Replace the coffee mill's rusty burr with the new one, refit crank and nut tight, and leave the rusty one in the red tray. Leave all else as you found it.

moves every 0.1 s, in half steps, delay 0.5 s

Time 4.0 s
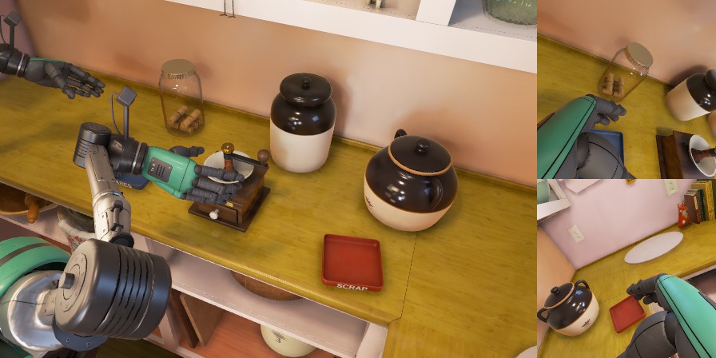C543 R480627398564547561569501427096t515488623i521606624m504606625r487607622l472604602e461596311 L389635474581545463477466409096t515512623i521394624m504394625r487393622l472396602e284663447

hold
R499494498e493490498 L499494498
R499480498e483468493 L499480498e492474496
R497464497502500499500e473444490 L499460496502500499500e489452491
R496450495e469430489 L497446497e490440489
R496440495e469426489 L497440497e495436491
R499444498e472430493 L497444499e497440491
R501454502e480436496 L500454500e497446491
R501458504e483440500 L503458501e497450491
R501458502e485442501 L503460503e497450491
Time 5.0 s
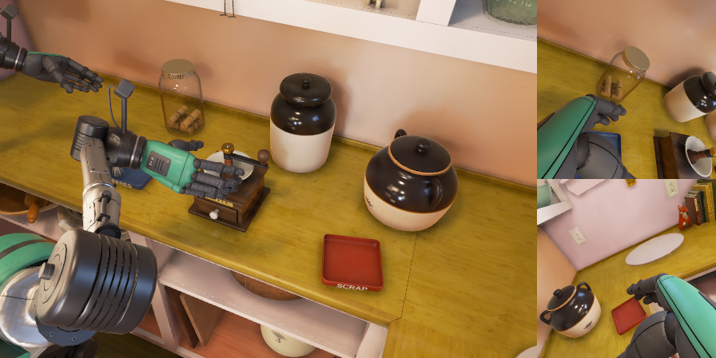C543 R479620398564546561569501427096t515488623i521606624m504606625r487607622l472604602e457587309 L389629473581545463476467408096t515512623i521394624m504394625r487393622l472396602e283655446

R500456500e485442499 L501456502e497448491
R500458500e485442501 L500458500e497450491
R501460502498500501500e484442503 L500462500e495452491
R501470502e487444506 L501470502498500501500e495456491
R501482502e489456506 L501484504e493468492
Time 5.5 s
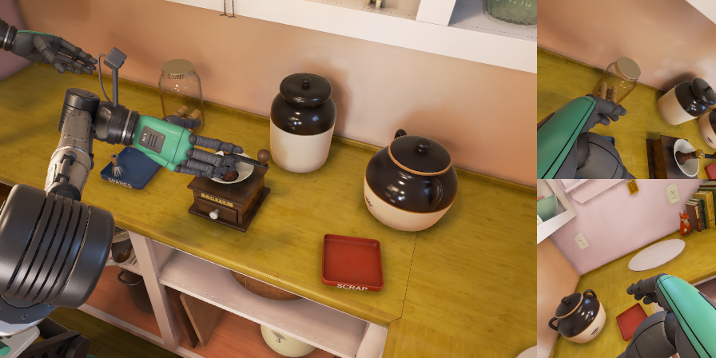C543 R479608398564546561569501427096t515488623i521606624m504606625r487607622l472604602e451571308 L389616473581545463476467409096t515512623i521394624m504394625r487393622l472396602e282641444

R501496502e493478504
Re496496501
hold
hold
hold
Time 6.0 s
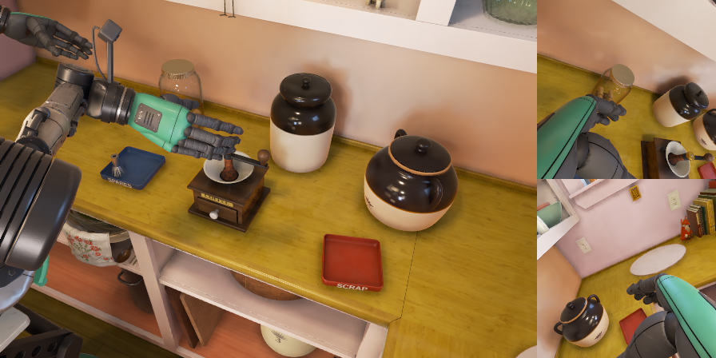C543 R479599398564547561569501427096t515488623i521606624m504606625r487607622l472604602e448559309 L389608473581545463476467409096t515512623i521394624m504394625r487393622l472396602e281631442

hold
B500495500
B501487499
B502478498
B504470498
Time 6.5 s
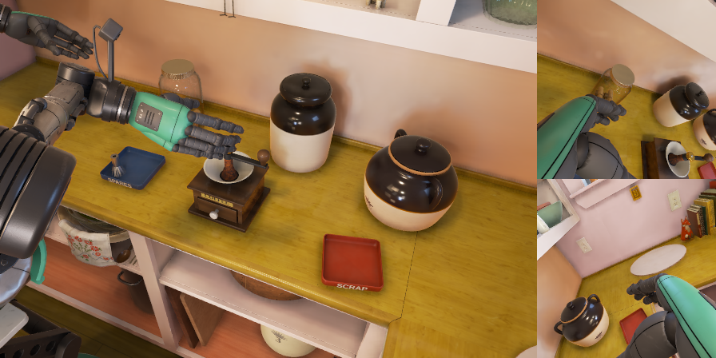C543 R480600398564547561569500427096t515488623i521606624m504606625r487607622l472604602e447556309 L390608474581545462477466409096t515512623i521394624m504394625r487393622l472396602e281629441

B504461497
B505453497
L504500499 B505448496
B506443496
B506439495
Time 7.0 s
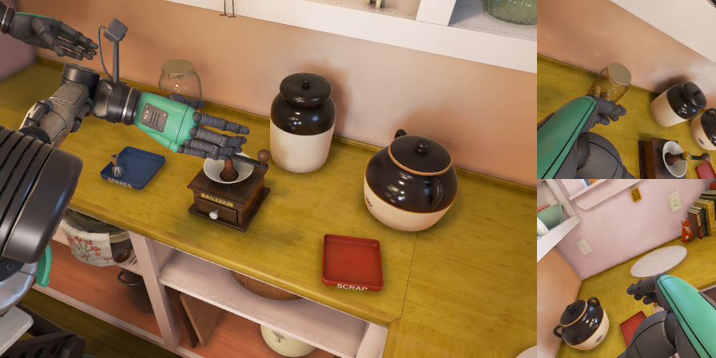C543 R484599396564547561569500427096t515488623i521606624m504606625r487607622l472604602e451556307 L394608472581545462476466409096t515512623i521394624m504394625r487393622l472396602e285629440

L502498499 B506435495
B507434495
B507433496
B507435496
B506437496
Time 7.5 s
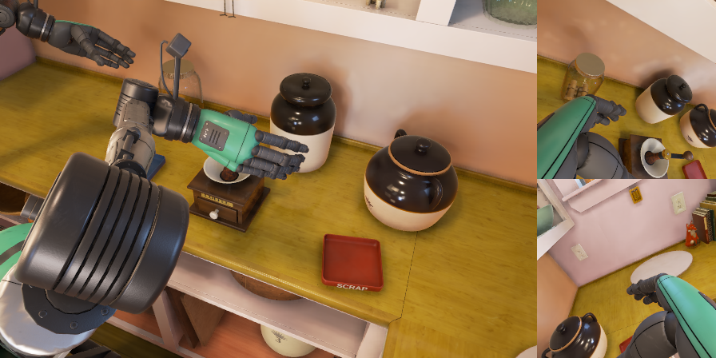C543 R512599384565547560568500426096t515488623i521606624m504606625r487607622l472604602e478556295 L423608461580545461475466409096t515512623i521394624m504394625r487393622l472396602e314629431

B506440495
B505444496
B505450496
B504457497
B504465497
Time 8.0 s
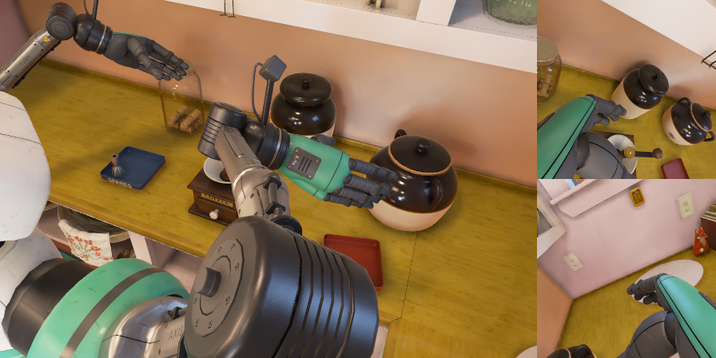C543 R544600370566547559566501425096t515488623i521606624m504606625r487607622l472604602e508556282 L456608448580545460474466410096t515512623i521394624m504394625r487393622l472396602e346629420

B503473498
B502482499
B501490500
hold
hold
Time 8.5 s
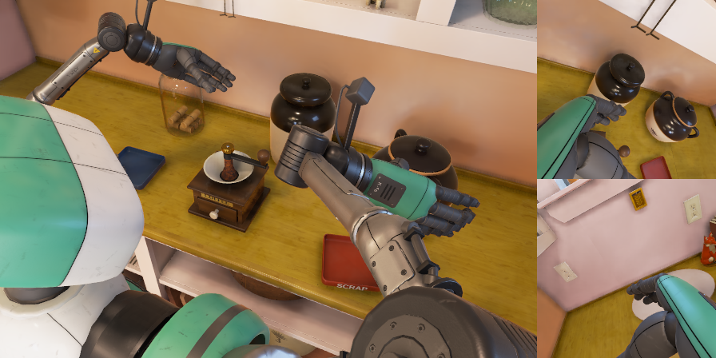C543 R567600358567547558565501424096t515488623i521606624m504606625r487607622l472604602e530556271 L481608438579546459472466410096t515512623i521394624m504394625r487393622l472396602e370629411

hold
hold
hold
hold
hold
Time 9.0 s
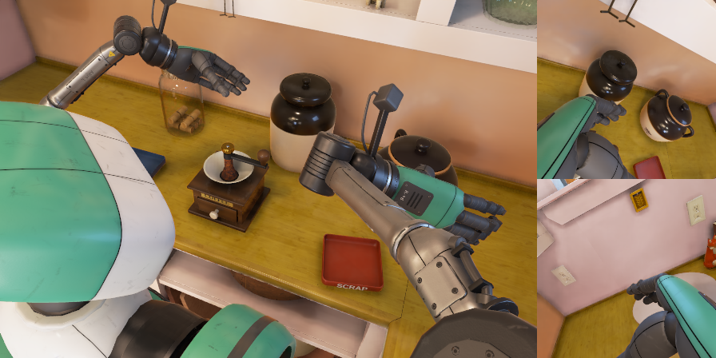C543 R571600357567547558565501424096t515488623i521606624m504606625r487607622l472604602e534556269 L485608437579545459472466410096t515512623i521394624m504394625r487393622l472396602e375629409

Li501500500r500513502l500503502
Li502500500m501500500r501546492l502524507
Lm502500500r502561468l506556494
Li502500500r502551450l507562465
Lr501522455l504540454
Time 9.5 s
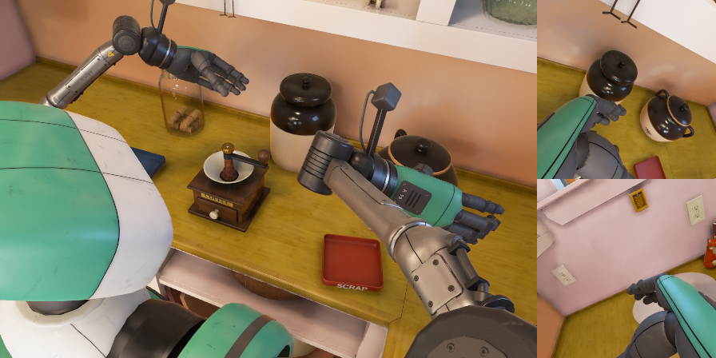C543 R571600357567547558565501424096t515488623i521606624m504606625r487607622l472604602e534556269 L485608437579545459472466410096t515512623i521394624m504394625r487393622l472396602e375629409

Lr501505474l502511463
Ll501500487
Lr501500496l500498496
Rm500497500 Ll500499498
Ri498500500m500480498r500487501l500497502
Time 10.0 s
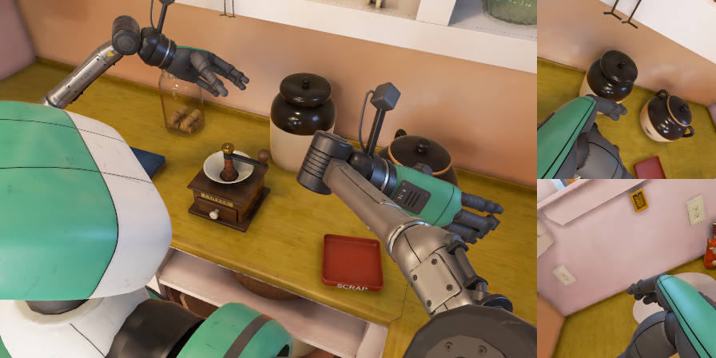C543 R571599357567547558565501424096t515488623i521606624m504606625r487607622l472604602e534556269 L485608437579545459472466410096t515512623i524395624m506394625r490460577l479462576e375629409

Ri496500500m501453483r500460494l502476507
Ri495500500m502444459r502439468l506444494
Rm502459454r503448451l507438465
Ri498500500m502483466r502474452l504460454
Rr501495473l502489463
Rr500500490l501500487
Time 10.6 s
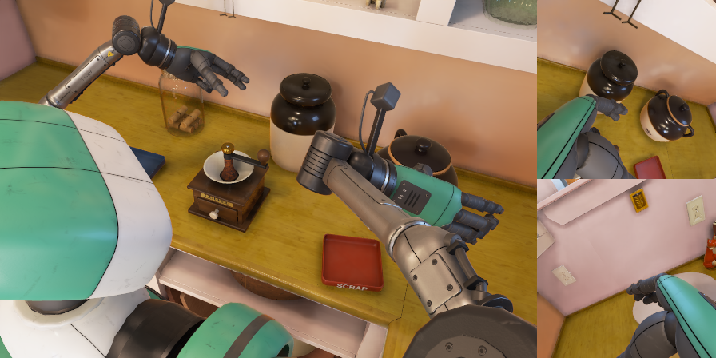C543 R571599357567547558565501424096t515488623i520606624m504594625r487599622l472603603e534556269 L484608437579545459472466410096t515512623i524395624m506394625r490460566l478461560e375629409

Rt500501500i499499500r500500497l501502494 Lt500499500i500503501m500501500
R504504499499496504500t500506501i499493501e516514490 L500502500494500496500t500494501i500510501m500507500
R508510497500492513500t500512501i500489501l500501498e539536478 L498508501484498491500t500489501i500514501m500512500
R514520497501486521500t500515501i500486501e551554464 L498516501473496484500t500486501i500512500m500512500
R517528500503480528500t500513500i500487500e550566455 L498522501462496477500t500487500i500510500m500512500
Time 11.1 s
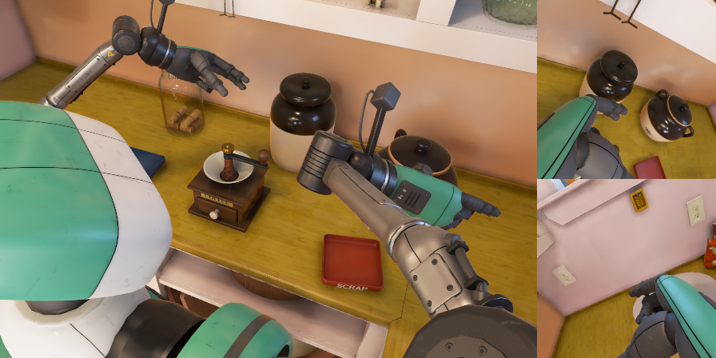C543 R571599357567547558565501424071t515488623i516605624m507543575r490540568l478538563e534556269 L484608437579545459472466410096t515512623i524395624m506394625r490460566l478461560e375629409

R515540507506472536500t500513500i500487500 L497526503449494469500t500488500i500511500m500512500
R509546514509466545500i500493500 L494528506436490463500t500487500i500511500m500512500
R503550522513462550500t500517499i501485499m500500498r500500499l500500499 L494528508429486459500t500494500i500504500m500510500
R496550527518462553500t500503500i500497500m499500500r501500500l501500500 L496526508426486458500t500496500i500504500m500505500
R491552530521466556500t500502500i500497500r500501500l501500500e549630481 L500524506423486459500t500501500i500501500m500501500
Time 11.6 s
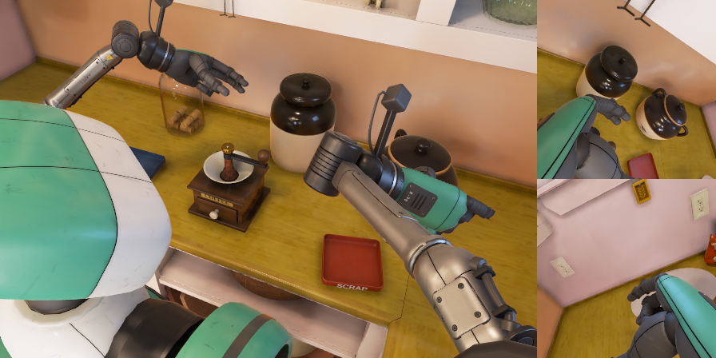C543 R573603357558553562570507429051t515501624i515592625m507543575r490540566l479539560e543566263 L484610437583533455471458414077t515500624i524409626m506406625r490460566l478461560e372633407

R482554534521468562500i500503501m500500501r500500501e532608489 L504524505421486460500t501487499i499509499m500506499r500500498l501500498
R474554536521472569500i500501500e511560490 L506524504418486458500t500498500i500501500m500501500r499500500l500500499
R466552537521476573500 L505522502414486458500i500499500
R462550536521482580500 L504522501412488458500t499504500r500500501
R457550536520486584500 L506522498410490459500
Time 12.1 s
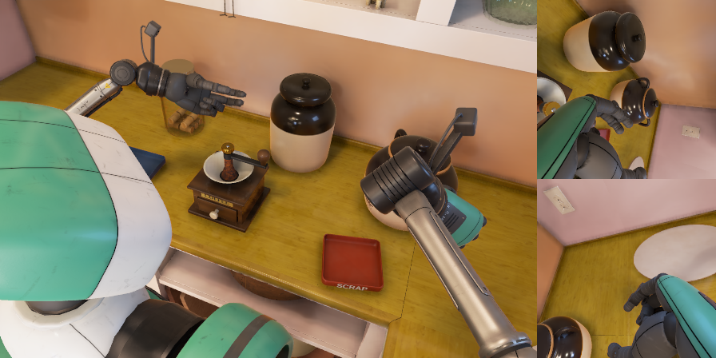C543 R572615362513559579577545454028t515517624i515576625m506543574r490540566l479539559e557595253 L484614438589479460458428444052t515487624i524420626m506420625r490460566l478461560e366646400

R453548537519490586500 L508522497410490459500
R450546538520492588500 L508520499411492461500
R446544540518498589500 L508518499411494463500
R442542541516502590500 L506514500413496462500
R441538543511510589500 L504512501414498466500
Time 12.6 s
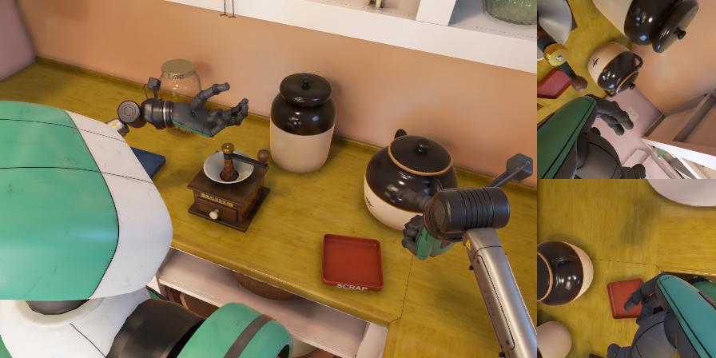C543 R563627372464535587541589481031t515515624i515578625m506543575r490540566l479539560e559605253 L484618441575434505434425495048t515485624i524422625m506422625r490460566l478461559e365658391

R439538544507514588500 L505512502418498469500
R439538544501520589500 L506510504419496473500
R437538545494524589500 L506510506422494476500
R437536545484528588500 L503508509424494482500
R436534543475528589500 L502508512425494485500
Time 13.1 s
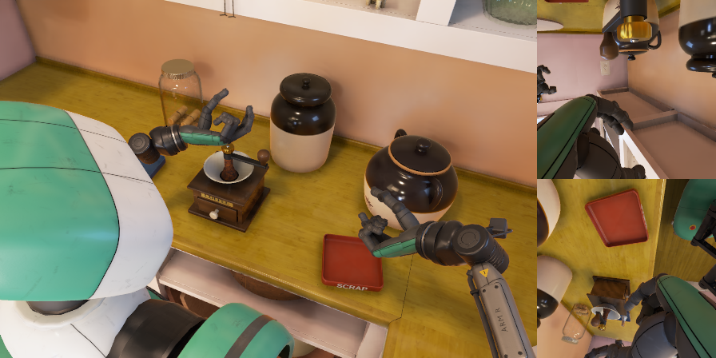C543 R549637382454487588468595498031t515515624i515578625m506543575r490540566l479539560e562615258 L485622443551439561414464536048t515485624i524421625m506422625r490460566l478461559e363658390

R436528541467526589500 L499508511429492490500
R436524541461524589500 L498510511431492496500
R437520538455522590500 L497510510432490500500
R440518535448518588500 L498508507432490504500
R442516535444516585500 L497510503433492508500
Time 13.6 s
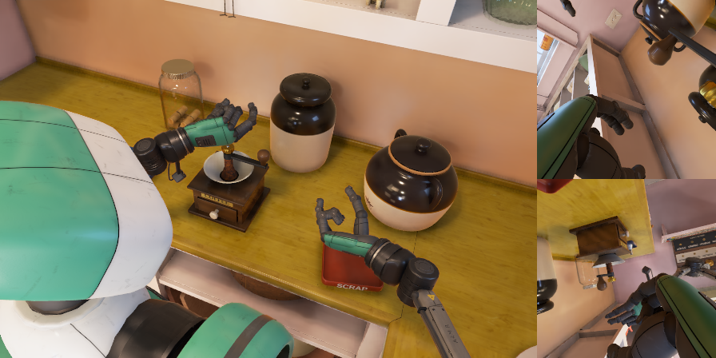C543 R535646394492469595413548509031t515515624i515578625m506543575r490540566l479539560e564629265 L486627446539483590410511541048t515485624i524421625m506422625r490460566l478461559e363648397

R444516534443512581500e481562555 L496512501436492509500
R448518533443510574500e478560560 L494516502437492513500
R452520533440508567500 L494516502436494516500
R457520534440506559500 L492516503436494518500
R456524532438502553500 L492518503436494518500
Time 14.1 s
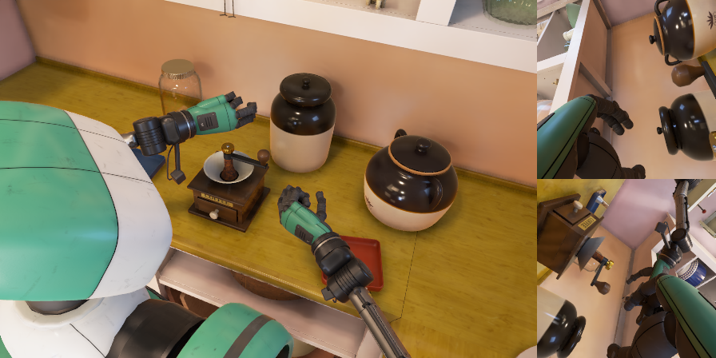C543 R521654404522513597405482524031t515515624i515578625m506543575r490540566l479539560e561646275 L486631448531537587407531520048t515485624i524421625m506422625r490460566l478461559e366637404

R457524529439498544500 L489522504434494518500
R458524525439496538500 L487522505435494520500
R460518520447492531500 L487518500441496518500
R465512514455490524500 L489514498448498516500
R471506508465490516500 L490510495460500512500
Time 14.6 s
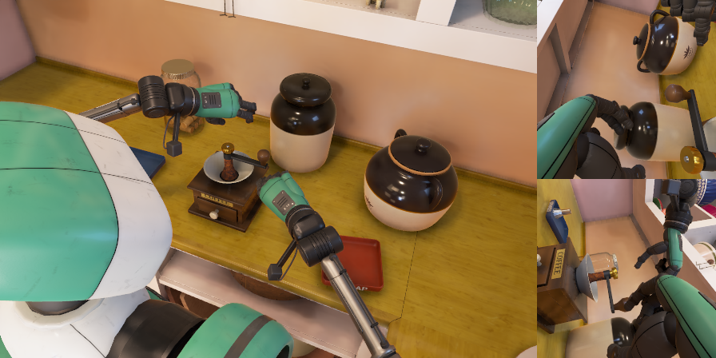C543 R508661412507567574429451551031t515515624i515578625m506543575r490540566l479539560e557656292 L484637448519580557403524498048t515485624i524421625m506422625r490460566l478461559e374631409

R478500503474492511500 L494504494472500510500
R485498501486494507500 L496502495483500506500
hold
R499500498
hold
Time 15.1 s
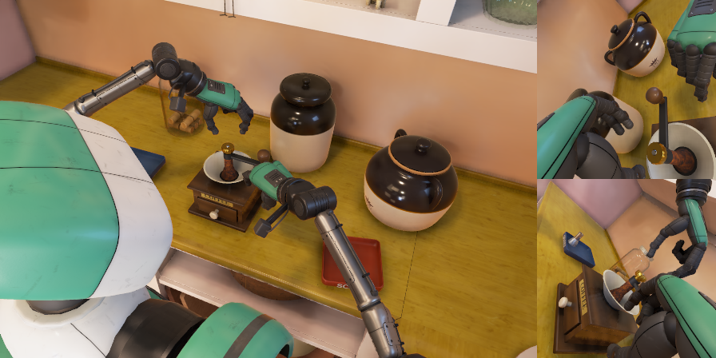C543 R497667415481591536439460569031t515515624i515578625m506543575r490540566l479539560e553655310 L480643447504599510401505487048t515485624i524421625m506422625r490460566l478461559e383629412

hold
R501518508 L503514501t500496500i500504500m500504500
R501538516 L507528502t501494500i500503500m500503500l501500500
R501548521 L507540502t502479497i499510499m500510498r500500498l501500498e495508498
R500544519 L507540502t500499500i500501500m500501500r500500501l501500500
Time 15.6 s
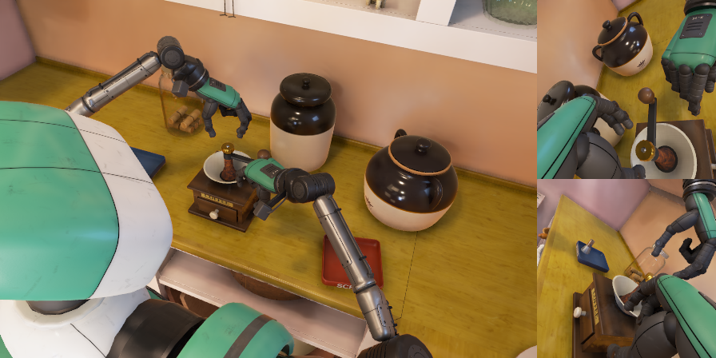C543 R494667415476593527439464570031t515515624i515578625m506543575r490540566l479539560e553655313 L479643446500600500401500487048t515485624i524421625m506422625r490460566l478461559e385629413

R499536511 L502536499t501486497i499509499m500509498r500500499l500500499
R499528504 L499530498t499509501i501498500m500497501r500500501l500500501
R500522500 Ll500500501
R500520500 L502514499t499510502
Lt500505501
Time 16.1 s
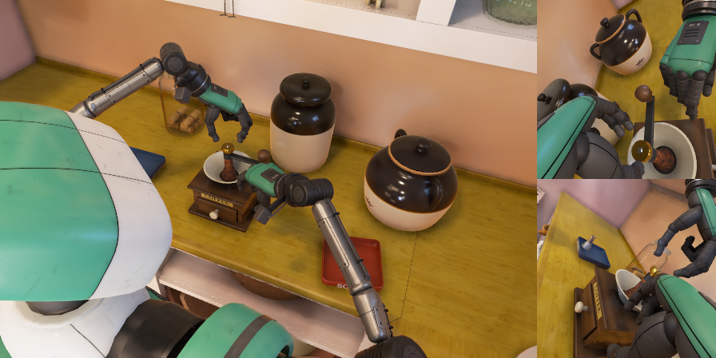C543 R494674418476593527439464570031t515515624i515578625m506543575r490540566l479539560e550657314 L480649446500600500401500487030t516473623i523428625m506428624r490460565l479461558e385630412

R501504502 Lt500501500
hold
Lt500499500
hold
hold
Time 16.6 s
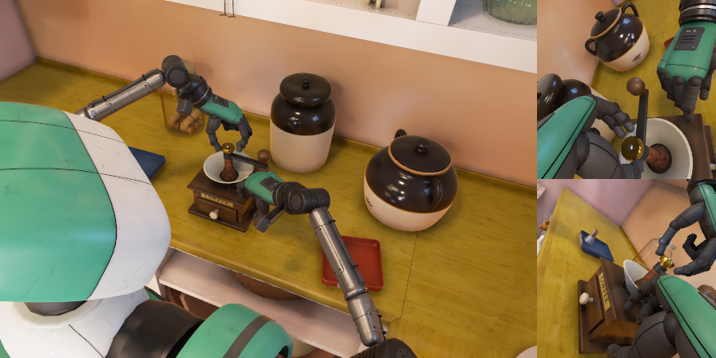C543 R494680419476593527438464570031t515515624i515578625m506543575r490540566l479539560e549659313 L481654446500600500401500487039t515481624i524427625m506426625r490460566l479461559e384632412

Lt500497500i500502500m500503500
Lt500495500i500504500m500505500
Lt500495500
Lt500495500i500504500m500505500
Lt500501500i500504500m500505500
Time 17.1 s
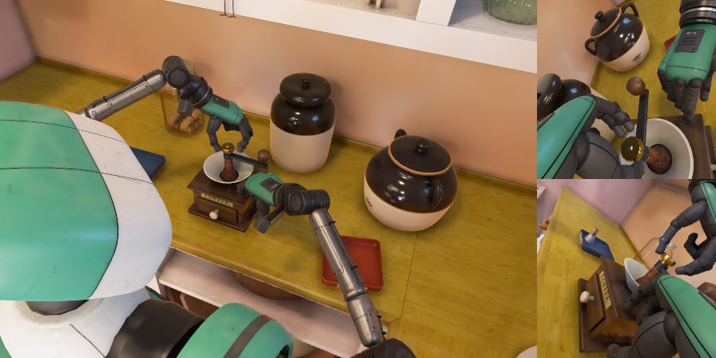C543 R494681419476593527438464570031t515515624i515578625m506543575r490540566l479539560e549659313 L481654446500600500401500487039t515481624i524427625m506426625r490460566l479461560e384632411

Li500504500m500505500
Li500504500m501505500
Li500504500m501505500
Li500504500m500505500
Li500504500m500505500
Li500504500m500500499
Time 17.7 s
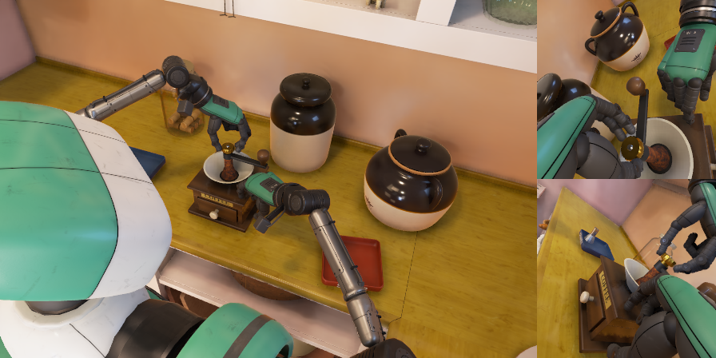C543 R494681419476593527438464570031t515515624i515578625m506543575r490540566l479539560e549659313 L480654446500600500401500487029t515477625i524433625m506434625r490460566l479461560e384632411

Lt500495500i499501500m500502499
Lt501488498i499503499m499505498r500500498l500500498
Lt501483496i498506498m499508497r500500497
R499500498 L498498501500498500500t501487497i499505498m500507497l501500497
R500508500 L499498498500490500500t501487497i499507498m500508497r500500497l501499497
R502514499 L499498498500478500500r500500497
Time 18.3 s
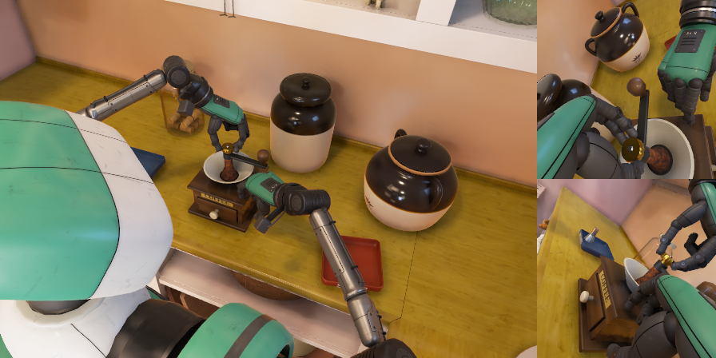C543 R494681419476593527438464570031t515515624i515578625m506543575r490540566l479539560e549659313 L481654446500600500401500487025t515479625i524438626m507438625r490460566l479461560e384632412

R500512500 L497500499501454502500r500500497l500500498
L498500501501432502500t502486497i499507498m499509497r500500497l500500498
L498500501500420500500t503485496i499508497m499510496l500500498
L498500501500418500500t504483496i498509497m500511496r500499497l500499498
Ri500498501 L497500499500416500500t504482496l500499498
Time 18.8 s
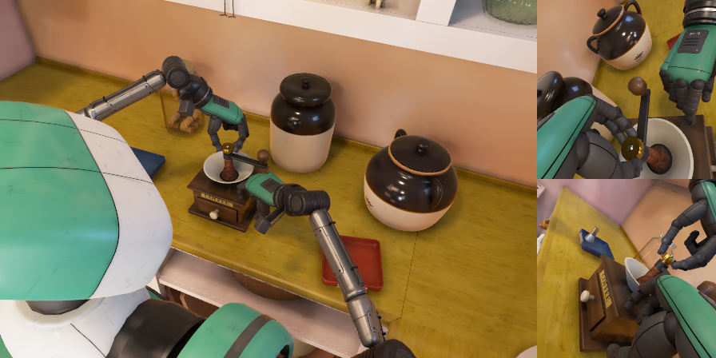C543 R494681419476593527438464570031t515515624i515579625m506543575r490540566l479539560e549660313 L481654446500600500402500480022t514476624i524438625m506439626r490460562l479460556e383632411

L499500498501416502500i498510497
L499500498501416502500m499511495r499499499l500499499
L499498498501422502500
L501498497500448500500
Ri500498500 Lr500499499l500499499
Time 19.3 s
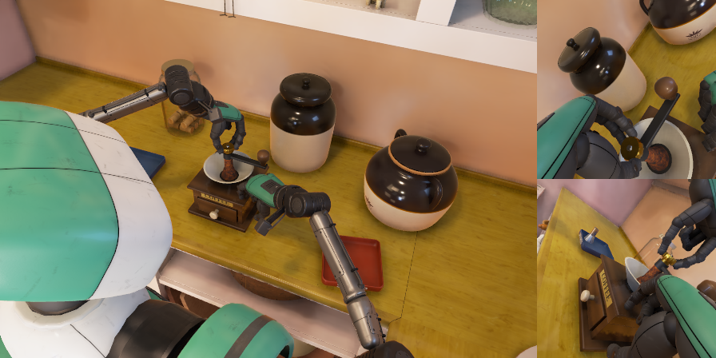C543 R494682419476593528439463570031t515515624i515579625m506543575r490540566l479539560e549660313 L480654446500600500433500426022t514475624i524438625m507439626r490459558l479460553e383631412

Ri499498500 L501500497500496500500
hold
hold
Lt502491498i499505498m500506498
L502500499t499500500i500501500m500501500
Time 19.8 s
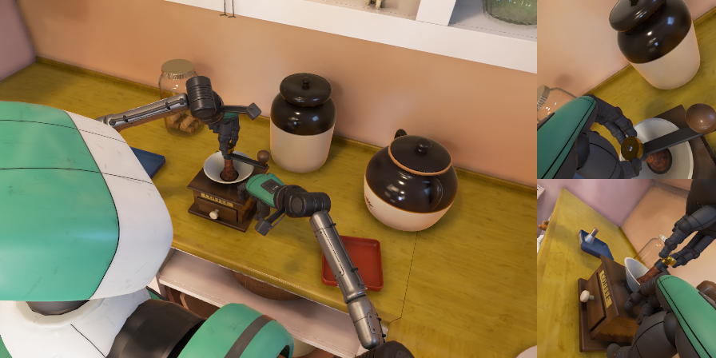C543 R494681419476593528439463570031t515515624i515578626m506543575r490540566l479539560e549660313 L480654446501600500478500402022t514475624i524438625m506439626r490458557l478458551e392632413

Lt500501500i500499500m500499500
Ri500498499 Lt500502500i500498500m500498500
L502500499t500502500i500498500
Lt500503500i500497500m500498500
Ri501498500 Lt501507500i500491500m500488499r500500503l500500502
Lt501504500m500486499r500501504l501502505
Lt501501500m500490499r500503505l501504505
Lt501498500m500498500r500501506l500502504
Lm500502500
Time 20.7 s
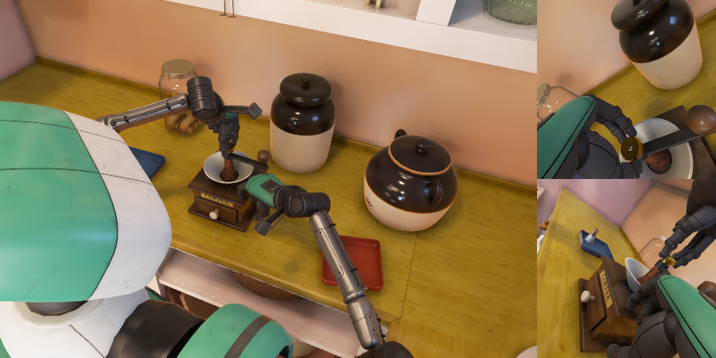C543 R494682419476593528439463570031t515515624i514579625m506543575r490540566l479539560e549660313 L480654446500600500478500402027t513478625i524435626m506436626r490458556l478458551e393632413

Ri500497500 L499500504r500499503l500500502
Ri500497501 L500500506r500500502l501501502
Ri500496501 L501500508l501501502
L510500509r500500501l501500502e507492502
L524500515r500500501
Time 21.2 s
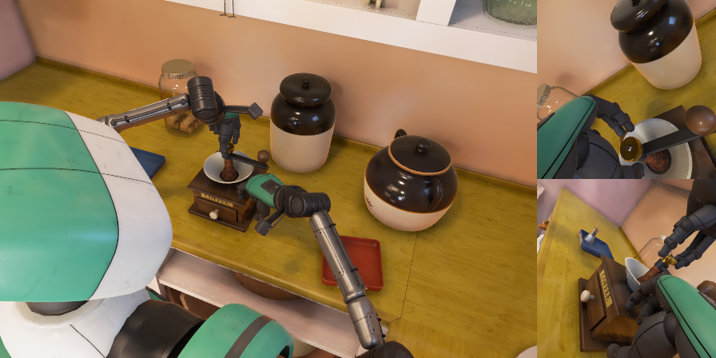C543 R494682419476593528439463570031t515515624i515579625m506543575r490540566l479539560e549660313 L480654446500600500478500402041t515481625i524427626m506424625r490460563l478461556e393632413

L531498521
L527500531t502496500
L515500537t502493499
Ri501497499 L500500542t501491499
Ri501496499 L481500538t499490499
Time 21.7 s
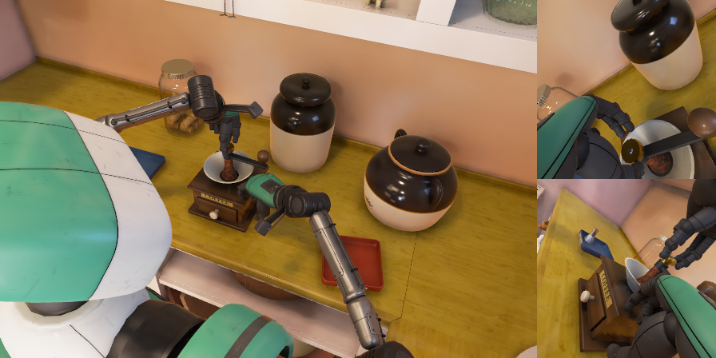C543 R494681419476593528439463570031t515515624i515578626m506543575r490540566l479539560e549660313 L481654447500600500478500402040t515481625i524426626m506426625r490460565l479461559e393631413

L465500529t497492499
L457500510t494495499
L460500488500500500500t493500500
Ri500496500 L472500474t495503500
Ri500496500 L488500466t497505501
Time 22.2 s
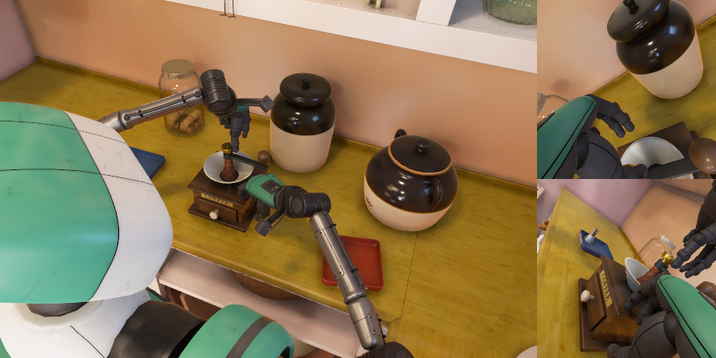C543 R494682419476593528439463570031t515515624i515579626m506543575r490540566l479539560e549660313 L486654454500600500478500403041t519482625i524426626m506426625r490460566l479461560e398630414

L505500465t499508501
L519500468t501510502
L533500478t504511502
L539500491t508508502e533492504
Ri501497500 L539500508t510503501
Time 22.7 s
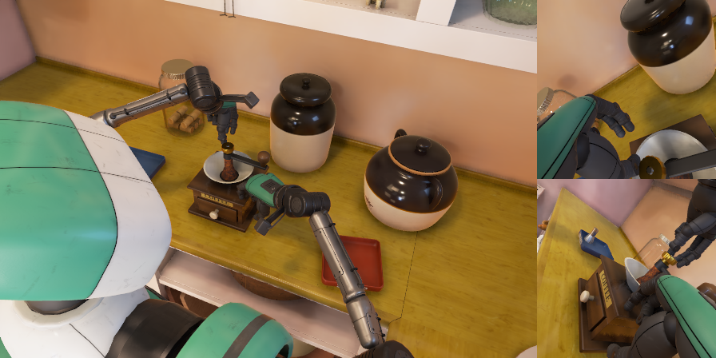C543 R494681419476593528439463570030t515515624i515578625m506543575r490540566l479539560e549660313 L477653454500600500478500402030t513471623i524426626m506426625r490460566l479461560e391631413

L530500526t509498500
L516500535t507494500
L498500539t504492499
L482498534t500490499
L469498526t497490499
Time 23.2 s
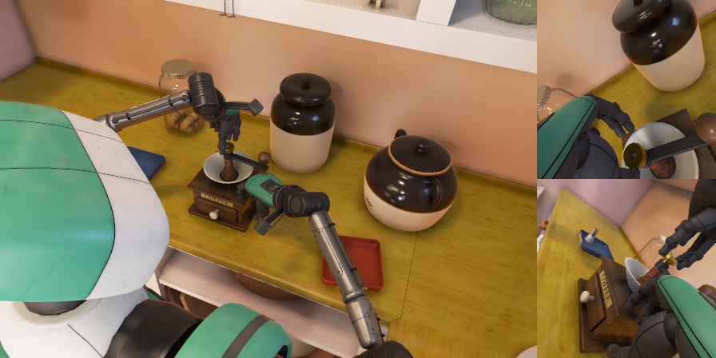C543 R494681419476593528439463570030t515515624i515578625m506543575r490540566l479539560e549660313 L481653448500600500478500402044t509486625i524426626m506426625r490460566l479461560e395631413

L461500509t494492499
Ri500494500 L461500492t491497500
L471502476t490502500
L484502465t490508501
L502502461t493512502
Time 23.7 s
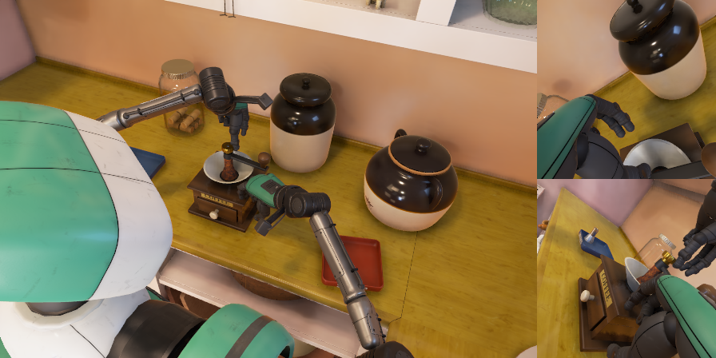C543 R494682419476593528439463570031t515515624i515579625m506543575r490540566l479539560e549660313 L484653455500600500478500402041t525482624i524426626m506426625r490460566l479461560e397629414

L520502466t497514502
L532502476t501513502
Ri501497500 L539500491t506509502
L537500509t508504501
L529500524t509499501
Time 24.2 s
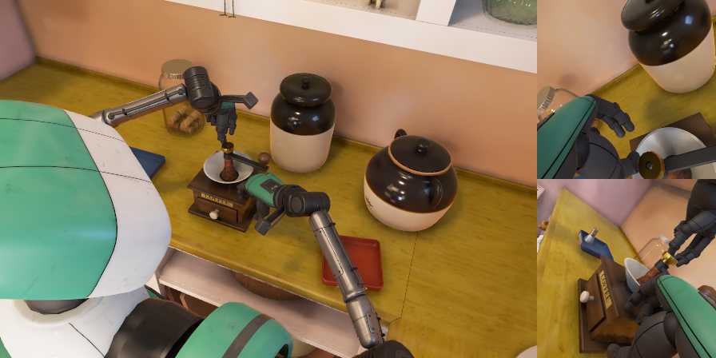C543 R494681419476593528439463570030t515515624i515577625m506543575r490540566l479539560e549660313 L477653452500600500479500402029t512470622i524426626m506426625r490460566l479461560e391630413

L514500533t508494500
L498500539t505490500e501490502
L482500534t502488499
L469500526t498488499
L461500509t494490499
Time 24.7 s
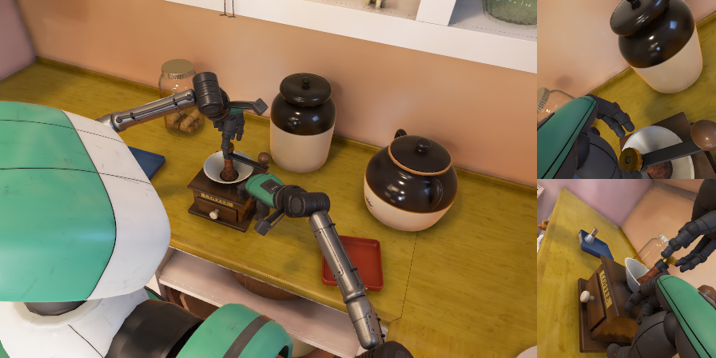C543 R494681419476593528439463570031t515515624i515579626m506543575r490540566l479539560e549660313 L484653449500600500478500402049t511490625i524426626m506426625r490460566l479461560e398630413

Ri500494500 L459500493t491496500
L469502477t489501500
L482502466t490507501
L502502461t493511501
L517502464t497513502
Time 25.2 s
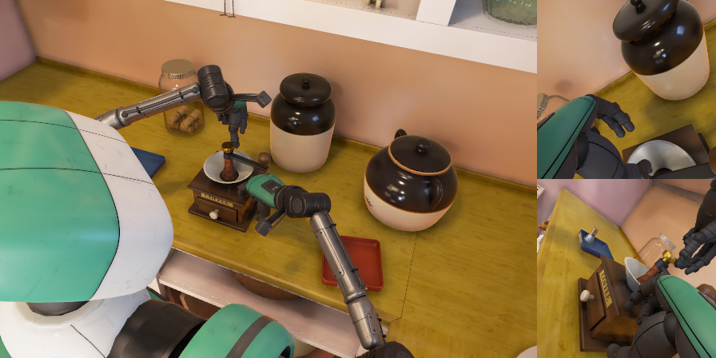C543 R494682419476593528439463570031t515515624i515579626m506543575r490540566l479539560e549660313 L484653456500600500478500402038t525480624i524426626m506426625r490460566l479461560e397629414

Ri500497499 L523502475t501512502
L518502485t506510502
Lt509505501
L504500499t509501500
Lt505497500
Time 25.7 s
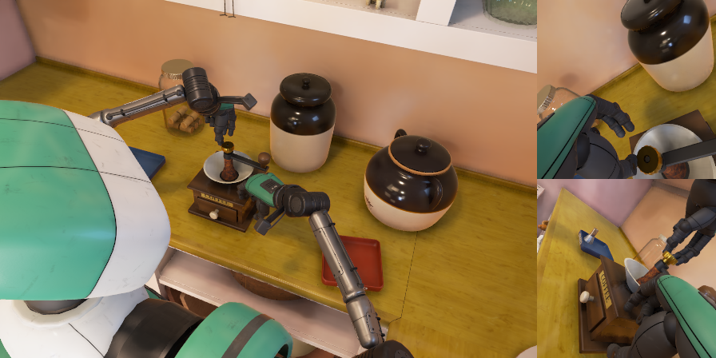C543 R494681419476593528439463570030t515515624i515577626m506543575r490540566l479539560e549660313 L478653451500600500479500402032t508473623i524426626m506426625r490460566l479461560e392630413

L503500501t501495500
L514500504
Ri501496500 L524500509t500495500
L528500520t501494499
L523500530t502491499
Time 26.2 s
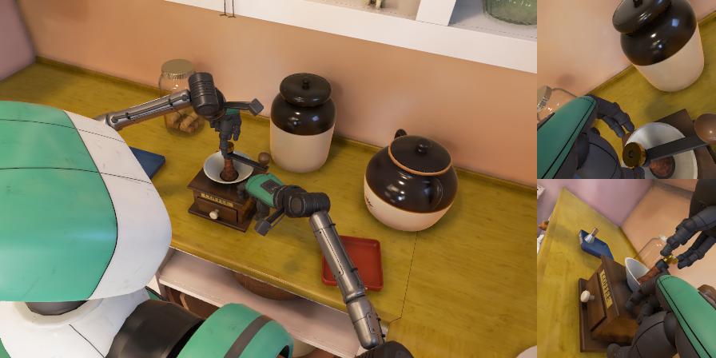C543 R494682419476593528439463570031t515515624i515579625m506543575r490540566l479539560e549660313 L481653448500600500478500402044t515485625i524426626m506426625r490460566l479461560e393630413

L509500537t501490499
Ri501494500 L492500539t499489499
L477500531t497491499
L465500522
L461500505t495499500e464496500
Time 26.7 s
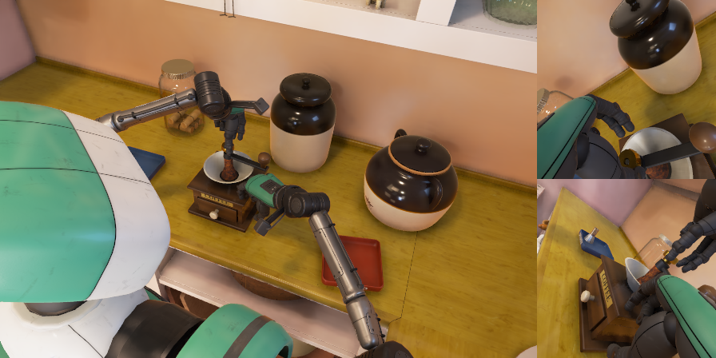C543 R494682419476593528439463570031t515515624i515579625m506543575r490540566l479539560e549660313 L485653450500600500478500402045t516487625i524426626m506426625r490460566l479461560e398630413

L466500488t497502500
L477500476t498504500
L490500470t499506501
L504502467t500508501
L518500466t502510502
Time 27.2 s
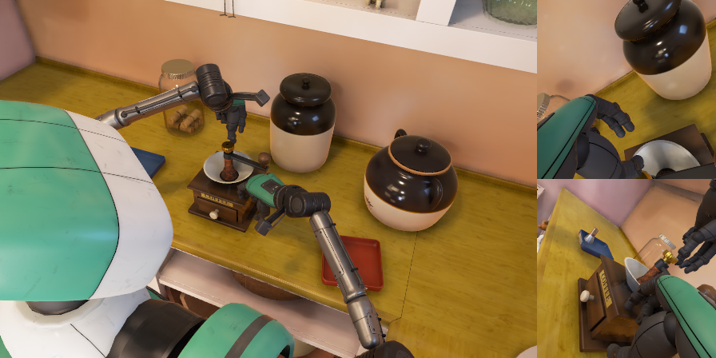C543 R494681419476593528439463570030t515515624i515578625m506543575r490540566l479539560e549660313 L482653457500600500478500402032t516474624i524426626m506426625r490460566l479461560e395629413

L530500477t504510501
L538500489t508507501
Ri501496501 L539500508t509503500
R502510499497500499500 L532500521t508498500
R500508500 L519500531t506495500
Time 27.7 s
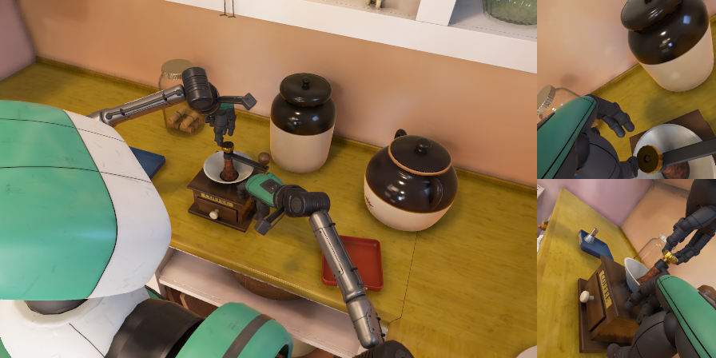C543 R494681419476593528439463570030t515515624i515578625m506543575r490540566l479539560e549660313 L477653451500600500478500402034t510475623i524426626m506426625r490460566l479461560e391630413

L504500537t502493500
Ri500495499 L486500534t500493500
L474498528t497493500
L465500514t495495500
Ri500495499 L461502498t492498500
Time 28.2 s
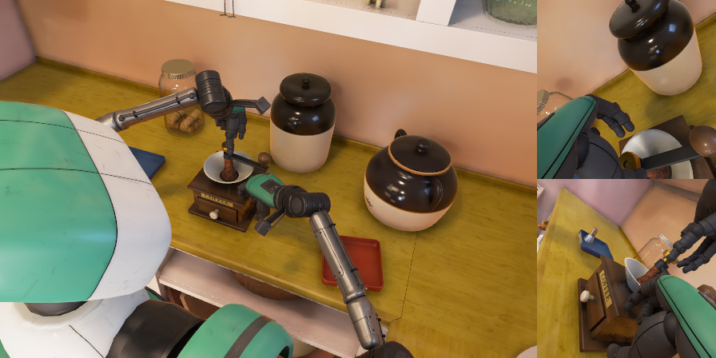C543 R494681419476593528439463570031t515515624i515579626m506543575r490540566l479539560e549660313 L485652451500600500478500402045t518487624i524426626m506426625r490460566l479461560e399630413

L466502482t491502500
L477502470t491505500e472498499
L494502464t495508500
L510500467t499507501
L525500474t501506501
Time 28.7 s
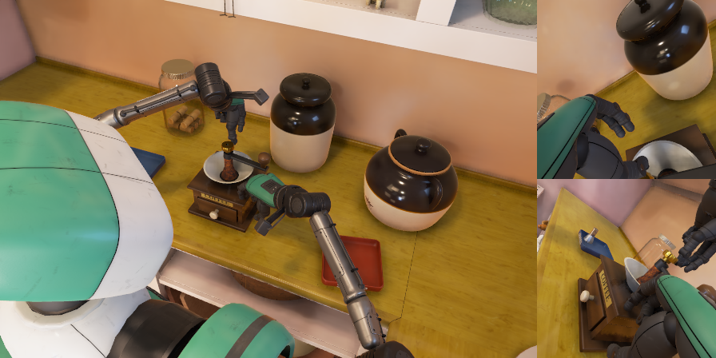C543 R494681419476593528439463570031t515515624i515578626m506543575r490540566l479539560e549660313 L481652457500600500478500402034t522475624i524426626m506426625r490460566l479461560e394630413

L531500485t503503501
L534502499t504500500
Ri501496500 L532502508t505497500
L523500500t504494500
L510500486t503493499
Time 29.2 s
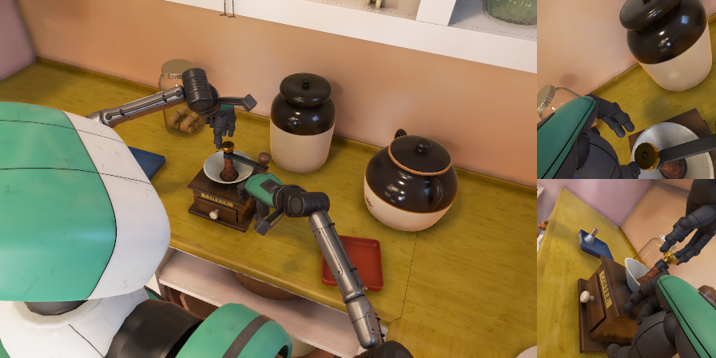C543 R494681419476593528439463570030t515515624i515578625m506543575r490540566l479539560e549660313 L478652450500600500478500402040t510482624i524426626m506426625r490460566l479461560e392630413

L483500481t502494499
L461502486t500498500
L465502495
hold
hold
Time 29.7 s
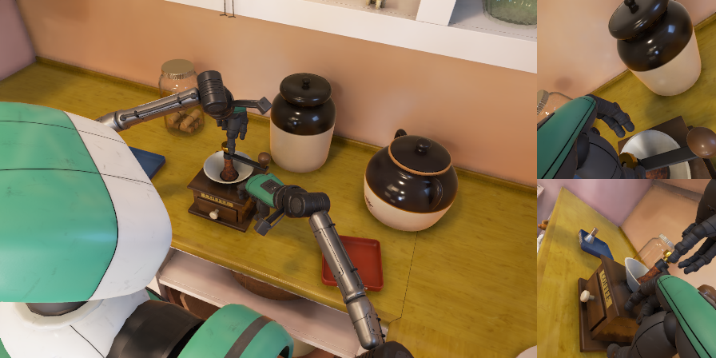C543 R494681419476593528439463570031t515515624i515579625m506543575r490540566l479539560e549660313 L485652448500600500478500402041t515483625i524426626m506426625r490460566l479461560e398630414

hold
hold
Lt499497500i500503500m500503500
Lt499495500i500506500m500505500
Lt500495500m500505500
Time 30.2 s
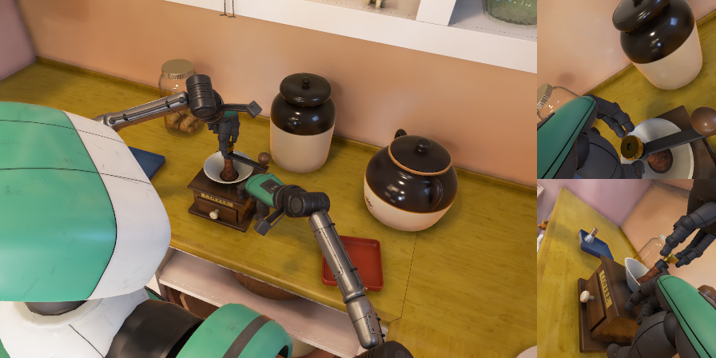C543 R494681419476593528439463570030t515515624i515578625m506543575r490540566l479539560e549660313 L480653446500600500478500402038t516480625i524426626m506426625r490460566l479461560e393631413

Lt500495500i500506500m500505500
Lt500500499i500506500m500505500
Lt500501500i500506500m500505500
Li500501500m500505500
Lm500505500
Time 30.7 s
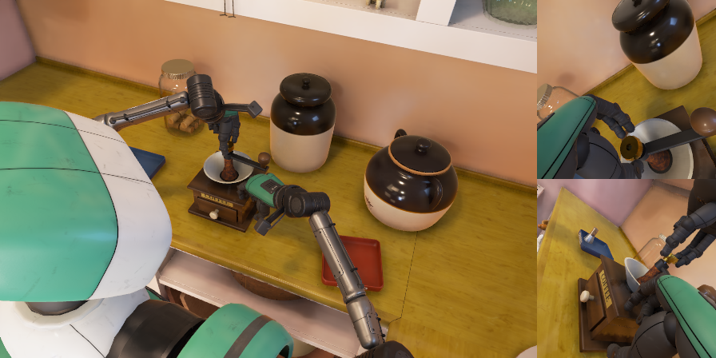C543 R494681419476593528439463570031t515515624i515578625m506543575r490540566l479539560e549660313 L480653446500600500478500402032t515477625i524430626m506429625r490460566l479461560e393631413

Ri500496500 Lm500505500
Lt501494499i499505499m500502499r500500499
Lt501489498i499507499m500503498r500500497l500500498
Lt501490498
Lt501490498m500504498r500500497l501500497
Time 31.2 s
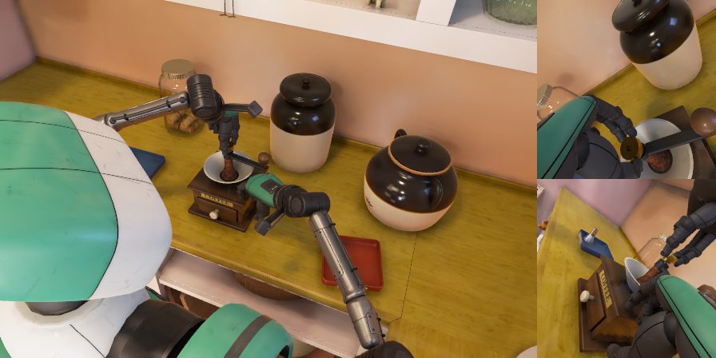C543 R494681419476593528439463570031t515515624i515578625m506543575r490540566l479539560e549660313 L480653446500600500478500402026t515477625i524436626m506436626r490460566l479461560e393631413

L500496500t501490498i499506498m500505498r500500497l501499497
L500492500r500500497
L500486500r500500497l500500498
L500480500r500500497l500500498
L500476500
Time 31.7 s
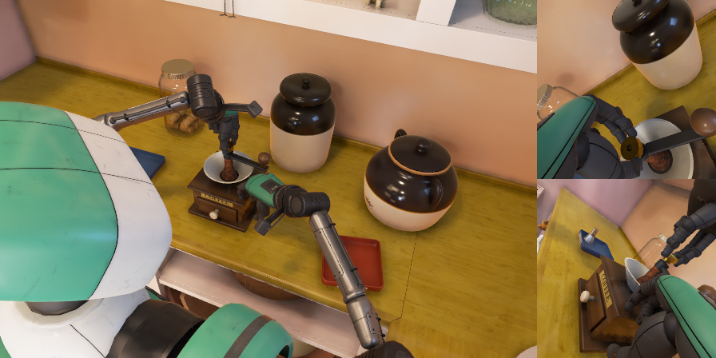C543 R494681419476593528439463570030t515515624i515578625m506543575r490540566l479539560e549660313 L480653446500600500478500402023t515475624i524437626m506437625r490460564l479461558e393631413

L500476500m500504498r500499497l500499498
L500484500
Lt501488497i499507498m500505498l500499498
Lt501486497r499499499
Lt501485497i499508498m500506498l500499499
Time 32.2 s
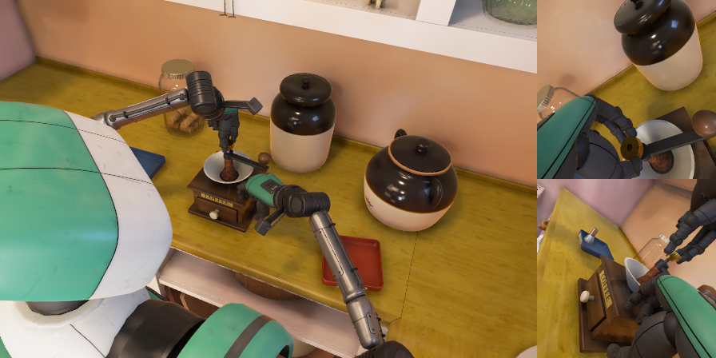C543 R494681419476593528439463570030t515515624i515578625m506543575r490540566l479539560e549660313 L480650446500600500478500402023t515475624i524437626m506437625r490460559l479460554e393629413

Lr499499499
Lt501486496r500499499
R502506499 L499500503
R501486497 L486502507500504500500
R501460496498500494500 L467504514500508500500
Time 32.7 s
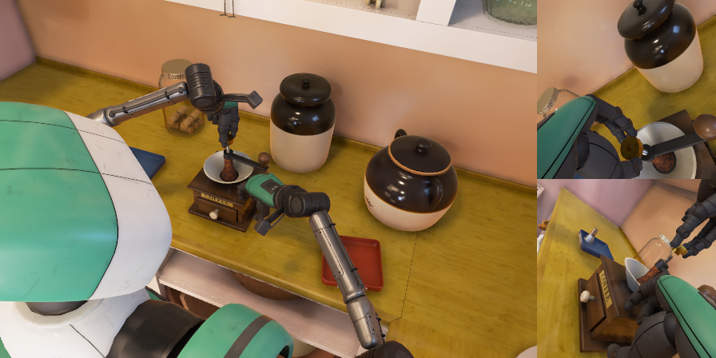C543 R494681419476593528439463570031t515515624i515578625m506543575r490540566l479539560e549660313 L480647446500600500478500402023t515475624i524437626m506437625r490459557l478459552e394628414

R502426489501500489500i501499500 L442506522500514500500e434498491
R504402480502498482500i500503500 L423510528500520500500t502488498m499506498r500499500e412498484
R505388473503498478500 L410524533500526500500t502490498i498507498m499505498e398502474
R506382475502498476500 L409540536500528500500e395504464
R510386492503498472500 L418562532500530500500t502488498
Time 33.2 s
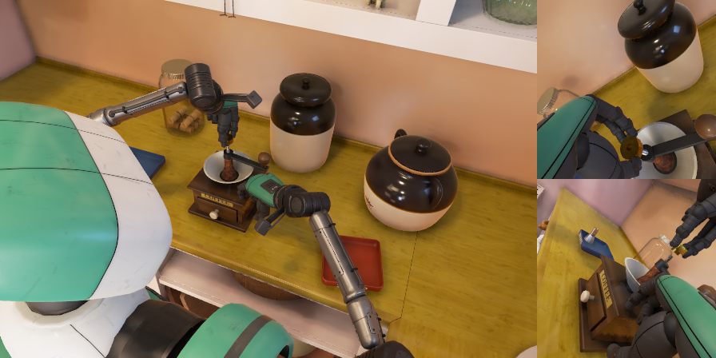C543 R494680419476593527439464570029t515515624i515576625m506543575r490540566l479539560e550659313 L478648447500600500477500403022t514475624i524437626m507437625r490458556l478458551e390629413

R512396517502498470500 L431578528500530500500t502487497m500505498
R512432553502498470500 L445594523498530501500t502485496i499508497
R513468582504498473500 L452600521498528501500
R510496583502500480500 L461604515499524498500
R507502563502500487500 L468604513499520498500t502486497m500506498
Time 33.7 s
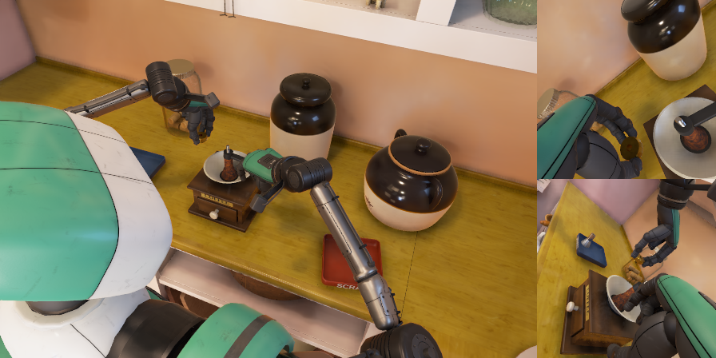C543 R497654415492595529433473569030t515515624i515578625m506543575r490540566l479539560e555646319 L459654454500600500458500409023t514475624i524437626m506437625r490457556l478458551e367629406

R503504533 L481600506500512500500
L490592501500506500500
R502500499502500499500 L499572498502502499500
L500550500
L502532499t502487497m500505498
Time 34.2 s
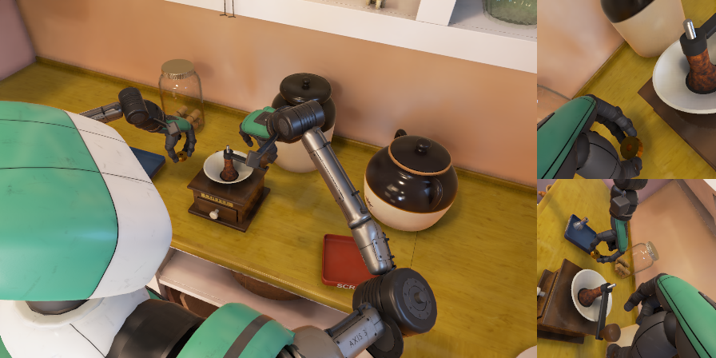C543 R500643429512594531428487568030t515515624i515578625m506543575r490540566l479539560e549635335 L446678459500600500438500422022t515475624i524437625m506437625r490457556l478458551e356632399

L500526500t502490498i499506498m500504498
hold
L499504498t501490498
Lt501489498
hold
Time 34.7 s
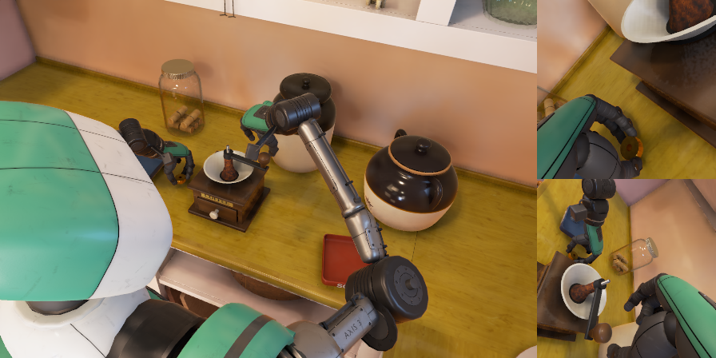C543 R501643432514594532427488568030t515515624i515578625m506543575r490540566l479539560e548635335 L444697460500600500434500425023t515475624i524437625m506437625r490457556l478458551e356637397

hold
R501520504 L500500500t501494499i499504499m500502499
R505540509 Lt501500500i500500501m500501500
R508552512 Lt500501500i500499500m500499500
R509550514 L500498500t500502500i500498500m500498500
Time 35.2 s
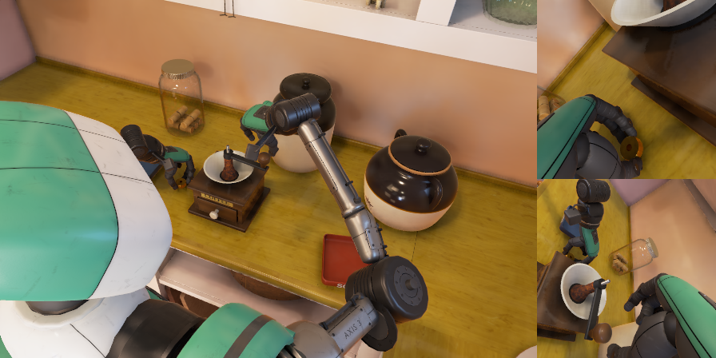C543 R501643432514594532427488568030t515515624i515578625m506543575r490540566l479539560e548635335 L444699460500600500434500424023t515475624i524437625m506437625r490457556l478458551e356637397

R506544513 Lt500502500i500498499m500497500
R504534511 L500496500t500503500i500497500m500497500
R503518508 L500482500t500507500i500490500m500490500r500502503l500501501
L500468500t500507500i500489500m500489500r500503504l501502505
L500456500t500504500r500502507l500501504
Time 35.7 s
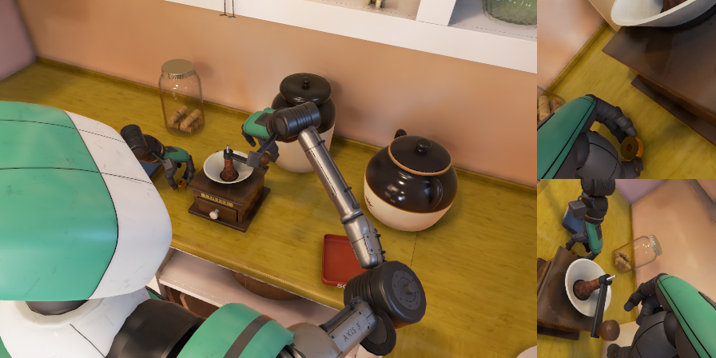C543 R502650434514594532427488568030t515515624i515578625m506543575r490540566l479539560e548639334 L444699460500600500434500424026t515477625i524436626m506436625r490457556l478458551e356637397

L500458500l500501503
L500470500r500500504l500500502
hold
Lr500500502l500500502
Lr500500502
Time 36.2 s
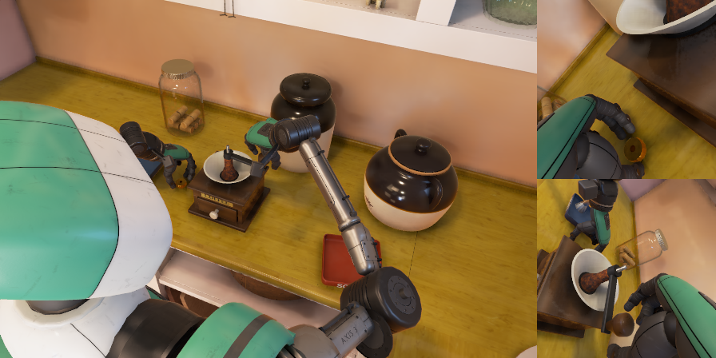C543 R503657436514594532427488567030t515515624i515578625m506543575r490540566l479539560e547641334 L444695460500600500435500424043t515484625i524425625m506425625r490459559l478460554e356636397

Ll500500502
Rt500505500i500495500 L500494500500504500500
L499484498502510499500l501500501
Rt500505500i500495500 L499466498506516500500
Rt500504500i500495500 L501452497510524499500
R499500498t500504500i500495500 L501440497512532498500l500501501e486472496
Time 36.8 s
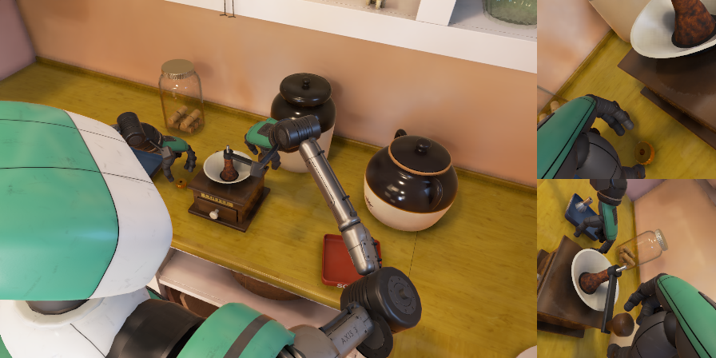C543 R503657436514594532427488567030t515515624i515578625m506543575r490540566l479539560e547641334 L444690460500600500434500424046t515484625i524423625m506423625r490460565l478460558e355635397

Rt500504500i500495500 L497434499512536498500
Rt500504500i500495500 L494430500513538500500
Rt500504500i500495500 L490434501513538500500
Rt500504500i499500500 L486432503512538498500
Rt500504500i500501500 L480434505512538498500
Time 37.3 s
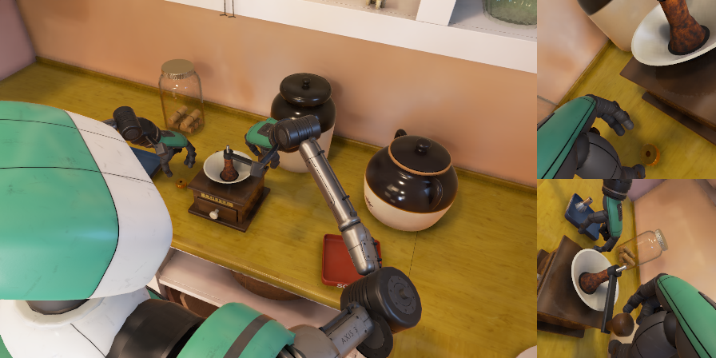C543 R503656436514594532427488567021t515521624i515571625m506543575r490540566l479539560e547641334 L444683460501600505425504434046t515484625i524423625m506423625r490460566l479460559e353631397

Rt500504499i501493498m500500499r500500499 L480434505512538498500
Rt501511497i502484496m500500497r500500497l500500498 L480438505512536498500
Rt501518494i503477493l500500497 L485448505510530499500
Rt501520494i503477493m500500497r500500497 L489460504508524499500
Rm500500497r500500497l501500497 L494476502504514501500
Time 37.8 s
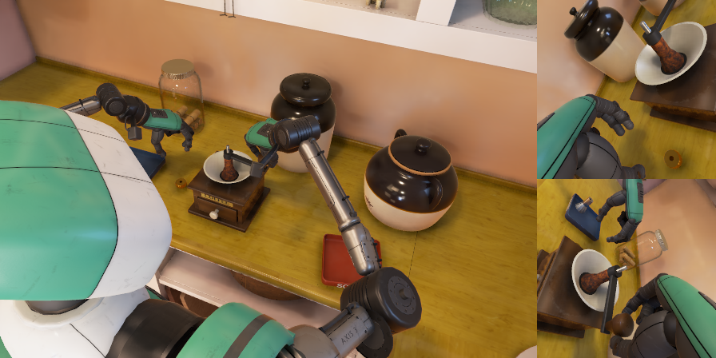C543 R503657435514594532427488567015t515525624i515568626m506543575r490540566l479539560e547641334 L443668461504599515409510459046t515484625i524423625m506423625r490460566l478461560e350627395

Rt502521494m500500497r500500497 L498488501502506499500
Rm500500497r500500497l501501498 L500498500500502500500
Rm500500497r500500497l500500498
hold
Rm500500497r500501497l500500498
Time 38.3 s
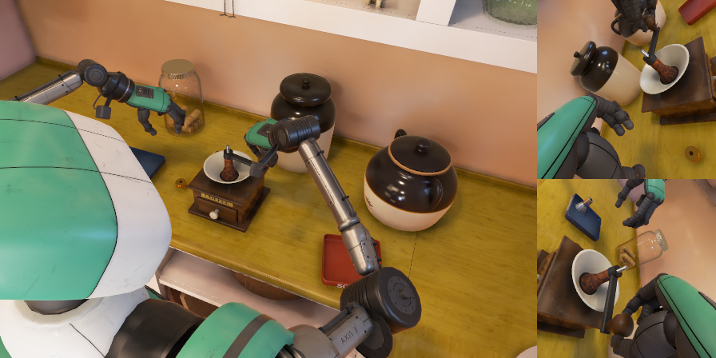C543 R503657436514594532427488567012t515527624i515565625m507543571r490540563l479539557e547641334 L438653462511597522402514488046t515484625i524423625m506423625r490460566l478461560e349624395

R498496501499500496500
R496492501498500494500m500500497l500501498
R496488501498500494500
R498486501m500501498r499501499l500501499
R498478501
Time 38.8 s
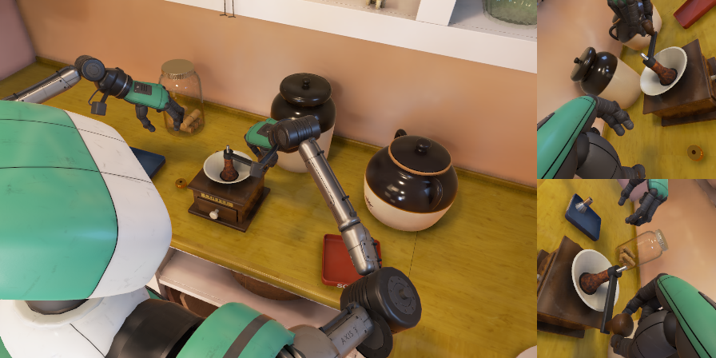C543 R503657435514594532427488567012t515527624i515565625m507544567r490540559l479539553e547641334 L438653462511597522402514489046t515484625i524423625m506423625r490460566l478461560e349624395

R497472499
R499466498r500502499l500501499
R499462498
R500460500
R500464500
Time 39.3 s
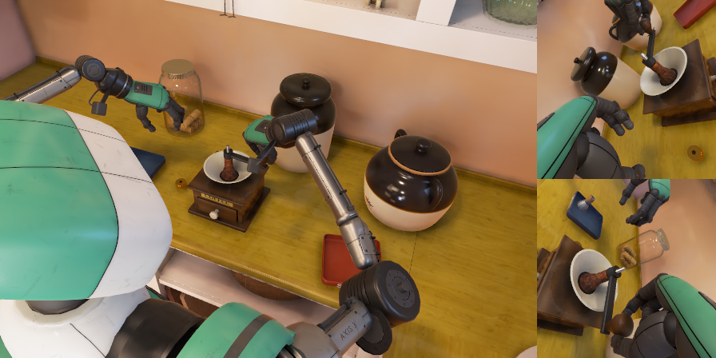C543 R502654436518594531427492568013t515527624i515565625m507544563r490541557l478541551e546638336 L438653462511597522402514489046t515484625i524423625m506423625r490460566l478461560e349624395

R500476500
hold
hold
hold
R517500488500504500500 L520496491t500497500i499501500m500501500
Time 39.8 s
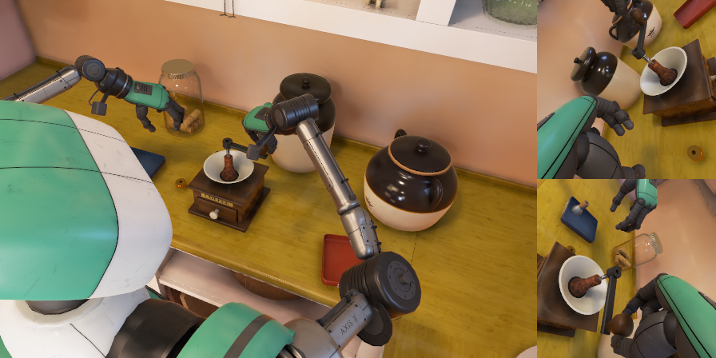C543 R502645436517594531427491568013t515527624i515565625m507545563r490543556l478542551e546634338 L438653462511597522402514489046t515484625i524423625m506423625r490460566l478461560e349624395

R538498474500508500500 L542494481t501490498i499505499m500504499r500500498l501499498
R564498459500512500500 L572492469t501496500i500502500m500502500r500500499l501500500
R582496449500514500500 L593490462t500501500r500500501
R594496442500518500500e549500428 L606488457r500500501l500500501e555512538
R599498438498520501500 L610486456i500499500m500499500
R599498438498520501500 L606486457
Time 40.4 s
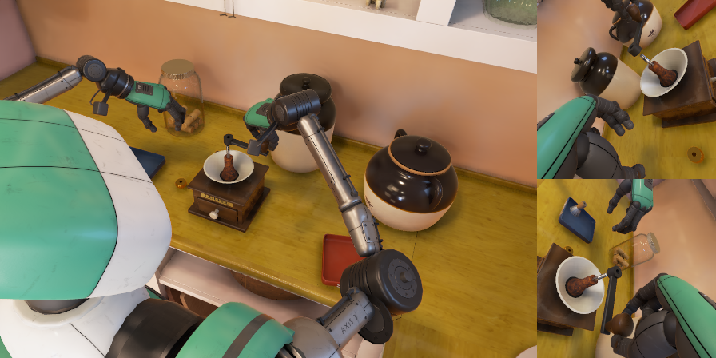C543 R505644434518594530429492569013t515527624i515565625m507545563r490543556l478542551e548634336 L442652461511597522402514489042t515481624i523424625m506424625r490460566l479461559e351625396

R599498437498518501500 L600488457
R599496437500518500500 L581488466
R599496438500520500500 L561492475
R599496438500520500500 L533494486
R599496438499520498500
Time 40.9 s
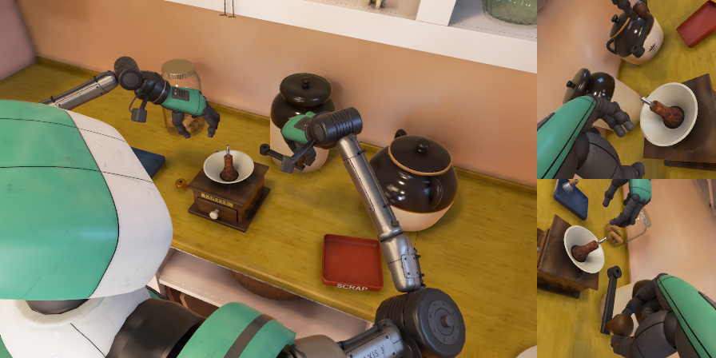C543 R528643420522594527440491579013t515527624i515565625m507545563r490543556l478542551e559635318 L467650451511597522401514489042t515482624i524425625m506425625r490460566l479461560e364628405

R599496437497520499500
R598496439498520501500e511474422
R599496438500520500500
R601498438500520500500
R601498438498520501500
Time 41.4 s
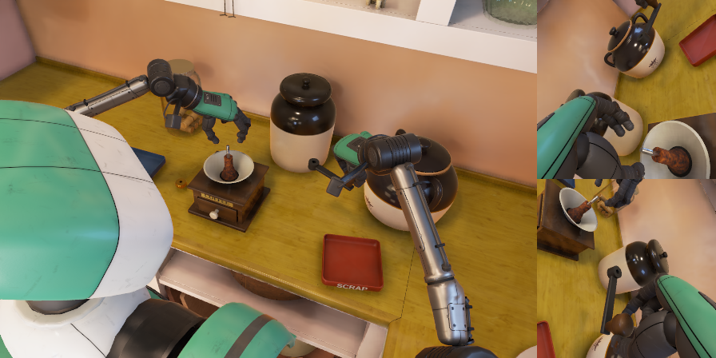C543 R553643404526594523454491588013t515527624i515565625m507545563r490543556l478542551e566634298 L480648446511597522402514489042t515482624i524425625m506424625r490460566l479461560e374630409

R599496438498520501500
R594496442499520498500
R587496447499518498500
R572498456500514500500
R552498467500510500500
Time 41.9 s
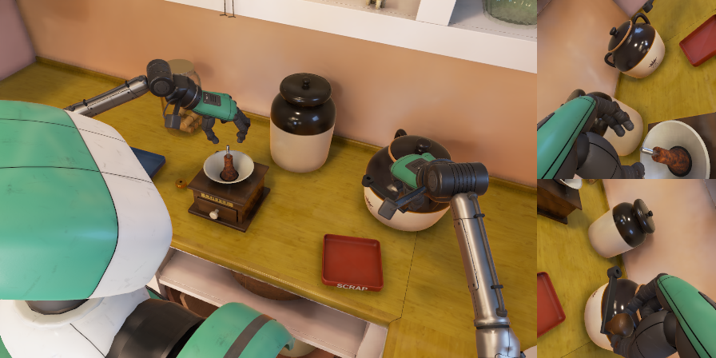C543 R578642388530594518470491595013t515527624i515565625m507545563r490543556l478542551e567627279 L480648446511597522402514490042t515482624i524425625m506424625r490460566l479461560e374630409

R528498482
R510498492
hold
hold
hold
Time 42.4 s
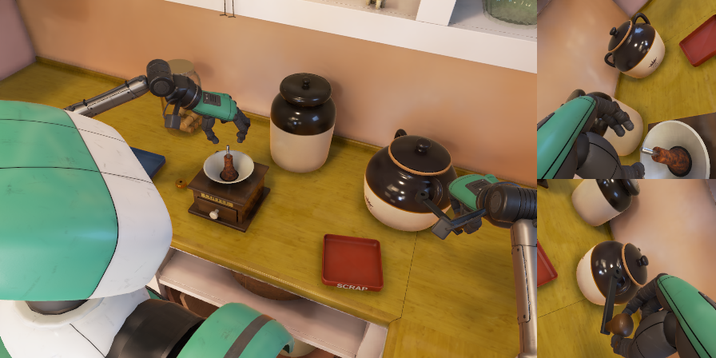C543 R598641376532594514483491598013t515527624i515565625m507545563r490543556l478542551e566623270 L480648446511597522402514490042t515482624i524425625m506424625r490460566l479461560e374630409

hold
R498500501
hold
hold
R498498501
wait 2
L501522497t500495500i500504500m500505500
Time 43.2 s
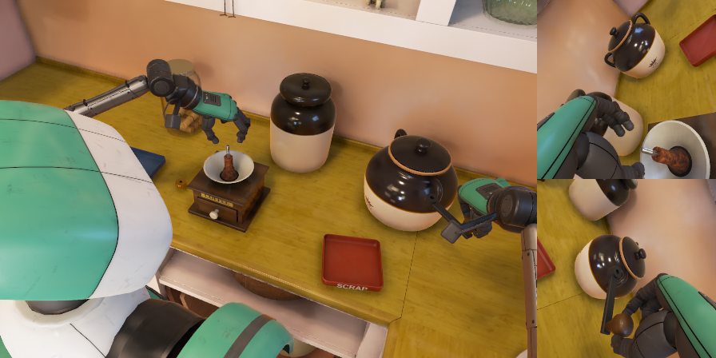C543 R599641375532594513483492598013t515527624i515565625m507545563r490543556l478542551e566622269 L480648446511597522402514490042t515482624i524425625m506424625r490460566l479461560e374630409

L501544497
L501560497t500495500i500504500
L499560498i500501500m500501500e489512493
L499560498t501491498i500504499m500504499r500500498l500500498
L498552501t500499500i500501500m500501500r499500500l500501500
L500532500t500492498i499504499m500504499r500500499l500500499
L500512500t499504501i500499501m500499501r500500501l500500501
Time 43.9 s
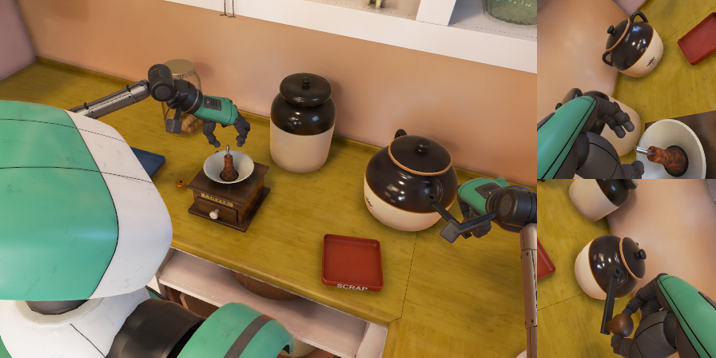C543 R599641375532594513483492598013t515527624i515565625m507545563r490543556l478542551e566622269 L480653445511597522402514489034t515478624i524428625m506429625r490460566l479461560e373632408

hold
Lt500505501
hold
Lt500495500i500505500m500505500
Li500506500
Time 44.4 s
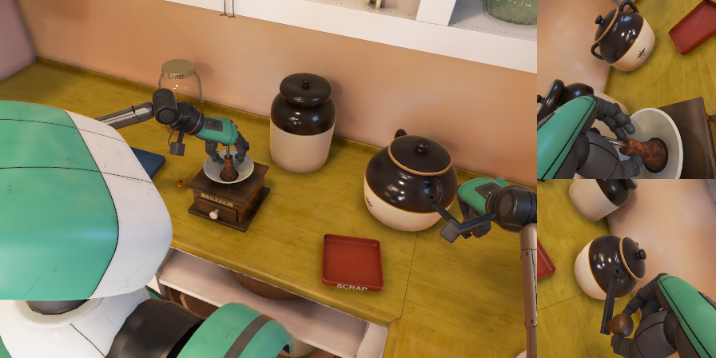C543 R599641375532594513483492598013t515527624i515565625m507545563r490543556l478542551e566622269 L480665445511597522402514489025t515472623i523432624m506432624r490460565l479461559e372635407

Li500506500m500505500
Lt500495500i500506500m500505500
Lt500501500i500506500m500505500
Li500506500m500505500
Li500506500m500506500
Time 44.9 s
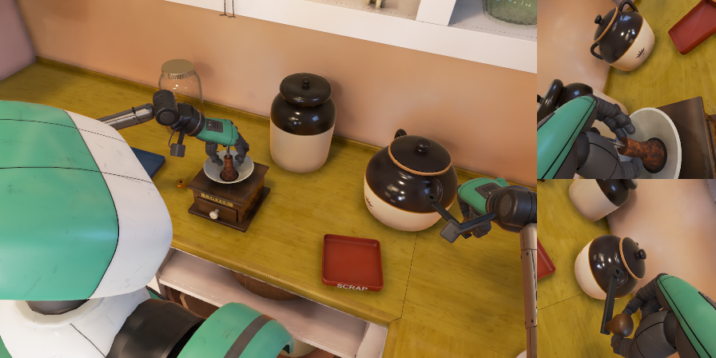C543 R599641375532594513483492598013t515527624i515565625m507545563r490543556l478542551e566622269 L480665445511597522402514490024t515473624i524433626m506434626r490460566l478461560e372635407

Li500501500m500506500
Lt501494499i499504499m500503499
Lt502482495i498508496m500506496r500500498l501500498
Lt503473491i497513495m499510494r500500497
Lt502479494i498511496m499509495l501499497
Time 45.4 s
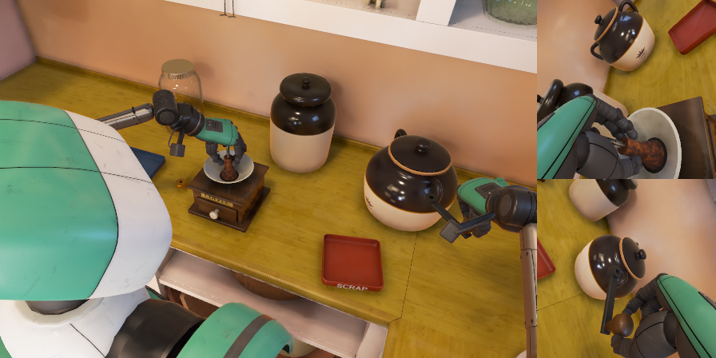C543 R599641375532594513483492598013t515527624i515565625m507545563r490543556l478542551e566622269 L480665445512597522402514490018t515473625i524441626m506441626r490460566l478461560e372635407

Lr500500497l501500497
L500496500t503480494m500510495r500500497
L500492500l500500498
L500484500r500500497l500500498
L500482500t503478492i497512495l500500498
Lt503476491i497513494m499512494r500499497l500499498
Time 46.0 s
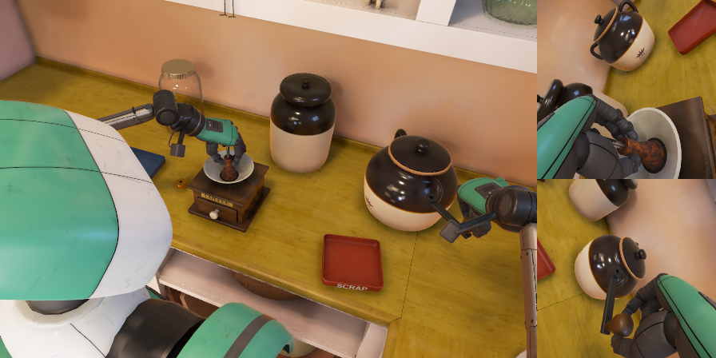C543 R599641375532594513483492598013t515527624i515565625m507545563r490543556l478542551e566622269 L480665445511597522402514490013t514470624i524442626m506442625r490460563l479460557e372635407

L499488498t503473490i497515494m498513493l500499498
Lt502473490r500499498
Lr500499498l500499499
L499490498m500511494l500499499
L499480498
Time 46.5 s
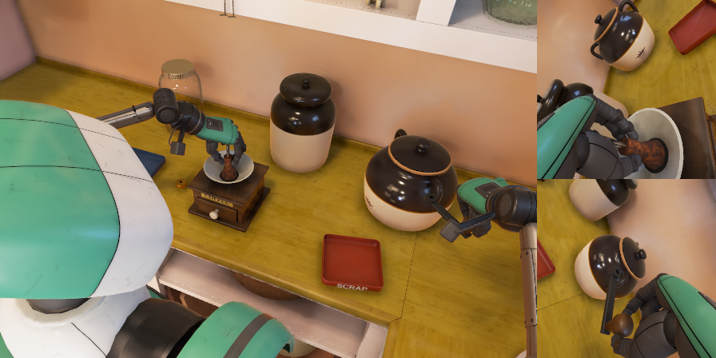C543 R599641375532594513483492598013t515527624i515565625m507545563r490543556l478542551e566622269 L480664445511597522401514490013t515471624i524442626m507442625r490460559l479461554e372634407

L499470498t501473489i497514494r499499499l500499499
L499462498
L499460498
L499452498
L499454498
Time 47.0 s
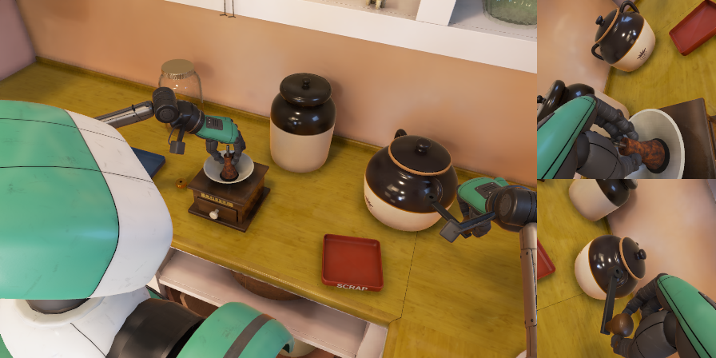C543 R599641375532594513483492598013t515527624i515565625m507545563r490543556l478542551e566622269 L480663445511597522402514490012t516470624i524443626m505443625r490458556l478459551e372634407

L499456498
L499462498t500474490r500499500
L499460498
L499460498
L499460498
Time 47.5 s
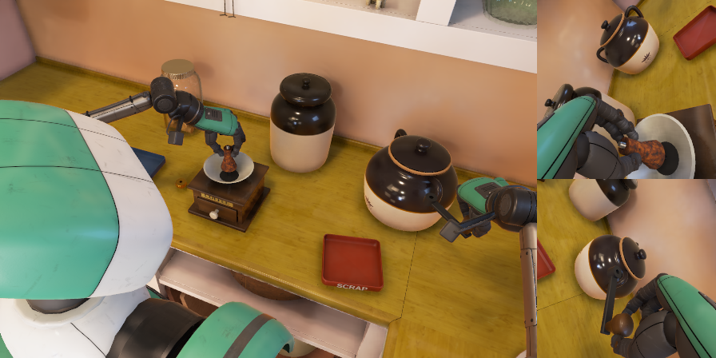C543 R599641375532594513483492598013t515527624i515565625m507545563r490543556l478542551e566622269 L480655445511597522402514490012t516470624i524442626m505443625r490458556l478458551e373632408

L501460497
L501460497
L499462498
L499462498
L499464496t499474490
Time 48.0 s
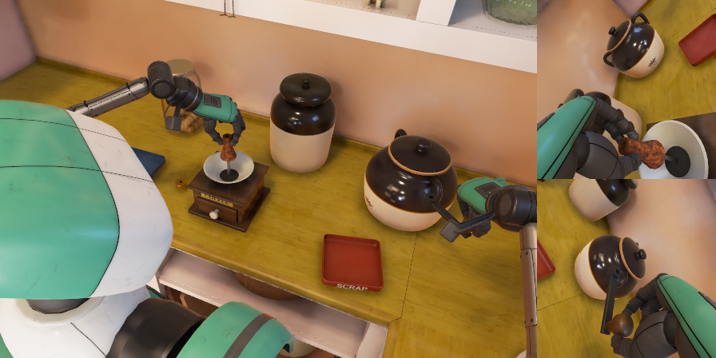C543 R599641375532594513483492598013t515527624i515565625m507545563r490543556l478542551e566622269 L480647445511597522402514489012t516470624i524443625m505443625r490457556l478458551e374629409

L499474496
hold
hold
hold
L515504488501504502500t502477492i497512495
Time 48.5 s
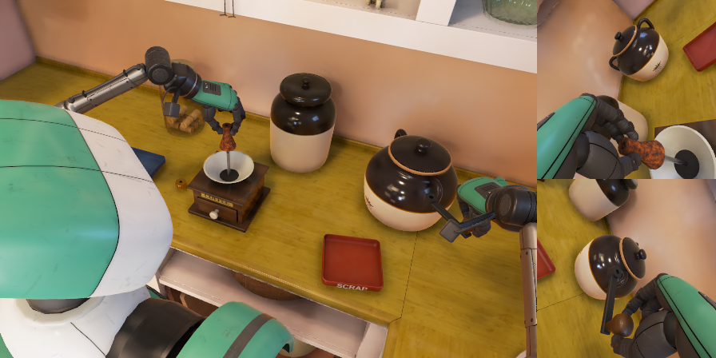C543 R599641375532594513483492598013t515527624i515565625m507545563r490543556l478542551e566622269 L480639446512597523402514489012t515470624i524443625m505443625r490457556l478458551e376626411

R499498498 L536506475501508502500t502479493i497511496m501511495
L560516460498512501500t502480493e539506510
L575528453498516501500t502481493i498510496m500510495e550510510
L584544448498518501500t503481494m499509495e558518508
L585554446498520501500i498509496e563524504
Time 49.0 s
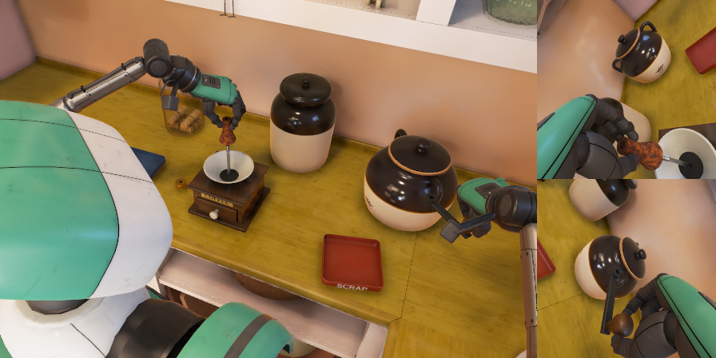C543 R599641375532594513483492598013t515527624i515565625m507545563r490543556l478542551e566622269 L480637445511597522402514489012t512469624i524443625m505442625r490457556l478458551e377626411

L586556443498520501500t503481494m500509496e566524501
L588550442498522501500e571522499
L593540439498522501500t502482495i498509497m500508497e579518496
L595534438497520499500e584514492
L597528437499520498500e588508487
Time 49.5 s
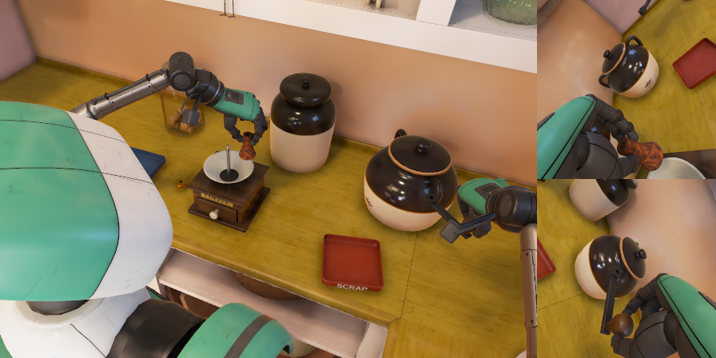C543 R599641375532594513483492598013t515527624i515565625m507545563r490543556l478542551e566623269 L495643436513597520401513500013t512470624i524443625m506442625r490457556l478458551e387628413

L597526437500520500500e588506480
L597524437498520501500e592504473
L595524438498520501500e595502468
L597524437497520499500e594500459
L595530438497520499500e593500451
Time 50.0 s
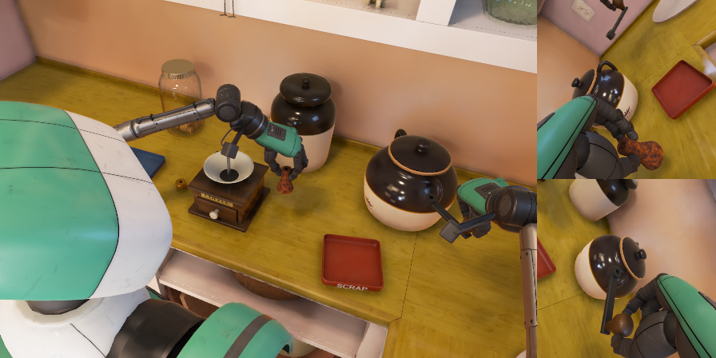C543 R599641375532594513483492598013t515527624i515565625m507545563r490543556l478542551e566623269 L520656420515598515403512519013t513470624i524442625m506442625r490457556l478458551e411634412

L581546447497518499500e580504449
L562564460499514498500e560502458
L535570478e532502476
L513558494e512504492
L499534503500500500500e500502500
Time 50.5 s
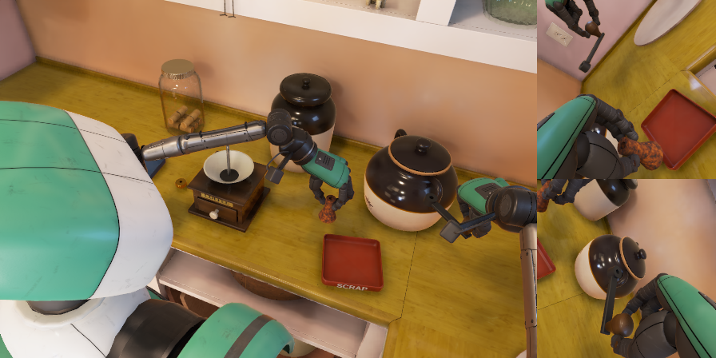C543 R599641375532594513483492598013t515527624i515565625m507545563r490543556l478542551e566622269 L545663404517598511407512536013t513470624i524442625m506442625r490457556l478458551e435634403

L497514503e498502501
Lt503482495e498498501
hold
hold
L501510496e502498499
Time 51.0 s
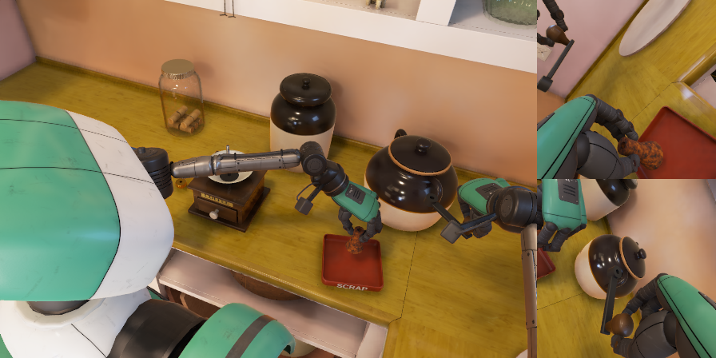C543 R599641375532594513483492598013t515527624i515565625m507545563r490543556l478542551e566622269 L556677397518598509411512544013t513470624i524442625m506442625r490457556l478458551e443634397

L504524494e507496496
L506536492499500503500e512496492
L506540492e514498491
L506536492e511504490
L503526497e506506492
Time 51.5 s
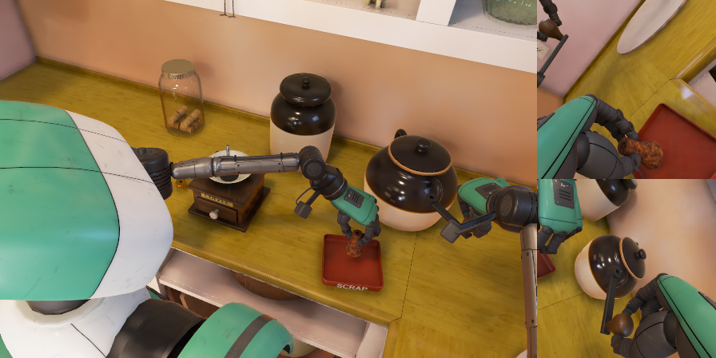C543 R599641375532594513483492598013t515527624i515565625m507545563r490543556l478542551e566622269 L556678397517598509411512544013t515470624i524442625m506442625r490457556l478458551e443634397

L499512498e503506497
L497504499e503502501
hold
hold
hold
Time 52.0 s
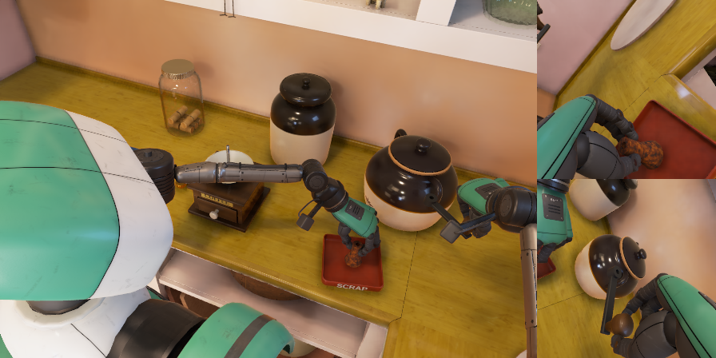C543 R599641375532594513483492598013t515527624i515565625m507545563r490543556l478542551e566622269 L557688395516598508411511544013t515470625i524442626m506442625r490457556l478458551e446634394

L500504500t501491497i499505498m500504498
L500502500t500499500i500501500m500501500
Rt501521493 Lt500501500i500499500m500499500
Lt500501500i500498500m500498500
Lt500502500i500497500m500497500
L498496501t500502500i500497500m500497500
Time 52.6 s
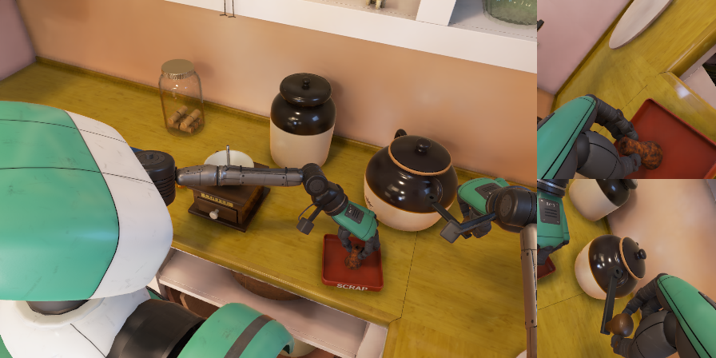C543 R599641375532594513483492598013t515527624i515565625m507545563r490543556l478542551e566622269 L557689395516598508411511544013t515470625i524442626m506442625r490457556l478458551e446635394

L500478500t500507500i500489500m500490500r500502504l500502503
L498454501500498500500t500511500i500486500m500486500r500501504l500501503
L494426502500492500500t500508500r500502507l501502506
L479408507500486500500t501503500l501500504e471448538
L445412519502480499500r500500504l500500503e435444558
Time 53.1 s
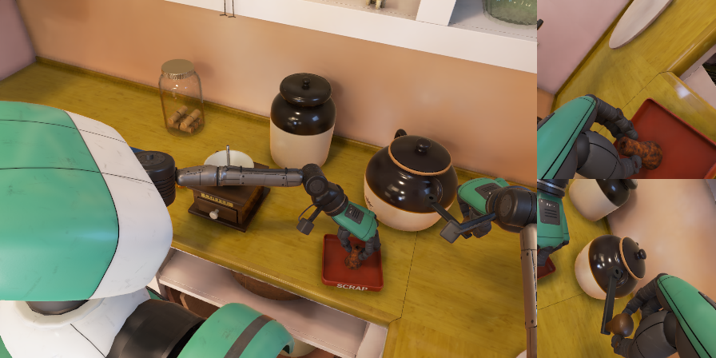C543 R599641375532594513483492598013t515527624i515565626m507545563r490543556l478542551e566622269 L557689395516598508411511543019t515473625i524439626m506439625r490457556l478458551e446635394

L406432534502476499500r500500502l500500502e399450570
L383446542500476500500r500500502
L377450542500476500500
L377450542501476502500r500500502l501500501
L379450541501474502500e378466527
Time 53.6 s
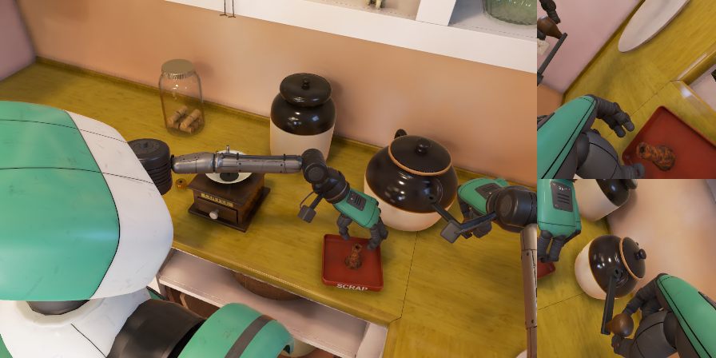C543 R599641375532594513483492598013t515527624i515565626m507545563r490543556l478542551e566622269 L555674396516598509408511538042t515482625i524425626m506425626r490459563l478460556e439625402

L380452543501474502500l500501501e381468516
L378456544501474502500r500501500l500501501e379476505
L376462547501476502500e384484495
L375468549501476502500e383484485
L375476554501476502500
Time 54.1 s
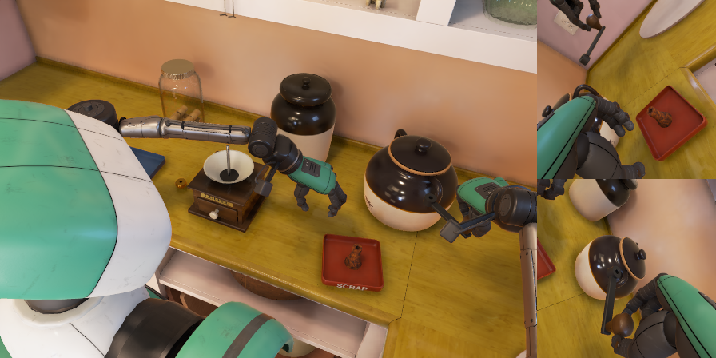C543 R599641375532594513483492598013t515527624i515565626m507545563r490543556l478542551e566622269 L526660406514598514402512518042t515482625i524425626m506425626r490459566l479460558e409617414

L375482554501474502500
L373490556501474502500
L376494557501474502500
L377502559501476502500
L378506559501476502500
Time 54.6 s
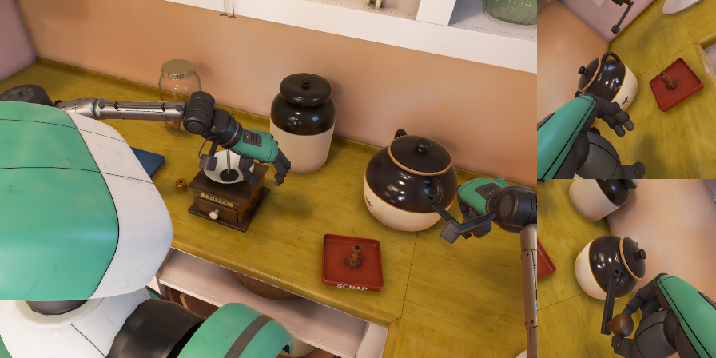C543 R599641375532594513483492598013t515527624i515565626m507545563r490543556l478542551e566622269 L496651417511598518401512496042t515482625i524425626m506425626r490460566l478461560e379612412

L381514560503476501500
L385520558503476501500
L391528558503476501500
L395534557501476502500
L401540557500478500500
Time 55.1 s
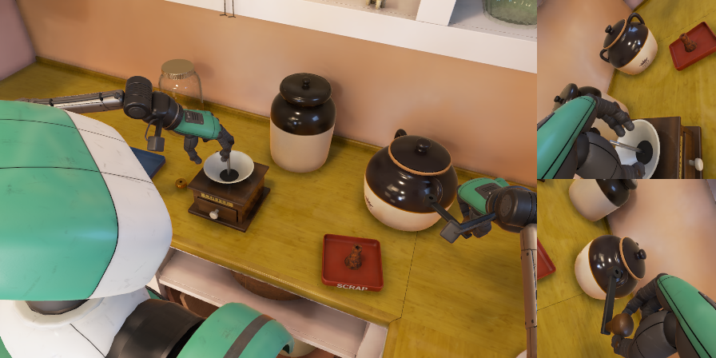C543 R599641375532594513483492598013t515527624i515565626m507545563r490543556l478542551e566622269 L465649432507598521404512475042t515482625i524425626m506425626r490460566l478461560e353614399

L404544558500478500500
L406548558503478501500
L407550557503478501500
L409550554503478501500
L409548554502478499500e487504481
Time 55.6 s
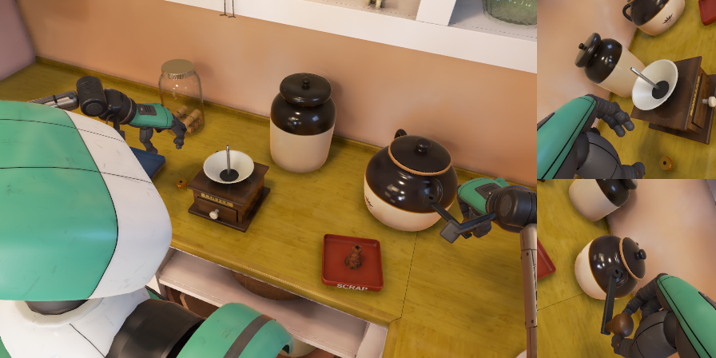C543 R599641375532594513483492598013t515527624i515565626m507545563r490543556l478542551e566622269 L437655446502597523411512456042t515482625i524425626m506425626r490460566l478461560e339615384

Re499496498 L411548554502478499500e493508486
L418544551502480499500
L434532542503484501500
Rt503520494 L452526527501490502500
L475512515
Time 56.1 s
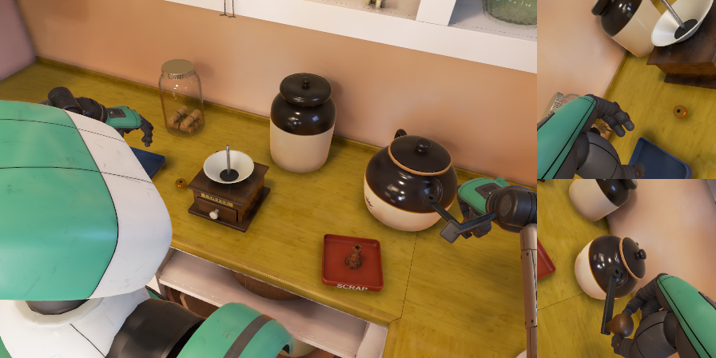C543 R599641375532594513483492598013t515527624i515565626m507545563r490543556l478542551e566622269 L414667461498597524421513440042t515482625i524425626m506425626r490460566l478461560e334615377

L491504505500498500500
hold
hold
hold
L501516502t500498500i500502500m500501500
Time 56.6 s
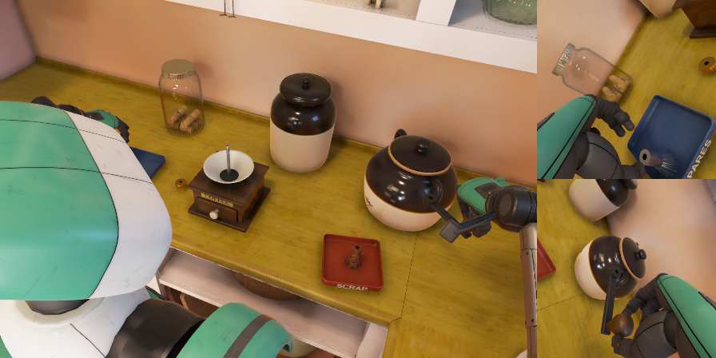C543 R599641375532594513483492598013t515527624i515565626m507545563r490543556l478542551e566622269 L397676471494597524429513430042t515482625i524425626m506425626r490460566l478461560e334616376

L501534504t500493499i499504499m500503499r500500499l500500499
L501544504t500497500i500503500m500503500r500499500l501500500
L501544502t500495499i500503499m500503499
L500540500t500490498i500506499m500505499r500499498l501500498
L497536499t500501500i500501500m500501500r500500501l500500501
L497522499i500499501r500500501l500500501
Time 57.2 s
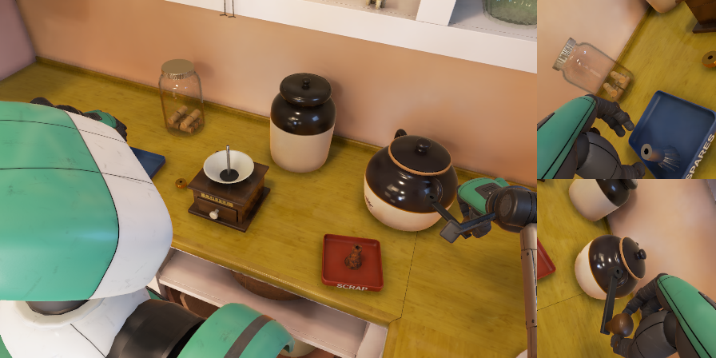C543 R599641375532594513483492598013t516527624i515565625m507545563r490543556l478542551e566622269 L397679471494597524430513430040t515481625i524426626m506425625r490460566l478461560e334616377

Li500497501
hold
hold
hold
hold
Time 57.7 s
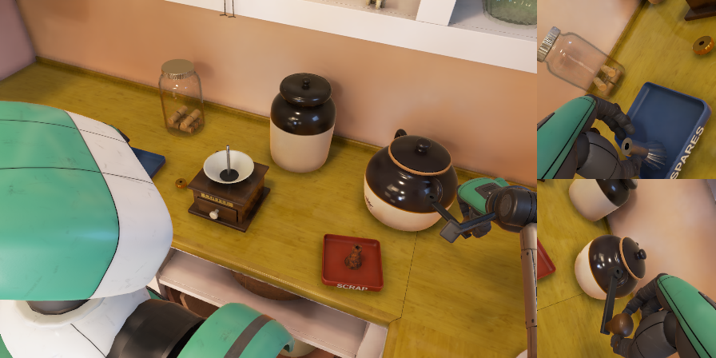C543 R599641375532594513483492598013t516527624i515565625m507545563r490543556l478542551e566622269 L397689472494597524430513430028t515474624i524431625m506430625r490460565l479461559e336617379

L500498500
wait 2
Lt500494500i500506500m500505500
hold
Li500506500
Rt501521494 Lt500496500i500506500m500505500
Lt500496500i500506500m500505500
Lt500496500i500506500
Lt500501500i500506500m500505500
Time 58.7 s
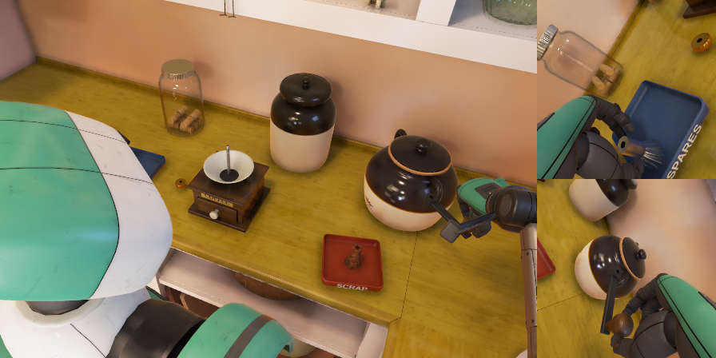C543 R599641375532594513483492598013t516527624i515565625m507545563r490543556l478542551e566622269 L397689472494597524430513430029t515476624i524432626m506431625r490459566l479461560e336617379

Li500501499m500505500
Lt500494498i499504498m500501499r500500499l500500499
Lt501485496i499505498m500502498r500500497l500500498
Lt502480494i498508497m500504497l501500497
Lt502485496i499507498r500500497
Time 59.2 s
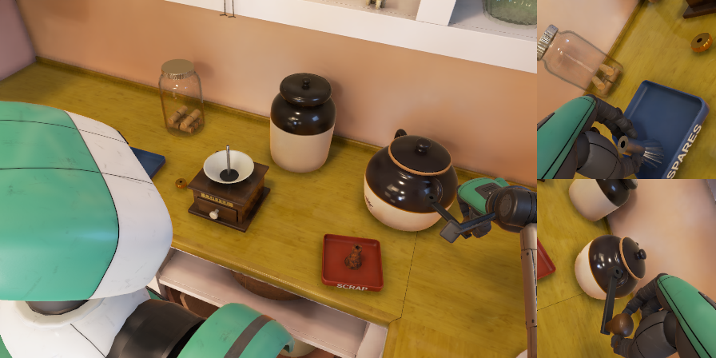C543 R599641375532594513483492598013t515527624i515565625m507545563r490543556l478542551e566622269 L397689472494597524430513430017t515471625i524439626m506438625r490459566l479461560e336617379

L500496500r500500497l501499497
L500492500i499508498r500500497
L500480500t502486496r500500497l500500498
L500462500m499506497r500500497l500500498
L499446498t502484495i498508497m499507497l500500498
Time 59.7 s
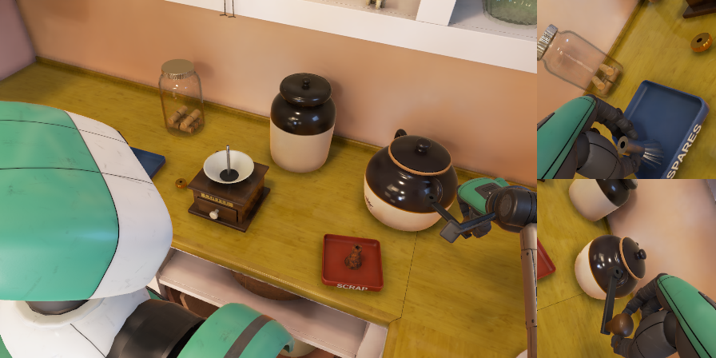C543 R599641375532594513483492598013t515527624i515565625m507545563r490543556l478542551e566622269 L397689472494597524430513430014t515469624i524441625m507439625r490459564l479461558e336617379

L499438498t502482495i498509497r500499497l500499498
L499448498t503482494i498510496m500508497l500499498
L502470499
Lr499499498l500499499
hold
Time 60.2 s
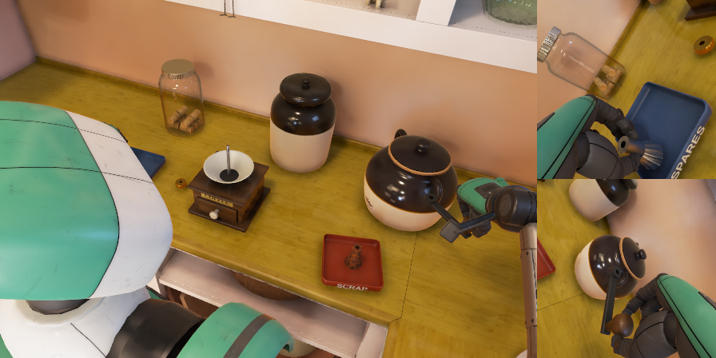C543 R599641375532594513483492598013t515527624i515565625m507545563r490543556l478542551e566622269 L397685472494597524430513430014t515469624i525441626m506439625r490460560l479460554e335617377

hold
L513486494500502500500
L528472488500508500500
L549456483500514500500
L564448478497518499500
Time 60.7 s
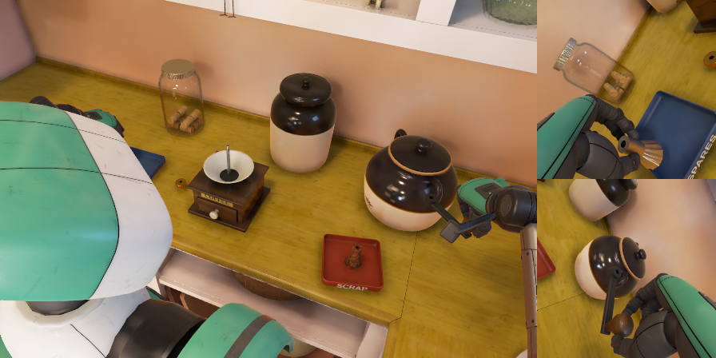C543 R599641375532594513483492598013t515527624i515565625m507545563r490543556l478542551e566622269 L397676472494597524430513430013t515469624i525441625m507439625r490458557l478459552e334616376

L580442475497520499500
L591444471497522499500
L597452469498524501500
L601458468497524499500
L601460468497524499500
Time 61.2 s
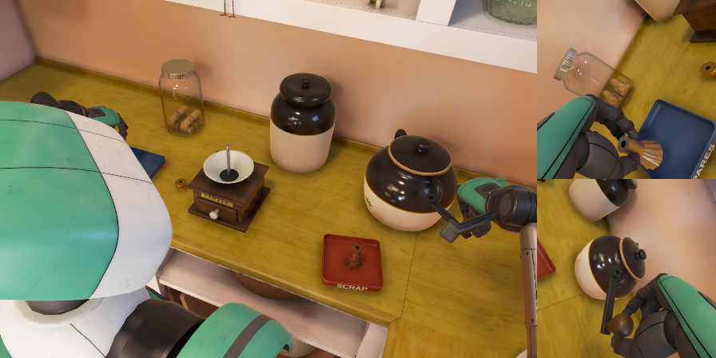C543 R599641375532594513483492598013t515527624i515565625m507545563r490543556l478542551e566622269 L403671469496597524426513435013t515469624i525441625m507439625r490458556l478459551e335616378

L601458468497522499500t504482495r500499499l500500499e538494550
L601458468497522499500e545490550
L600454470497524499500e549486551
L597454469497524499500
L595448470497524499500
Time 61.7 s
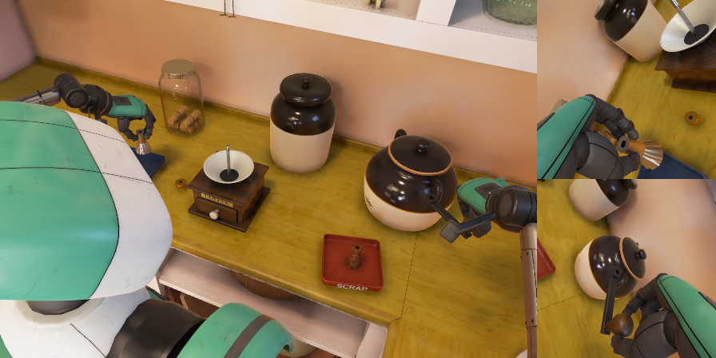C543 R599641375532594513483492598013t515527624i515565625m507545563r490543556l478542551e566622269 L427659462501597522414512450013t515469624i525441625m507439625r490458556l478459551e341616387

L595446470497522499500
L593444470497522499500
L590454467499522498500
L583468465499520498500e559486531
L566484471499516498500e548488522
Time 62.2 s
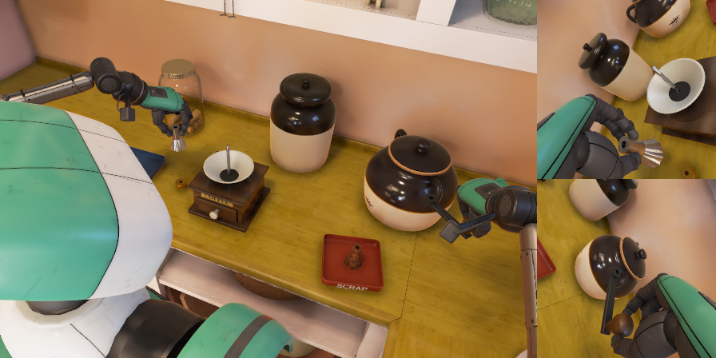C543 R599641375532594513483492598013t515527624i515565625m507545563r490543556l478542551e566622269 L452648454505598520406512468013t516469624i525441625m507440625r490457555l478459551e354613399

L547492477500512500500e539490516
L523496488500506500500
L508498493
hold
hold
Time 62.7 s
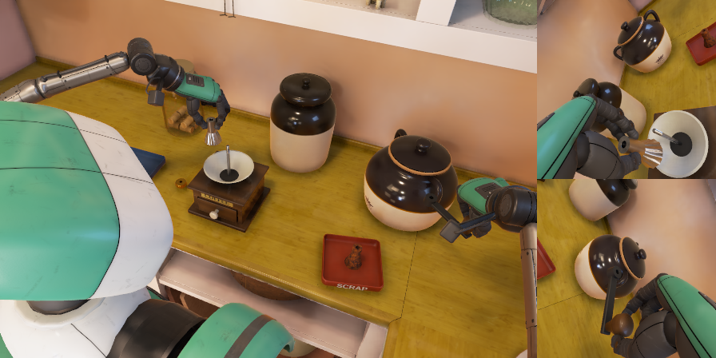C543 R599641375532594513483492598013t515527624i515565625m507545563r490543556l478542551e566622269 L474638446509598517402512485013t516469624i525441625m507440625r490457555l478459551e369610408

hold
L501504504501500502500
L503508508
L502510506501500502500
L501506504
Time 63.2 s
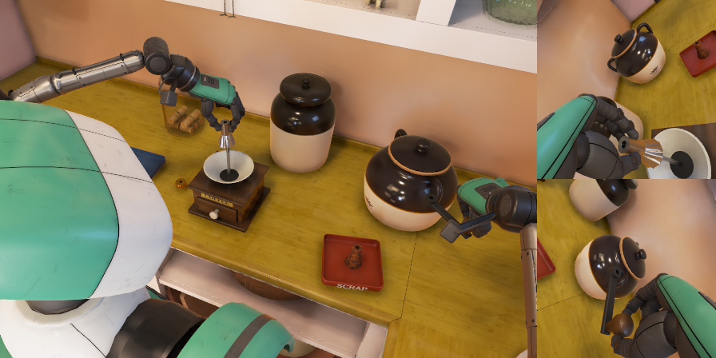C543 R599641375532594513483492598013t515527624i515565625m507545563r490543556l478542551e566622269 L479638444510598516401512489013t516469624i525441625m507440625r490457555l478459551e372610409

L501506502
L498506501
L498506501
L500504500t504481493i497511496m499506497
L500504500
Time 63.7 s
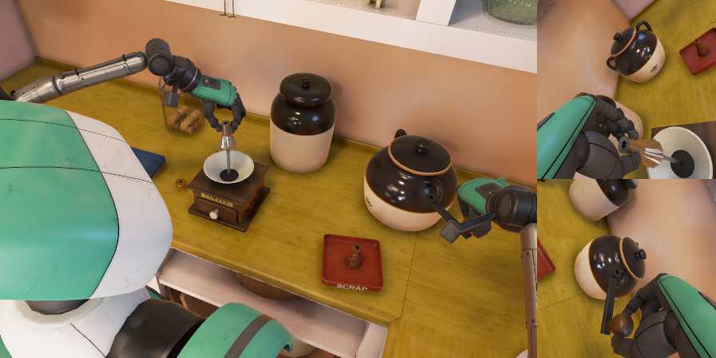C543 R599641375532594513483492598013t515527624i515565625m507545563r490543556l478542551e566622269 L479639445509598517401511489013t516469624i525441625m507440625r490457555l478459551e373610410

L499506498
hold
hold
hold
L499514498
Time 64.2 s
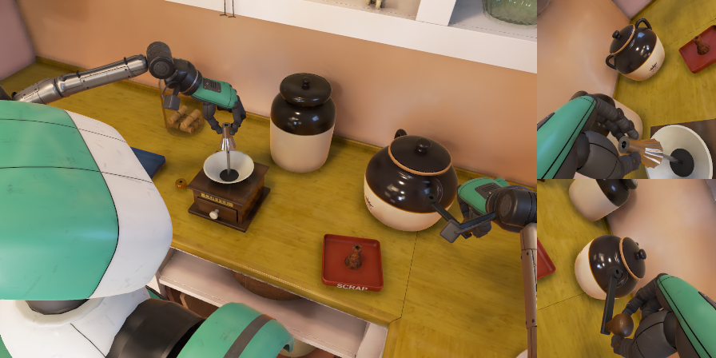C543 R599641375532594513483492598013t515527624i515565625m507545563r490543556l478542551e566622269 L480641446509598517401511489013t516469624i525441625m506440625r490457555l478459551e373611410

L499532498
L499550498
L500556500
L500566500
L498560501t503482494i497512496e500514500
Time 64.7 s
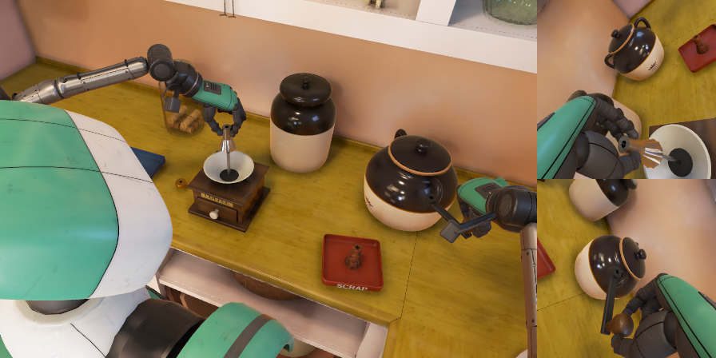C543 R599641375532594513483492598013t515527624i515565625m507545563r490543556l478542551e566622269 L480643445509598517401511489013t516468624i525441626m506440624r490457555l478459551e372611410

L497554499e497510499
L500544500
L500532500
L500522500
L498510501
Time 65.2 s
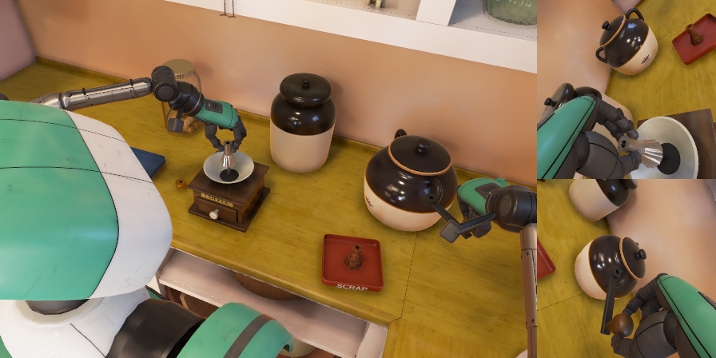C543 R599641375532594513483492598013t515527624i515565625m507545563r490543556l478542551e566622269 L480657445509598516401510489013t516468624i525440626m506440624r490457555l478459551e371616410

hold
Lt502482494m500506498
hold
hold
R482498510500496500500 Lt501491498i498506498m500503499
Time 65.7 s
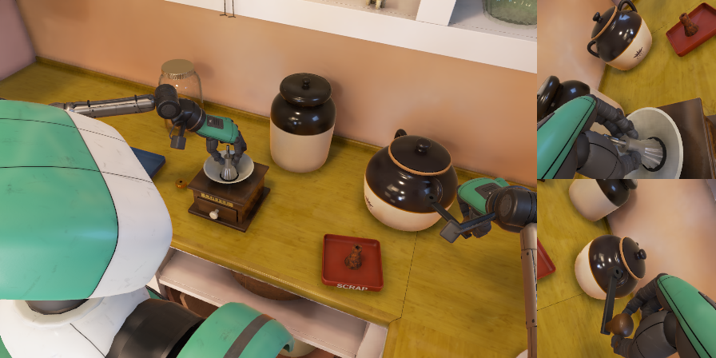C543 R599641375532594513483492598013t515527624i515565625m507545563r490543556l478542551e566621269 L480665445509598516401511489013t516468624i525440626m506440624r490457555l478459551e371618409

R464500523500492500500 Lt501500500i500501500m500500499
R438500540500488500500 Lt500501500i500499500m500499500
R420500551500484500500 Lt500501500i500498500m500498500
R406500558500480500500 L500498500t500501500i500498500m500498500
R401500562499478498500 L500494500t500502500i500497500m500497500
R399500564500478500500 L499478498t500508500i500489499m500491500r500501504l501501503
R399502564498478501500 L499456498t500513500i499485499m500486501l500501503
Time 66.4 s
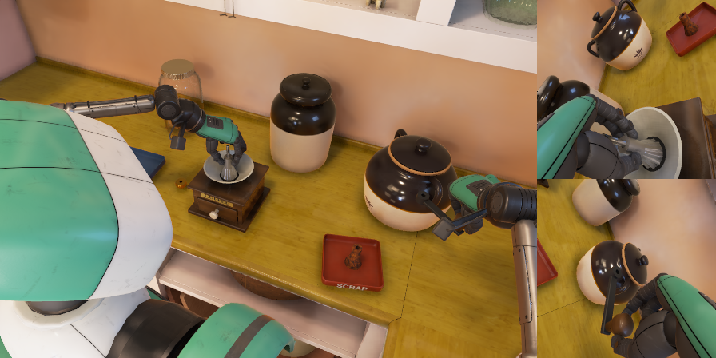C543 R593642379532594515479492597013t515527624i515565625m507545563r490543556l478542551e567623272 L480665445509598517401511489016t516470624i525439626m506439624r490457555l478459551e371618409

R399502562498478501500 L500426500500498500500t499511500r500502507l501502506
R399500562500476500500 L496408501498494501500r500501504l500501503
R399500562500476500500 L478420510494482502500m501498500
R399500564500478500500 L456448519492472501500r500500502l500500502
R399500564500478500500 L426484532490464501500i500501500r500500502e452488478
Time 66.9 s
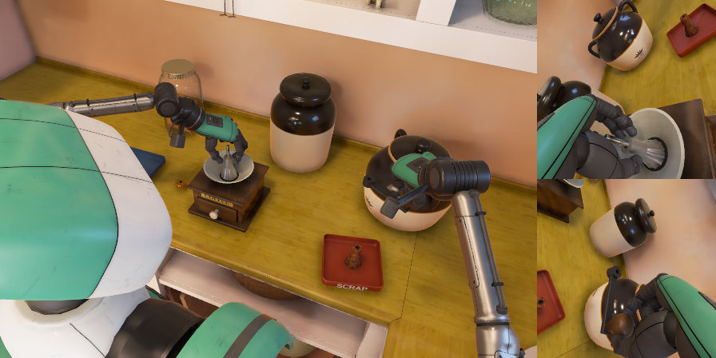C543 R569642395529594519462493592013t515527624i515565625m507545563r490543556l478542551e567630287 L479661445509598517401511489033t516477625i524429625m506430625r490458558l478459553e371617409

R399500564500478500500 L405510539490462501500r500500502e442496471
R399502564499478498500e469500582 L400534541490460501500r500500502l501500502e440506468
R399500564500478500500 L409546537490460501500r500500502
R399496564500478500500 L426560532490460501500
R401504562500478500500 L439580525491462503500
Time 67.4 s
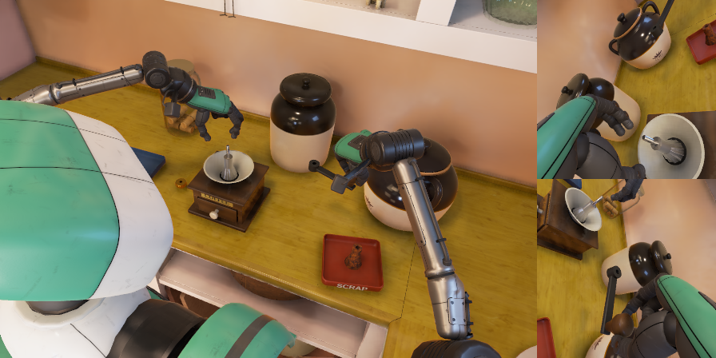C543 R544643411525594524445494583013t515527624i515565625m507545563r490543556l478542551e564634308 L472646449506599513404509472046t515484624i524422625m507423625r490459563l478461557e367612407

R404502560502478499500 L454594520491462503500
R412502558500480500500 L463604517492464503500
R429500545500484500500 L475610513494472502500
R448500533500490500500 L484606508496480501500
R474498515503494501500 L492588503
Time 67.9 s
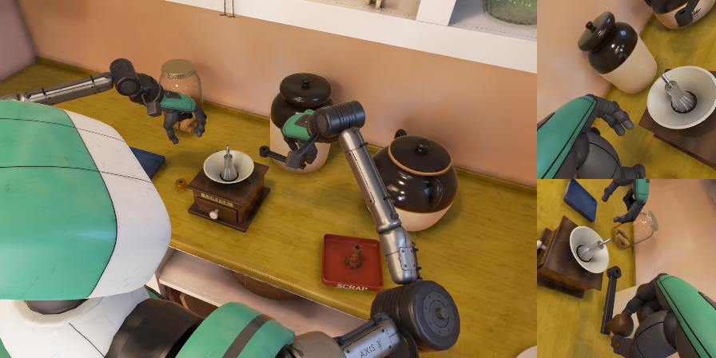C543 R518643427521594527430496571013t515527624i515565625m507545563r490543556l478542551e554634329 L450659457502600505420504441046t515484624i524423625m507423625r490459566l479461559e355615400

L497564499500496500500e508508506
L499532498e506502504
L501510497
L500500500
hold
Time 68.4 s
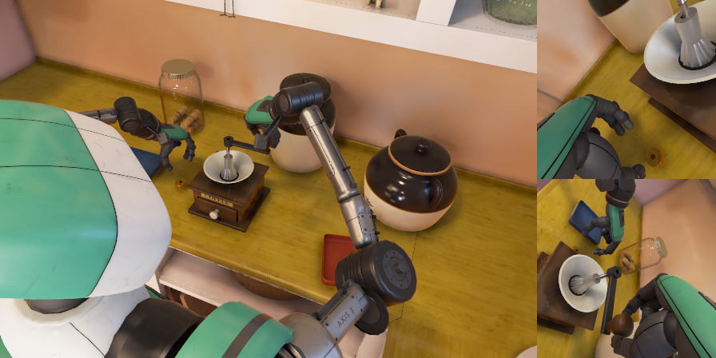C543 R503644438518594528422496562013t515527624i515565625m507545563r490543556l478542551e545632340 L444682460500600500434500425046t515484624i524423625m507423625r490459566l479461559e355620400

hold
R501502497 L500512500t500498500m500501500
R505506496501500497500 L500526500t500493499i500503500m500503499r500500499
R506508498 L499536498t500498500i500502500m500502500r500501500
R502508499 L500534500t500496500i500502500m500502500
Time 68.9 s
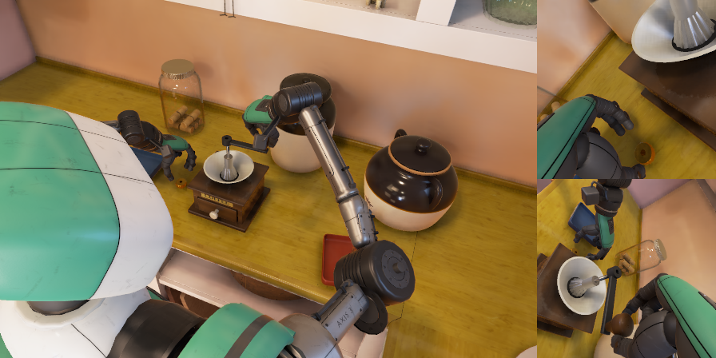C543 R502644438517594529421495561013t515527624i515565625m507545563r490543556l478542551e544632341 L444689460500600500434500425046t515484624i524423625m507423625r490459566l479461559e356621401

R500506500 L499532498t501490498i500505499m499506499r500500498l500500498
R501504497 L500526500t500501500i500501500m499500500r500500501l500500501
R501502497 L499516498m500499500r500500501l500500501
R499502498
R497504499
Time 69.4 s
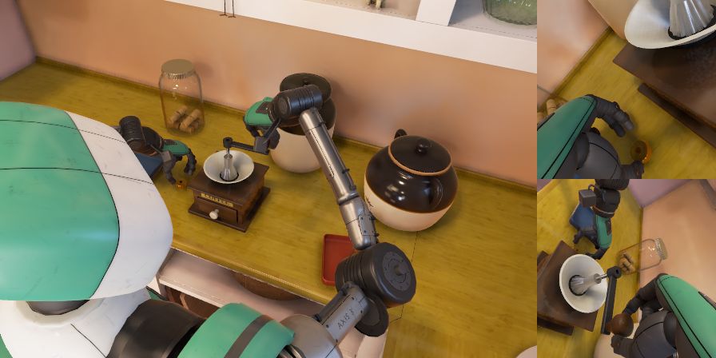C543 R503645437518594530421496561013t515527624i515565625m507545563r490543556l478542551e544633340 L444695460500600500434500425040t515480624i524425625m507425625r490460566l479461559e357623401

R498504501 L500498500
hold
R500500500
hold
hold
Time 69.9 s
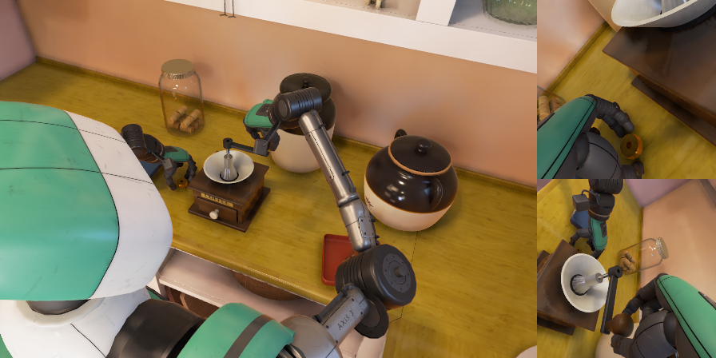C543 R503646437518594530421496561013t515527624i515565625m507545563r490543556l478542551e545634340 L444698460500600500434500425039t515481624i524426625m506426625r490460566l478461560e357624401

hold
hold
R502498499
hold
R501498497
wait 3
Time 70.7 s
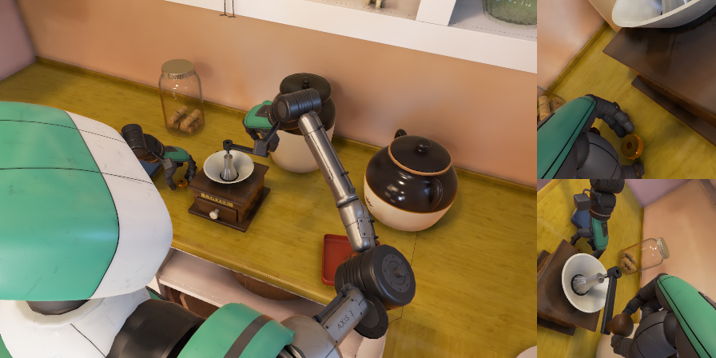C543 R503647437518594530421496561013t515527624i515565626m507545563r490543556l478542551e545634340 L444698460500600500434500425040t515481624i524426625m506426625r490460566l478461560e357624401

R500500500499500496500
R499504503497500492500
R497518503497500492500
R499530503498500494500
R500532500
R500522500
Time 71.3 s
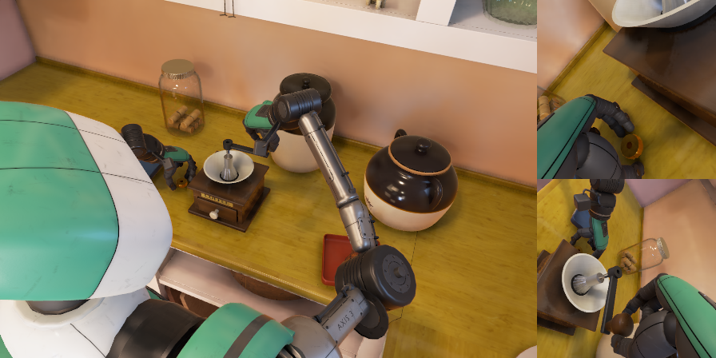C543 R503647437518594530421496561013t515527624i515565626m507545563r490543556l478542551e545634340 L444698460500600500434500425040t515481624i524426625m506426625r490460566l478461560e357624401

R499514498501500502500
R499506496501500504500
Re506498494
hold
hold
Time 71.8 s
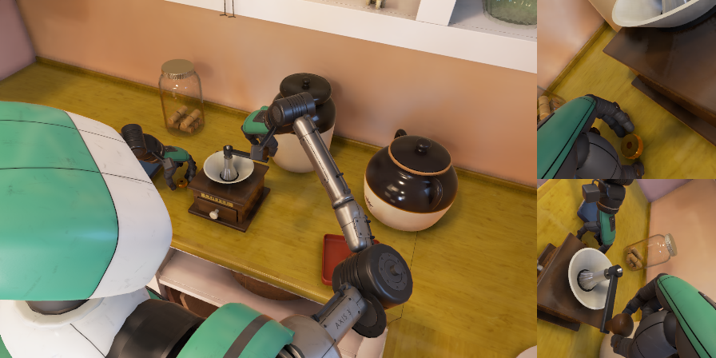C543 R503652438523593528421501561013t515527624i515565626m507545563r490543556l478542551e544635340 L444698460500600500434500425040t515481624i524426625m506426625r490460566l478461560e357624401

R500500500
hold
R504502499502500506500t501511497i502489497 Lt500495500i500504500m500504500
R507508496505500513500t500501500i500500501
R509512495506500517500t500499500i500501500 Li500504500m500504500
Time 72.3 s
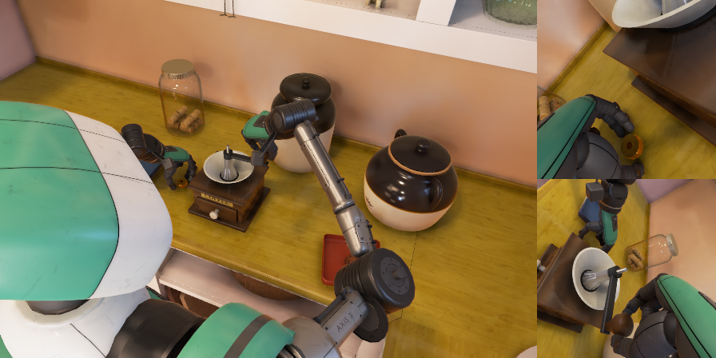C543 R503653437521593529421499561013t515527624i515565626m507545563r490543556l478542551e545636339 L444698460500600500434500425040t515481624i524426625m506426625r490460566l478461560e357624401

R505510496504500511500t500498500i500501500 Lt500496500i500504500m500504500
R504504499502500506500t500498500i500501499 Lt500497500i500504500m500504500
Rt500497500i500502500 Lt500496500i500504500m500504500
R499490496501500502500t500492500i500509499m500499504r500499504l500499503 Lt500496500i500505500m500504500
R496470489t500491500i500510500m500498507 Lt500501500i500499500m500505500
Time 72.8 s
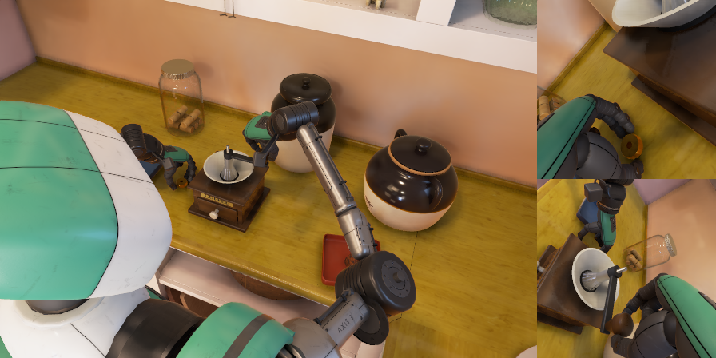C543 R503655437516594530421494561015t515526624i515567626m507545563r490543556l478542551e546639336 L444698460500600500434500425032t515477624i524430625m506429625r490460566l478461560e357624401

R494452481m499499509r500498507l501498506 Lt500498500i500501500m500501500
R493446479l500499503 Lt501491498i499503499m500502499r500499498l501500498
R495458485m500501504r500500503 Lt501485496i499506498m500503498r500500497
R497478492r500500502l500500502 Lt501492498i499504499m500502499l501500497
R499494498m500500502r500500502 Lt501492498m500504499r500500497
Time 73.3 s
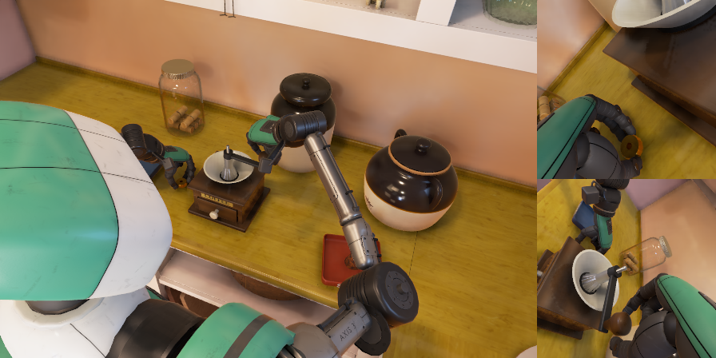C543 R503655436512594532422489561022t515521624i515573626m507544565r490542558l478541552e547639335 L444698460500600500434500425025t515474625i524434626m506434625r490460566l478461560e357624401

Lt501492498i499506499m500504498r500500497l501500497
Rr500500502l501500502 Lt501490498m500505498r500500497
R499498496r500499501 L500496500r500500497l500500498
R496496482499500503500 L500478500r500500497l500500498
R494492464498502507500l500499501 L500452500t501489497i500506498l500500498
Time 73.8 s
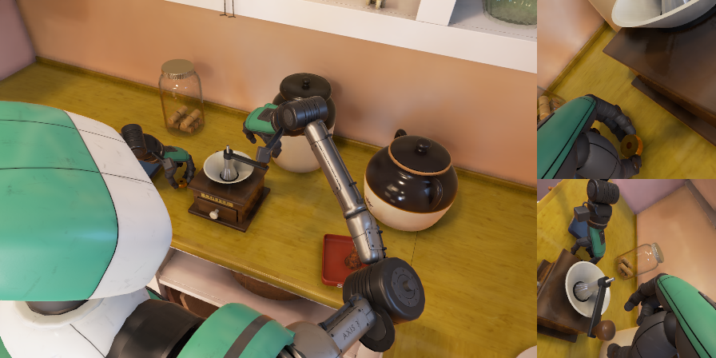C543 R502645433512594532422489561031t515515624i515578626m507544573r490541564l478540557e548636336 L444698460500600500434500425023t515472624i523434625m506434625r490460564l479461557e357624401

R489490438498504513500 L504422499500496500500r500499497l500499498
R487490420498506520500 L509400495500494500500m499505498l500499498
R485516419496506527500 L520388491500488500500t501488497i499507498m499506498
R484548434496506531500 L529388486500480500500t502486497r500499499l500499499e511472509
R485582469494508532500 L543394483498470501500e528470520
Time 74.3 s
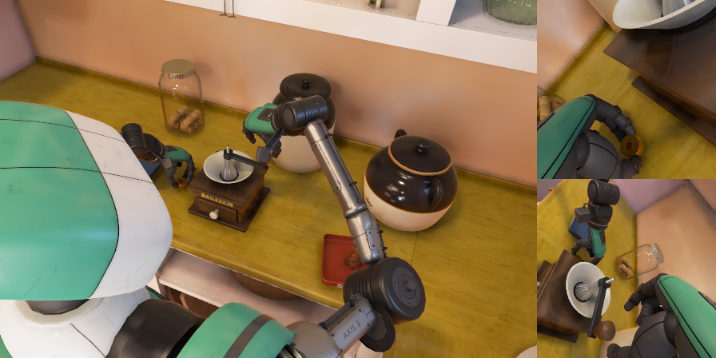C543 R502645431511594531422489561030t515515624i515579626m506543574r490540566l479540559e549637334 L444696460500600500434500425023t515473624i523434626m507435625r490460559l479461554e356623401

R491596503495508527500 L550396481500464500500i499508498r499498499l500499499e546468529
R493604523495506523500 L556402479500462500500e553470532
R495592527496504520500e482544485 L560406477500460500500
R494576521497504516500e483534489 L571424472498460501500
R498548513499504511500e489518491 L580442468500460500500
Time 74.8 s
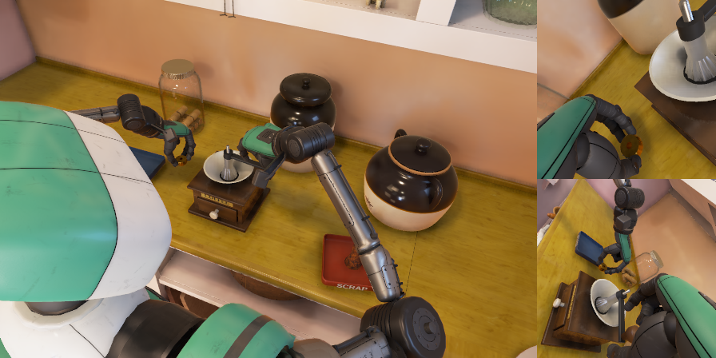C543 R498648415496595530428476565031t515515624i515579626m506543574r490540566l478539560e554644321 L447674458500600500441500419022t515472624i524434625m506435625r490459557l478459552e356618401

R499528504500502506500 L583470465501464502500
R501510502 L579488466501468502500
L565498474500476500500
L547502482500484500500
L523502492500492500500
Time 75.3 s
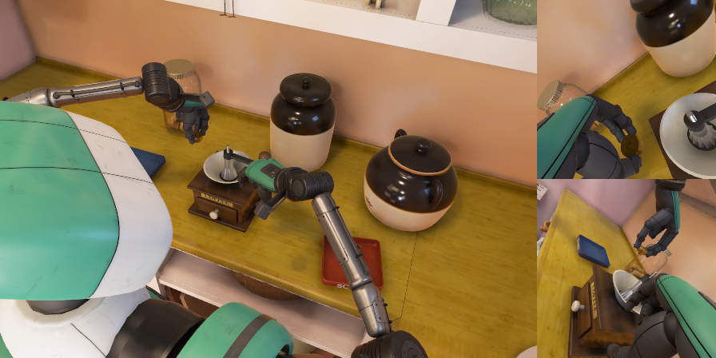C543 R495672419478594527438465570031t515515624i515579626m506543574r490540566l478539560e550657315 L464649452501600500473500404022t515472624i524434625m506435625r490457556l478458551e375608411

L507500496
hold
hold
hold
R500514500 L497504499
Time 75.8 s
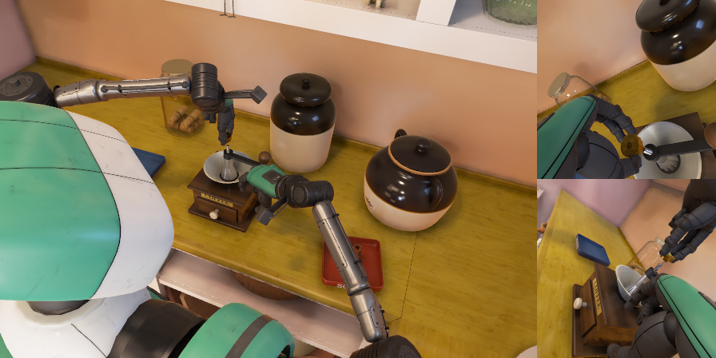C543 R495674419476593527439464570031t515515624i515579626m506543574r490540566l478539560e550658314 L480647446500600500495500400022t515472624i524434625m506435625r490457556l478458551e393606414

R499526498 L497508499
R497532499 L497510499
R499524498 L497508499
R500520500 L498506501
R500518500 L498506501
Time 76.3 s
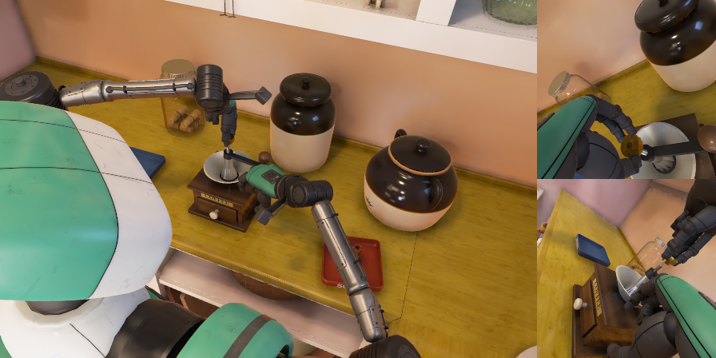C543 R495674419476593527439464570031t515515624i515579626m506543574r490540566l478539560e550658314 L480647446500600500495500400022t515472624i524434625m506435625r490457556l478458551e393607414

R500518500 L500504500
R500516500 L500506500
R500518500 L500508500
Ri501498500 L501508502
L499506503
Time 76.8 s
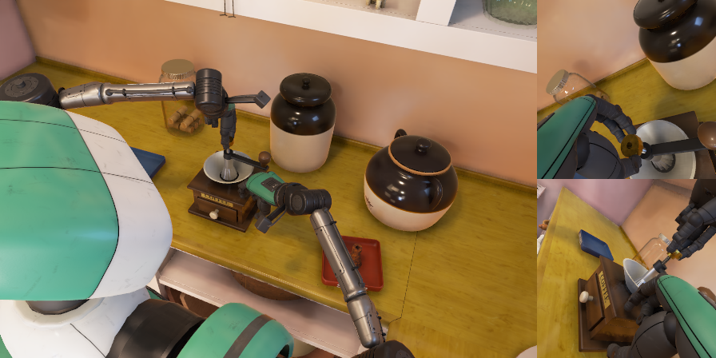C543 R495681419476593527439464570031t515515624i515579626m506543574r490540566l478539560e549660313 L479649446500600500495500400022t515472624i524434625m506435625r490457556l478458551e392608414

Ri501497500
Ri501496500
hold
hold
Ri501495500
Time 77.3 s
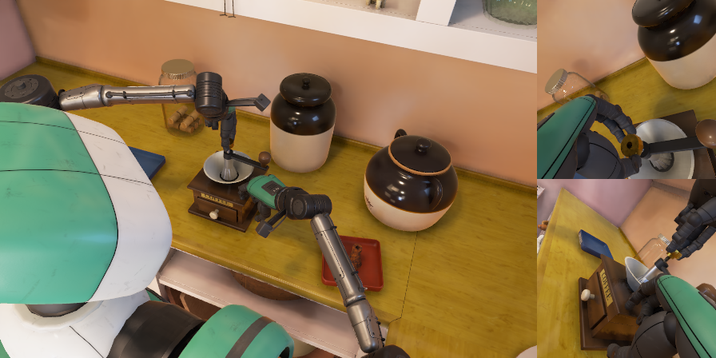C543 R495682419475593529439462570032t515515624i514580625m506543574r490540566l478539560e548661312 L480650445500600500495500400022t515472624i525434625m506435625r490457556l478458551e392608414

hold
L499502504
Ri501495500
Ri501494500
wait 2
Ri501493500 L499506503
L499510503
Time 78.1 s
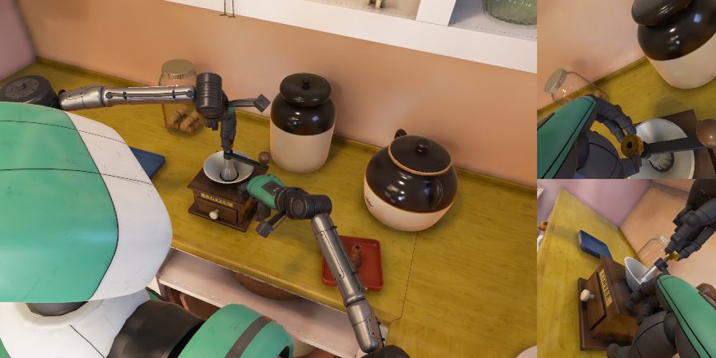C543 R495682419475592529439462570031t515515624i515580625m506543574r490540566l478539560e548661312 L479651445500600500495500400022t515472624i525434625m506435625r490457556l478458551e392608414

R498518501 L499512503i498509498
L499510504500502500500
R498520501i501492500 L499506504500512500500
L499504504500528500500t501486496m501504499
L498504505500548500500
L498504505500562500500e449506492
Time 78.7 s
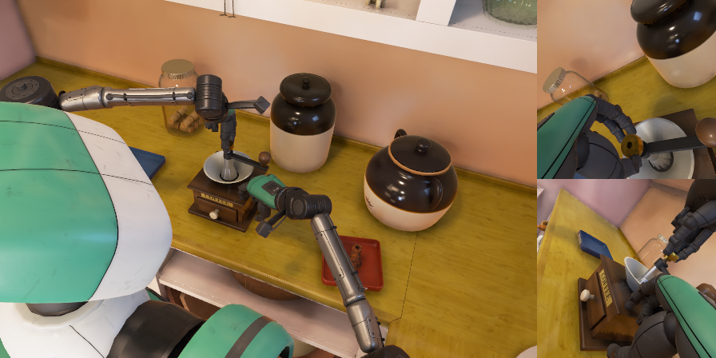C543 R495682419475592529439462570031t515515624i515580625m506543574r490540566l478539560e548661312 L479652445500600500495500400022t515472624i524434625m506436625r490457556l478458551e392609414

Ri502491500 L499504504498570501500
L499504504498566501500
L499504504499544498500
Ri502491500 L499504504499520498500
hold
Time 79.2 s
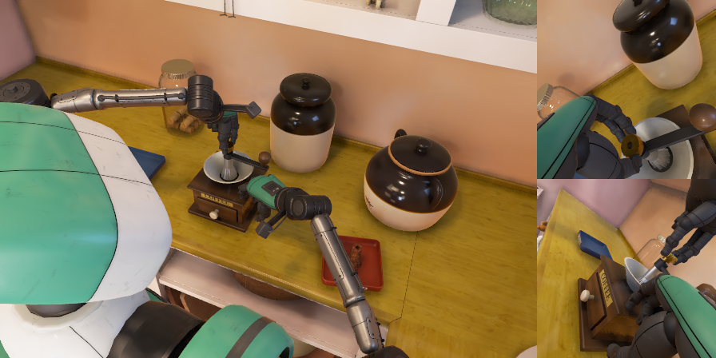C543 R494682419475592529439461569031t515515624i514579625m506543574r490540566l478539560e548661312 L479653445500600501467501406022t516472624i524434626m507436625r490457556l478458551e385610413

hold
Lt500490497i498507498m500503499
Ri502490499 Lt500496499i499502499m500501499
L502504506t500501500i500499500m500499500
L504502507t500501500m500498500
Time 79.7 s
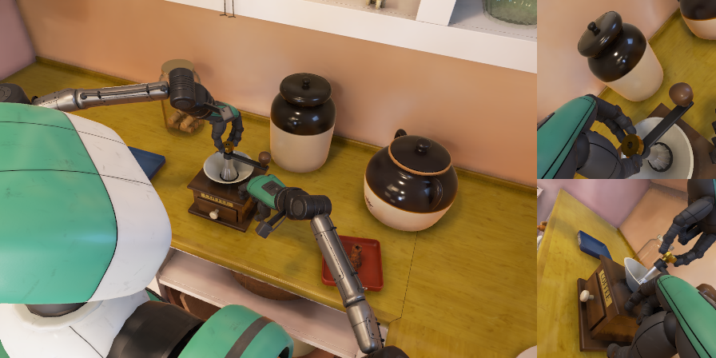C543 R494682419475592529439461570031t515515624i515579626m506543574r490540566l478539560e548661312 L479653446500600500439500421022t516472624i524434626m507436625r490457556l478458551e379612412

L505502509t500501500i500498500m500497500
R500520500 L506500513t500501500i500497500m500497500
L502500525t500504500i500494500m500494500r500501501l500501501
L500500536t499504499i500494500m500494500r500503503
L502500544t498501499m500495501r500502506l501502505e511494502
L512502542l501501504
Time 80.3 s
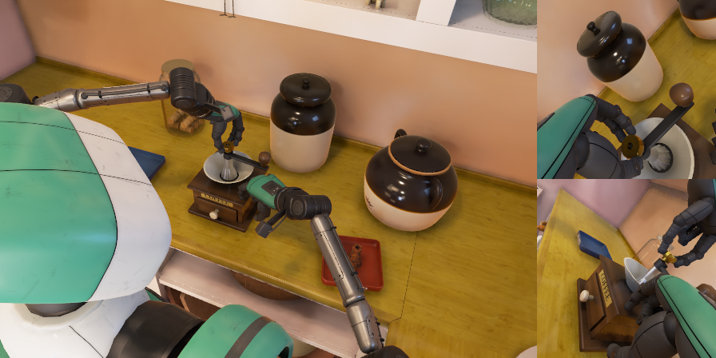C543 R494682419475592529439461570031t515515624i515579625m506543574r490540566l478539560e548661312 L480653446500600500439500421027t516476625i524433625m507434625r490457556l478458551e380612412

Ri502490499 L526500531t499493499r500500503l501502504
L536502517t501492499r500500502l501502503
L540500499t503491500r500500502l501501503
L537500483t505492500
Ri501491500 L524500471t507496501r500500502
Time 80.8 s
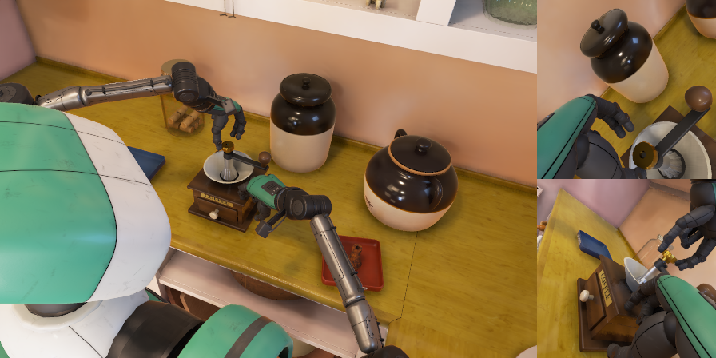C543 R494682419475592529439462570031t515515624i515579625m506543574r490540566l478539560e548661312 L480653453500600500439500421046t514487624i524426625m507427625r490460561l478460555e382611413

L509502463t507501501r500500502l500499501
L490502465t506505501r500500502
L478502472t504508501l500499501
L466504486t501511502l500500501
Ri501489499 L461504503t497511502
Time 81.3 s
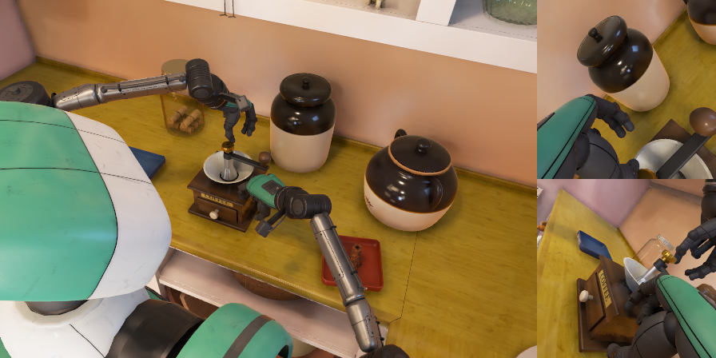C543 R494682419475592529439461570030t515515624i516578625m506543574r490540566l478539560e548661312 L488653453500600500439500421032t512473623i524426625m507427626r490460564l479462558e389611414

L467504520t494510501
L476502534t491507500
Ri502488499 L491502541t490501500e504494501
L507502540t491496500
L525500530t494492499
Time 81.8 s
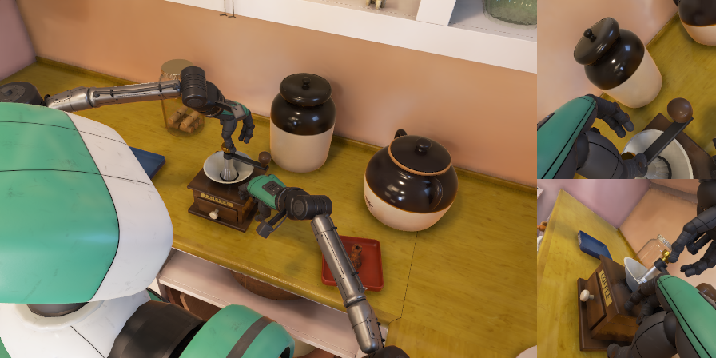C543 R495682419475592529439461569031t515515624i515580626m506543574r490540566l478539560e548661312 L483653447500600500439501421038t524479625i524426625m507427626r490460566l479461560e383612413

L533502516t498490499
L535502498t501492499
L533502485t505493500
L522502471t508495500
L510502463t510500501
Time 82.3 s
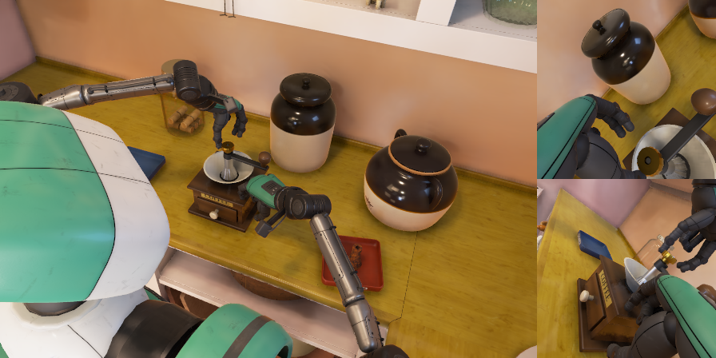C543 R494682419475592529439462570030t515515624i515578625m506543574r490540566l478539560e548661312 L482653455500600500439500421045t510487625i524426625m507427626r490460566l479461560e384611413

L492502465t509505502
L478504472t507510502
L466504486t503513502
L460504501t498514502
L464504519t495512501
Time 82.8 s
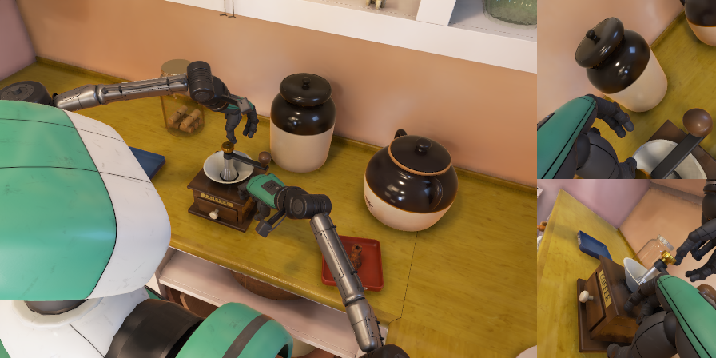C543 R494682419475592529439461569030t515515624i515578625m506543574r490540566l478539560e548661312 L488653451500600500439500421029t512470622i524426625m507427626r490460566l479461560e388611414

L473504532t492508501
L490502539t491501500
L507502540t491496500e518494504
L523502530t493492499
L534502518t497490499
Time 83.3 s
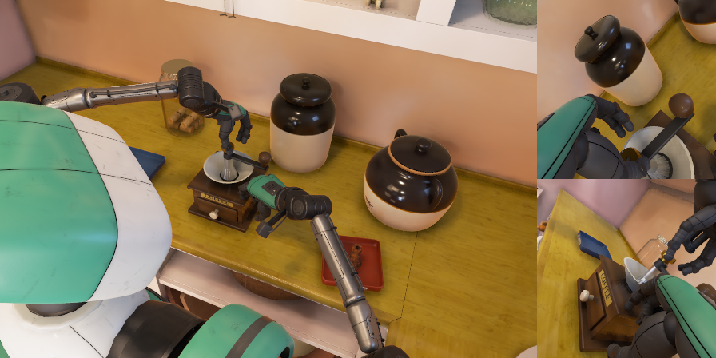C543 R494682419475592529439461569031t515515624i515579626m506543574r490540566l478539560e548661312 L482653448500600500439501421043t523485625i524426625m507427626r490460566l479461560e382612413

L535500498t501489499
L533500485t505490499
L522500471t508493500
L512502462t510498501
L493504462t510504502
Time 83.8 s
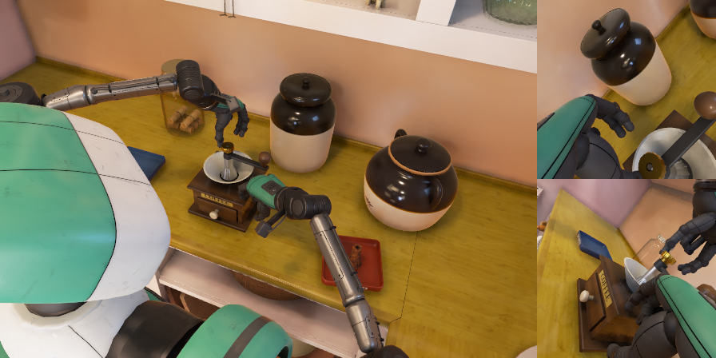C543 R494682419475592529439461570030t515515624i515578625m506543574r490540566l478539560e548661312 L483654455500600500439500421046t508488624i524426625m507427626r490460566l479461560e386612414

L477504470t508508502
L464504487t504512502
L460504501t499513502
L471504508t495512502
Lt492509501
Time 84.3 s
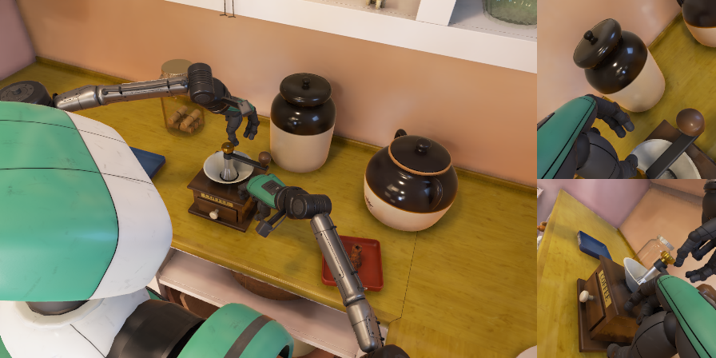C543 R494682419475592529439461569031t515515624i515578625m506543574r490540566l479539560e548661312 L488653449500600500439501421028t516469622i524426625m507427626r490460566l479461560e388611414

Lt491503500
Lt492500499
Lt494497499
L496500508t496496499
L490500520t498495500
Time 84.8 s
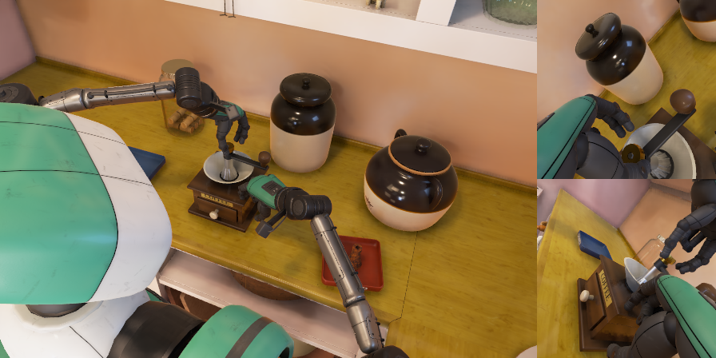C543 R494682419475592529439461570031t515515624i515579625m506543574r490540566l478539560e548661312 L482653448500600500439500421044t521486625i524426625m507427626r490460566l479461560e382612413

L490502533t499495500
Ri502488499 L501502540t500494500e511494502
L517502532t501494500
L531500521t502495500
L536502507t503496500
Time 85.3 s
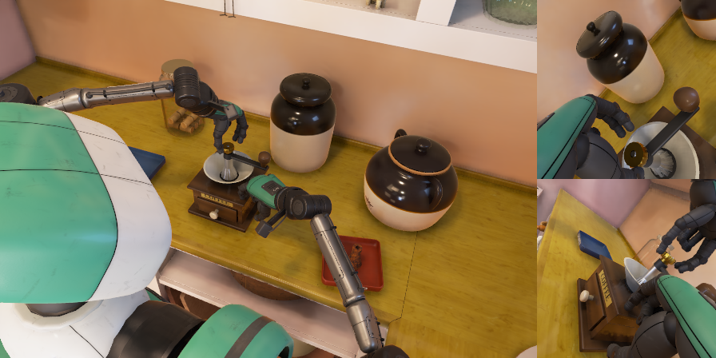C543 R494682419475592529439461569031t515515624i515579625m506543574r490540566l478539560e548661312 L481653449500600500439500421044t513486624i524426625m507427626r490460566l479461560e381612413

L535502492
L528502478t506498500
Ri501489499 L516502467t507501500
L500502464t507505501
L483504468t505508501
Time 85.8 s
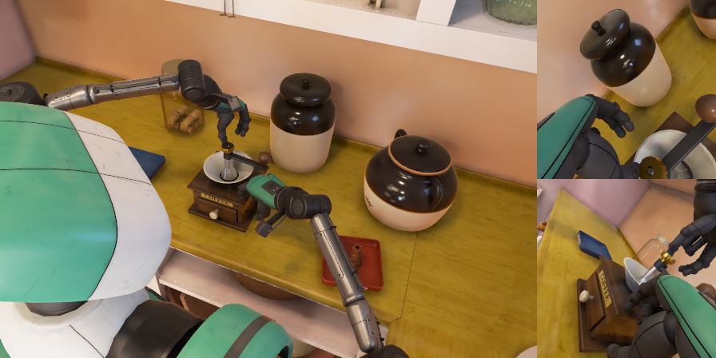C543 R494682419475592529439461570030t515515624i515578625m506543574r490540566l479539560e548661312 L483654455500600500439500421038t511480624i524426625m507427626r490460566l479461560e385611413

Ri501489499 L469504479t502511501
L462504494t498512501
L465504503t495512501
L477502508t492509501
Lt490504500
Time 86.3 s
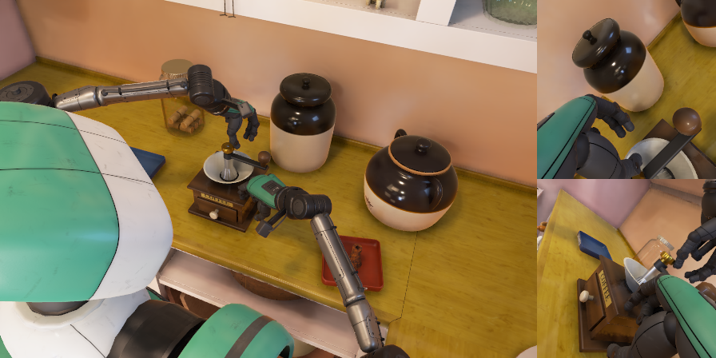C543 R494682419475592529439461569031t515515624i515578625m506543574r490540566l478539560e548661312 L487653449500600500439501421030t520472623i524426625m507427626r490460566l479461560e387611414

Lt493499500
Ri502489499 Lt498495500
Lt501494500
Lt502494500
L501502504t502494500
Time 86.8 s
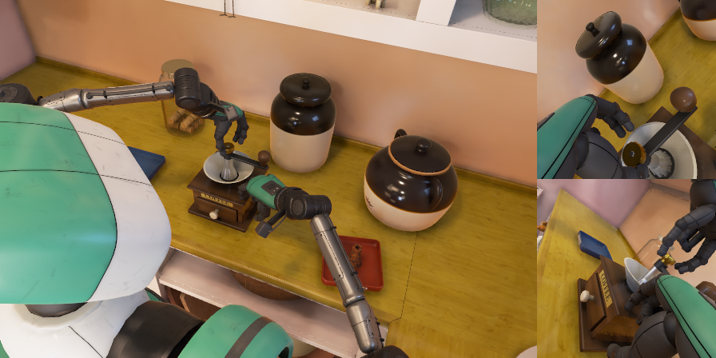C543 R494682419475592529439461569030t515515624i514578625m506543574r490540566l479539560e548661312 L481654448500600500439500421045t516486625i524426625m507427626r490460566l479461560e382612413

Ri502489499
Lt502494499
L503502503t502493499
Lt502492499
Lt502492499
L502502506t503491499
L497502516
L495500529t503490499
L500500538t501489499
L514502540t500487499e516494503
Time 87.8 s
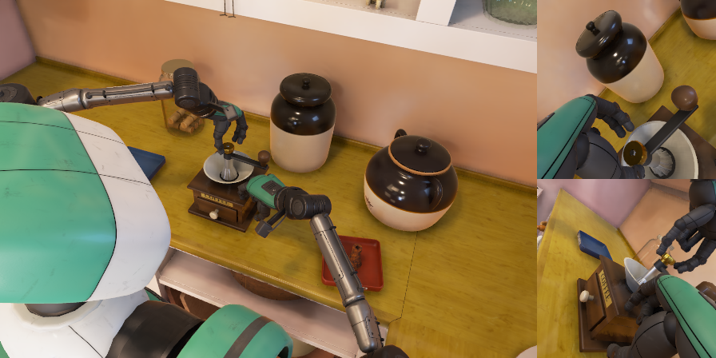C543 R494682419475592529439461570030t515515624i515578625m506543574r490540566l478539560e548661312 L481654448500600500439500421042t514483625i524426625m507427626r490460566l479461560e382612413

Ri503489499 L527502531t501486498
L537500517t504488498
L539500497
L533502485t501503501
Ri501489499 L519502475t499508502
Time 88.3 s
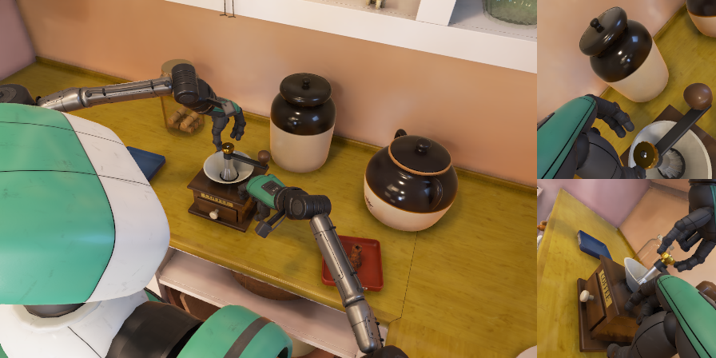C543 R494682419475592529439462570030t515515624i515578625m506543574r490540566l479539560e548661312 L480654453500600500439500421041t513482625i524426625m507427626r490460566l479461560e382612413

L506500468t499509502
L489500468t499508501
L476502472t498509501
L464502487t497510501
Ri501488499 L460502501t495510500
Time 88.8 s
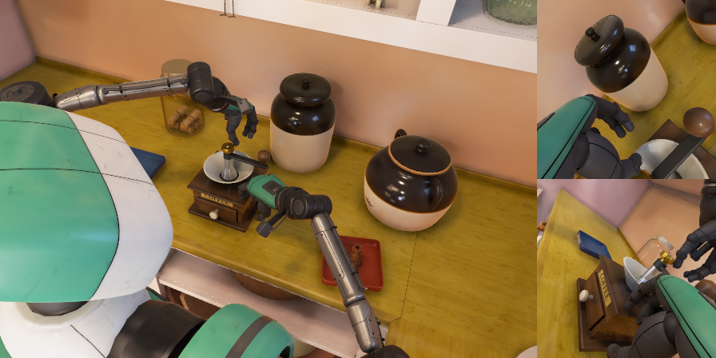C543 R495682419475592529439461570031t515515624i516579625m506543574r490540566l479539560e548661312 L488654453500600500439500421031t516473623i524426625m507427626r490460566l479461560e388611414

L469502508t493508500
Lt492504499
Ri501488499 Lt495500500
Lt501497500
Lt503495500
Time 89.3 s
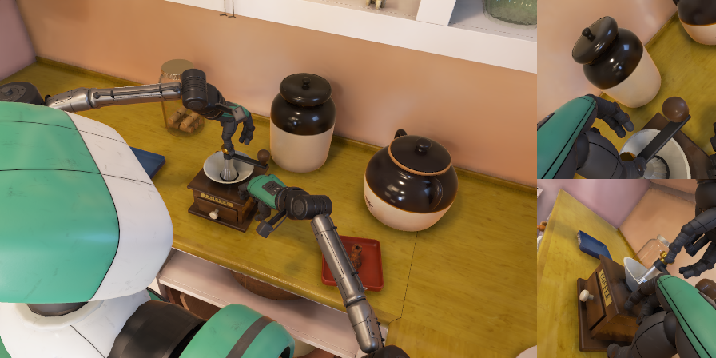C543 R495682419475592529439461570031t515515624i515579625m506543574r490540566l478539560e548661312 L483654447500600500439501421040t520482625i524426625m507427626r490460566l479461560e383612413

L496502508
L493502522t502496500
L494502532t502495500
L500502536
L512502534t500492499
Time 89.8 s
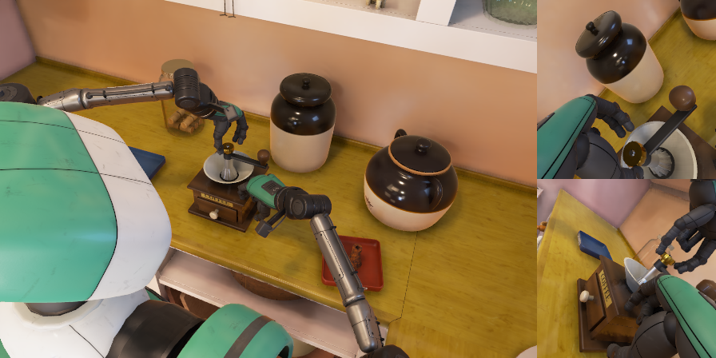C543 R494682419475592529439461569030t515515624i515578625m506543574r490540566l479539560e548661312 L481654447500600500439500421042t513484624i524426625m507427626r490460566l479461560e381612413

Ri503488499 L522500528t500490499e527492505
L532500519t502489499
L539500508t504489499
L536504494t504494500
L530502481t504498500
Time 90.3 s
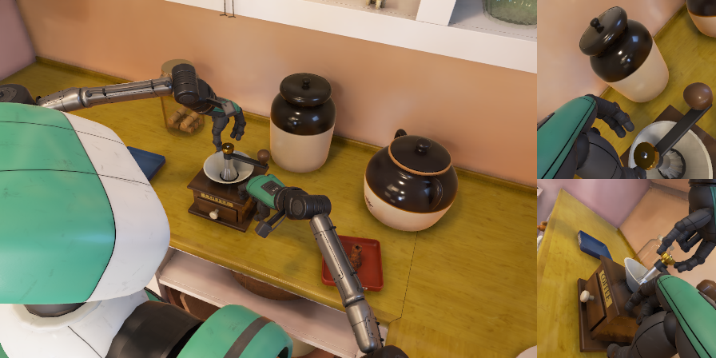C543 R494682419475592529439462570030t515515624i514578625m506543574r490540566l478539560e548661312 L480654453500600500439500421044t514486625i524426625m507427626r490460566l479461560e382612413

L524500477t501503501
Ri501489499 L523500480t499506501
L516500478
L500502468t499504500
L480500467
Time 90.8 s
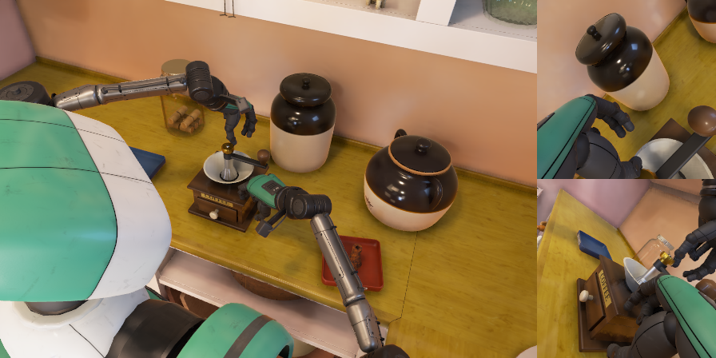C543 R494682419475592529439461570030t515515624i516578625m506543574r490540566l478539560e548661312 L488654454500600500439500421032t516474624i524426625m507427626r490460566l479461560e389611414

L463500472
L456502488
L454504503
L464504512498478501500e482494496
L482502510498440501500e520486504
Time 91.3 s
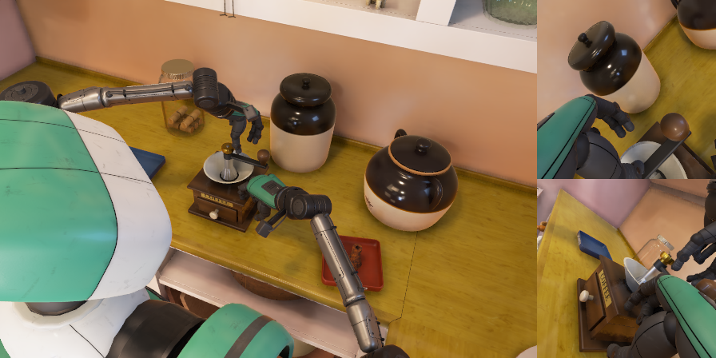C543 R494682419475592529439461569031t515515624i515578625m506543574r490540566l478539560e548661312 L489654446500600500439501421039t515480625i524426625m507427626r490460566l479461560e389611414

L498500505499408503500e563482510
L503498503501394502500
L501500504501392502500
L501502502501392502500e598494502
L500500500501414502500
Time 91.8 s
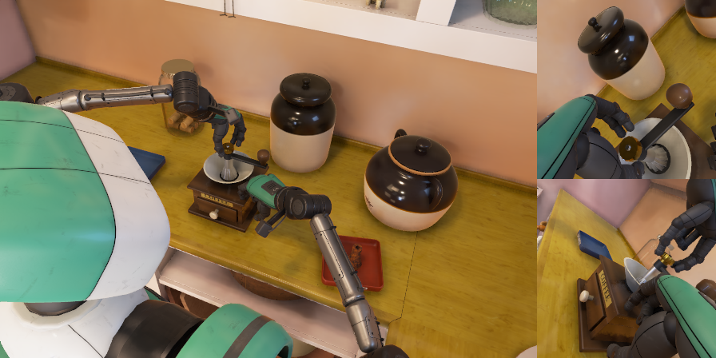C543 R494682419475592529439461570030t515515624i515578625m506543574r490540566l478539560e548661312 L480655446500600500453500412039t515480625i524426625m507427626r490460566l479461560e383611413

L500500500501454502500
L501498502501486502500
hold
hold
Lt500496500i500503500m500503500
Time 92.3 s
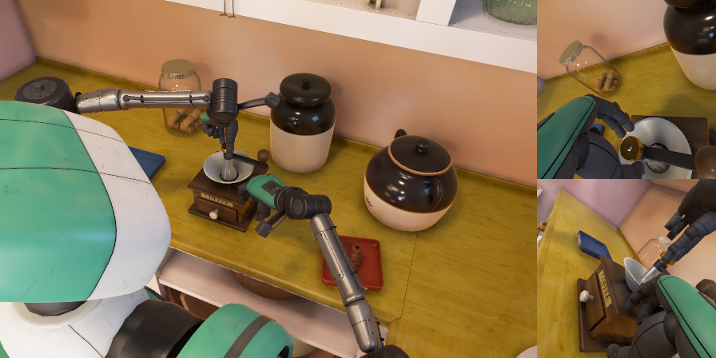C543 R494682419475592529439461569030t515515624i515578625m506543574r490540566l478539560e548661312 L480654446501600500537499407039t515480625i524426625m507427626r490460566l479461560e403609414

Lt500494500i500505500m500506500
Li500505500
Lt500495500i500505500m500506500
Lt499500500i500505500m500506500
Lt500501500i500505500m500506500
Li500505500m500501500
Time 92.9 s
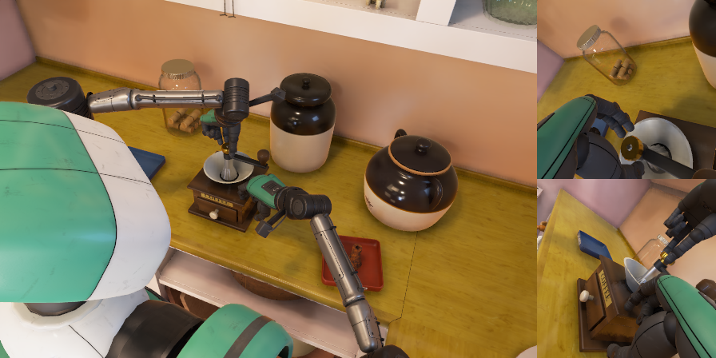C543 R494682419475592529439461570031t515515624i515578625m506543574r490540566l479539560e548661312 L480654446500600500543500410036t515479625i524427625m507428626r490460566l479461560e405609414

Li500505500
L501502502i500503500
Lt500492498i499503499m499505498r500500499l500500499
Lt500488497i499504498m499507497r500500497l501500497
Lt500491498m499506498
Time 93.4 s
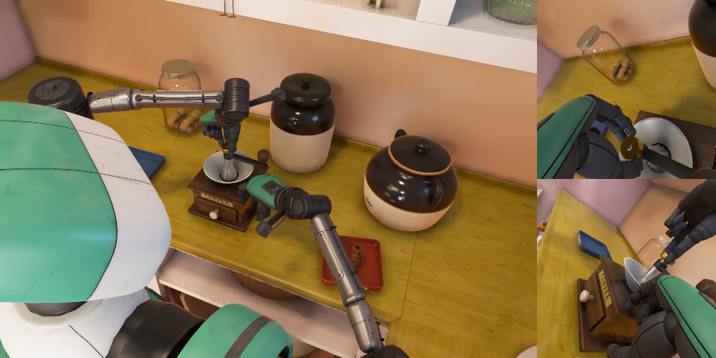C543 R494682419475592529439461569030t515515624i515578625m506543574r490540566l478539560e548661312 L480654446500600500543500410026t515477625i524436626m507435626r490460566l479461560e405609414

Lt500490498i499505498m500506498r500500497
L499502503500510500500t501489498m500507498r500500497l501499497
L499502503500526500500t501488498i499506499
L499502503500548500500r500500497
L499502503500564500500t499486496i499506498r500499497l500500498
L499502503499574498500t498484496i499507498m500507498l500500498e432500498
L501502504499576498500t497483495i499508497m500508497r500499497l500500498
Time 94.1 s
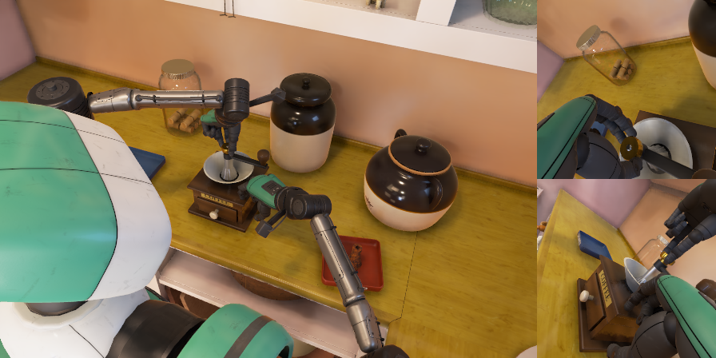C543 R494682419475592529439461569030t515515624i515578625m506543574r490540566l478539560e548661312 L480654446500600500542500409023t515475624i524437625m506436625r490460563l479461557e405609414

L501502504500576500500t496483495l500499498
L501502502500576500500t495483495r500499498
L501502502498578501500t494483495
L501502502497574499500e454506490
L501502502499558498500t492484496r499499499l500499499
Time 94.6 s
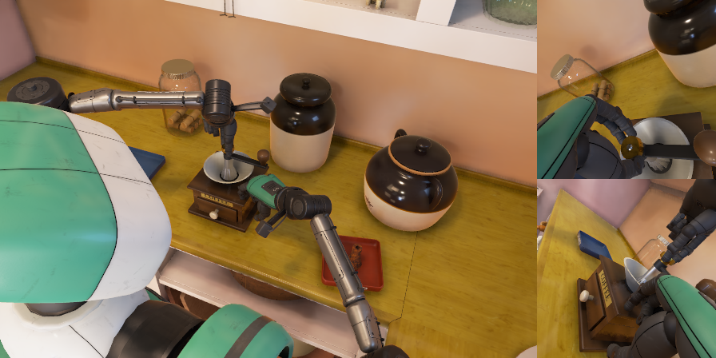C543 R494682419475592529439461569031t515515624i515578625m506543574r490540566l478539560e548661312 L480654446500600500496500400022t519474624i523437625m506438625r490459559l479460553e391609414

L499502503499540498500
L501502502499530498500t489484495r500498499
R501500502500500500500 L501502502500492500500
hold
Ri501489500
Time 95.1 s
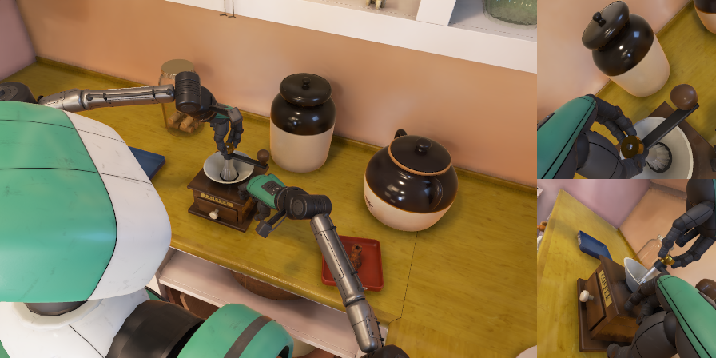C543 R494682419475592529439461569031t515515624i515578625m506543574r490540566l478539560e548661312 L480654446500600500438500422021t521474624i524437625m506438625r490458557l479459551e379611412

Ri500495500
Ri500496500
R500500500i500498500 L499500503t493490498i500505499m500504499
R502482499i500499500 Lt499498500i500501500m500501500
R508458493i500500499 L499498503t500501500i500499500m500499500
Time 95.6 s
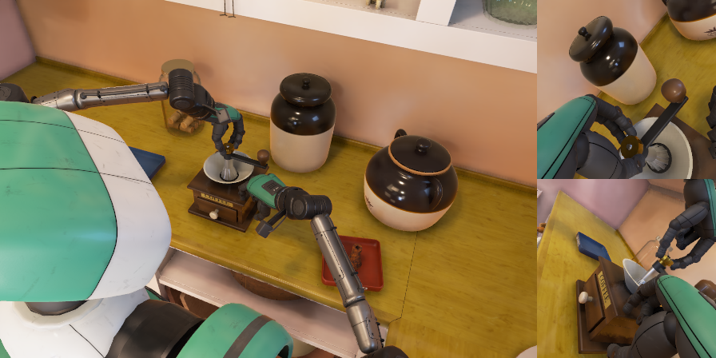C543 R494681419474592530440460569028t515515624i516573625m506543574r490540566l478539560e548661312 L480654446500600501434500425021t519474624i524437625m506438625r490457556l478458550e379612412

R523434480i499504500 Lt500501500i499498500m500498500
R538428464i499506500 Lt499502500i500498500m500498500
R550430453i499506500 Lt498502500i500497500m500497500
R550438453 L500492500t497507500i500492500m500490500r500502502l500501502
R540452461 L500472500t495513499i500487500m500485500r500501504l500501503
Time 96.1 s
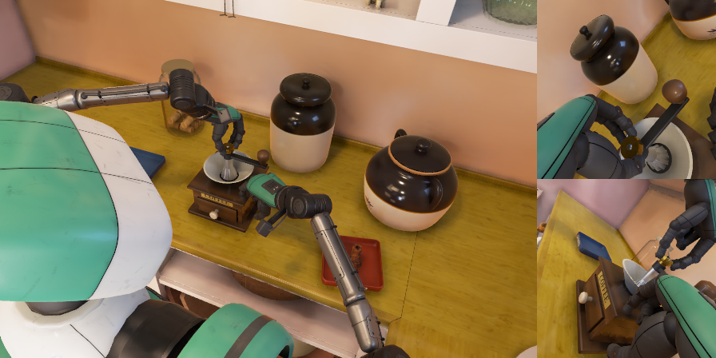C543 R495679419474592529440461569027t515515624i516571626m506543574r490540566l479539560e549660312 L480654446500600501434500425023t520475625i524437625m506438626r490457556l478458550e379612412

R527468474 L496452493502502499500t496510500r500502507l501502506
R514484487 L483438476509508495500t497504500i500493500l500501504
L467440459516516490500t499499500
L452454440521522487500r500500502l500500502
L445472432523524486500r500500502e407504458
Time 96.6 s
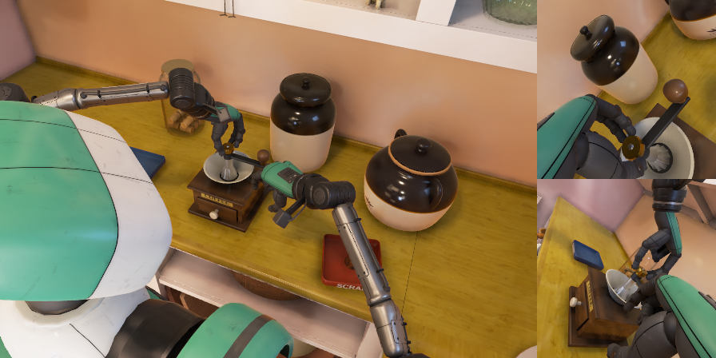C543 R505662410475592530440461570030t515515624i515578625m506543574r490540566l479539560e557653304 L480653446500600501434500425035t519480625i524430625m506430626r490458557l478459551e379611412

L447482431523524486500e405506450
L454484440521522487500r500500502l500500502
L467488454516516490500
R500500500 L480492471511510494500r500501501
L491498486r500501501l501500501
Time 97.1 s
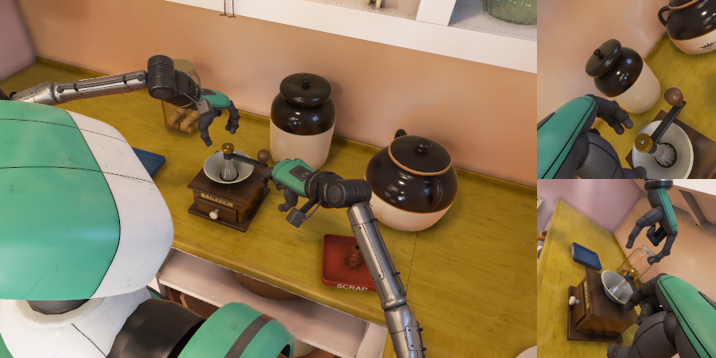C543 R508659408474592529440461570030t515515624i515578625m506543574r490540566l478539560e558652303 L473640438507599512426513434050t515486624i524421625m506420626r490459563l478460557e364610406

L497500497500502500500l501501501
L500500500
hold
hold
hold
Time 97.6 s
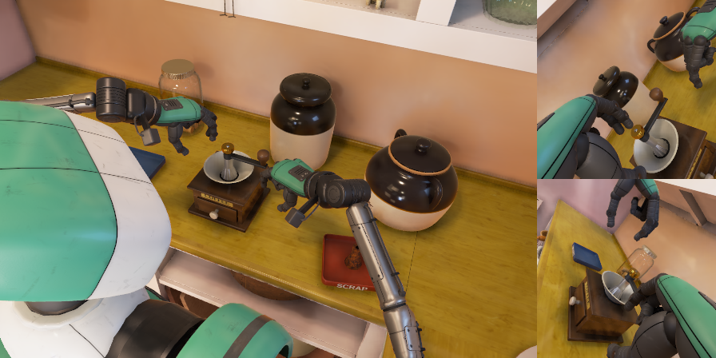C543 R507659407475592529440461570030t515515624i515578625m506543574r490540566l478539560e558652303 L465637426519595525420529448050t515486624i524421625m506420626r490459566l478460559e351611397

hold
L499498498
hold
hold
hold
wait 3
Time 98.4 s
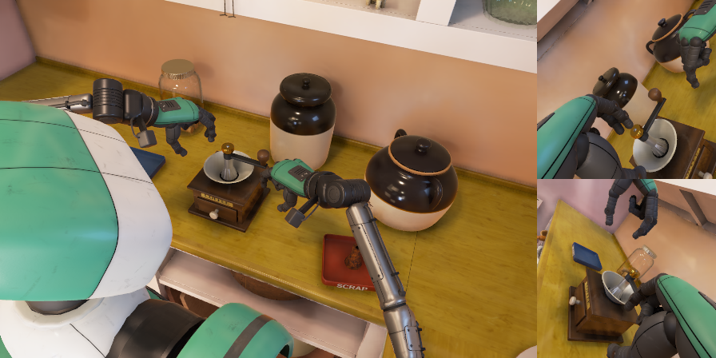C543 R507659408475592529440461570030t515515624i515578625m506543574r490540566l479539560e558652303 L464637426519595524419529448050t515486624i524421625m506420626r490460566l479461560e351611397

hold
hold
hold
hold
hold
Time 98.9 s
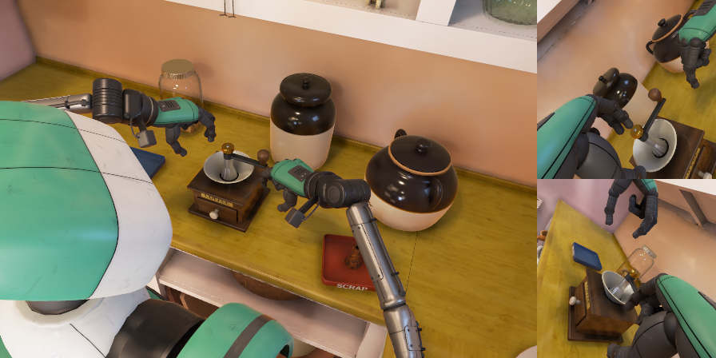C543 R507659407475592529440461570030t515515624i515578625m506543574r490540566l478539560e558652303 L464637426518595524419529448050t515486624i524421625m506420626r490460566l479461560e351611397

hold
hold
hold
hold
hold
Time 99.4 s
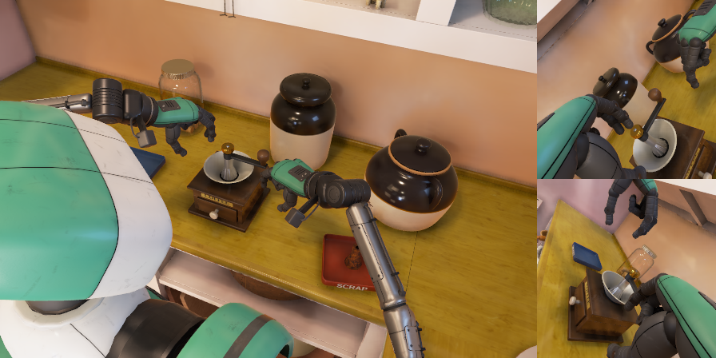C543 R507659407475592529440461570030t515515624i515578625m506543574r490540566l478539560e558652303 L464637426518595524419529448050t515486624i524421625m506420626r490460566l479461560e351611397

done
